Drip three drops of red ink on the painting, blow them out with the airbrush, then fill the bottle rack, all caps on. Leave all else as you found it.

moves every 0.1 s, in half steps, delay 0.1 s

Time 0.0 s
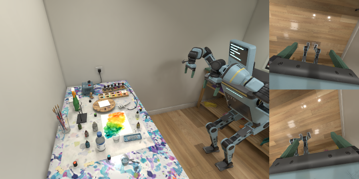C530 R647641582500600501478499598110e703593634 L650631479499600500478500598110e696599422

hold
R500496500 L500496500
R500488500e504486499 L502486499e492504501
R502476499e506472498 L503474501e487502500
R502464499e508460498 L501466502e490492503
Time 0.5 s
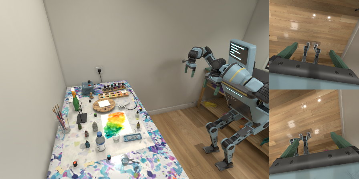C530 R647638582500600501478499598110e703592634 L650628479499600500478500598110e695599422

R500456500e507456496 L500458500e494482506
R500450500500500500500e506454494 L500448500e495476510
R500454500e507456496 L500452500e496474508
R500456500e507456496 L500458500499500503500e500472506
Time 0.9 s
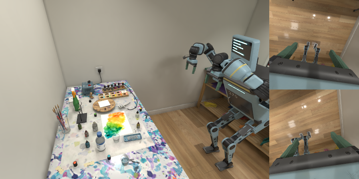C530 R647628582499600501478499598110e705582633 L650618480499600500478499598110e693596424

R500462500e505460496 L500462500e501472504
R500464500e504462499 L500464500500500500500e499472504
R500462500e504460499 L500462500e500468506
R500458500501500502500e506456498 L501458502e502466506
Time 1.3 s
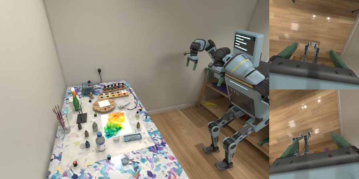C530 R647619582500600501478499598110e706573632 L650609479498600500478500598110e693589425

R500456500e506456498 L501456502e502464506
R500456500e505454496 L500458500e502464506
R500458500e505454496 L500458500e504464505
R500458500e506456498 L500458500e504464505
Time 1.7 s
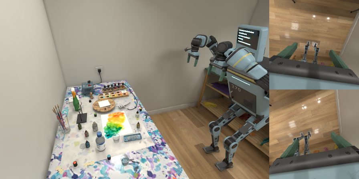C530 R647610582499600501478499598110e707563631 L650599480498600500478500598110e694581426

R500456500e506454498 L500458500e506462504
R500458500e505452496 L500458500e506460504
R500458500e507452496 L500456500e508458506
R500462500e505454496 L500462500e508460506
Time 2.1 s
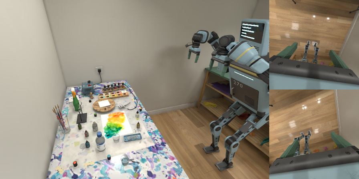C530 R647600582499600501478499598110e708553630 L650590480498600500478500598110e695573428

R500464500e503454497 L500466500e508462504
R498470501e503454497 L498472501e509464503
R497482499e501464497 L497484499e507474502
R497496499499500498500e497484497 L497498499499500498500
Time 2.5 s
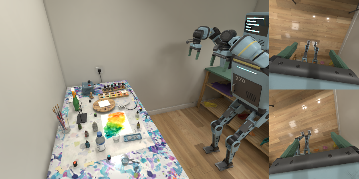C530 R647593582499600501478499598110e708542629 L650583480498600500478500598110e697564429

R498502501 L497504499
hold
hold
R502496499
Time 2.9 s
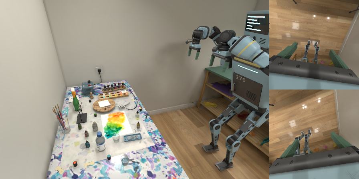C530 R646593582500600501478499598110e708541629 L650584479500600500478500598110e697563429

hold
B504499501
B512496502
B522491504
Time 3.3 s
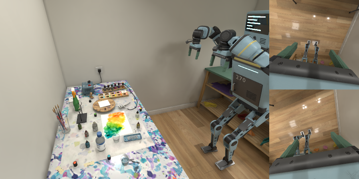C530 R646593581499600501478499598110e707541629 L649583479499600500478500598110e696563429

B533487507
B542484509
B549482510
B555480511
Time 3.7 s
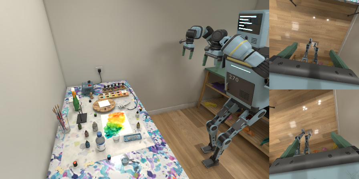C530 R628593581499600501476499597110e691540630 L633583479499600500476500597110e684563430

B559478512
B561477512
B560478512
B558479512
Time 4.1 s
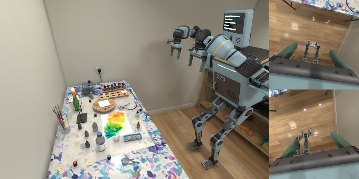C530 R597593580500600501472499596110e660540631 L607583478499600500472500596110e660563430

B555480512
B550481511
B542484509
L503498501 B533487507
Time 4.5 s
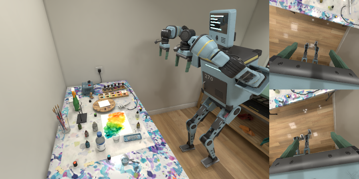C530 R570593577500600501469499595110e630540630 L583583475500600500469500595110e637563430

B524491505
B514495502
hold
hold
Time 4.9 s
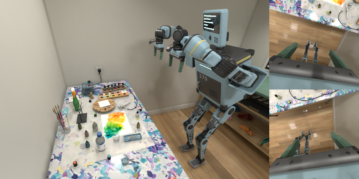C530 R559593576500600501468499595110e616540630 L573583475500600500468500595110e627563430

hold
hold
hold
hold
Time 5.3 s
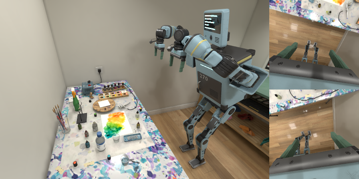C530 R561593576499600501468499595110e617540630 L575583475499600500468500595110e627563430

hold
hold
hold
R499500503
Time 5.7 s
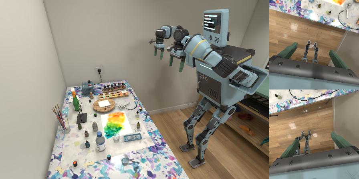C530 R561593576500600501468499595110e616540630 L575583475499600500468500595110e627563430

R498500507500502500500
R500498513499504503500
R502496518499504504500
R502494525499506504500
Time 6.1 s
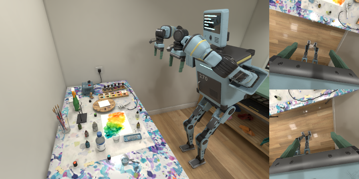C530 R560593578498600500470499595110e617541631 L574583475499600500468500595110e627563430

R501494529497506503500
R500494534495508504500e523510526
R502496539496510506500e526512527
R505496541496510506500e527518531
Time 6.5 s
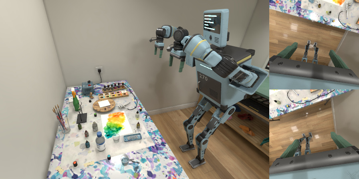C530 R561591586494600498476501597110e623544638 L574583475499600500468500595110e627563430

R505500542496510506500e526524534
R505502542496510506500e526526536
R505504542494510506500e526532536
R507508542494508506500e525538538
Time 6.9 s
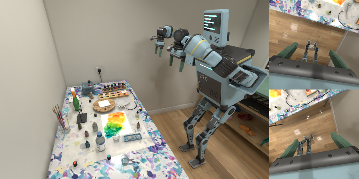C530 R562591594490599494483504598110e627548644 L574583475499600500468500595110e627563430

R509512539491508505500e523544537
R507512534491508505500
R505518528491508505500
R502520520489506506500
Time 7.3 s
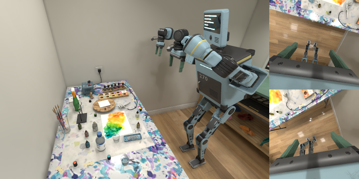C530 R564594603485598488489510599110e632558652 L574583475499600500468500595110e627563430

R502524512489504506500
R502524506489502506500
R499524496489498506500
R496522487492496507500e487558511
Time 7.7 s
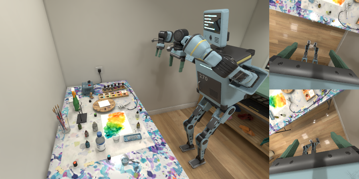C530 R564599605480596480490518598110e634572658 L574583475499600500468500595110e627563430

R494520477492496507500e479562507
R493518466492494507500e471560501
R491514459492490509500e465556497 L500500500
R488510451493488511500
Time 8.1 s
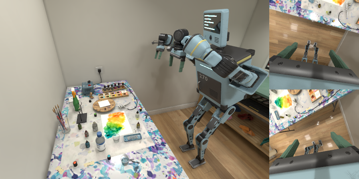C530 R562604599476593473485524596110e629585659 L574583475499600500468500595110e627563430

R488504445495488510500e453546486
R490500442495488510500e449538479
R490494438497488509500e450524476
R492494435498488507500e444522470
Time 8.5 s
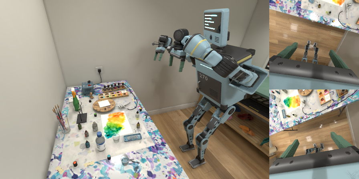C530 R560605587472590467474526593110e619595656 L574583475499600500468500595110e627562430

R493486435498486507500e445512465
R494488437499488504500e446504463
R495486439501488504500e450496464
R495488441503490501500e452488461
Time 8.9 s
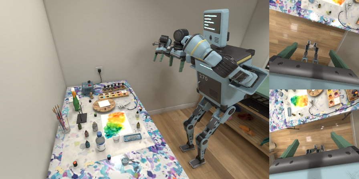C530 R558602573471589463465526590110e607598648 L574583475499600500468500595110e627563430

R496484442504492501500e453480459
R498484448507492502500e457476457
R499484452509492501500e461472458
R500484456509494501500e469468464
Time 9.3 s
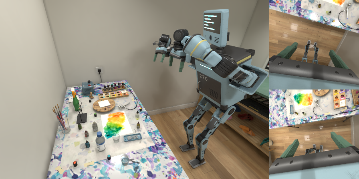C530 R557599561473590466458521588110e596594639 L574583475499600500468500595110e627563430

R501484458509496503500e474464466
R501486464509496503500e476468464
R502486468511496503500e478468465
R501484472512498505500e484464470
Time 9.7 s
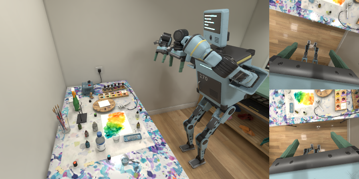C530 R557596552473592472455514588110e590587631 L574583475499600500468500595110e627563430

R503486476510498505500e489464474
R502488480508500506500e491474478
R501488483508500504500e493472479
R502490487508500504500e494476483
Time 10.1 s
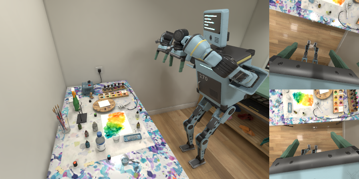C530 R558593547470593479454505589110e587579625 L574583475499600500468500595110e627563430

R503490489506500504500e496482487
R501494491505500503500e496488487
Re498490492
R499500498
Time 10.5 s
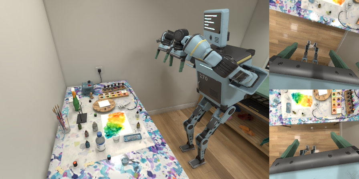C530 R558591544468593483454500589110e586575621 L575583475499600500468500595110e627563430

hold
hold
R500498500
hold
hold
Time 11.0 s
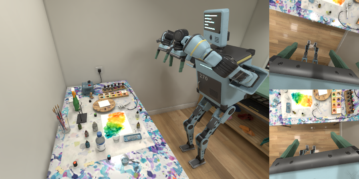C530 R558591544468593483454500589110e586575621 L574583475499600500468500595110e627563430

hold
R500500500500500500460 L520506458497504509460e535492445
R500500500500500500460 L542514415496508520460e574482392
R503498497503500501460 L552518395495510523460e597476384
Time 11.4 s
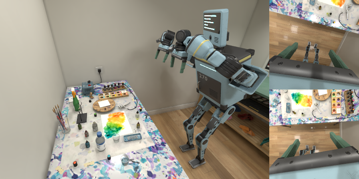C530 R558591545468593483454501589097e586575621 L577584469494600498470500595100e629562425

R503498497501500502460 L553516399495512523460e597492397
R500502500500500500460 L551516404495512523460
R497502503499500498460 L547516405495510523460
R498500501500500500460 L546516403495510523460
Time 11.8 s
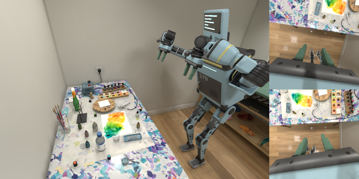C530 R558591544467593483454500589040e586575621 L589588447475597495478499598042e650561401

R499500498500500500468 L545514407496510520465
L528508445497506511500
L509504482
hold
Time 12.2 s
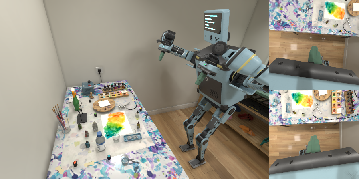C530 R558590544467593483454500589000e586575621 L596590431463593495484499599000e668570387

hold
R502500499
hold
hold
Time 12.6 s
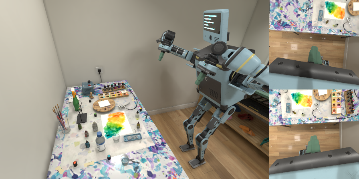C530 R558591544468593483454500589000e586575621 L596590431464593494484500599000e668570387

hold
hold
hold
R489526518506500492540
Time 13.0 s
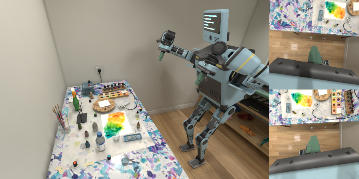C530 R558591544468593483454500589000e586575621 L596590431464593494484500599000e668570387

R475554540511500482540
R463576554512502477540e509530529
R455588563512502477529
R455594567512500479500
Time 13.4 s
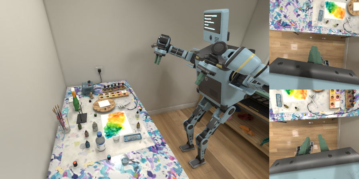C530 R552603553480598490454500589036e587579624 L596590431464593494484500599000e668570387

R456592565510500480500
R464576556510502480500
R474558542510502480500
R486532521507500489500
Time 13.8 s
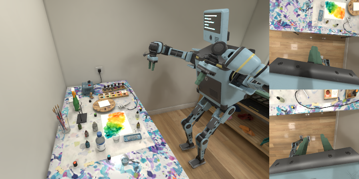C530 R544622567497600498455500589044e588588628 L596590431464593494484500599000e668570387

R496510506503500497500
hold
hold
hold
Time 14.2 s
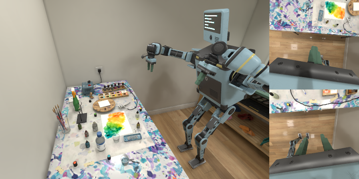C530 R543625569500600500455500589044e587589628 L596590431464593494484500599000e668570387

B505500504
B513500511
B523501519
L492504496500500500500 B532501526
B541502532
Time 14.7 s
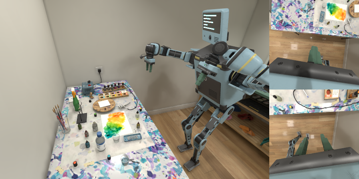C530 R537624563500600500452500588044e579589623 L595590427464593493481500598000e668570385

B548502538
L497500499 B554503543
B559504548
B563504551
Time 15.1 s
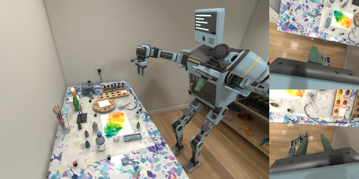C530 R514625537500600500443500582044e550589602 L587590409465593489470500595000e665570376

B566504554
B567504555
R500500500 B567504555
B566505554
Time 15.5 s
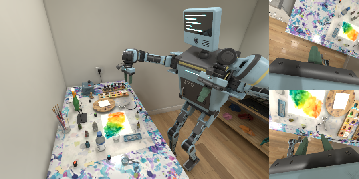C530 R488625497500600500430500571044e513589566 L581590382467593483454500589000e663570362

B564505552
B560504549
B555503544
B549502539
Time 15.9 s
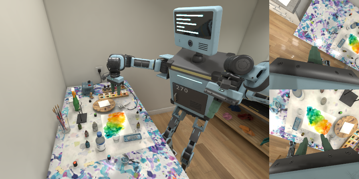C530 R469625453500600500419500559044e483589526 L579591354470593478441500580000e664570349

B542501534
B534501528
B525501521
B515501513
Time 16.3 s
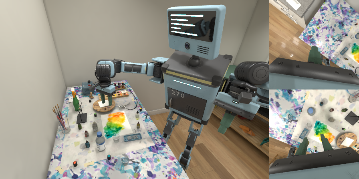C530 R460625422500600500414500550044e466589497 L580591336473593475432500574000e665570340

B506500505
hold
hold
hold
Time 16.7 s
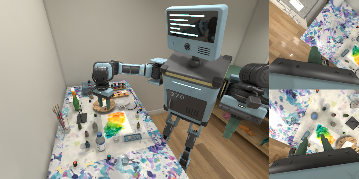C530 R459625416500600500412500548044e463589490 L581590333473593475431500572000e666570338

hold
R480524504
R458550514
R441572519
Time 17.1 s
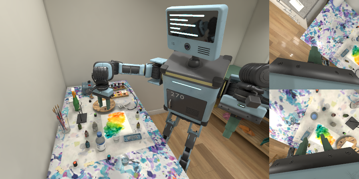C530 R458626417500600500412500548044e463590491 L581590333473593475431500572000e666570338

R429582521
R425588522500498500500
R426588524
R426590524498500501500e501522508
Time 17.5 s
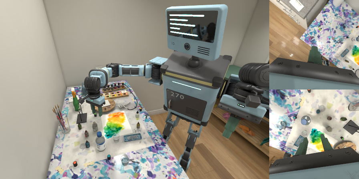C530 R443644421500600501412500548044e463597495 L581590333473593475431500572000e666570338

R425590522498500501500
R425588522
R428586519
R439574518
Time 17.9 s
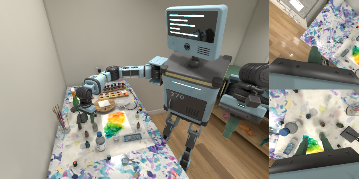C530 R427664427501600500412500547044e463602494 L581590333473593475431500572000e666570338

R454556513498498501500
R475528506
R492508501
R500500500501500502500
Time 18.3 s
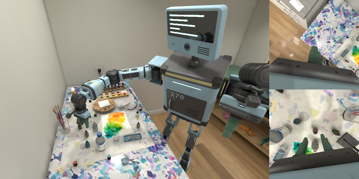C530 R417676431501600500411501546044e464608490 L581590333473593475431500572000e666570338

hold
hold
hold
R499524504
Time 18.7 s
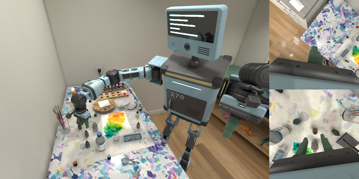C530 R417676431500600500411500546044e464608490 L581590333473593475431500572000e666570338

R501550510
R501560508
R499552504
R501540502
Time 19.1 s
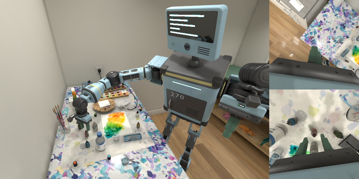C530 R417686432500600500411500546044e464611489 L581590333473593475431500572000e666570338

R500526500e502504493
R500514500
hold
hold
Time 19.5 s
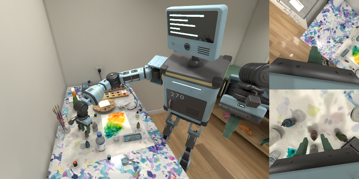C530 R417691433500600500411500546044e465613488 L581590333473593475431500572000e666570338

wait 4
R501500502
hold
hold
hold
R500500500500500500460
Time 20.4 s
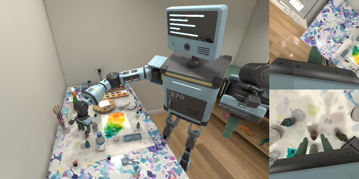C530 R417691433500600500411500546044e465613488 L581590333473593475431500572000e666570338

R500500500500500500460
R500500500500500500463
hold
hold
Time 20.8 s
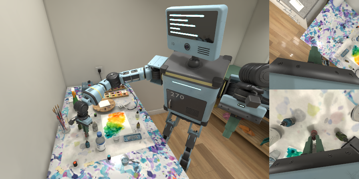C530 R417691433500600500411500546012e465613488 L581590333473593475431500572000e666570338

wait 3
R500482500
R500452500
R512424498
R534410489
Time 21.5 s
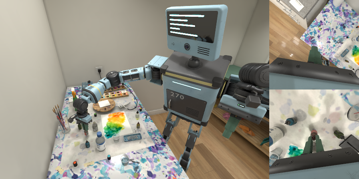C530 R417684433500600500411500546012e464611490 L581590333473593475431500572000e666570338

R563422480
R592452472
R608478465e500488513
R614492463e500492500
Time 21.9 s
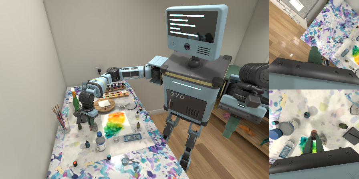C530 R433670427499600500411499546012e464605497 L581590333473593475431500572000e666570338

R616500462e499500490
R616504462
R615502460
R616500462501500497500
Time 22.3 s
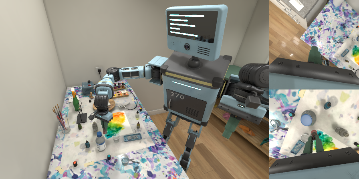C530 R461670417499600500411499546012e463606494 L581590333473593475431500572000e666570338

R614502463
R614500463e504506446
R614500463e505506439
R612500461e511510431
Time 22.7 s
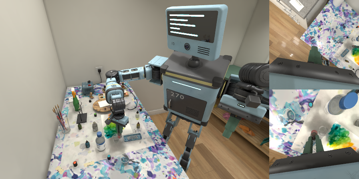C530 R483670410500600500411500547011e464607485 L581590333473593475431500572000e666570338

R612502463e516516425
R614502463e522516419
R610516464e528522417
R602532465e535528421
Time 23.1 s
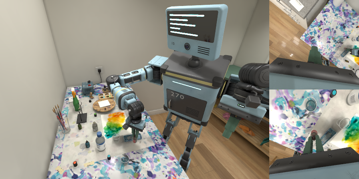C530 R508671401500600500411500547011e467610469 L581590333474593475431500572000e666570338

R576552475e532536443
R536562486
R508552498
R500524500
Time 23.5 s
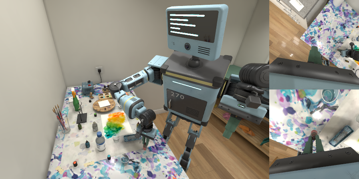C530 R521682396500600501411500546011e474617456 L581590333473593475431500572000e666570338

hold
hold
R498516501
R498530501
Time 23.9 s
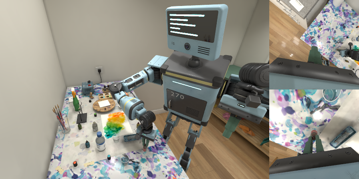C530 R521684396500600500411500546011e474619456 L581590333473593475431500572000e666570338

R500532500
R500526500
R499520498
R502514499
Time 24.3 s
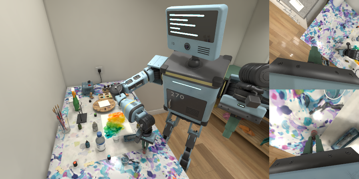C530 R521691397500600500411500546011e475622457 L581590333473593475431500572000e666570338

hold
R500504500
hold
hold
R500504500500500500518 L489514504500500500540
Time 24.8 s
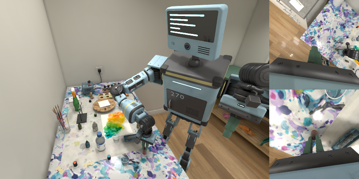C530 R521692396500600500411500546011e476623457 L581590333473593475431500572000e666570338

L475530506
L463542510
R500494500 L458548512
R497466499490494503500 L454552515
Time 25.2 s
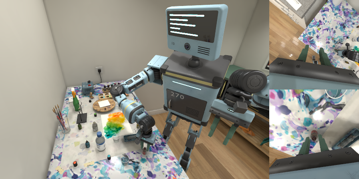C530 R521692396500600500411500546029e476623457 L575597335474593475431500572040e662571337

R489436497484490507500e480462515 L456554514502494499500
R455422498480490509500e468450536 L460554513506468494500
R419424497480488509500e461450561 L460554513513438489500
R394442497480488509500e465458579 L459554517519424487500
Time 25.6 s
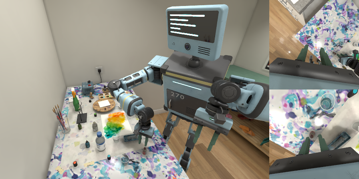C530 R515678396495599487408500540029e471616461 L566609338481595474419500559040e652573335

R381456497477488507500e472466587 L460552519522422491500
R377466496477488507500e477472590 L461554517522422495500
R379468495479488507500 L462556519522422497500
R379464495477490507500 L459552522521424501500e453522505
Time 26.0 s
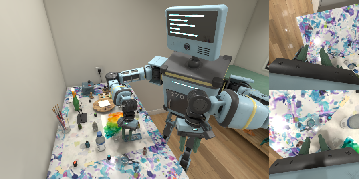C530 R488669395491595471405500531029e465608480 L557621342500599486400500504040e634575335

R381468497477490507500 L457554524521424506500e463524504
R400474497479488507500 L460554526515422506500e468524504
R425478495478490505500 L463556527508422504500
R459486497486494502500 L463552529501422504500
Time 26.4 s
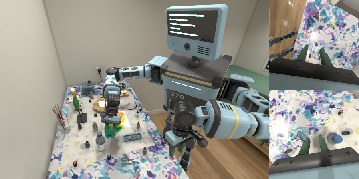C530 R464662395490589455403500523029e463605494 L548633347501600500415501447040e624581336

R488498502496498501500 L468556531500424500500
L470552531500424500500
R500500500 L471552535498422501500
L473552538498422501500
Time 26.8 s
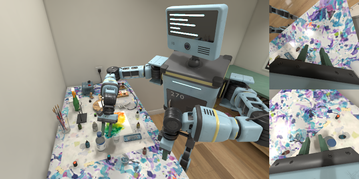C530 R461661395490587451402500521029e464605498 L541645354501600500459501409040e616586338

L475554540499422498500
L478552541501422489500e452518522
L480552542502422480500
L483550545508424472500
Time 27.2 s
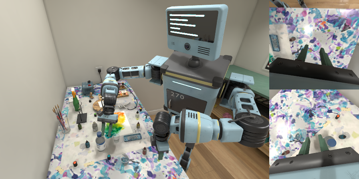C530 R461661395489587451402500521029e464605498 L535659364508600503525501403040e604592344

L484550547514424466500
L483552550520422466500
L481550552525422469500
L479550551529424474500
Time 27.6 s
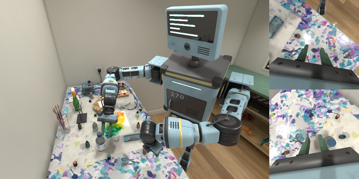C530 R461661395489587451402500521029e464605498 L531668374524594524570501429040e594600351

L474550550533424479500
L473552547537424486500
L475554540539424491500
L479546526541422495500
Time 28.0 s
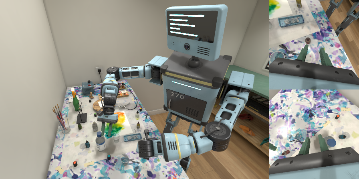C530 R461661395489587451402500521029e464605498 L526680384512579559598500479040e592615355

L483534512538428500500
L492518502522456503500
L498506501508484504500
hold
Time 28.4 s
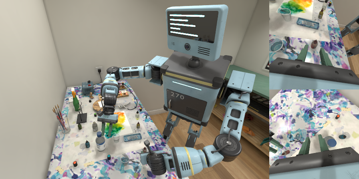C530 R461661395489587451402500521029e464605498 L523686387484564575598500521040e605628351

hold
hold
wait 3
L501500502
hold
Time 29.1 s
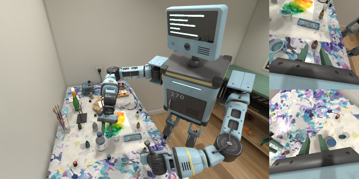C530 R461661395489587451402500521029e464605498 L523686387483564575598500521040e605629351

hold
hold
L500520513
L500538527
L499544536
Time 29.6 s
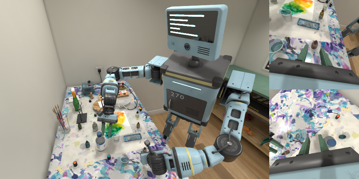C530 R461661395489587451402500521029e464605498 L523688388483564575598500521040e605629351

L495540535
L493530532
L497520522
L497510511
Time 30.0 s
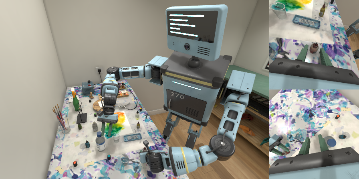C530 R461661395489587451402500521029e464605498 L522697396483564575598500521040e603635356

hold
hold
hold
L502500499500500500497
L500500500500500500496
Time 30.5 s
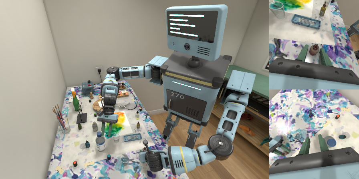C530 R461661395489587451402500521029e464605498 L522698397483564575598500521040e603635357

L500500500
L500500500500500500497
hold
L500500500500500500497
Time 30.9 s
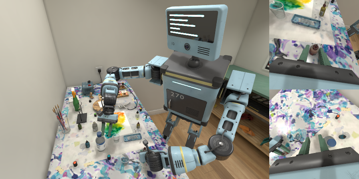C530 R461661395489587451402500521029e464605498 L522698397483564575598500521033e603635356

hold
L500500500500500500497
hold
L500500500500500500497
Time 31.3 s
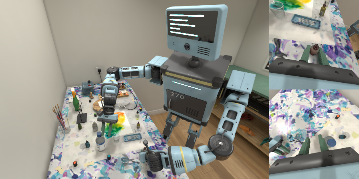C530 R461661395489587451402500521029e464605498 L522698397483564575598500521026e603635356

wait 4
R473496494500500500471 L500478500500500500496
R444490491 L500452500500500500509
R422484487 L499432498
R409484486 L500424500
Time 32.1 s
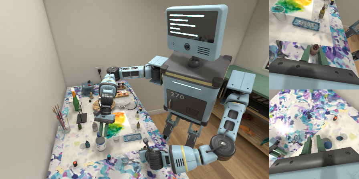C530 R455660394489587451402500521011e464605497 L522693397483564575598500522026e604633354

R402482484 L500430500
R403482485 L500446500
R418486489 L500470500
R438488491e501492472
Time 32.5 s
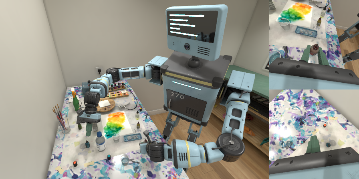C530 R434656391490587452402501521000e463604491 L522678397483564575598500522026e606625349

R467494494499500503500
hold
hold
hold
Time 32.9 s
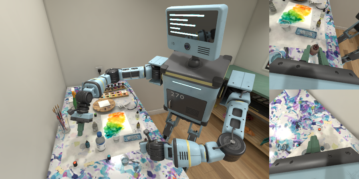C530 R426655390490587451402500521000e463603486 L522677397483564575598500521026e606625349

hold
B499499499
B498496495
B497492490
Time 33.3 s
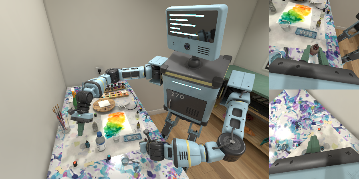C530 R426655390489587451402500521000e463603487 L522677398484564575598500521026e606625349

B495487484
B493483479
B492480474
B491476470
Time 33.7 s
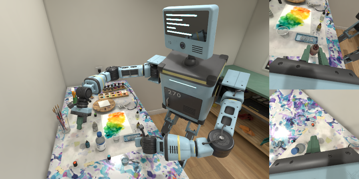C530 R419655406487587452404500526000e462603498 L515677408488564576599500516026e598625354

B490473466
B488470463
R499500503 B487468460
B486466457
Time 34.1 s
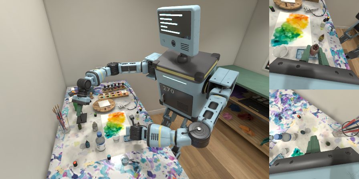C530 R407655438482587454407500537000e460603523 L503677429496564577600500505026e580625366

B486465455
B485464454
B485464454
B485464454
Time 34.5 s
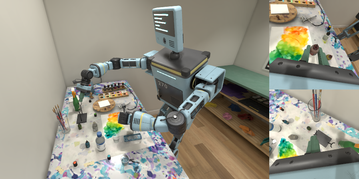C530 R397655480475587457413500549000e461603557 L491677459507564576600500491026e559625385

B485464454
L500500500 B486465455
B487466457
B487468460
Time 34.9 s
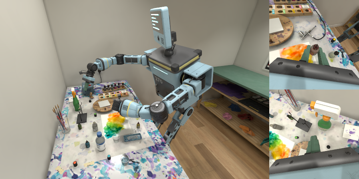C530 R393655529469587461422500562000e470603599 L482677493519564574597500476026e536625413

B488471463
B490474467
B491477471
B492480475
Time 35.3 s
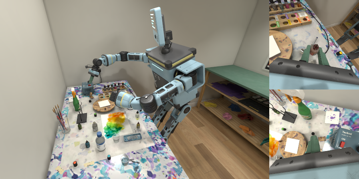C530 R395655559465586464428500569000e476603619 L480677515525564572594500467026e527625427

B494484480
B496488485
B497493490
B499497496
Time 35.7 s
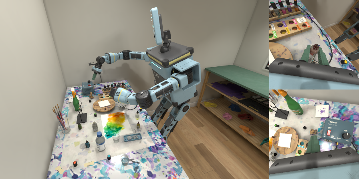C530 R397655577463586466432500573000e482603633 L479677528529564571592500461026e520625439

hold
hold
hold
hold
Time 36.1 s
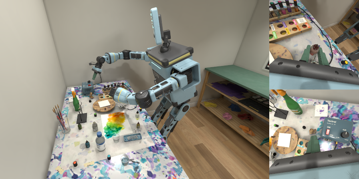C530 R397655577463587466432500573000e483603635 L479677528530564571592500461026e520625440

R475516514500528500500
R452530528499558498500
R445536533499568498500
R449532531500564500500
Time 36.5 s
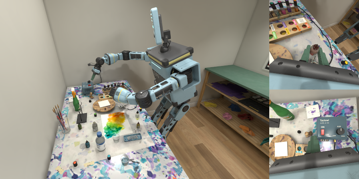C530 R390659581456587477455500589000e482604632 L479677528530564571592500461026e520625440

R470520518501540502500
hold
hold
R500500500500500500500
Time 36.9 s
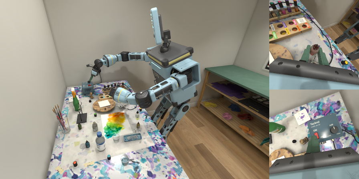C530 R385663585451586489477500597000e479606627 L479677528530564571592500461026e520625440

hold
hold
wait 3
R499500498
hold
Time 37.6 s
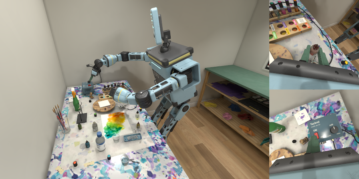C530 R385663585451587489477500597000e479606627 L479677528530564571592500461026e520625440

hold
hold
R481516500
R466532499
R470538499
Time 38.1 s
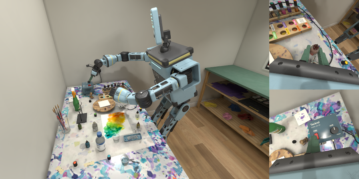C530 R383664585451586489477500597000e478607625 L479677528530564571592500461026e520625440

R484532501
R494526502
R500524500
R500522500
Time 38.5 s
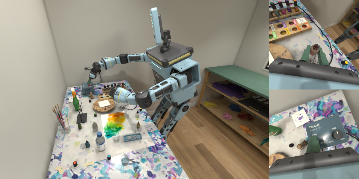C530 R379671584451587489477500597000e476610619 L479677528530564571592500461026e520625440

R500518500
hold
hold
hold
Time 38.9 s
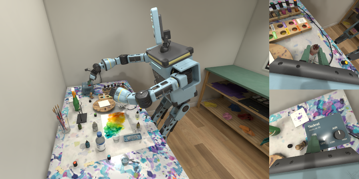C530 R379674584451586489477500597000e476612618 L479677528530564571592500461026e520625440

hold
hold
hold
hold
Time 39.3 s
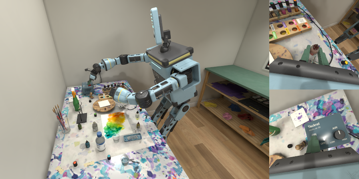C530 R379674584451586489477500597000e476612618 L479677528530564571592500461026e520625440

hold
hold
hold
hold
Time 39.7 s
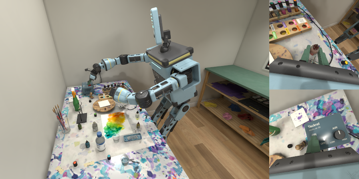C530 R379674584451586489477500597000e476612618 L479677528530564571592500461026e520625440

hold
hold
hold
hold
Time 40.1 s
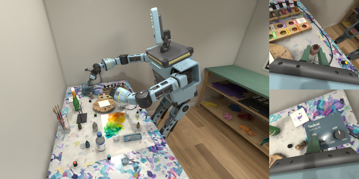C530 R379674584451586489477500597000e476612618 L479677528530564571592500461026e520625440

hold
hold
hold
hold
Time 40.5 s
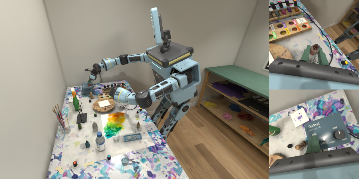C530 R379674584451586489477500597000e476612618 L479677528530564571592500461026e520625440

hold
hold
hold
hold
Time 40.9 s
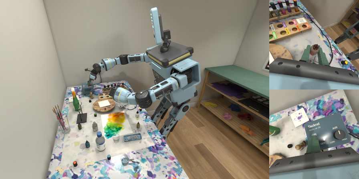C530 R379674584451586489477500597000e476612618 L479677528530564571592500461026e520625440

R527484498505484484500e500478506 L498502488489520506500
R554458497510468472500 L496504474478542511500
R573428497513460468500 L491502467474550517500
R588418499515460468500 L488506464475550519500
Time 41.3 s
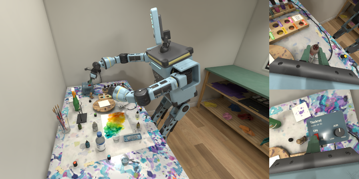C530 R384670584461591487466499594000e476608620 L479677525537571560585501447026e517621445

R592410497517460469500 L485504461477550520500
R590412500520458470500 L484504459480550521500
R578424502522458472500 L483504459483548525500
R560442504523462474500e493460484 L481506460485548526500
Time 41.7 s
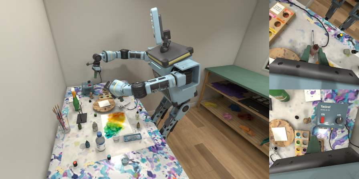C530 R403651583486599491439499580000e478598626 L476678517542585531559500419026e512614454

R532468502515478482500 L479504461488550527500
R511488501 L477502463490548528500
R503500501501498497500 L478504465493548530500
L478502465495548529500
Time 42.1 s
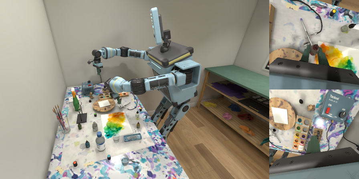C530 R411644584500600500427500568000e477593624 L471679508531595509525500403026e511608455

L476502466499548530500
L476504466501548529500
L477504468505548528500
L476504472507548529500
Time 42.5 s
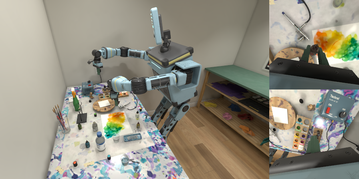C530 R411643584500600500426500567000e477593624 L466680500510600499488500401026e512604448

L479506473509548529500
L479508475513548527500
L480512477516548524500
L483516480518548524500
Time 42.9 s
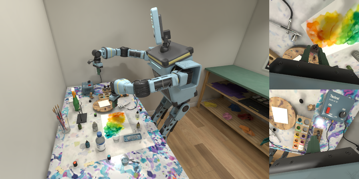C530 R411643584500600500426500567000e477593624 L461681494488599506452500412026e516604436

L487522487520548523500
L491526497522548522500
L496524506523550520500
L500518506522546516500
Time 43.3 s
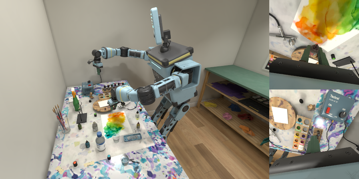C530 R411643584500600500426500567000e477593624 L458685492478594527424500436026e523610426

L501510504514528510500e513518487
hold
hold
hold
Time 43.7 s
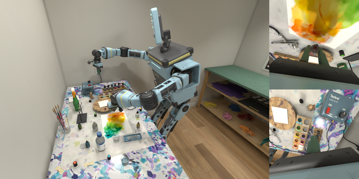C530 R411643584500600500426500567000e477593624 L458688493478588542411499454026e526615423

hold
hold
hold
L497500499
hold
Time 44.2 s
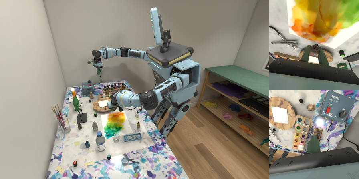C530 R411643584500600500426500567000e477593624 L458688493478588541411499454026e526615423

hold
hold
L499498504522502510500
L500496506544502519500
L501494504555500526500
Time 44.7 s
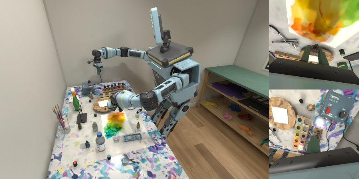C530 R411643584500600500426500567000e477593624 L457688493476585547411500455026e528617421

L499490503558498529500
L499492498556498530500
L499494496551498528500
L500498494533498519500
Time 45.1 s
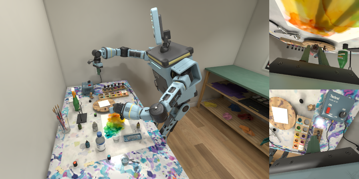C530 R411643584500600500426500567000e477593624 L458686493462553576411501455026e544636416

hold
hold
L501500502
L520500498
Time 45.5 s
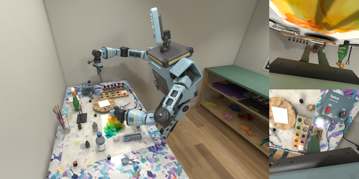C530 R411643584500600500426500567000e477593624 L458686492457538582411500454026e550645419

L544500492
R502500499 L541500491
L523500494
hold
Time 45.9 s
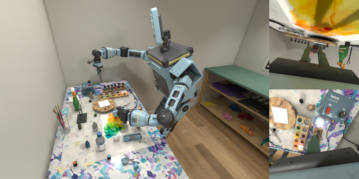C530 R412643584500600500426500567000e477593624 L464686491457538582411500454026e555645415

hold
L500500500
hold
hold
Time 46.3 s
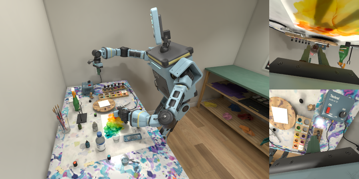C530 R411643584500600500426500567000e477593624 L465686491458538582411500454026e556645414

hold
hold
hold
L525500494
L547500489
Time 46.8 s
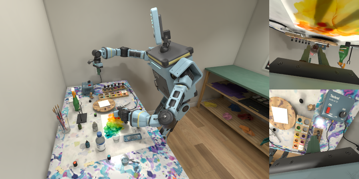C530 R411643584500600500426500567000e477593624 L466686491458538582411500454026e556645414

L539500491
L518498498
L506500500
L502500499502500499500
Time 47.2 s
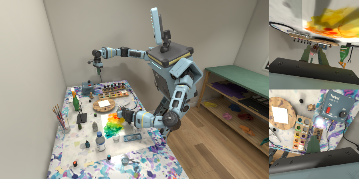C530 R412643584500600500426500567000e477593624 L473686489457538582411500454026e562644410

L500500500
hold
hold
hold
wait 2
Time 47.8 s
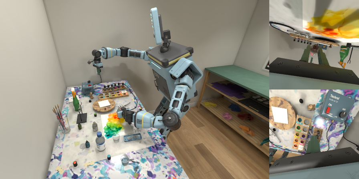C530 R411643584500600500426500567000e477593624 L473686489457537582411500454026e562645410

hold
hold
hold
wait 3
L501504502480502490500
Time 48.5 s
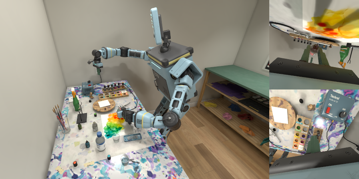C530 R411643584500600500426500567000e477593624 L473686489457537583411500454026e562645410

L501508502460502480500
L497506499452500476500
L501508497451500474500
L501508496446500471500
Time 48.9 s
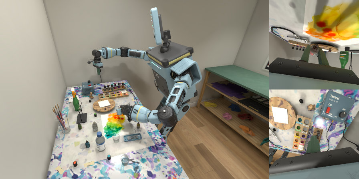C530 R411643584500600500426500567000e477593624 L473687490464560571411500455026e551630407

L501506496450500474500e426432532
L501502496462498481500
L501502496477498488500
L501502497490500495500
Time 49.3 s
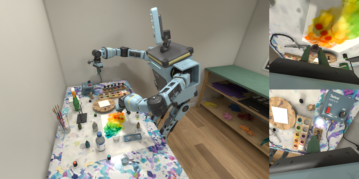C530 R411643584500600500426500567000e477593624 L473688489477586545411500454026e536615412

hold
hold
hold
hold
L500478500
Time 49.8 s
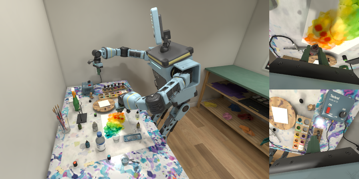C530 R411643584500600500426500567000e477593624 L473688489479588542411500454026e534614413

L504458492499496498500
L514458464489476493500
L526472439481456487500
L534484424480446483500
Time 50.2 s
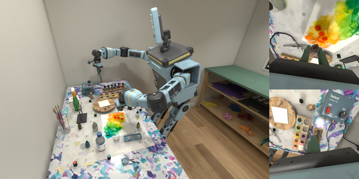C530 R411643584500600500426500567000e477593624 L475681484477591534418500443026e536610410

L537494421481444481500e522472476
L539500420482444478500e521476481
L541502419484444476500e522482482
L541502419485444473500
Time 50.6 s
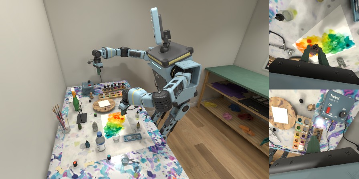C530 R411643584500600500426500567000e477593624 L483679466481597512449501414026e541604405

L544502422489446472500
L543500425493446473500
L543500425495444472500
L543500427497444472500
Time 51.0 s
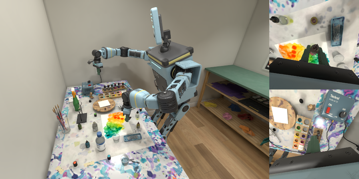C530 R411643584500600500426500567000e477593624 L493680449499600501489501401026e547601400

L544500429501446472500
L543500431504444473500e536494480
L541500432506444473500
L541498432510446474500
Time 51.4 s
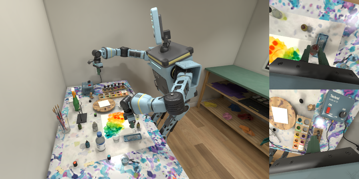C530 R412644584500600500426500567000e477593624 L503680433519598507532500405026e555601396

L540496434513446475500
L538498435514444479500
L538498435517444480500
L538498435519446481500
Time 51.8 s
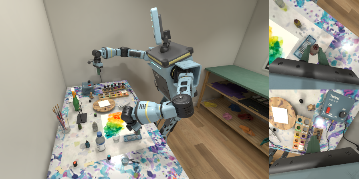C530 R411643584500600500426500567000e477593624 L511679419529592527568500427026e565602392

L534500436522446482500
L532504437523444486500
L529512440523444488500
L523530448525446492500
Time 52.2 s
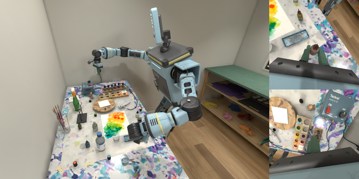C530 R411643584500600500426500567000e477593624 L519679405522581554593500462026e575604389

L515546462526446496500
L503550482527444498500
L495542497525448498500
L494524502515468499500
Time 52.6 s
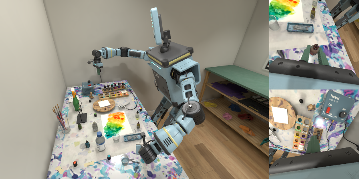C530 R411643584500600500426500567000e477593624 L521689398498567574600500503026e580611389

hold
L498500501
hold
L500502500500500500500
hold
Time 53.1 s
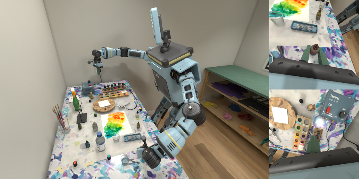C530 R411643584500600500426500567000e477593624 L520691398491564576599500512026e581613390

L500502500
L501516502e488502502
L501532502
L500532500
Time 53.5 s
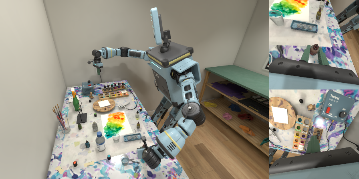C530 R412643584500600500426500567000e477593624 L521692398491564576599500513026e580614390

L500526500
L500520500
L500516500
L500514500498500501509
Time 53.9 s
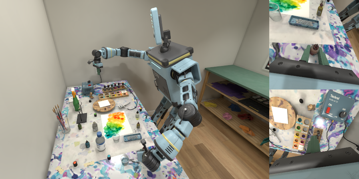C530 R412643584500600500426500567000e477593624 L520698398490564576599500512026e577617391

hold
hold
hold
hold
hold
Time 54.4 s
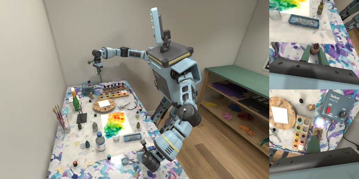C530 R412643584500600500426500567000e477593624 L520699398490564576599500512026e576618392

L502502499499500498516
hold
L500500500500500500500
hold
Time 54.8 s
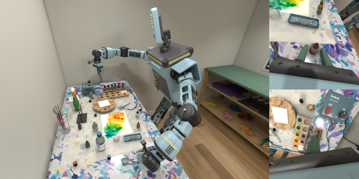C530 R412643584500600500426500567000e477593624 L521699398491564576599500512042e576618392

hold
hold
L502486487
L503462465
L505432456494502500500
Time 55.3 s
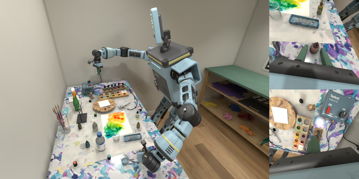C530 R411643584500600500426500567000e477593624 L521695395490564576599500513042e577616391

L501408466480510498500
L487416504470514497500
L462454559468514498500
L445486596468514498500
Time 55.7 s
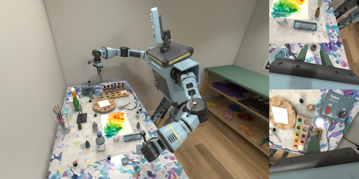C530 R412643584500600500426500567000e477593624 L519680394496576565600500506042e583606388

L438500606468514500500
L436502607469514502500e447484507
L438502606469514502500
L438502606467514502500
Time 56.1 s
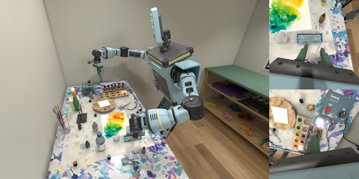C530 R411643584500600500426500567000e477593624 L505680417502590544600500495042e577602389

L438504606467514502500
L438502606468514504500
L440502608468514506500e389486553
L450502611468514506500e390482563
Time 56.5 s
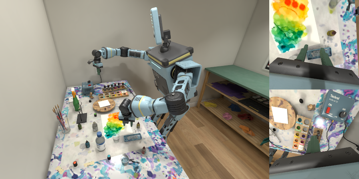C530 R411643584500600500426500567000e477593624 L492681441503598520599500484042e557600395

L464500615468514506500e394484575
L478500621477512506500e404492580
L484498625
L487500628498500501500
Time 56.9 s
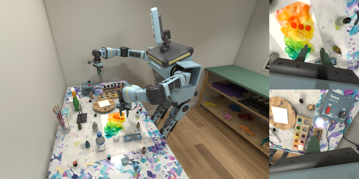C530 R411644584500600500426500567000e477593624 L484681467500600500597500474042e533597411

L487500628
L487500628e440510593
L485500629e446508600
L485502629
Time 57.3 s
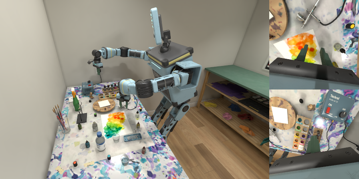C530 R411643584500600500426500567000e477593624 L481681495500600500597500475042e519600430

L488504630
L490518606
L496540564
L497542528
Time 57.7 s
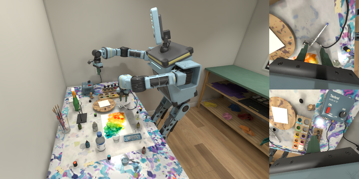C530 R411643584500600500426500567000e477593624 L479684521501600500597499475042e511604453

L498522507
hold
hold
hold
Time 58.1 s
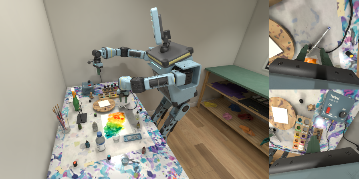C530 R411643584500600500426500567000e477593624 L479688523500600500597500475042e510608457

L503522501
L504542501
L504548501
L503544501
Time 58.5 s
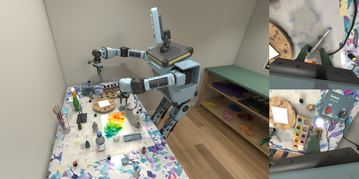C530 R411643584500600500426500567000e477593624 L479694523500600500597500475042e511610458

L503536501
L502528499
L500522500
L500518500
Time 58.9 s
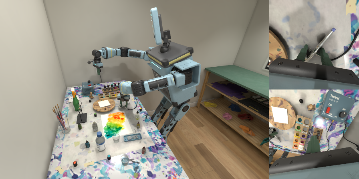C530 R412643584500600500426500567000e477593624 L480701523500600500597500475042e511615460

L500514500500500500500
hold
hold
hold
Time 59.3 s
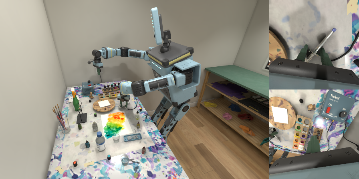C530 R412643584500600500426500567000e477593624 L479701523500600500597500475042e512616460

hold
L501508496499488498497
L500502494499478498500
L499502492500484500500
L499502492500492500500
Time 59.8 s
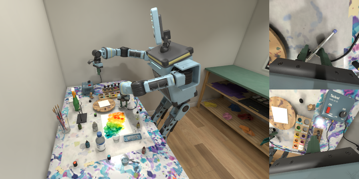C530 R412644584500600500426500567000e477593624 L479701523500600500598500483039e512616460

hold
hold
hold
hold
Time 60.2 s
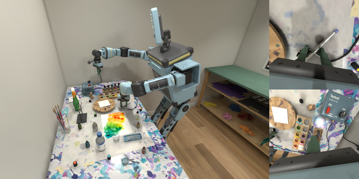C530 R412643584500600500426500567000e477593624 L479701522500600500599500486039e512616459

L499502498500500500461
hold
hold
hold
hold
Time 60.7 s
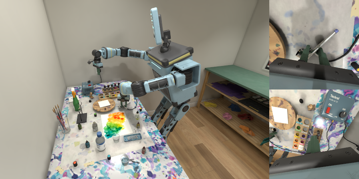C530 R412643584500600500426500567000e477593624 L479701522500600500599500486030e512616459

hold
hold
hold
L500492500
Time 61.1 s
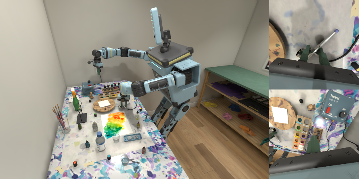C530 R412643584500600500426500567000e477593624 L479701522500600500599500486030e512616459

L500482500502498499500e497484497
L497476497514492498500
L495476491526484496500
L493478485533480498500
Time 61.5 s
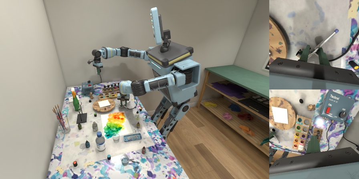C530 R411643584500600500426500567000e477593624 L479698521500600504599500489030e512614456

L490480482534480500500
L489484480532480500500
L489486480532480500500
L489486478532480502500
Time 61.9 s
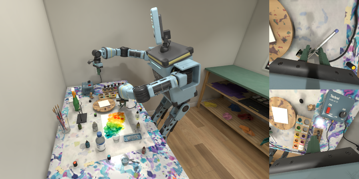C530 R411643584500600500426500567000e477593624 L477694518499596529600500504030e517616440

L488486477533480504500
L488486477533480506500
L486486477532480507500
L486486475532480507500
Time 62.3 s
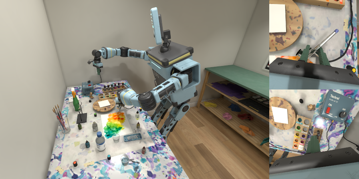C530 R411643584500600500426500567000e477593624 L474691513490586551598500519030e526621427

L486486475532480508500
L487488481531480511500
L489490485528482510500
L495494491519488506500
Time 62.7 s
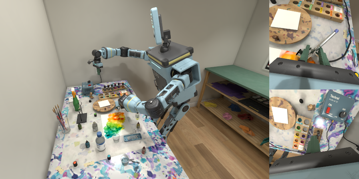C530 R411643584500600500426500567000e477593624 L471688507475571566594501534030e536628418

hold
hold
hold
hold
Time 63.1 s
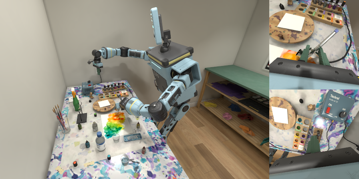C530 R411643584500600500426500567000e477593624 L471687506470564571592500539030e540630416

hold
L500498500
hold
hold
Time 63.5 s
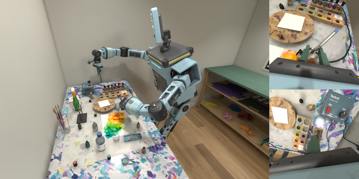C530 R411643584500600500426500567000e477593624 L471687506470564571592500539030e540630416

hold
L500500500
L499500496
L496500489
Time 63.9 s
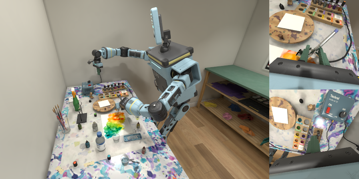C530 R411643584500600500426500567000e477593624 L471687506470564571592500539030e540630416

L494500483
L493500484
L494500483
L494500483
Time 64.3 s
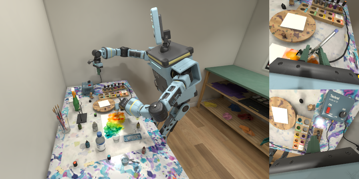C530 R411643584500600500426500567000e477593624 L469687503470564571592500539030e541630415

L494500483
L494498483
L510494497e501488491
L532486515
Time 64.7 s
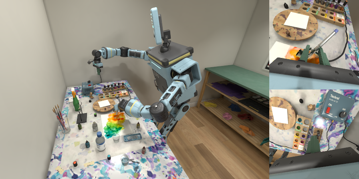C530 R411643584500600500426500567000e477593624 L468687499470564571592500539030e542630414

L545492523
L548506524
L532510515
L510504497
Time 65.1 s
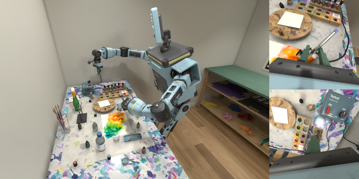C530 R412643584500600500426500567000e477593624 L477686504470564570592501539030e543628411

L495500485
L492500482
L494500483
L494500483
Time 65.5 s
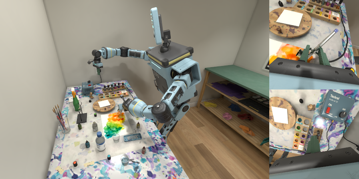C530 R411643584500600500426500567000e477593624 L477687501470564571592500539030e545628410

L493500484
L494498483
L511494496
L532488515
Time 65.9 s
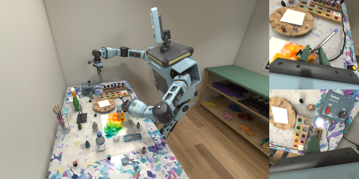C530 R411643584500600500426500567000e477593624 L476687498470564571592500539030e546628409

L546492525
L547504527
L532510513
L509504495
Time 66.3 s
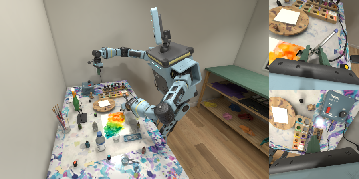C530 R412643584500600500426500567000e477593624 L484686502470564570592501539030e548627407

L497500484
L493500484
L493500484e500490494
L494500483
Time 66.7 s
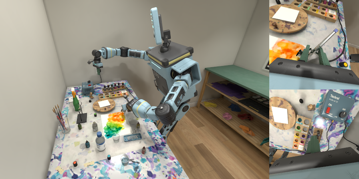C530 R411643584500600500426500567000e477593624 L485687500470564571592500539030e549627406

L494498483
L494498483
L496500487
hold
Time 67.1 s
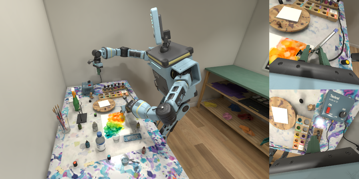C530 R411643584500600500426500567000e477593624 L483687496470564570592500539030e550626405

hold
hold
hold
hold
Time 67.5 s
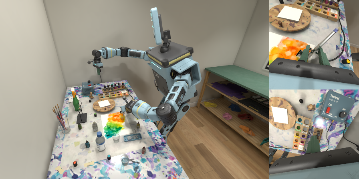C530 R411643584500600500426500567000e477593624 L483687495470564571592500539030e550626405

hold
hold
hold
hold
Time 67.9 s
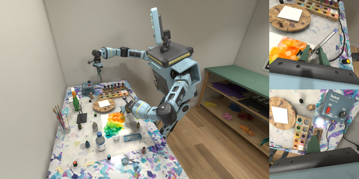C530 R411643584500600500426500567000e477593624 L483687496470564571592500539030e550626405

hold
hold
hold
hold
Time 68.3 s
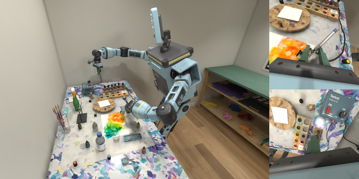C530 R411643584500600500426500567000e477593624 L483687496470564571592500539030e550626405

hold
hold
hold
hold
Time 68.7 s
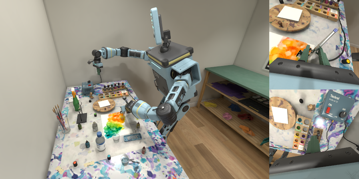C530 R411643584500600500426500567000e477593624 L483687496470564571592500539030e550626405

hold
hold
R481514500490514509500 L497500511
R458532501480530521500 L497504522497502499500
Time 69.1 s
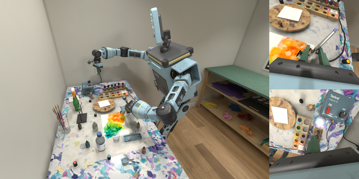C530 R411643584500600500426500567000e477593624 L483687496470564571592500539030e550626405

R442546504477534526500 L497508530487510494500
R432550505478534528500 L498510532476516491500
R428554507480534528500 L496512533470518491500
R429552508480534530500 L496512533467518490500
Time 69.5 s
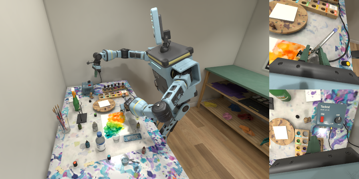C530 R400652584480597487444500583000e478599627 L483688502477572566595500533030e543625410

R437544506483534533500e507524508 L498510532468520492500
R451532505487534530500 L498508532468520493500
R474514504492520520500 L498510532468520493500
R492504502 L496510533469520495500e443472571
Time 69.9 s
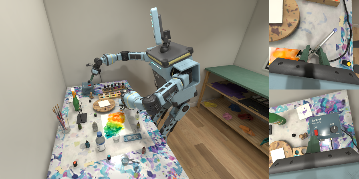C530 R386662586454588485469500595000e480605629 L482691510492588546599500517030e526619426

L495508531468520498500
L493508532466518499500
L493508532468518498500
L493506530468520500500
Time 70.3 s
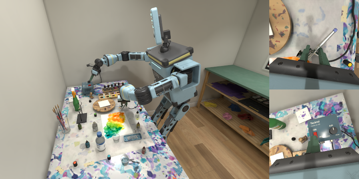C530 R386662586453587485469500595000e480605629 L481693516499596527600500503030e517615438

L495506523467520502500
L497504516470518504500
R500500500 L496500508482510502500
hold
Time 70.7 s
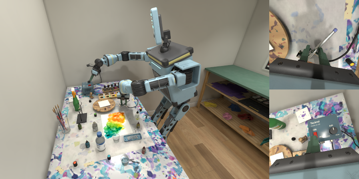C530 R386662586453587485469500595000e480605629 L480695521500600503599500489030e511612456

hold
hold
hold
hold
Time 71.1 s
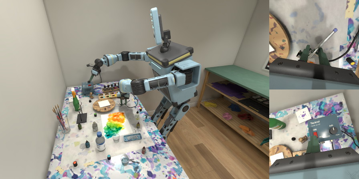C530 R386662586452587485469500595000e480605629 L479695521500600500599500488030e511611457

hold
R494516500500502500500 L502512499
R490532501 L502524499
R492538501 L501526502
R496534499 L498520501
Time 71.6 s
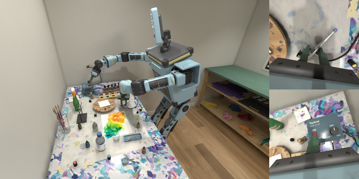C530 R384667586452587485470500595000e479607627 L480698521500600500599500488030e511613458

R497528499 L500514500
R500524500 L500510500
R501520502
R500516500
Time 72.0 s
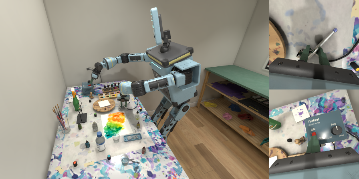C530 R384673586452587485470500595000e479610625 L479701521500600500599500488030e512615459

R500510500
L500500500
hold
hold
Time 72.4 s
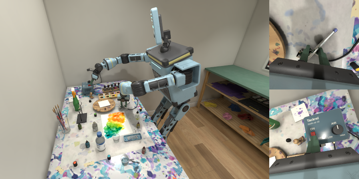C530 R384675587452587485470500595000e479611625 L479701522500600500599500488030e512615459

R499500498
hold
hold
hold
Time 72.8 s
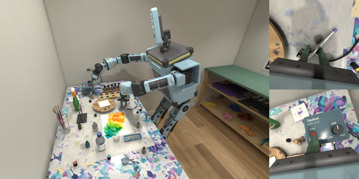C530 R384675587452587485470500595000e479611625 L479701522500600500599500488030e512615459

hold
hold
hold
hold
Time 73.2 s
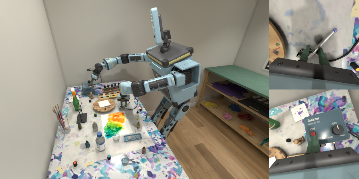C530 R384675586452587485470500595000e479611625 L479701522500600500599500488030e512615459

R500504500
R500508500
hold
hold
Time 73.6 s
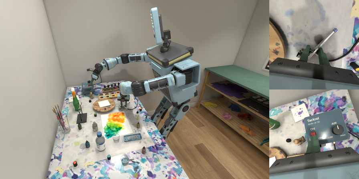C530 R384675586452586485470500595000e479611625 L480701521500600500599500488030e512615459

hold
hold
hold
hold
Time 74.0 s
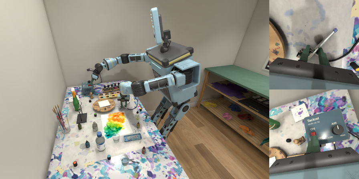C530 R384675586452586485470500595000e479611625 L480701522500600500599500488030e512615459

hold
hold
hold
hold
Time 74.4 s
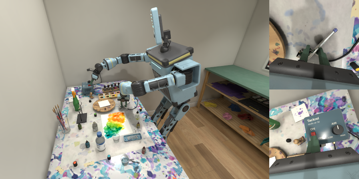C530 R384675586452586485470500595000e479611625 L480701522500600500599500488030e512615459

hold
hold
hold
hold
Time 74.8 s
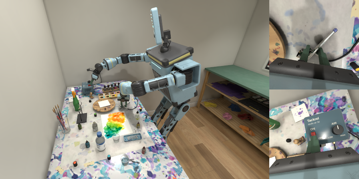C530 R384675586452586485470500595000e479611625 L480701522500600500599500488030e512615459

hold
hold
hold
hold
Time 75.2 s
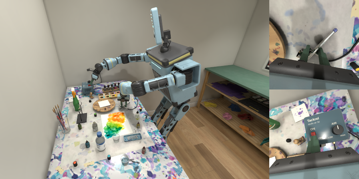C530 R384675586452586485470500595000e479611625 L480701522500600500599500488030e512615459

hold
hold
R513488489503500495540 L500500500500500500510
R532468477503500491540
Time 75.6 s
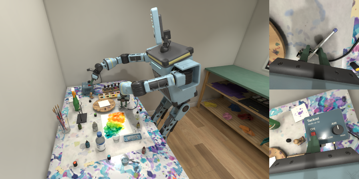C530 R385675586453587485470500595000e479611625 L480701522500600500599500488030e512615459

R560466453503500491540
R588484434503500489526e507480521 L500496500
R599498423503500489500e504486513 L500470500
R599500423503500489500e501492504 L499436496
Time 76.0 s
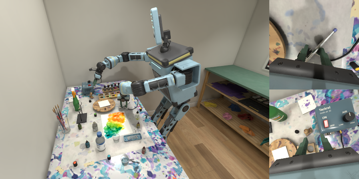C530 R399669574459590487470500595044e480607629 L480700522500600500599500488040e512615459

R601502423505500488500e496498493 L494416477494498502500
R601502423505500488500e493500484 L491414453490496501500
R599502422503500489500e488502477 L486438418489496499500
R599502422503500489500e486502469 L479464391489496499500
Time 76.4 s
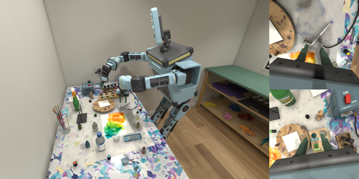C530 R421669557466593490470500595044e480607628 L478682514499600496599501489040e511604453

R599506422505498488500e483506459 L477486377487496500500
R597500422503500489500e482506451 L475488378488496502500
R599502423503500489500e482508445 L479494377489494499500
R599502423505500490500e481510437 L477492377487494500500
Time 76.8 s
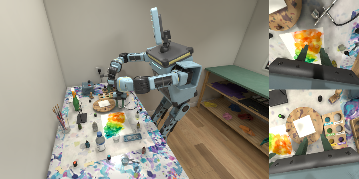C530 R442670539474596492470500596044e476607619 L473679488499599487600500493040e515598438

R599502423505500490500e483510428 L475492378487496500500
R597502424503500489500e486512425 L477494377487496500500
R597500424503500489500e488512420 L475490378488494502500
R599502423503500489500e494514411 L477492377488494502500
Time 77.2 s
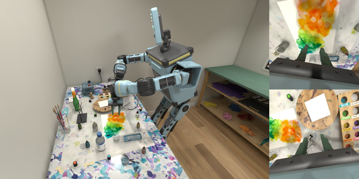C530 R464670522481598494471500596044e472610604 L468677460500598478600500497040e521595427

R597500424503498491500e499514406 L477492377489496499500
R597500422503500491500e506514403 L478490381489496499500
R599502423505500488500e514516401 L482494401487496500500
R597500422503500489500e520514401 L483492423488496502500
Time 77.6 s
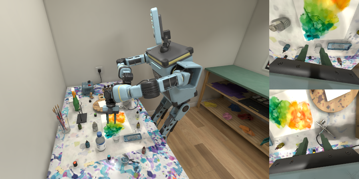C530 R486670505488599497470500596044e472613583 L463675434501595470600499501040e526594419

R597504424503500489500e527516401 L493498460
R594506427503500491500 L498498488
R574516442503500491500 L500498500498500501500
R549528463501500491500
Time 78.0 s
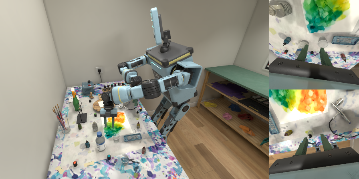C530 R507671488496600499470499596044e478616561 L461674426501594466600500502040e527593418

R522520484500500494500
R505506496
hold
hold
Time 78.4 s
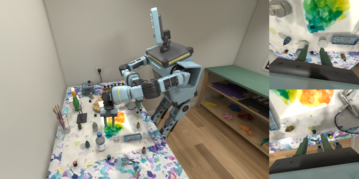C530 R511674485500600500471500596044e482619555 L461674426501594466600500502040e527593418

R501528497
R501554497
R502560499
R502552499
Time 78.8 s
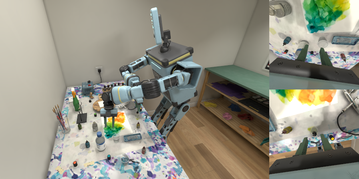C530 R511682484500600500471500596044e483623556 L462674426501594466600500502040e527593418

R502540499
R500528500
R498514501
hold
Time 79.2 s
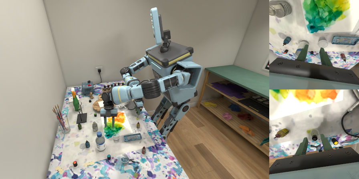C530 R511690485500600500471500596044e485627556 L462674426501594466600500502040e527593418

hold
R502500499500500500460 L502480487500518500504
R502500499500500500460 L503458472500538500500
R502500499500500500460 L508438460500546500500
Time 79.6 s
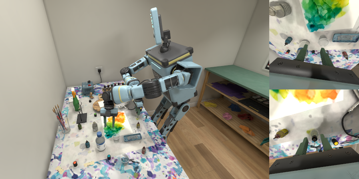C530 R511690485500600500471500596035e485628556 L462671424498594466600500492044e528592417

R500496500500500500472e496492499 L511432456502546499500
R500476500500498500500e493480498 L509438463502546499500
R500452500500496500500 L506454473500542500500
R500428500500496500500 L501474485500524500500
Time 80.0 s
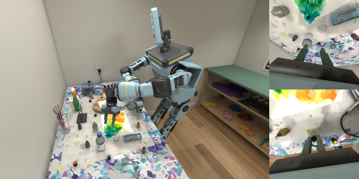C530 R512686484500600500470500595017e484626556 L464657416486594469591500458044e539584407

R499418503500496500500 L501494496500508500500
R499426503502496499500
R500444500502496499500 L500500500
R500470500
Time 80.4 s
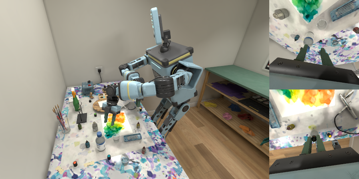C530 R511670485500600500467500594017e481618555 L464655415483594470588500452044e542583405

R500490500
hold
hold
B502502496
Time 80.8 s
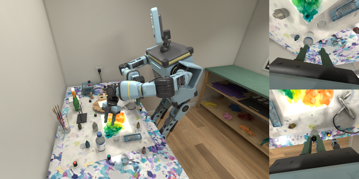C530 R511668485500600500466500594017e481616555 L464655415483594470588500452044e542583405

B507506485
B515510469
B522515454
B528519443
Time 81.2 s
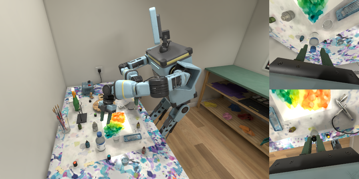C530 R506667485500600500472500596017e480616556 L454655419481594471584500446044e534583404

B532521436
B533521432
B532521434
B529519440
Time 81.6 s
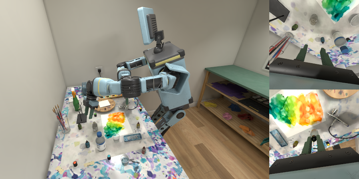C530 R486668489500600500492500600017e475616564 L422656434476594476572500431044e499583403

B524516450
B517512463
B510507478
hold
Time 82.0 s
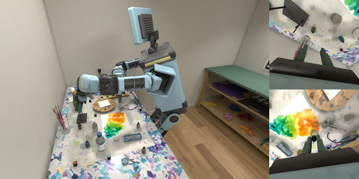C530 R473668494500600500506500600017e473616570 L402656449473594479562500421044e471583408

hold
hold
hold
hold
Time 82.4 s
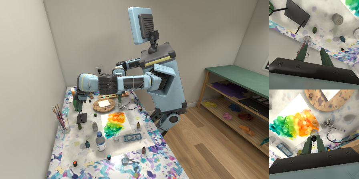C530 R473668495500600500506500600017e473616571 L402655450473594479561500421044e469583409

hold
hold
hold
R484500528500488500500 L495522497
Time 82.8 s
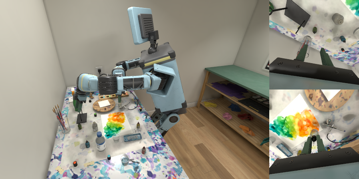C530 R473668495500600500506500600017e473616571 L402655449473594479561500421044e469583409

R466500557500478500500 L489546493
R453500583500476500500 L484564490
R445498596500474500500 L482570491
R441498601500474500500 L484566490
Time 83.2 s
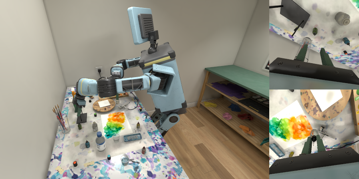C530 R465668509500600500491500600017e473615582 L399666448473594479561500421044e468587410

R441500603500474500500e517482589 L487550494
R441500603500474500500e519480584 L494526496
R441498603500474500500e523482577
R441498601501474502500e525486570
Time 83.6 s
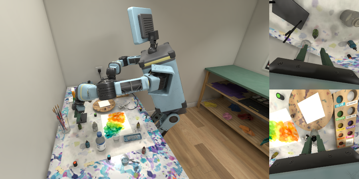C530 R452668532500600500471500596017e476612602 L397675446473594479561500421044e466594413

R441498601501474502500e526486561
R441502603502474499500e526488555
R441500601500474500500e526488546
R442510601500474500500e524494541
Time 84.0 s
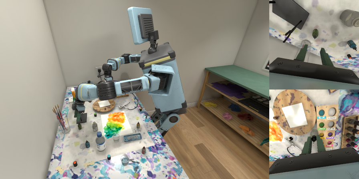C530 R439668555500600500452500588017e482609616 L397675446473594479561500421044e466594413

R444520594501474502500e520498529
R462538565501474502500
R479546532501476502500
R495536510503484501500
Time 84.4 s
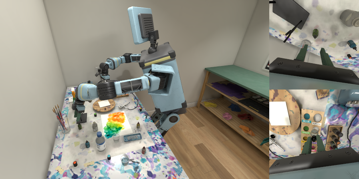C530 R430673572500600500436501577017e486609623 L397675447473594479561500421044e466593413

hold
R500500500500500500500
R500500500 L500500500
hold
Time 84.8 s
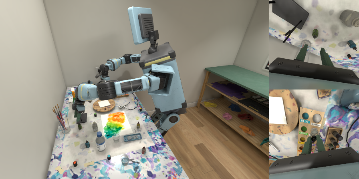C530 R429677573500600500433500574017e487611622 L397675446473594479561500421044e466593413

hold
hold
R507508502
R510518505
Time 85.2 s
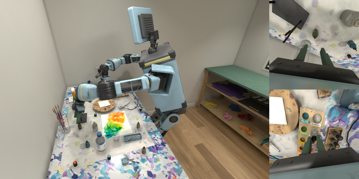C530 R429677573500600500433500574017e487611622 L397675446473594479561500421044e466593413

R508522506
R506522504
R503522503
R501520502
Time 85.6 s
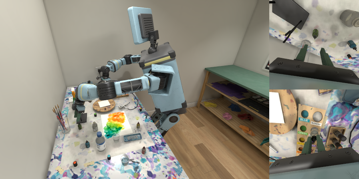C530 R431681574500600500433500574017e488613623 L397675447473594479561500421044e466593413

R500520500
R499522498
R499520498
R500518500
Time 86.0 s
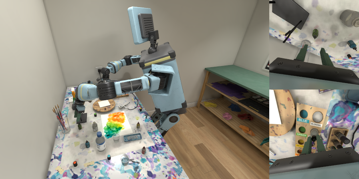C530 R431686574500600500433500574017e488615623 L397675446473594479561500421044e466593413

hold
R500504500
hold
hold
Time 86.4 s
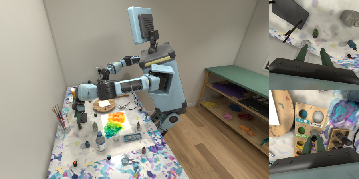C530 R431688574500600500433500574017e488617622 L397675447473594479561500421044e466593413

hold
hold
hold
R501500502
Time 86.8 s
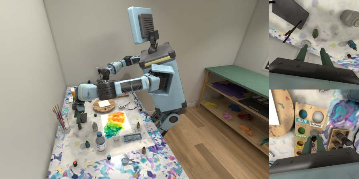C530 R431688574500600500433500574017e488617622 L397675447473594479561500421044e466593413

hold
hold
R501502502
R501504502
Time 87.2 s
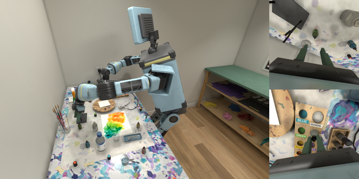C530 R431688574500600500433500574017e488617622 L397675446473594479561500421044e466593413

hold
R503504501
hold
hold
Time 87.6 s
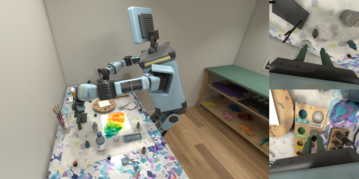C530 R431688574500600500433500574017e488617622 L397675446473594479561500421044e466593413

R503504501500500500514 L497500505500530500500
L497500509500560500500
L499500511500570500500e514494472
R500494500 L499498511502564499500
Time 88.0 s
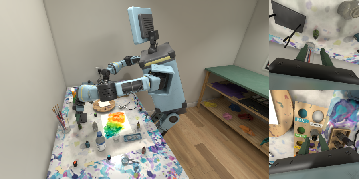C530 R431689574500600500433500574031e489617623 L396675448468594487536500407044e468594410

R505472509500502500500e502480512 L498500507502538499500
R513450527500504500500 L499500503500514500500
R532452559500504500500
R550464589499504498500
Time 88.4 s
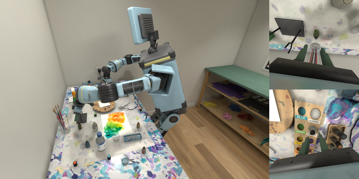C530 R434682578499600500434500575031e490613626 L396675449466594496512500401044e470593407

R557472603499504498500
R559478603500504500500
R559480603500504500500e584474565
R556480602499504498500e583472555
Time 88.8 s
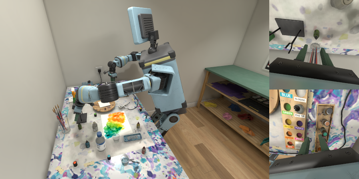C530 R446676601499600500437500577031e506609642 L396675449466594496512500401044e470593407

R547484586499504498500e572478540
R536488564500504500500
R519496534
hold
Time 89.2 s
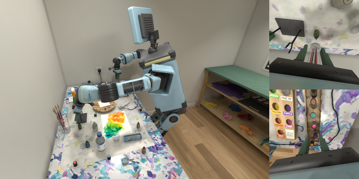C530 R456672618499600500439500579031e522604652 L396675449466594496512500401044e470593407

R500500500
hold
L502504499
L506528498
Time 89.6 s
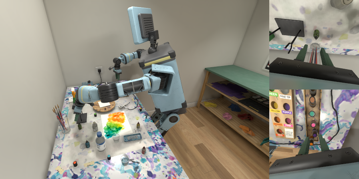C530 R456672618500600500439500579031e524604653 L396675449466594496512500401044e470593407

L510554497
L510560497
L506554498
L502544499
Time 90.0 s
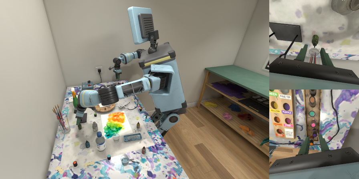C530 R456672618500600500439500579031e524604653 L398686449466594496512500401044e469598407

L500530500
L500514500
hold
hold
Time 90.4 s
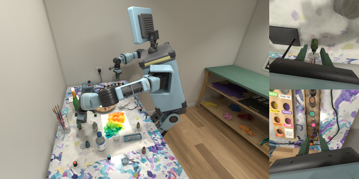C530 R456672618500600500439500579031e523604653 L398691448466594496513500401044e469601409

L500500500500500500460
L500500500500500500460
L500500500500500500460
L500500500500500500472
hold
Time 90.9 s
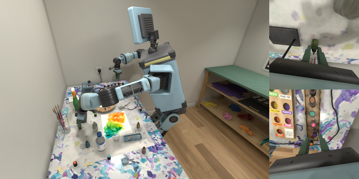C530 R456672618500600500439500579031e523604652 L398691449466594496512500401015e469601409

hold
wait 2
L499500498
L499472498
L501438502500502500500e506462485
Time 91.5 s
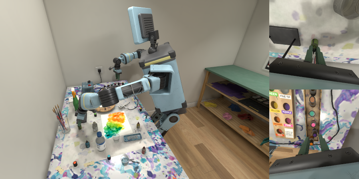C530 R456672618500600500439500579031e523604652 L398690449466594496512500401012e469601409

R500498500 L511410522500512500500e509446482
L527406544500524500500e510446484
L543430574500528500500
L558464595499530498500
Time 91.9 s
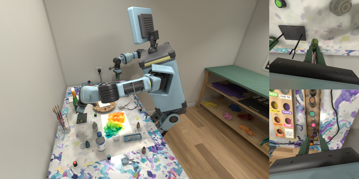C530 R456672618500600500439500579031e523604653 L401673453465594499503500400012e471591405

L564486607499530498500
L565496609502530499500
L567500609502530499500e477494545
L565500609500530500500e474492555
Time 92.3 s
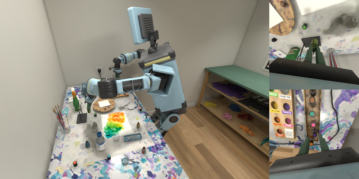C530 R456672618500600500439500579031e523604653 L414668476466594507480500402012e468588410

L558500614500528500500e471496566
L549502619499528498500e470502577
L538500622502530499500e474504586
L528500624502530499500
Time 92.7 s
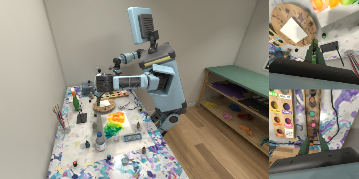C530 R456672618500600500439500579031e523604653 L427668501469594513459499409012e462588425

L519500624500530500500
L512500627500530500500
L510500627502530499500e494514605
L508500628503530501500
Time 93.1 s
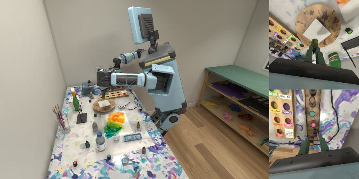C530 R456672618500600500439500579031e523604652 L432669529473594520439500420012e458591446

L509508625501528502500
L509518617501528502500
L506538582503530501500
L503548541503528501500
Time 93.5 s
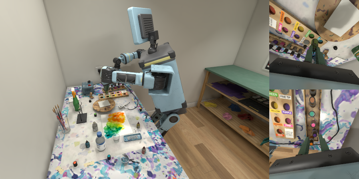C530 R456672618500600500439500579031e523604653 L434671556478594525423500436012e460596470

L499534511502516499500
L498512501
hold
hold
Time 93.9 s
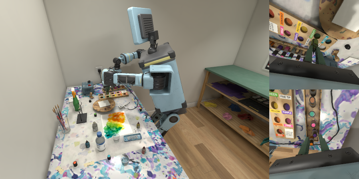C530 R456672618500600500439500579031e523604653 L434678561482594529415501447012e461603474

hold
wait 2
L498508492
L496516487
L496520487
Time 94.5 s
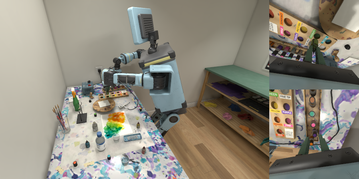C530 R456672618500600500439500579031e523604653 L434678561482594529416500446012e461603474

L498520492
L499518498
L500518500
L500518500
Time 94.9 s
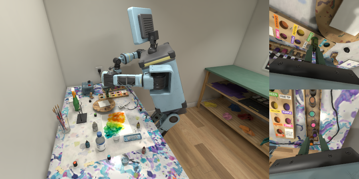C530 R456672618500600500439500579031e523604653 L434683559482594529416501446012e461605473

L500520500
L500518500
L500518500
hold
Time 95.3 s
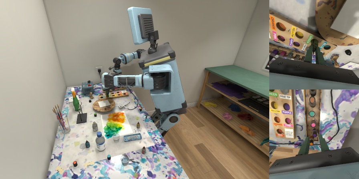C530 R456672618500600500439500579031e523604653 L434687559482594529416501446012e462608473

hold
hold
hold
L500504500
L500506500
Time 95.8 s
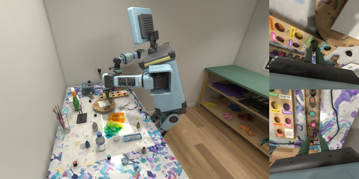C530 R456672618500600500439500579031e523604653 L434688559482594529416501446012e462609474

L500504500
hold
hold
R506500504500500500513 L500500500500502500514
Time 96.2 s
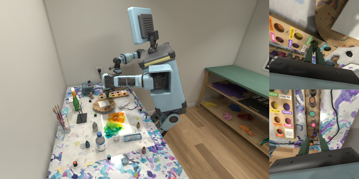C530 R456672618500600500439500579031e523604653 L434689559482594529416501446012e462609474

R508500506500502500500
R506500504
L500496500
L499468498
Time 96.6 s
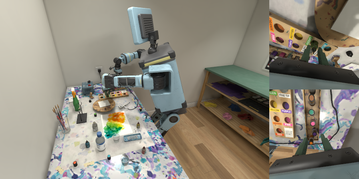C530 R457672619500600500439500580044e525604653 L434688559482594529415501447026e462609474

L496438489498496501500
L485436448497486499500e483444455
L473454406495476497500
L466474383494470496500
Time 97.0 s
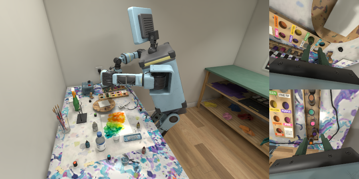C530 R457672619500600500439500580044e525604653 L431677551480594527419500441026e460601468

L466494376494468494500
L465498375496468495500
L465500375496470495500e502482409
L467502374494470494500
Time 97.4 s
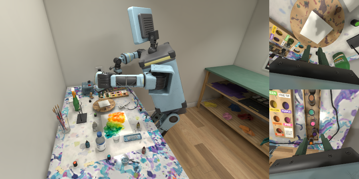C530 R457672619500600500439500580044e525604653 L424675524478596519436500423026e458596448

L468502376494470494500
L466502376496470495500
L465500375496468495500
L470500375496468493500e523488429
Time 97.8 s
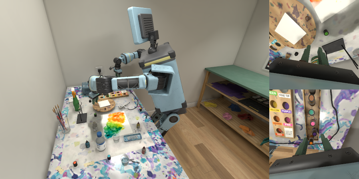C530 R457672619500600500439500580044e525604653 L416675496479597511455500411026e460593429

L472500376498470492500
L476500375498470494500
L486502372498470494500
L494500372498470494500
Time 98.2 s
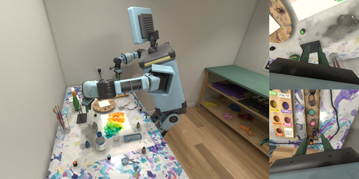C530 R457672619500600500439500580044e525604653 L411675469482598505477500403026e466592414

L499500374498470492500e539492439
L503500375498468492500
L507500374498468494500
L509500373500470494500
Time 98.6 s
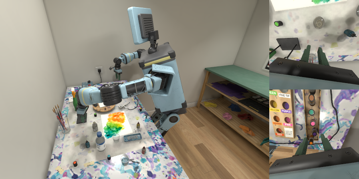C530 R457672619500600500439500580044e525604653 L411675441487599500501500400026e474592400

L509500373500470494500
L509500373500470494500
L508500375500470494500e532498470
L508500375502468493500
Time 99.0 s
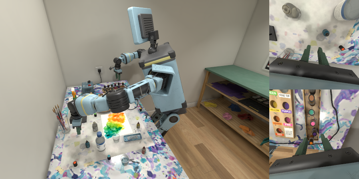C530 R457672619500600500439500580044e525604653 L413675412492600498524500403026e484593389

L508500375502468493500
L512510374502470493500
L508516382501470496500
L505536418501470496500
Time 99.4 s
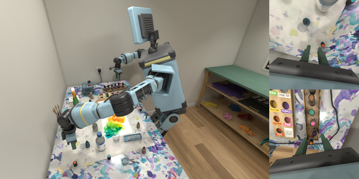C530 R457672619500600500439500580044e525604653 L415676384497600499547500412026e489595385

L503550459503472495500
L500534487501484497500
L499512496
hold
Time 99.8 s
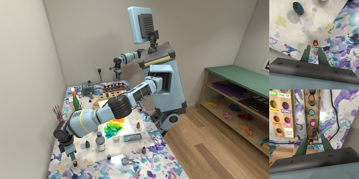C530 R457672619500600500439500580044e525604653 L416684376500600500560500420026e487601387

hold
hold
hold
R503528503 L505524496500498500518
R508554506 L508548493
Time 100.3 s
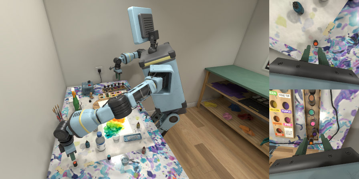C530 R457673619499600500439500580044e525604653 L416684376500600500560500420026e486602387

R508560506 L507558496
R503552503500500500500 L503550497
R501542502 L502540499
R500530500 L500528500
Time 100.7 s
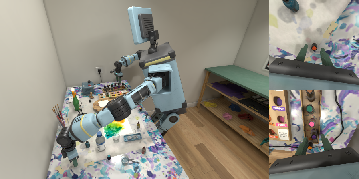C530 R459684620500600500439500580044e525607652 L417695375500600500561500421044e485607389

R500514500 L500514500
hold
R500500500
hold
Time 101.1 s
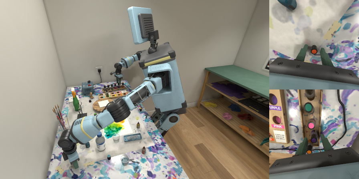C530 R459688620500600500439500580044e524609652 L417699375500600500561500421044e484609390

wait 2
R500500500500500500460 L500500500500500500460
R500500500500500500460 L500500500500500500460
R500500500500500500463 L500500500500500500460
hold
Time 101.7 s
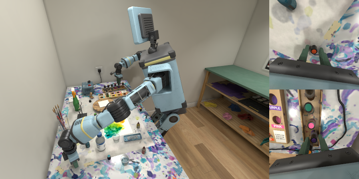C530 R459688620500600500439500580020e524609652 L417699375500600500561500421021e484609390

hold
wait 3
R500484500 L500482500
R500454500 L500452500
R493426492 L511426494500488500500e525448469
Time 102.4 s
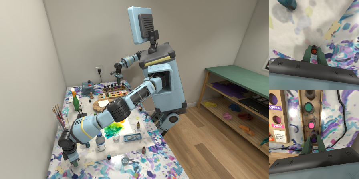C530 R459687620500600500439500579020e524609652 L417697375500600500561500421020e485608390

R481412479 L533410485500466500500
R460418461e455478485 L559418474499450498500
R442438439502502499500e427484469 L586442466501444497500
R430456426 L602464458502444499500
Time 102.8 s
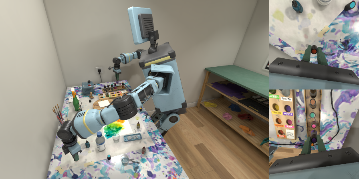C530 R454670615500600500440500580020e521604651 L424680372500600499577500436021e495597380

R421468420 L607474455502446499500
R421474420 L598482460499446498500
R421476420500502500500 L580486468499444498500
R421478420 L552490479500458500500
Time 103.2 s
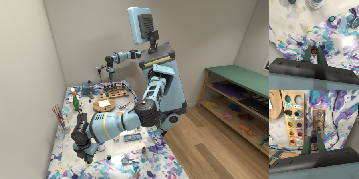C530 R437662598500600500440500580020e501603640 L446673363500600500596500473020e520596369

R421478420e427488419 L524498490502480499500
R428478427e439484421
R441484441e452488431 L499500498499500498500
R463492464501502502500 L500500500
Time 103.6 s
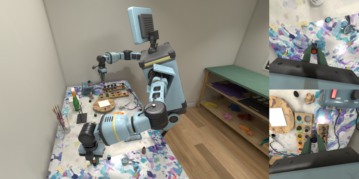C530 R420657581501600500441500581020e485601622 L453672360500600500600500493020e527597367

R485494486
R497498499
hold
hold
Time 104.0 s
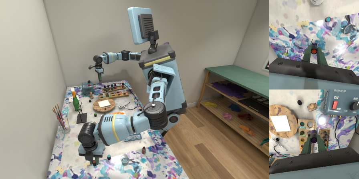C530 R415655576500600500442500581020e481600616 L453672360500600500600500492020e527597367

hold
B499499501
B497495502
B495490505
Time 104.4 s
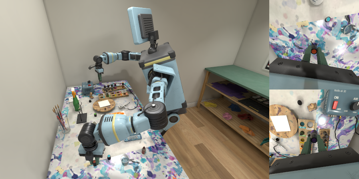C530 R415656576500600500442500581020e481600616 L454672360501600500600499493020e527597368

B492485508
B489481510
B486477511
B484473514
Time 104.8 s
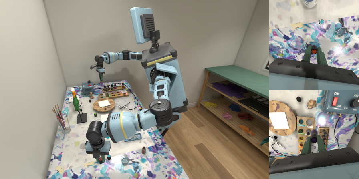C530 R418656579500600501440500580020e482600620 L462672364501600500600499495020e534597373

B483470516
B482467517
B480465517
B479464518
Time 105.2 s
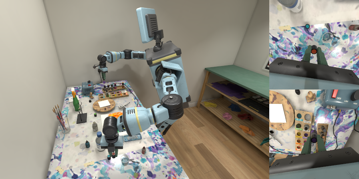C530 R424656585500600501436500577020e486600628 L479672372500600500600500500020e549597384

B479463519
B480463519
B480464518
B481466518
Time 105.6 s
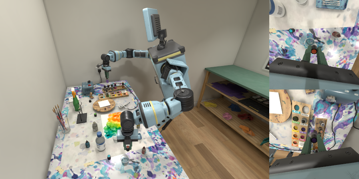C530 R431655593500600500432500573020e490600640 L498672384500600500600500506020e567597399

B482468517
B483471515
B485474513
B488478511
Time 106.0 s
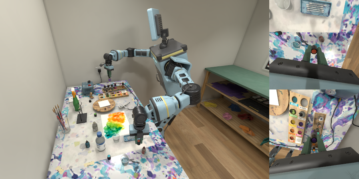C530 R436655599500600500428500569020e493600649 L513672394500600500599500511020e583597413

B490482509
B492487507
B495492505
hold
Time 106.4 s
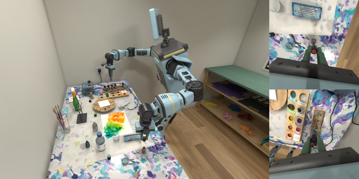C530 R439655603500600500426500567020e494600655 L521672399500600500599500513020e591597422

hold
hold
hold
hold
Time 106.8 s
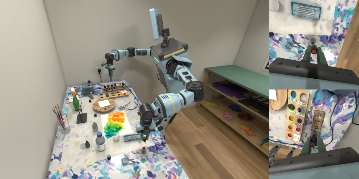C530 R439656603500600500426500567020e494600656 L521672399501600500599499513020e592597422

hold
hold
hold
R505512477 L496512499500476500500
R514524453 L490522501500452500500
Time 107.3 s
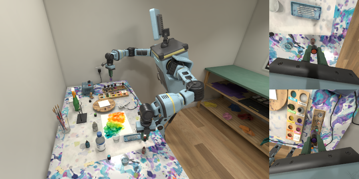C530 R439656603500600500426500567020e494600656 L521672399500600500599500513020e592597422

R518536433 L487526500500446500500
R520542420 L489522499500448500500
R520552420 L494514500500468500500
R519556429
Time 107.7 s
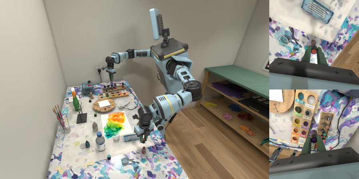C530 R442663589500600501426500567020e493605647 L519677399501600500587499549020e588597422

R513556456498502501500e499524465
R506550481e501520483
R501532496e502514493
hold
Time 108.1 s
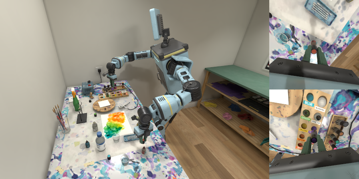C530 R445675579500600500427500568020e492610638 L519678399500600500585499553020e587597422

hold
hold
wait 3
R497514499 L506514492
R496528499 L511528484
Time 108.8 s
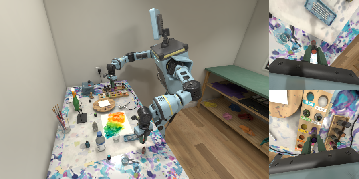C530 R445676579500600500427500568020e493611638 L519678399500600500585499553020e587597422

R497534499 L510534486500498500500
R497528499 L504532492
R500528500 L501528497
R500528500 L502524499
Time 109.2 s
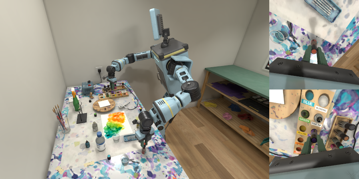C530 R444683578500600500427500568020e493614636 L520684397501600501584499554020e586598422

R500524500 L502520499
R499520498 L500514500498508501500
R499514498 L500512500500548500500
L500512500501588502500
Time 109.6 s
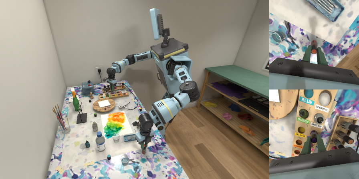C530 R445688579500600500426500568020e494617635 L521688397500600500586500552020e584598422

L500512500502606499500
L500512500502610499500
L500512500500612500500
L500512500501612502500
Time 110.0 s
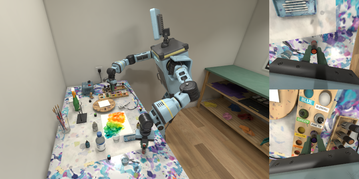C530 R445688579500600500426499568020e494617635 L521688397500600500598500481020e584599422

L499512498503612501500
L499512498502612499500
L499512498500612500500e495496497
L499512498500610500500
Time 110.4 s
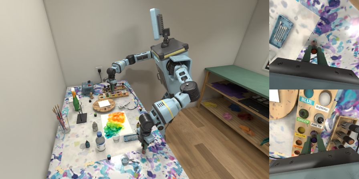C530 R445688579500600500426499568020e494617635 L521688397500600500551500414020e584599422

L499512498500610500500
L499512498503612501500
L499512498503612501500
L498512501500612500500
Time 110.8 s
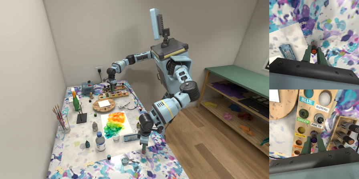C530 R445688579500600500426500568020e494617635 L521688396500600500471500404020e584599422

L498512501500612500500
L498512501502610499500
L498512501502610499500
L498512501502612499500
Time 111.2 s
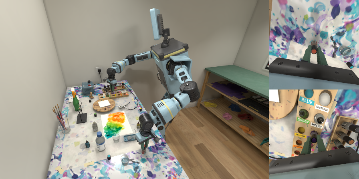C530 R444688579500600500426500568020e494617635 L521688396500600500409500458020e584599422

L500512500502612499500
L500512500502604499500e493496498
L500512500502564499500
L500512500500524500500
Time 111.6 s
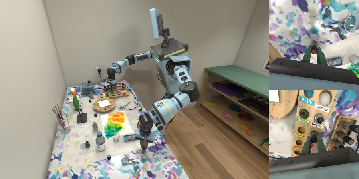C530 R444688579500600500426500568020e494617635 L521688396500600500407500537020e584599422

hold
hold
R500508500499500498513 L500480500502500499500
L499446504502498499500
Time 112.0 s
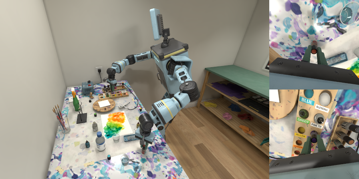C530 R444688579500600500426500568020e494617635 L520688396500600500412500547020e584598422

R500504500500500500500 L488414523500486500500
R500492500 L479406547500476500500
R500470500 L468432576499472498500
R496448506 L459466600501470497500
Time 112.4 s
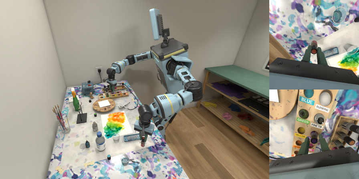C530 R444688578500600500426500568033e494618635 L518672401499600500407499538020e590597422

R483442531e494464527 L452488612502470499500
R467448559e495464537 L453498614500470500500
R455468580500498500500e499478536 L453500614500468500500
R449490588e504492530 L453500614502468499500
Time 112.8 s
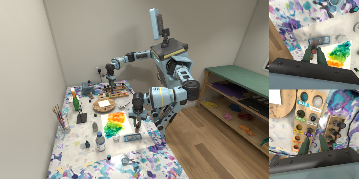C530 R441676585500600500426500568033e493611641 L508667425500600500401500516020e584596422

R444498592e504494524 L453500614502470499500e428484511
R447500589 L455502614500470500500
R456500578 L452500612500470500500
R466500557 L455502614500470500500
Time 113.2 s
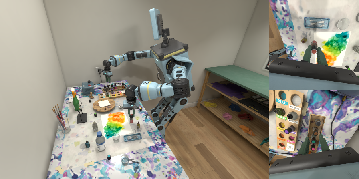C530 R429675605500600500426500567033e493609646 L498667450500600500400500492020e568593425

R481502532 L455502614500468500500e411490535
R494500508 L459500614500468500500e412488541
L466498616501470502500e416492546
L474500620501470502500e420498551
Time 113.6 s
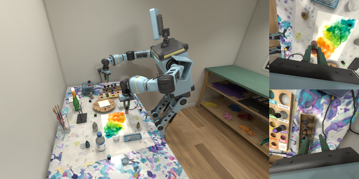C530 R425675613500600500426500567033e493609646 L488667475500600499405500469020e548591432

L478500621500470500500e422498557
L485500621500470500500e424498565
L489502621500470500500e428502570
L490500623501470502500e432502575
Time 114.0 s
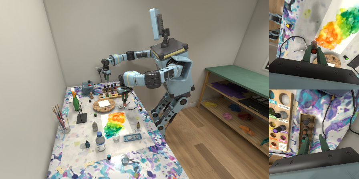C530 R425675613500600500426500567033e493609646 L484667502500600499414500449020e531591445

L492502623502468499500e436504582
L492498623502468499500e441502589
L491498621501470502500
L493502620500470500500
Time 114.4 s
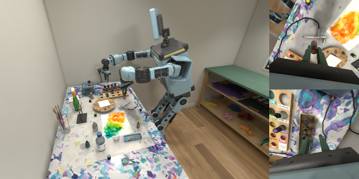C530 R425674613500600500426500567033e493609646 L481667529500600500429500430020e516591464

L491500621500470500500
L492502623501470502500
L492510623501470502500
L492522612501470502500
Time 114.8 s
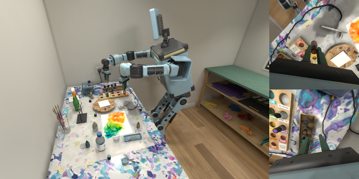C530 R425675613500600500426500567033e493609646 L480667556500600500447500415020e507594487

L495540575500470500500e494524578
L497552537500472500500
L497536511501484502500
hold
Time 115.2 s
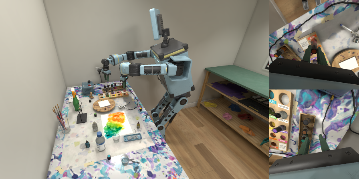C530 R425675613500600500426500567033e493609646 L479675574501600500467500405020e505599505

hold
L499500498500500500500
hold
hold
hold
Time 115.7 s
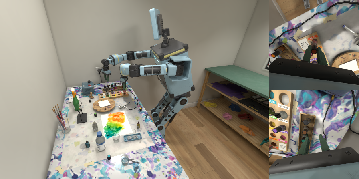C530 R425675613500600500426500567033e493609646 L478677574500600500469500405020e505600505

L499510498
L499522496
L499526496
L499524498
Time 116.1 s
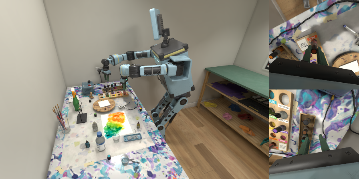C530 R425675613500600500426500567033e493609646 L478680573500600500469500405020e505602505

L502522499
L502522499
L500520500
L498518501
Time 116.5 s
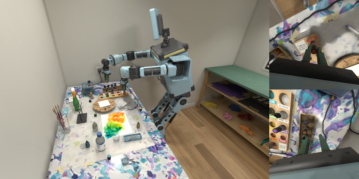C530 R425675613500600500426500567033e493609646 L478685573500600500469500405020e505605506

hold
hold
L500506500
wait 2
L500510500
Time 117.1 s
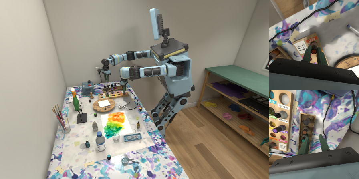C530 R425675613500600500426500567033e493609646 L478686573500600500469500405020e505606506

L500516500500506500500
L500516500500542500500
L500516500502582499500
L500516500502598499500
L500516500502602499500
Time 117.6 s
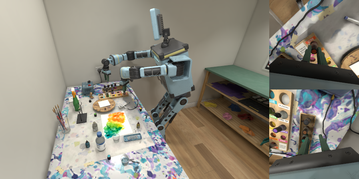C530 R425675613500600500426500567033e493609646 L478686573500600500441500419020e505606506

L500516500500604500500
L500516500502602499500
L500516500502602499500
L500516500502604499500
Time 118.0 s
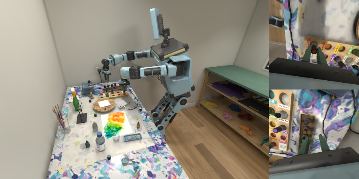C530 R425675613500600500426500567033e493609646 L478686573500600500401500483020e505606506

L500516500500604500500e499502504
L501516502500602500500e499502504
L503516501500602500500e501506504
L502516499501604497500e501508502
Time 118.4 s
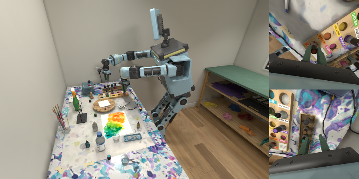C530 R425675613500600500426500567033e493609646 L478686573499600500418500557020e505605507

L502516499501604497500e501508502
L502516499500604500500e501508502
L502516499500604500500e501508504
L502518499499602498500e501508504
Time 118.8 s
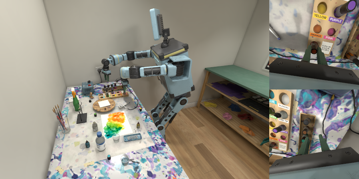C530 R425674613500600500426500567033e493609646 L478686574499600500481500598020e505605507

L501518497499602498500
L501516497500598500500
L501510497500562500500
L501504497
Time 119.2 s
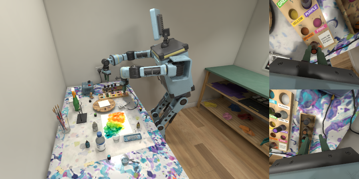C530 R425675613500600500426500567033e493609646 L478686574500600500553500585020e505605507

L501502497
hold
hold
hold
R525500500500500500511 L500502500499502498513
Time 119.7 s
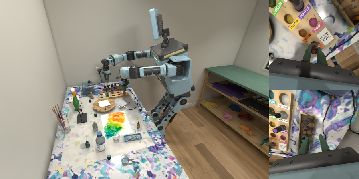C530 R425674613500600500426500567033e493609646 L478686574500600501561500579020e505605506

R552496500
R575494499e520496575
R585492497e524494572 L502496499
R577494498499502498500e523496558 L508482493
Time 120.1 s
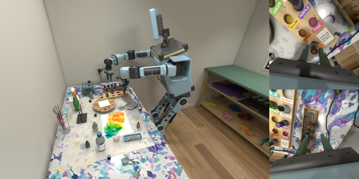C530 R434673612499600500426499567044e496609658 L478686574500600500562500579033e505605507

R561496499 L517470486500492500500
R535498499 L536476474500460500500
L550486460500426500500
L557494456500410500500
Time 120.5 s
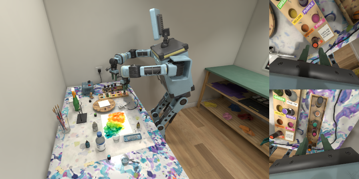C530 R447672612500600500427500568044e500608667 L482682570500600500550500586033e505601501

L559498455499408498500
L559500455499406498500
L558500454497404499500e509490451
L559500449499402498500e515512443
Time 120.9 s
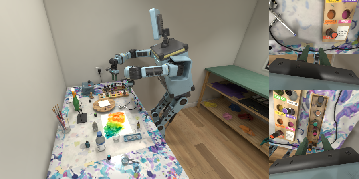C530 R447672612500600500427500568044e500608667 L495681561500600501484499599033e506599489

L555500444499400498500e523532429
L551502437499398498500
L545500431498396501500
L539500426497394499500
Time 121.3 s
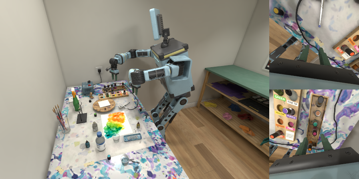C530 R447672612500600500426500568044e500608667 L507681548500600501420500560033e511603475

L531500422499394498500
L526502420500404500500e552506420
L522502419498442501500
L518502419
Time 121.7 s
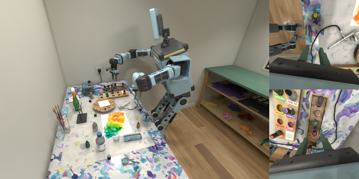C530 R447672612500600500426500568044e500608667 L514681531500600501401500487033e521605457

L517502417
L516506421
L512514441
L507520464
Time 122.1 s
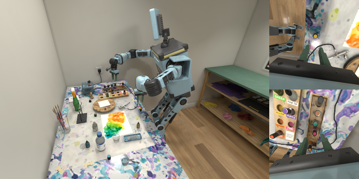C530 R447672612500600500426500568044e500608667 L518681513500600500402500479033e535604442

L503514482499500498500
hold
hold
hold
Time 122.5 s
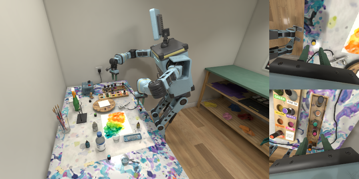C530 R447672612500600500427500568044e500608667 L519684508500600500402500479033e540604438

hold
hold
R499500498
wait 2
R498506501 L500504500500500500511
R501528504 L502524499
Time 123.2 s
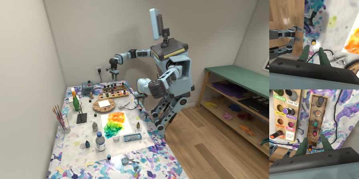C530 R447672612500600500427500568044e500608667 L519684508500600500402500479033e540604438

R504552507 L504548499e496518506
R504560507 L504556499e494522508
R501552504 L502550499e496524508
R503542501 L502540499e497520505
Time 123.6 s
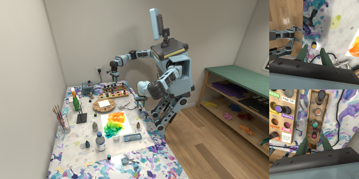C530 R448681613500600500427500568044e501612667 L520692508500600500402500479044e539608440

R500530500 L500526500
R500516500 L500514500
hold
hold
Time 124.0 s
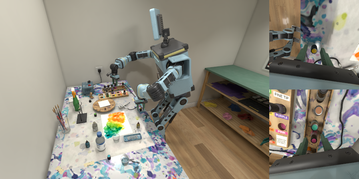C530 R448688613500600500426500568044e501616666 L520699508500600500402500479044e538611441

hold
R500500500500500500460 L500500500500500500460
R500500500500500500460 L500500500500500500460
R500500500500500500463 L500500500500500500462
hold
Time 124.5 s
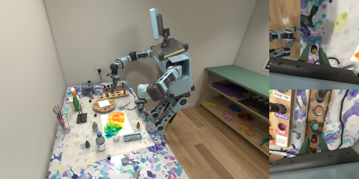C530 R448688613500600500426500568022e501616666 L520699508500600500402500479024e538611441

hold
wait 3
R500484500 L500482500
R500454500 L500452500
R503426491 L498426486500480500500
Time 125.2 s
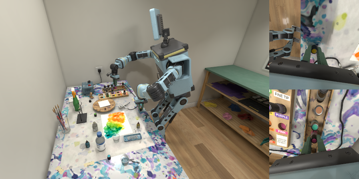C530 R448687613500600500426500568020e501615666 L520697508500600500402500479020e539611440

R511412475 L496412463500444500500
R521422449e484464484 L497424432500422500500e574458449
R532450418e477476461 L494454403499414498500e595466448
R537482400e475494443 L490480385499412498500e605482453
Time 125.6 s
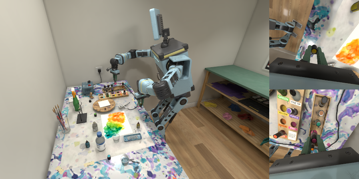C530 R450670607500600500427500568020e499608666 L519680500499600500416500446020e549602432

R537502395 L488492380498414501500e600488465
R531524414 L490498379498414501500
R519542450 L491498381498414501500
R510542478 L492500393497414499500
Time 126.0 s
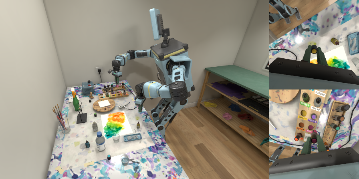C530 R458670586500600500426500568020e495608653 L517677474500600501468500405020e571599424

R503520495 L492498412497416499500
R499504498 L494498443500436500500
L498500475500470500500
hold
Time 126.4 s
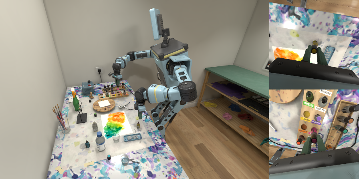C530 R459675583500600500427500568020e495611650 L516677455500600501527501404020e582598423

L500500500498500501500
hold
hold
hold
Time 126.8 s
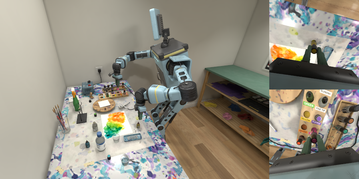C530 R459675583500600500426500568020e495612650 L516677454500600500530500405020e582598423

hold
R501516502 L491516497
R501530502 L483530493
R500534500 L485534494
R497530499 L492532496
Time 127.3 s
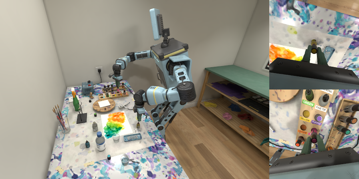C530 R459679583500600500427500568020e495613650 L513681453500600500530500405020e579599423

R500530500 L497528499
R500528500 L500524500
R500526500 L500520500
R500522500 L500516500500508500500
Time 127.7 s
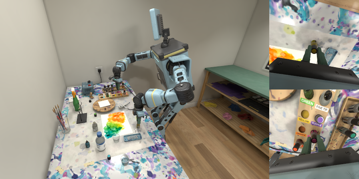C530 R459686583500600500426500568020e496617649 L513687453500600500530500404020e577601423

R500512500 L500510500500546500500e494496500
L500510500502586499500e492494501
L500510500502606499500
L500510500503610501500
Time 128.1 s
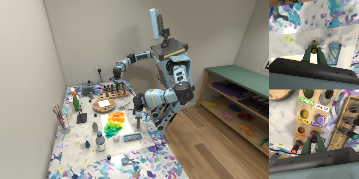C530 R459688583500600500426500568020e496618649 L513688453500600500486500401020e576600423

L500510500503610501500
L501510502500610500500
L501510502500610500500
L501510502502610499500
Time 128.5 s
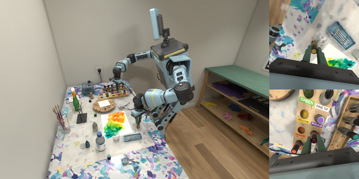C530 R459688583500600500426500568020e496618649 L513688453500600499418500443020e576600423

L500510500504610499500e496494499
L503510501502610499500
L503510501502610499500
L503510501502610499500
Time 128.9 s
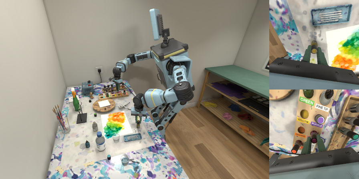C530 R459688583500600500426500568020e496618649 L513688453500600499402500522020e575599423

L503510501502610499500
R500504500 L503510501502610499500
L502510499502610499500
L502510499501602497500e494498502
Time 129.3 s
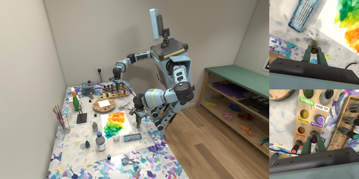C530 R459688583500600500426500568020e496618649 L513688453499600500450500587020e576600423

L502510499501564497500e490492501
L503510501501524497500e494496500
hold
hold
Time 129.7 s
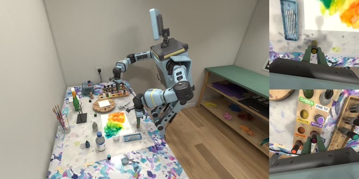C530 R459688583500600500426500568020e496618649 L513688453500600500487500599020e575599423

hold
R500504500499500498513 L502498499
L502484499500492500500
L500466500500454500500
R500496500 L500454500500414500500
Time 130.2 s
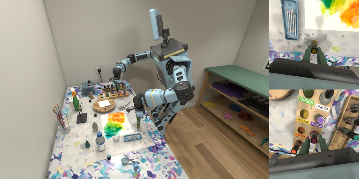C530 R459688583500600500426501568033e496619649 L513687453500600500485500599020e576599423

R500478500e498480501 L501452502499396498500
R500456500502494499500 L497454505499392498500
R500438500501468502500 L495456510500392500500
R503432501500438500500 L493462517500392500500
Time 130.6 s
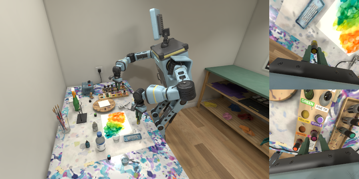C530 R459683583500600500425500566033e495615649 L513676453500600500423500563020e579597423

R501434502500426500500 L487466525497394499500
R500452500500430500500 L483474531499396498500
R500476500500456500500 L482484535500398500500
R500492500502484499500 L483492537500400500500e468490504
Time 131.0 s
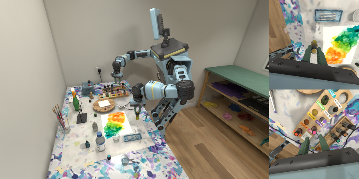C530 R459670583500600500403500522033e494608651 L510669458500600500401500488020e576596423

Re497492499 L481496538500402500500
L481498538500402500500
L484500535499400498500
L487502530499398498500
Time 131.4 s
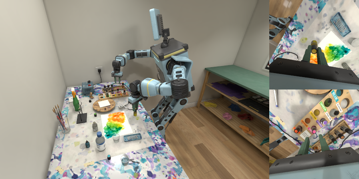C530 R459668583500600500401500515033e494606651 L506667467500600500436500423020e569595425

L490500520498416501500
R500500500 L496500508498458501500
L499500503
L500502500502498499500
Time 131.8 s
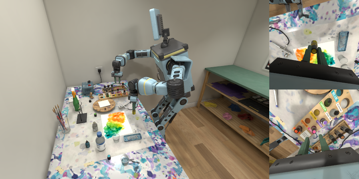C530 R459668583500600500401500516033e494607651 L504667471500600500488500401020e564596426

hold
L500500500500500500500
hold
L500500500 B501501498
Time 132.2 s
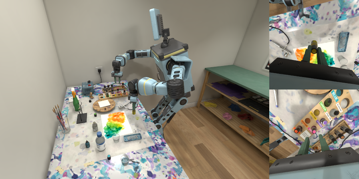C530 R459668583500600500401500516033e494607651 L504667471500600500488500401020e564596426

B501503489
B502506476
B504509464
B506512453
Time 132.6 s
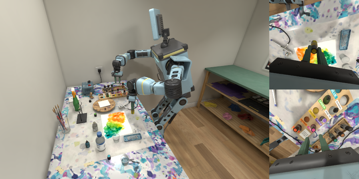C530 R459668587500600500402500519033e496607653 L500667473500600500485500401020e558596426

B507514443
B508516435
B509517429
B509518426
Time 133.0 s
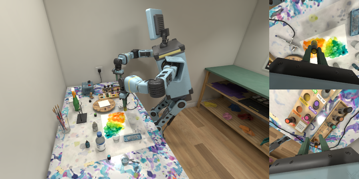C530 R461668603500600500406500535033e509607662 L483667484500600500468500405020e532596427

B509518426
B509518427
B509517431
B508515437
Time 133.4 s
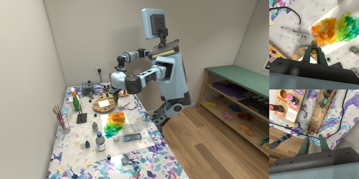C530 R469668623500600500417500556033e529607670 L463667503500600500448500415020e498596437

B506513445
B505511455
B504508467
B502505479
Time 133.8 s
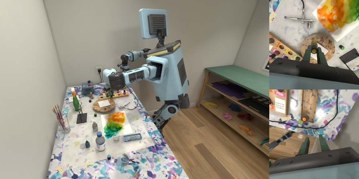C530 R477668638500600500428500569033e545607674 L451667520500600500434500425020e474596449

hold
hold
hold
hold
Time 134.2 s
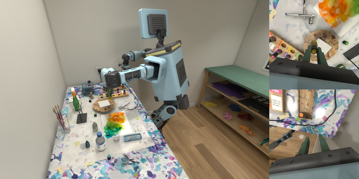C530 R480668641500600500430500572033e548607674 L449667524500600500431500428020e469596452

hold
hold
hold
L500500534500468500500
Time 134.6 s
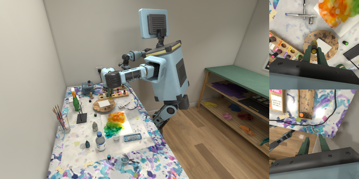C530 R480669641501600500430500572033e548607674 L449667524500600500431500427020e469596452

L500500571498436501500
L498500604498426501500
L498500623501426502500e447500610
L502510628500426500500e453502621
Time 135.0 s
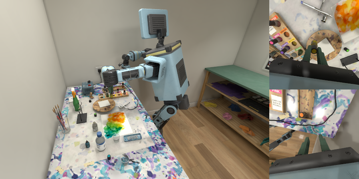C530 R480668641501600500430500572033e548607674 L448667538500600500463500407020e462596464

L501520620500426500500
L499540580500424500500
L498550540501430502500
L500536513501456502500
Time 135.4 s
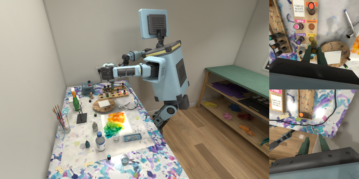C530 R480669641501600500430500572033e548607674 L448672562501600499519499402020e454599488

hold
L500500500
hold
hold
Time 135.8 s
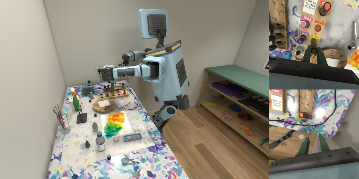C530 R480668641500600500430500572033e548607674 L448677564500600500538500407020e454602490

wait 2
L501508502
L501516504
L503520503
L503520501
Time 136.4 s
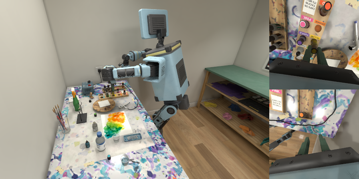C530 R480668641501600500430500572033e548607674 L449679564500600500537500407020e454603491

L500518500
L500518500
L500518500
L500520500
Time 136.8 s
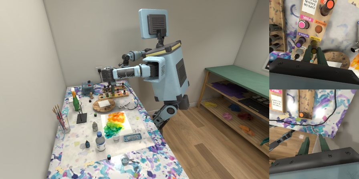C530 R480668641501600500430500572033e548607674 L449683564500600500538500407020e454605491

L500520500
L500516500
L500510500
hold
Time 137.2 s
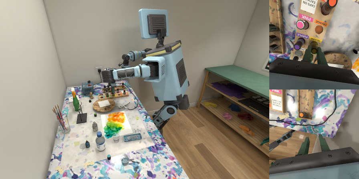C530 R480668641500600500430500572033e548607674 L449686565500600500538500407020e454606492

hold
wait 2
L499514498
L499516498500506500500e501500502
L500516500500544500500e499498504
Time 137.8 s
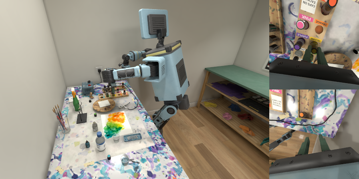C530 R480668641500600500430500572033e548607674 L449686565500600500537500407020e454606492

L500516500500584500500e499498504
L500516500502600499500e499500504
L500516500502604499500e501500502
L500516500502606499500e499500504
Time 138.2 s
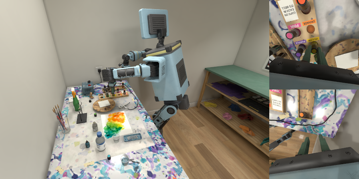C530 R480668641500600500430500572033e548607674 L449686565500600500477500403020e454605493

L500516500502606499500e499500504
L500516500502604499500e499502504
L500516500502604499500e499502504
L500516500502606499500e499502504
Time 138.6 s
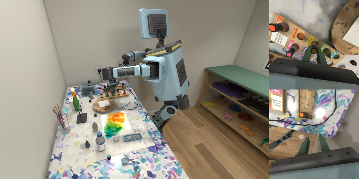C530 R480668641500600500430500572033e548607674 L449686565500600500415500448020e454603493

L502516499502606499500e500502506
L502516499501606497500e501502504
L502516499501606497500e499502504
L502516499501606497500e499502504
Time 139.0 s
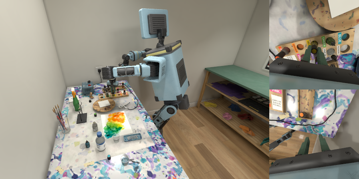C530 R480668641500600500430500572033e548606674 L449686565500600500403500525020e454602494

L502516499502606499500e499502504
L502516499502604499500
L502516499499604498500
L504516499499606498500
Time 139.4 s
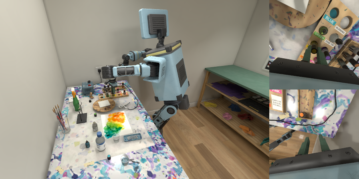C530 R480668641500600500430500572033e548607674 L449686565499600500449500586020e454600494

L504516499501606497500
L504518499501606497500e499500504
L503518497499606498500e500498506
L503518497499608498500e500502506
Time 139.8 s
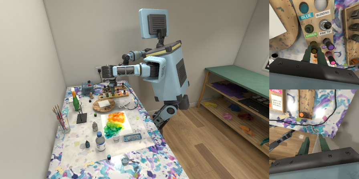C530 R480668641500600500430500572033e548607674 L449686565499600500525500597020e454600495

L503516497499600498500e499502504
L504510499499562498500
L503504497499524498500
L504502499
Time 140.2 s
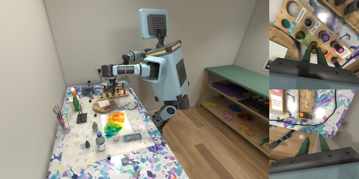C530 R480669641501600500430500572033e548607674 L449686565499600500573500568020e453598495

L504502499
hold
hold
R500488500500500500511 L502502499499500498513
R500476500
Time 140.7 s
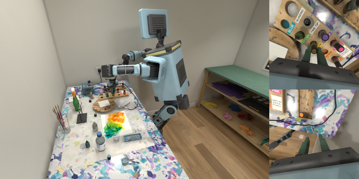C530 R480668641500600500430500572033e548607674 L449686565500600500574500567020e453598495

R500472500
R500476500
R500486500 L500494500
L500488500500492500500
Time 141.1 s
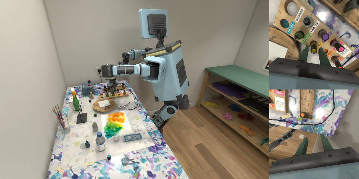C530 R479663641500600500430500572044e548604674 L449686564500600500574500567033e453598495

L499482498500454500500
L501480496500416500500
L502482493498398501500
L503484489498394501500e502490487
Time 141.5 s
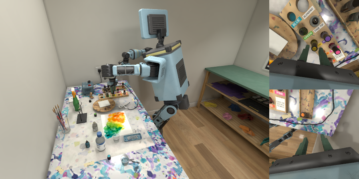C530 R479662641500600500430500572044e548604674 L449683564500600500548500588033e454597493

L501484485500394500500e503488482
R500500500 L503486484500396500500e502492480
L505488482500396500500e502496480
L503488482498394501500
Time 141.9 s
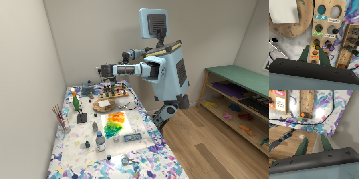C530 R480662641500600500430500572044e548604674 L450679561500600500470500595033e454595490

L502488480498394501500
L504490480500394500500
L505490482500394500500e505496477
L505490482498394501500e505494482
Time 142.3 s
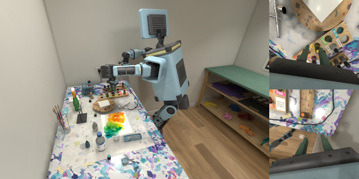C530 R479662641500600500430500572044e548604674 L450676557500600500410500544033e455595484

L503492484498394501500e503496484
L502496487500402500500e504500486
L500496494500440500500
L499498498500480500500
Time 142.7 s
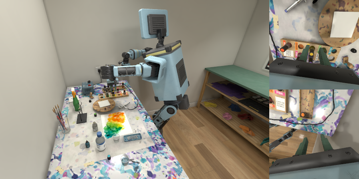C530 R480662641501600500430500572044e548604674 L451675553500600500405500468033e456594481

hold
hold
hold
hold
R502500499
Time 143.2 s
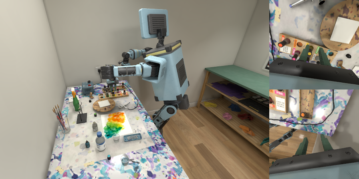C530 R480662641500600500430500572044e548604674 L451674553500600500408500460033e456594480

hold
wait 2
B501500503
B503502510
B505506521
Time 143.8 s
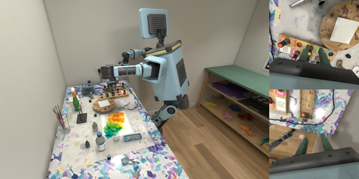C530 R479662640500600500430500571044e548604674 L451674552500600500409500459033e456594480

B508509532
B512512542
B514515550
B516517558
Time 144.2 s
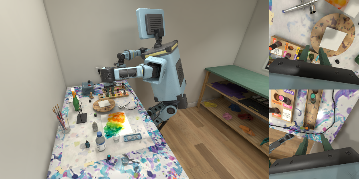C530 R464662627500600500423500563044e532604670 L446674537500600500414500450033e458594468

L500500500 B518519565
B519520571
B519521574
R500500500 B520522577
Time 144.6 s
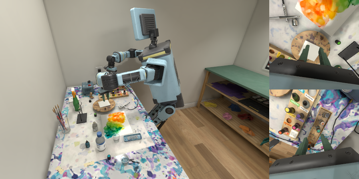C530 R439662598501600500411500546044e498604654 L440674506500600500426500433033e466594442

B520523577
B520523577
B520522574
B519520570
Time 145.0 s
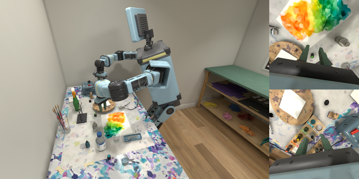C530 R419662559501600500403500524044e464604628 L442674469500600500444500417033e482594414

B517518565
B515516558
B513514550
B511512541
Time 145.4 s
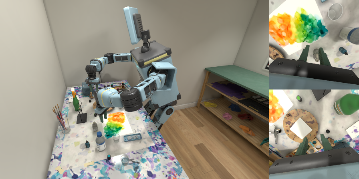C530 R410662525500600501400500505044e439604599 L449674441500600500460500408033e500594393

B509509531
B506506521
B503503510
hold
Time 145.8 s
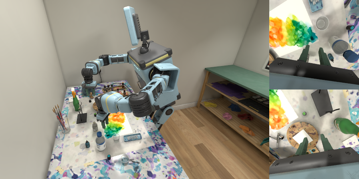C530 R408662509500600501400500496044e430604583 L454674429500600500469500405033e511594384

hold
hold
hold
hold
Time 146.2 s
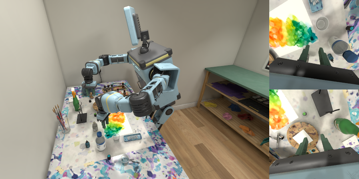C530 R408662509500600500400500496044e429604582 L454674429500600500468500405033e512594384

R509516482 L515502487500500500511
R517532463 L531504473
R524546444 L545508458
R527552434 L553510449500492500500
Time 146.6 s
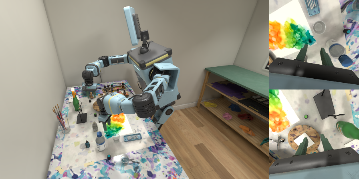C530 R411667503500600500400500496044e429606579 L459675425500600500468500405044e515595382

R530558431 L552510445500456500500
R530558436 L544510441500416500500
R522554453 L531510433499398498500e556502486
R513544470498500501500e509518470 L517510429499394498500e543498490
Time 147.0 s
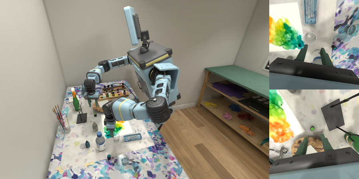C530 R417680489501600501400501496044e432613565 L469677412500600500511500401044e531596377

R504524486 L500510429497394499500e528502495
R501508496 L487510427497396499500e512504498
L478512427498396501500e500504500
L476516432498394501500e490506501
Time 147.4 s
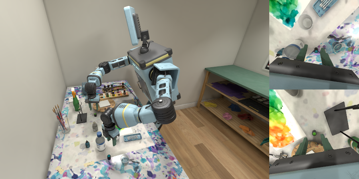C530 R418685486500600500400500496044e433616560 L468680394500600500585500448044e537597375

L481518449500394500500e486508502
L489522468499404498500e490508503
L495516485498440501500
L497506497
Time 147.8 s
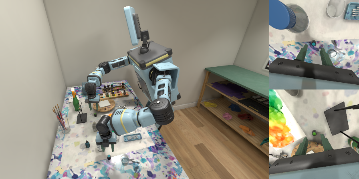C530 R418684486500600500400500496044e433615561 L465684386500600500600500509044e535598376

L500500500500498500500
hold
L500500500
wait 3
L501500502
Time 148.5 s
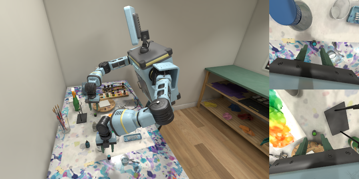C530 R418684486500600500400500496044e433615560 L465684386500600500599500513044e535599376

L499500503
hold
hold
hold
R499526504 L502524499
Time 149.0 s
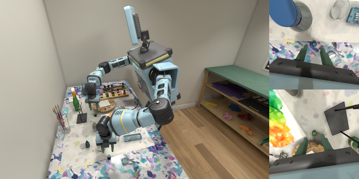C530 R418684486500600500400500496044e433615560 L465684386500600500599500513044e535599376

R500554506 L503548497
R500564506 L503556497
R499554503 L499550498
R501542502 L500538500
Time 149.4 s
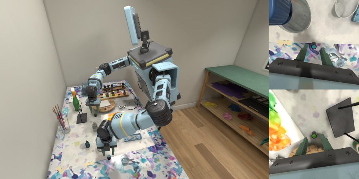C530 R418693488500600500400500496044e435620560 L465692386500600500599500513044e533602377

R500530500 L500526500
R500516500 L500514500
hold
hold
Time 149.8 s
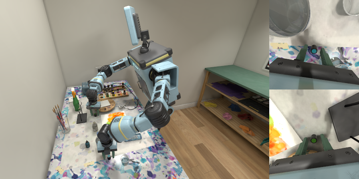C530 R418701488500600500400500496044e437624559 L465699386500600500599500513044e531604377

R503504501
R503510501
hold
hold
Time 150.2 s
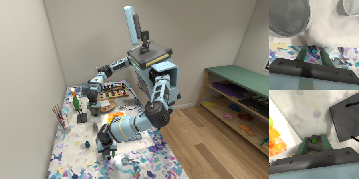C530 R419702488500600500400500496044e437624559 L465699386500600500599500513044e531604377

R500500500
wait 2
R500500500500500500460 L500500500500500500460
R500500500500500500460 L500500500500500500460
R500500500500500500466 L500500500500500500460
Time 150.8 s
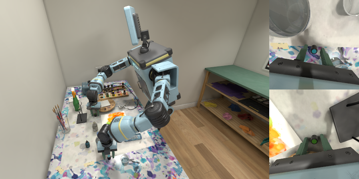C530 R419702488500600500400500496034e437625559 L465699386500600500599500513043e531604377

L500500500500500500472
hold
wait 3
R500484500 L500482500
R500456500 L500452500500498500500
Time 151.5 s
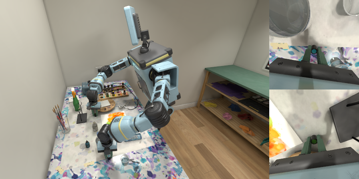C530 R419702488500600500400500496020e437625559 L465699386500600500599500513020e531604377

R503428510500492500500e480460521 L484426497500496500500e507468496
R507410527500476500500e473448540 L462416487
R511418553500466500500e475452565 L431430476499498498500
R518442582502464499500 L403458468499496498500
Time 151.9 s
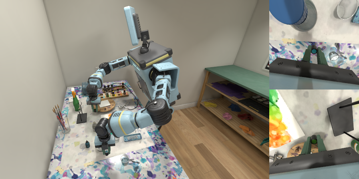C530 R419687490499600500401499488020e433617565 L461684384500600500599500514020e532599377

R525468601501464497500 L388482473500496500500
R525484610501464497500 L385494489
R528494613502464499500 L398498523498496501500
R528496613502464499500e516482608 L421500566
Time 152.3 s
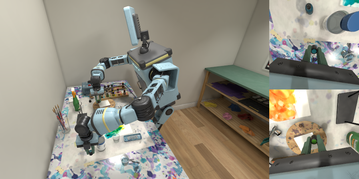C530 R424678510500600500408500461020e431611586 L439678379501600501599499517020e511600384

R528496613499464498500e527482607 L446500598499498503500
R528496611499464498500e535482608 L470498613499496503500
R528498611502464499500 L484498606
R528496611502464499500 L491500587500498500500
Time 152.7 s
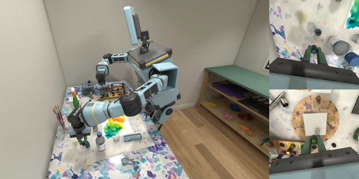C530 R430677535500600499422500438020e436608610 L426678398500600500598500520020e499600392

R526496599500466500500 L495500556e483492514
R520496580500466500500 L498500526502498499500
R512498551500472500500
R505500522
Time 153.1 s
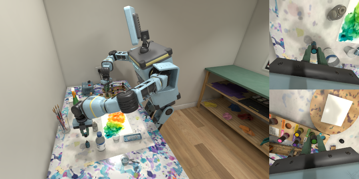C530 R436676557500600500441500419020e448604631 L424678412500600500598500521020e495599395

hold
R499500498502500499500
hold
R500500500
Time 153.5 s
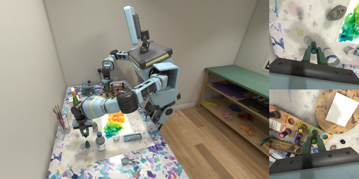C530 R436676559500600500446500416020e450604633 L424678412500600500598500521020e495599395

hold
hold
R490518503 L505514488
R482534504 L509528476
R484540503 L508536479
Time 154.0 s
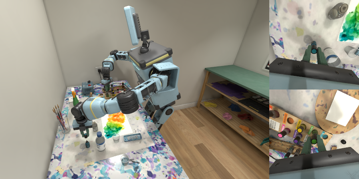C530 R435679560500600500446501416020e450604633 L425680410500600500598500521020e496600395

R490536501 L505532488
R496532501 L503528495
R501528502 L502524499
R500522500 L500520500
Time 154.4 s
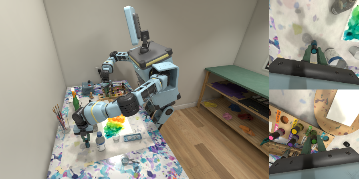C530 R433687560500600501446501416020e449607631 L426687407500600500598500521020e496603395

R499518498498508501500 L500516500500508500500
R499512498500542500500 L500518500500544500500
R500512500499580498500e500506500 L500518500500584500500
R500512500499598498500 L502518499500602500500
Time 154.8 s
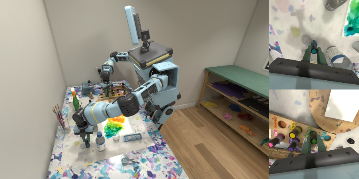C530 R433688560500600500429500429020e450609631 L426687408500600500600500499020e496604396

R500512500499602498500 L502518499500604500500
R500512500499602498500 L502518499500604500500
R500512500499602498500 L502518499502606499500e500504500
R502512499501602496500 L502518499502606499500e498502501
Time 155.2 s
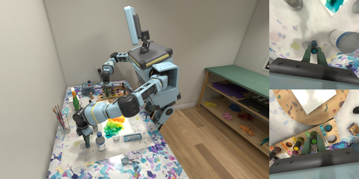C530 R433688560499600500400499498020e450611632 L426687407500600500570500428020e496605395

R501512497499602496500 L502518499500606500500
R501512497499602498500e502508499 L502518499500606500500
R501512497499602498500e502506499 L502518499502606499500
R501512497499602496500 L501518497501604497500
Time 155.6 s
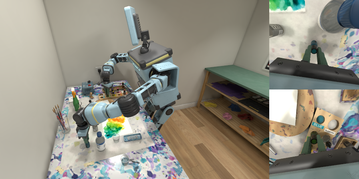C530 R433688560499600501427499568020e451613632 L426687407499600500497499400020e496605395

R501512497499602496500 L500518500501604497500
R501512497499602496500 L502518499502606499500
R501512497497602497500 L502518499502606499500
R501512497497602499500e504508501 L500518500500606500500
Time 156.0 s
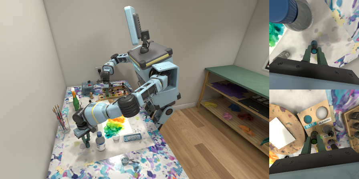C530 R433689560500600501495499600020e452615632 L426688407500600500427500432020e496605395

R501512497499602498500 L500518500500606500500
R501512496499602496500 L500518500502606499500
R501512496497602497500 L500518500501606497500
R501512496497600499500 L500518500499604498500e497504503
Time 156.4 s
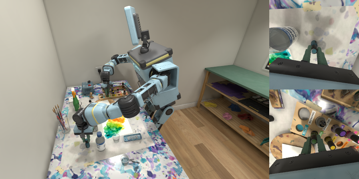C530 R434689560500600501566499575020e453617632 L426688407500600500400500504020e497606395

R501510496497594499500e503508501 L500518500500604500500e497502503
R499506496497560499500 L500518500502606499500
R499502496 L500518500501598497500
L502518499500562500500
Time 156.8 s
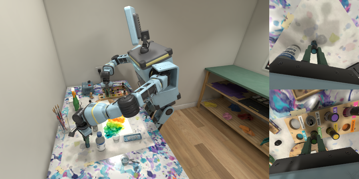C530 R434689560499600501595500530020e453618632 L425688407500600500432500573020e496606395

hold
L502518499500504500500
hold
hold
R501502496497500499510
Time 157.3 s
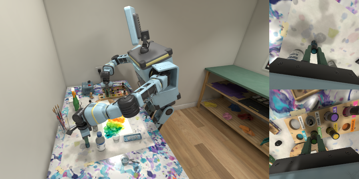C530 R434689560499600501595500530020e453618632 L425688407500600500446500584020e496606395

R501502496497500499509
hold
hold
hold
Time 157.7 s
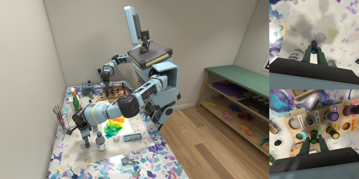C530 R434689560500600500595500530029e453618632 L425688407499600500446500584020e496606395

hold
R497500499500478500500
R498502501500438500500
R498502501501408502500
R499500498501400502500
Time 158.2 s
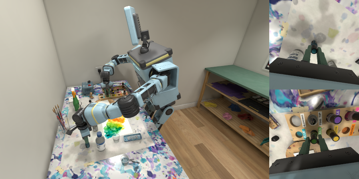C530 R434689560500600500586500550029e453618632 L425688407499600500446500584020e496606395

R499500498500400500500e493486498
R499502498500400500500
R498500501501400502500
R498500501501400502500
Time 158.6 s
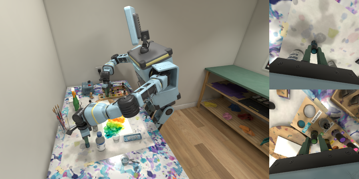C530 R434689560500600500528500596029e452616632 L425688407499600500446500584020e496606395

R498500501500400500500
R497502499500400500500e493488498
R497502499501398502500
R497500499501398502500
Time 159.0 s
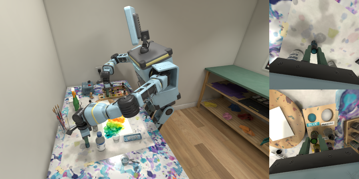C530 R434689560500600500453500588029e452614632 L425688407499600500446500584020e496606395

R498500501500400500500
R498502501500400500500e495488497
R497502499500400500500
R497500499501400502500
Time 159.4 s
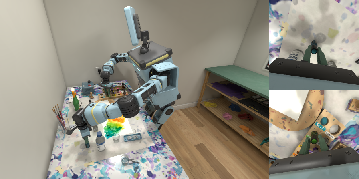C530 R434689561500600500405500531029e451612632 L425688407499600500446500584020e496606395

R499500498501400502500
R499500498500400500500
R497502499500400500500e495488497
R497502499500400500500
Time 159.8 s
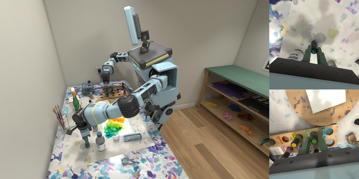C530 R434689561500600500415500448029e450610631 L425688407499600500446500584020e496606395

R497500499500422500500
R499500498500462500500
hold
hold
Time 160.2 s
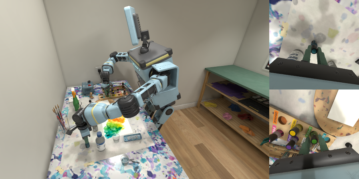C530 R433689560500600500446500416029e449609631 L425688407499600500446500584020e496606395

hold
R497502499500500500471
hold
hold
hold
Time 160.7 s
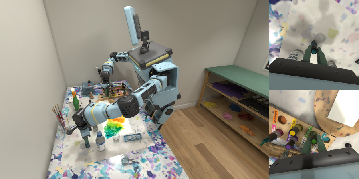C530 R433689560500600500446500416020e449609631 L425688407499600500446500584020e496606395

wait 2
R499504498
R499512498
R499516498500524500500
R500516500500564500500
R500516500499592498500e503510501
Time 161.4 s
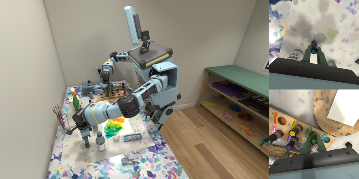C530 R433689560500600500440500420020e449609631 L425688407499600500446499584020e496606395

R500516500499600498500e503510501
R500516500499602498500e504512501
R500516500499602498500e504514501
R500516500499602498500e504516501
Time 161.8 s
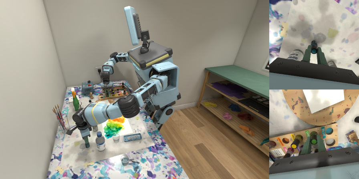C530 R433689560500600500402500479020e450611631 L425688407499600500446499584020e496606395

R500516500499602498500e504516501
R500516500499602498500e504514501
R499516498499602498500e504514501
R499516498499602496500e506516500
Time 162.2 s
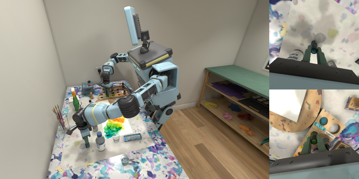C530 R434689560499600500415499553020e451613632 L425688407499600500446500584020e496606395

R499516498499602496500e506516500
R501516497499602498500e504514501
R501516497499602498500e504514501
R501516497499602498500e506516500
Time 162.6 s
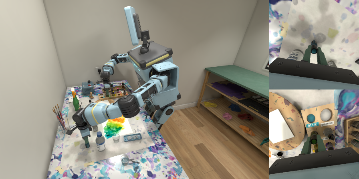C530 R434689560499600501475499597020e452615632 L425688407499600500446499584020e496606395

R501516497499602496500e506516500
R499516498497604499500e507514502
R499516498497604499500e507516502
R499518496497602499500e506516500
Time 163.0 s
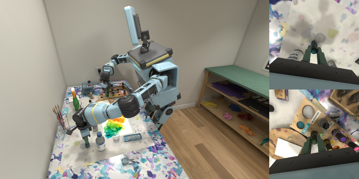C530 R434689560499600501549500587020e453617632 L425688407499600500446499584020e496606395

R499518496499602496500e506516500
R499514496497580497500e506512500
R501506497497540499500
R501502497
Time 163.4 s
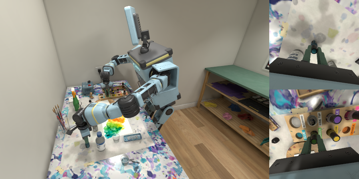C530 R434689560500600501594500535020e453619632 L425688407499600500446499584020e496606395

R499502496
hold
hold
R499502496498500501513 L504496499
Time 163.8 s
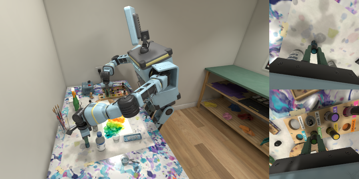C530 R434689560500600501595500530020e454619632 L425688407499600500446500584020e496606395

L504474499499494498500
L500444500500458500500
R503496501 L501426504500422500500
R502468499 L503422510500406500500
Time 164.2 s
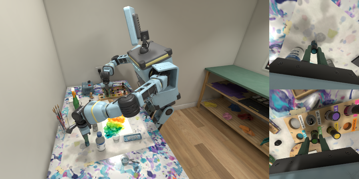C530 R433689560500600500595500530033e454619632 L426682407500600500435500576020e498603393

R499440490 L506426517501402497500e506456494
R495432453502492499500 L510430524501402497500
R490440413502484499500 L512434530499402498500
R489458388500480500500e433508398 L514438536500402500500
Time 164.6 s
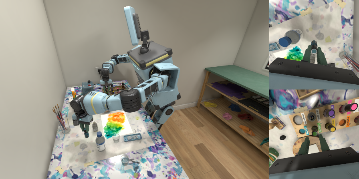C530 R433678555499600500595501532033e451617630 L427664411500600500401500514020e500594392

R487474378500480500500e437508386 L515440539500402500500
R487480376502480499500e446508379 L514450536500402500500
R488482380500480500500e458504379 L509464529500408500500
R490486398500480500500e472500400 L507484515499442498500
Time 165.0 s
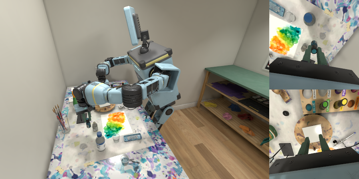C530 R430671529500600500589500546033e437618605 L430651419499600500418499443020e501586391

R492490423500480500500e484496425 L502494506
R495496459498488501500
R498500488498496501500
R500502500
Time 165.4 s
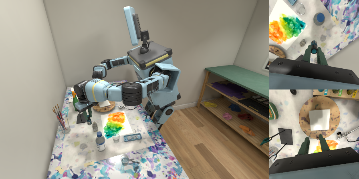C530 R428668512500600500582500557033e433618588 L431648421500600500435500424020e501585391

hold
hold
hold
R501502502 L499502498
hold
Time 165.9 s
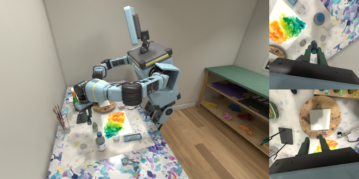C530 R428668512500600500582500558033e433618588 L431649421500600500435500424020e501585391

hold
R500502500
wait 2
B499499497
B498498490
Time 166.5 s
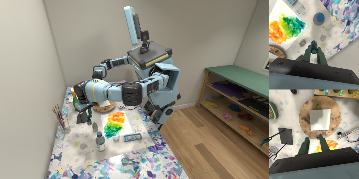C530 R428669512500600500582500558033e433618588 L431649421500600500435500424020e501585391

B497496479
L501500502 B495493468
B493491458
B492489449
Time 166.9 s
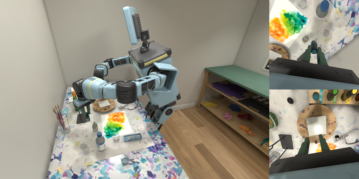C530 R429669523500600500586500551033e438618597 L424649432500600500429500429020e494585396

B490488441
B489487434
B488486429
B487485425
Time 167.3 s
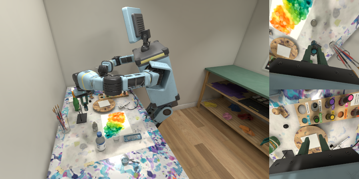C530 R434669551500600500594500534033e455618621 L412649462500600500417500444020e475585413

B487485423
B487485423
B487485424
B488485426
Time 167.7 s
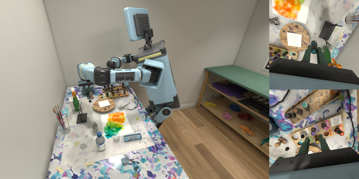C530 R448669584500600500599500511033e485618646 L406649503500600499406500465020e455585440

B489486431
B490487437
B490489444
B492491452
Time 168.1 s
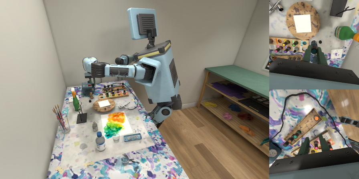C530 R466669610500600500600500490033e516618663 L408649539500600499401500485020e443585468

L501500497502498499500 B494492461
B496494471
B497496482
hold
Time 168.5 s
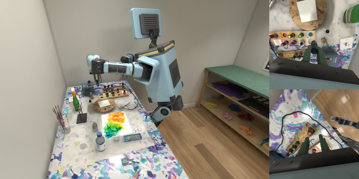C530 R478669621500600500598500480033e536618670 L413649557500600500400500495020e439585484

hold
hold
hold
hold
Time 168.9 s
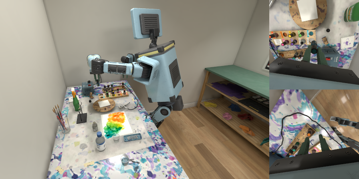C530 R478669621500600500598500479033e537618670 L413649557500600500400500495020e439585486

hold
hold
hold
R483508493500496500511 L508530498500462500500
R468514487500490500500 L515564493500422500500
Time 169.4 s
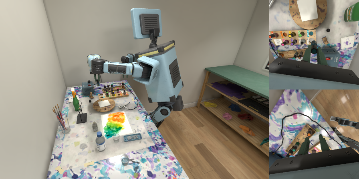C530 R478669622500600500598500479033e537618670 L413649558500600500400500495020e439585486

R463518485500488500500 L520592489500410500500
R466514486500490500500 L523600488500410500500
R480508492500494500500 L524592490498410501500e499532503
L517568494499416503500
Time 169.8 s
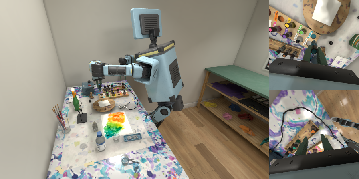C530 R471672619501600500599499487044e532619665 L417667556501600500422501437020e439593484

L512536498501448502500
L504512499500482500500
hold
hold
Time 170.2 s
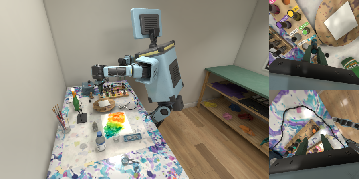C530 R470672619500600500599500487044e531619665 L419677555500600500453500412020e439596485

hold
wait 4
R497500499
hold
hold
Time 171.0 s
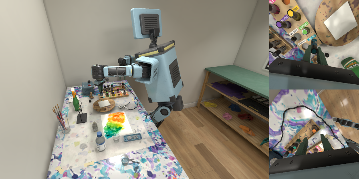C530 R470672618500600500599500487044e531619665 L419677555500600500453500412020e438596485

hold
L501512497
L501524497
L501526497
L500522500
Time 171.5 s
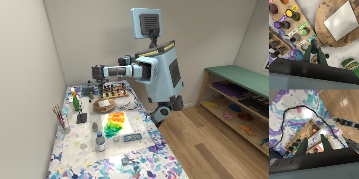C530 R470672618500600500599500487044e531619664 L420679554500600500453500412020e439597485

L500522500
L500522500
L500520500
L500518500
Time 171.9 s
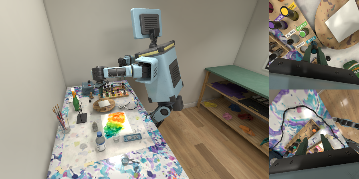C530 R470672618500600500599500487044e531619665 L420684554500600500453500412020e439600486

L500512500
hold
hold
hold
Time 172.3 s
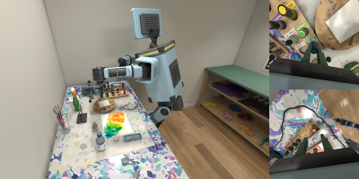C530 R470672618500600500599500487044e531619664 L420686555500600500453500412020e439601487

L499512498
L499516498500508500500
L499516498502546499500
R498500501 L499518498502586499500
L499518498500604500500e499502504
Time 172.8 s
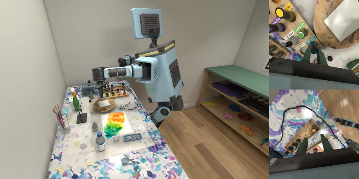C530 R470672618500600500599500487044e531619664 L419686554500600500441500419020e439601486

L499518498500610500500e499500504
L499518498502610499500e500504500
L499518498501610497500e501506502
L499518498499610498500e501506502
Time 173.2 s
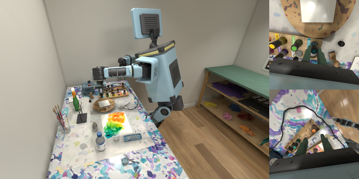C530 R470672618500600500599500487044e531619665 L419686554500600500401500487020e438600487

L499518498500610500500e501506502
L499518498502610499500e500506500
L499518498501610497500
L499518498499610498500
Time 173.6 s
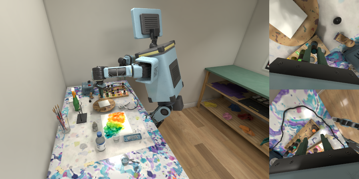C530 R470672618500600500599500487044e531619665 L419686555500600500423500564020e438600487

L500518500500610500500
L500518500500610500500
L502518499499612498500e500502506
L504518499499612498500e500502506
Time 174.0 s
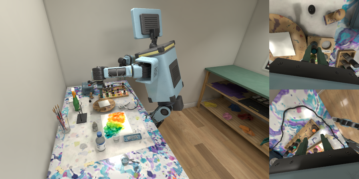C530 R470672618500600500599500487044e531619665 L419686555499600500495500600020e438601487

L504516499499604498500e499504504
L503510497499564498500
L503504497499524498500
L503502497
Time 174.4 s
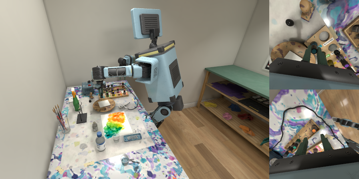C530 R470672618500600500599500487044e531620665 L419686555499600501559500581020e438600487

hold
hold
hold
hold
L499502498499500498513
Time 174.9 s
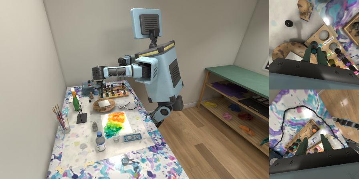C530 R470672618500600500599500487044e531619665 L419686555500600501561500579020e438599487

hold
L500502500
hold
hold
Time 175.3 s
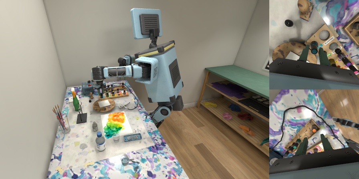C530 R470672618500600500599500487044e531619665 L419686555501600500561499579033e438600487

hold
L500498500
L500486500
L497470499500492500500
L490460495498458501500
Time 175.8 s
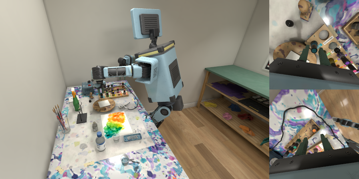C530 R470672618500600500599500487044e531619665 L419684555500600500561499579033e438599487

L480460490498422501500
L465468484500406500500
L453482479500402500500e502488493
L448492477500402500500
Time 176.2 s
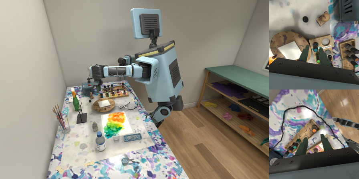C530 R470672618500600500599500487044e531619665 L413676552500600500507500600033e439596484

L448496477498402501500
L450502476498402501500
L446502478501404502500
L448508477500404500500
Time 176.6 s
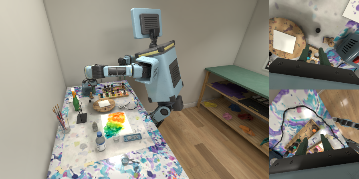C530 R470672618500600500599500487044e531619664 L402675547500600500437500578033e439595484

L451514478498402501500e499506515
L459528484499402503500e497510518
L471538488501404502500e499518515
L485540492500404500500
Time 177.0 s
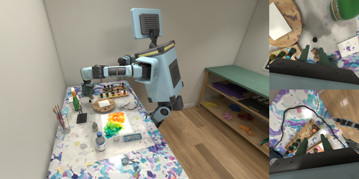C530 R470672618500600500599500487044e531619665 L392680543500600500401500514033e438598487

L495532497498410501500
L499520498498444501500
L500506500501480502500
hold
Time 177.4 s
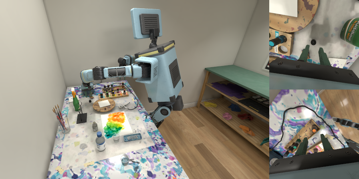C530 R470672618500600500599500487044e531619665 L390686542501600500407500462033e438601490

hold
hold
R502528506 L504526499500502500511
R504554511 L506550498
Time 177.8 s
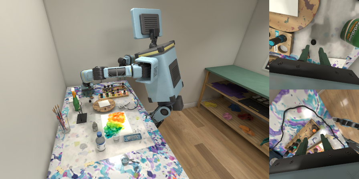C530 R470673618500600500599500487044e531619665 L390686542500600500408500462034e438601489

R506562511 L506558500
R502554506 L503550501
R501544502 L502540499
R500530500e501506497 L500528500
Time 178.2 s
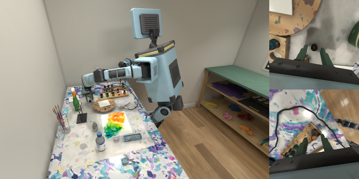C530 R471686620501600500599499487044e533625664 L392698542500600500407500462044e439608492

R500514500 L500514500
hold
hold
R500500500 L500500500
hold
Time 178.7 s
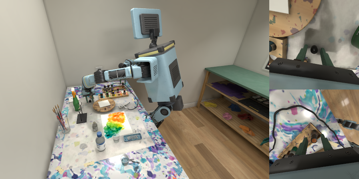C530 R471688620500600500599500488044e534626664 L392701542500600500407500462044e439610493

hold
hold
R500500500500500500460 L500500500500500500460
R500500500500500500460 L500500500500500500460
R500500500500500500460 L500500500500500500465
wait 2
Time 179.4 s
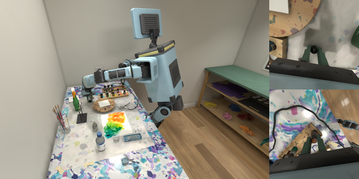C530 R471688620500600500599500488020e534626664 L392701542500600500407500462023e439610493

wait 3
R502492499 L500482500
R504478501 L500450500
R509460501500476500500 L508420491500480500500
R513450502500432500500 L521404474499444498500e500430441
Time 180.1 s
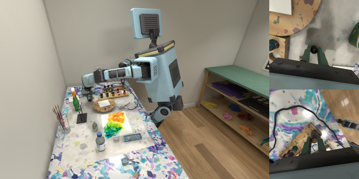C530 R471686620500600500599500488020e534625664 L391696542500600500407500462023e439607491

R515444501500404500500 L541408451499420498500
R515444501500396500500 L559426430499412498500
R515444501502394499500e501454516 L569444416499412498500
R513442500502394499500e501452515 L575456408497412499500
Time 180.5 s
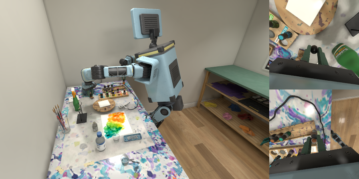C530 R474674621500600500587500549020e535618668 L400677532500600501439500421023e441593473

R513442500500394500500e502458512 L569464416497412499500
R515444501500394500500e504462511 L558474433499412498500
R513450502500394500500e503464510 L538482456499432498500
R509460501500394500500 L517492480499468498500
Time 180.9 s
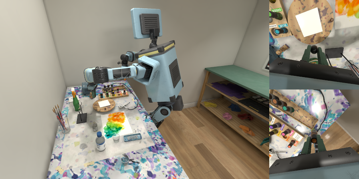C530 R477661621500600500524500597020e535608671 L414668514500600500501500400023e451589451

R505474503502418499500 L503500497
R503488501502460499500
hold
hold
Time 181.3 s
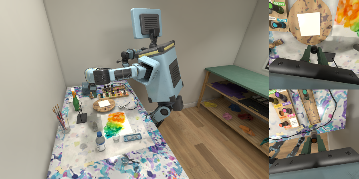C530 R479655621500600500467500594020e535604672 L417667512500600500515500401023e452589448

hold
hold
B501501504
B503502515
B506504531
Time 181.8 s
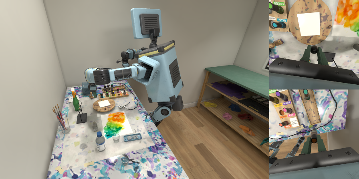C530 R478655621500600500467500594020e535604672 L417667512500600500515500401023e453589448

B508506546
B510508557
B512509565
B513510568
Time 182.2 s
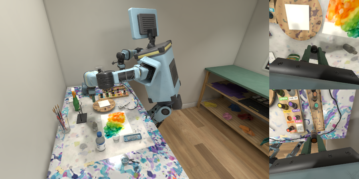C530 R465655608500600500455500589020e514604667 L418667492500600500528500404023e462589434

B512509566
B511508560
B509507550
B507505537
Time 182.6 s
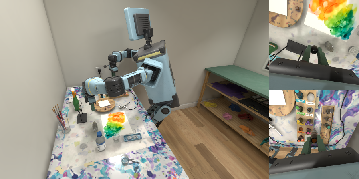C530 R447655586500600501438500578020e484604653 L424667463500600501547500412023e479589415

B504503521
hold
hold
B500500500
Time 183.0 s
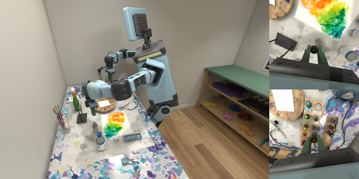C530 R442655577500600501432500574020e474604646 L428667452500600501553500415023e487589408

hold
hold
hold
hold
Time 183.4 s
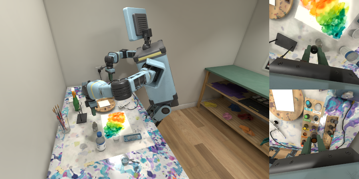C530 R442655577500600500432500574020e474604647 L428667453500600500553500415023e487589408

R522512495500490500500 L503510491500466500500
R542524486500480500500 L506520479500432500500
R559536481500478500500 L508522474500420500500
R569544480499478498500 L507520477498426501500
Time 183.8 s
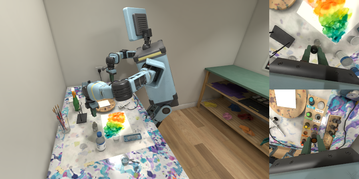C530 R448659575500600500425499567020e474607647 L429670450500600501578500437023e489591407

R569552480499478498500 L504512486498454501500
R561558482500478500500
R539556489500478500500
R517548494499480498500 L500500500
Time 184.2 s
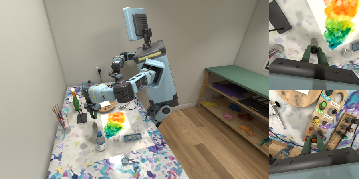C530 R461669571500600500416500555020e475613646 L430672447500600500592500461023e490592406

R504528499500488500500e502508499
R500510500e500498500
Re501496502
hold
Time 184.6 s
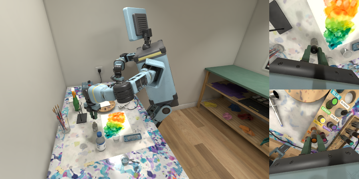C530 R463676570500600501411500546020e476615646 L430672447500600500592500461023e490592406

hold
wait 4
L500498500
hold
hold
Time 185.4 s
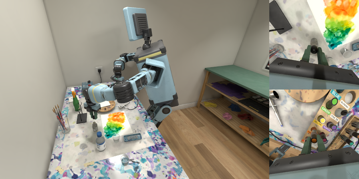C530 R463676570500600501411500547020e476615646 L430672447500600500592500461023e490591406

hold
R499514498 L499516490
R501528496 L498530482
R501532497 L499536484
R499528498 L499532492
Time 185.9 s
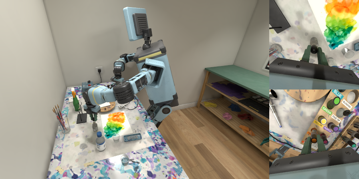C530 R463680570500600501411500547020e476617645 L430676445500600500592500461023e490592406

R500526500 L499528498e491500505
R500526500498500501500 L500524500
R500524500 L498518501
R500520500 L500516500500506500500
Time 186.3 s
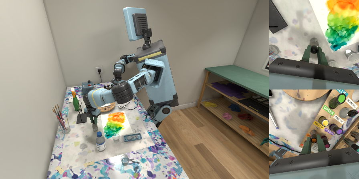C530 R463686570500600500411500546020e477620645 L429682444500600500592500461023e488593407

R500512500 L501516497500546500500
L501516497502588499500
L499516498502606499500
R497504499 L500516500502610499500
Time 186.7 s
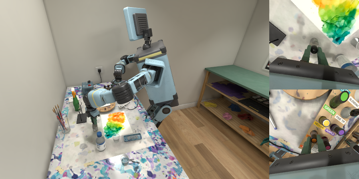C530 R463687570499600500411500546020e477622645 L429682444500600500567500426023e488594407

L500516500502612499500
L500516500503612501500
L500516500503610501500
L500516500502610499500
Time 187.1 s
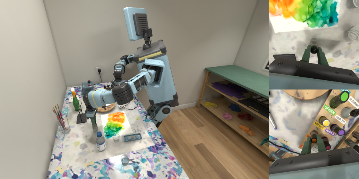C530 R463687570500600500411500546020e477622644 L429682444500600500489500401023e488595407

L500516500502612499500
L502516499502612499500e498498501
L502516499502610499500e498496501
L502516499502610499500e498502501
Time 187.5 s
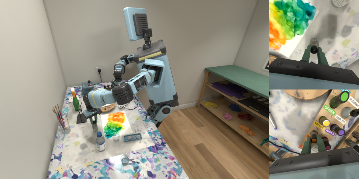C530 R463688570500600500411500546020e477622644 L429682444499600500419499441023e488595407

L502516499502612499500e495502504
L502516499500612500500
L502516499500612500500
L502516499499612498500
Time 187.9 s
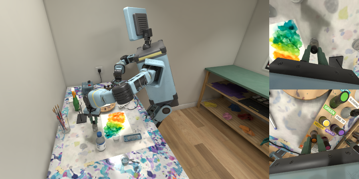C530 R463687570500600500411500546020e477622644 L429682444499600500402499521023e488594407

L502516499502610499500
L502516499502610499500e498500501
L502516499500612500500e493498504
L502516499500604500500
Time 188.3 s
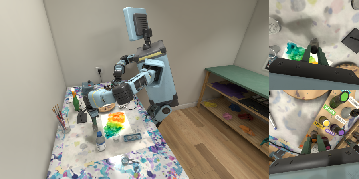C530 R463688570500600500411500546020e477622644 L429682444500600500450500587023e488595407

L502516499502564499500
hold
L502516499500504500500
hold
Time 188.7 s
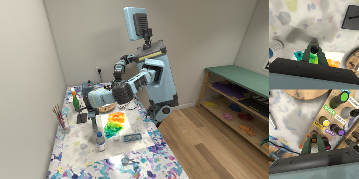C530 R463687570500600500411500546020e477622644 L429682444500600500486500599023e488594407

R500504500
hold
R500504500500500500513 L504510499
L502482499
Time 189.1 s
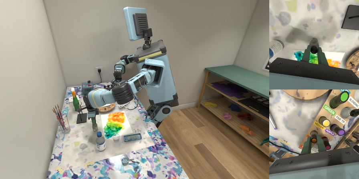C530 R463687570499600500411500546020e477622645 L429682444499600500487500599023e488594407

L502448499501496497500
L499406504502476499500
R500494500 L500388513500454500500
R499470503 L495394537499444498500e495466504
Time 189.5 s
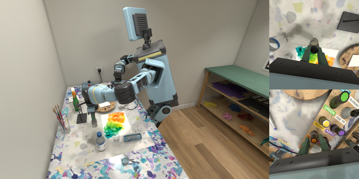C530 R463688570500600500411500546033e477622645 L430668445499600501474499597023e492592405

R494444508 L490412566499440498500e467464521
R469444533 L486440593497440499500e445468537
R441456564 L486470612499442498500e432470550
R425480581 L487492620500442500500e427474560
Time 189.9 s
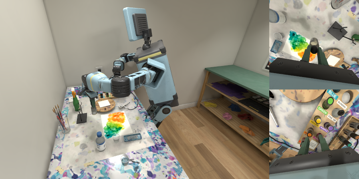C530 R458677575499600500411499547033e477616648 L428651461500600500435500576023e486585409

R420494585 L485498621500440500500e426480568
R421500587 L485502621500440500500e425484579
R419500587 L485500621500442500500e431486584
R419500587 L485498621501442502500e438486588
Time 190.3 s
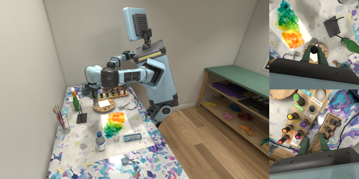C530 R441675594500600500411500546033e483611657 L424651488500600500408501540023e469580424

R419502587 L487502620501440502500e442492595
R417498588 L485500621501440502500e450492598
R419502587 L485502621500442500500e456494605
R419502587 L485500621500442500500e464496609
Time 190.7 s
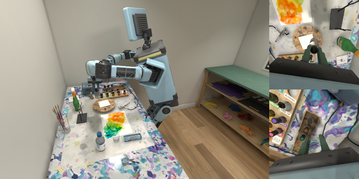C530 R423675614501600500411501547033e484609660 L421650515500600500400500496023e457578445

R424506582 L485500621501440502500e471498612
R444522560 L484500619501440502500
R465536535 L484500619501442502500
R483530514 L484508619501442502500
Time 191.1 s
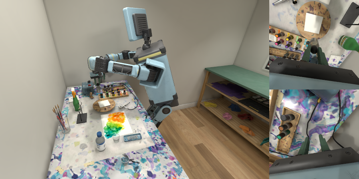C530 R410678630501600500412501547033e481609656 L418651541500600500412500453023e450578471

L487520616501442502500
L489550594501442502500
R502500499 L491578568501442502500
L495584535501440502500
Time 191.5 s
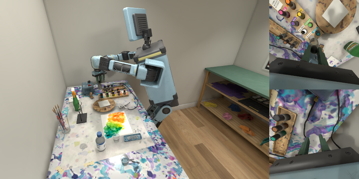C530 R408681631500600500411500546033e480611654 L415658564500600500441500419023e450584496

L497570509501444502500
L499542496500466500500
hold
hold
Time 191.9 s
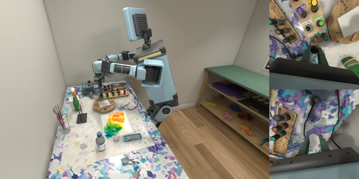C530 R408681631500600500411500546033e480611654 L415671567500600500470500405023e452593504

hold
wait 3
L500512500
L502524499
L502528499
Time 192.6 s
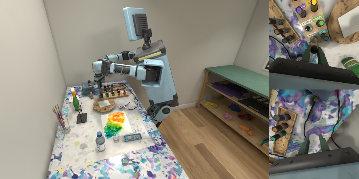C530 R409681631500600500411500546033e480611654 L415672567500600500470500405023e452594504

L500524500
L500522500
L500522500
L500520500
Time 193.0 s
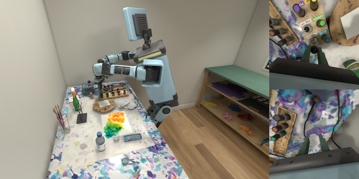C530 R409681631500600500411500546033e480611654 L415678567500600500470500405023e452598504

L501518502
hold
L500504500
hold
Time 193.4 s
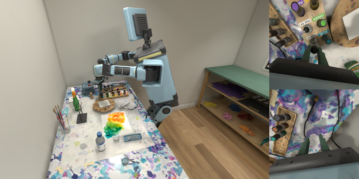C530 R409681631500600500411500546033e480611654 L415680567500600500470500405023e452600505

hold
L500510500
L500516500502506499500
L500516500502542499500
L500518500500582500500
L500518500500600500500e501508502
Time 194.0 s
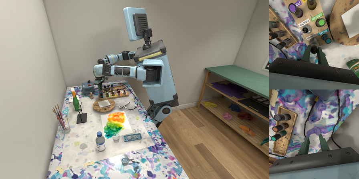C530 R409681631500600500411500546033e480611654 L415680567500600500457500410023e452600505

L500518500502602499500
L500518500502602499500
L503518501500604500500
L503518501500604500500
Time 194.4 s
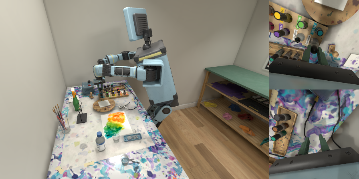C530 R409681631500600500411500546033e480611654 L415680567500600500407500464023e452601505

L502518499501602497500
L502518499501602497500
L502518499500604500500
L503518501500604500500
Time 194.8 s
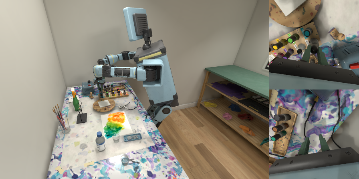C530 R409681631500600500411500546033e480611654 L415681567500600500408500539023e452602504

L502518499500604500500
L502518499499604498500
L503518497499604498500
L503518497500604500500
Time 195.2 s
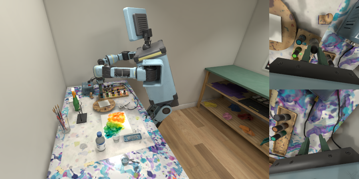C530 R409681631500600500411500546033e480611654 L415681567500600500462500592023e452603504

L503518497499604498500
L501518497499604498500e502508506
L501518497500596500500
L501510497500560500500
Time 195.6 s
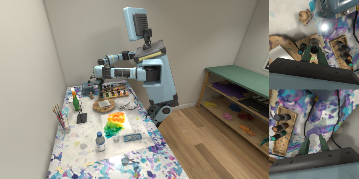C530 R409681631500600500411500547033e480611654 L415681567500600501537499593023e452604503

L501504497499524498500
L501502497
hold
hold
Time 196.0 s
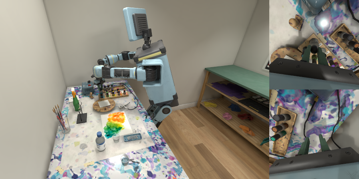C530 R409681631500600500411500546033e480611654 L415681567500600501561499579023e452604503

hold
R500474500 L501502497498500501513
R500444500
R500418500e502458512
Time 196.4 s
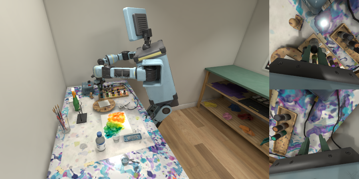C530 R409679631500600500411500547033e480610654 L415681567500600501561500579023e452603503

R503410501e502454512 L502498499
R502418499e501460508 L514478491
R500438500 L528454482
R500466500 L539430472
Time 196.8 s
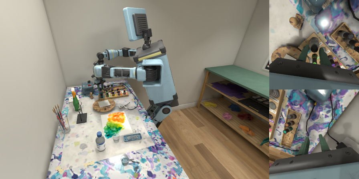C530 R408660631500600500412500547033e481601657 L417679566500600500561500579036e451602501

L550418467
L554412466
L553414468
L544428473
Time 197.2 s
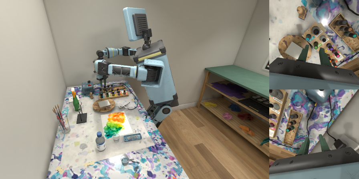C530 R408656631500600500412500547033e481599657 L427662559499600500561500579036e448589488

L533446479499500496500e505460471
L517470488
hold
hold
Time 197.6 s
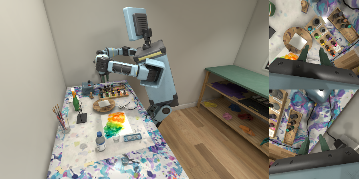C530 R408656631500600500412500547033e481599657 L434649555500600500561500579036e449580481

L500500500
hold
hold
R500500500
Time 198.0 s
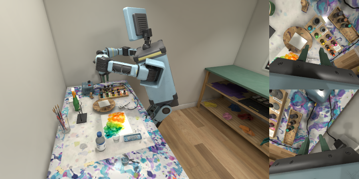C530 R408656631500600500412500547033e481599657 L434649555500600500561500579036e449580481

hold
hold
hold
hold
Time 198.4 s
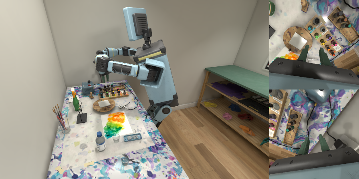C530 R408656631500600500412500547033e481599657 L434649555500600500561500579036e449580481

done
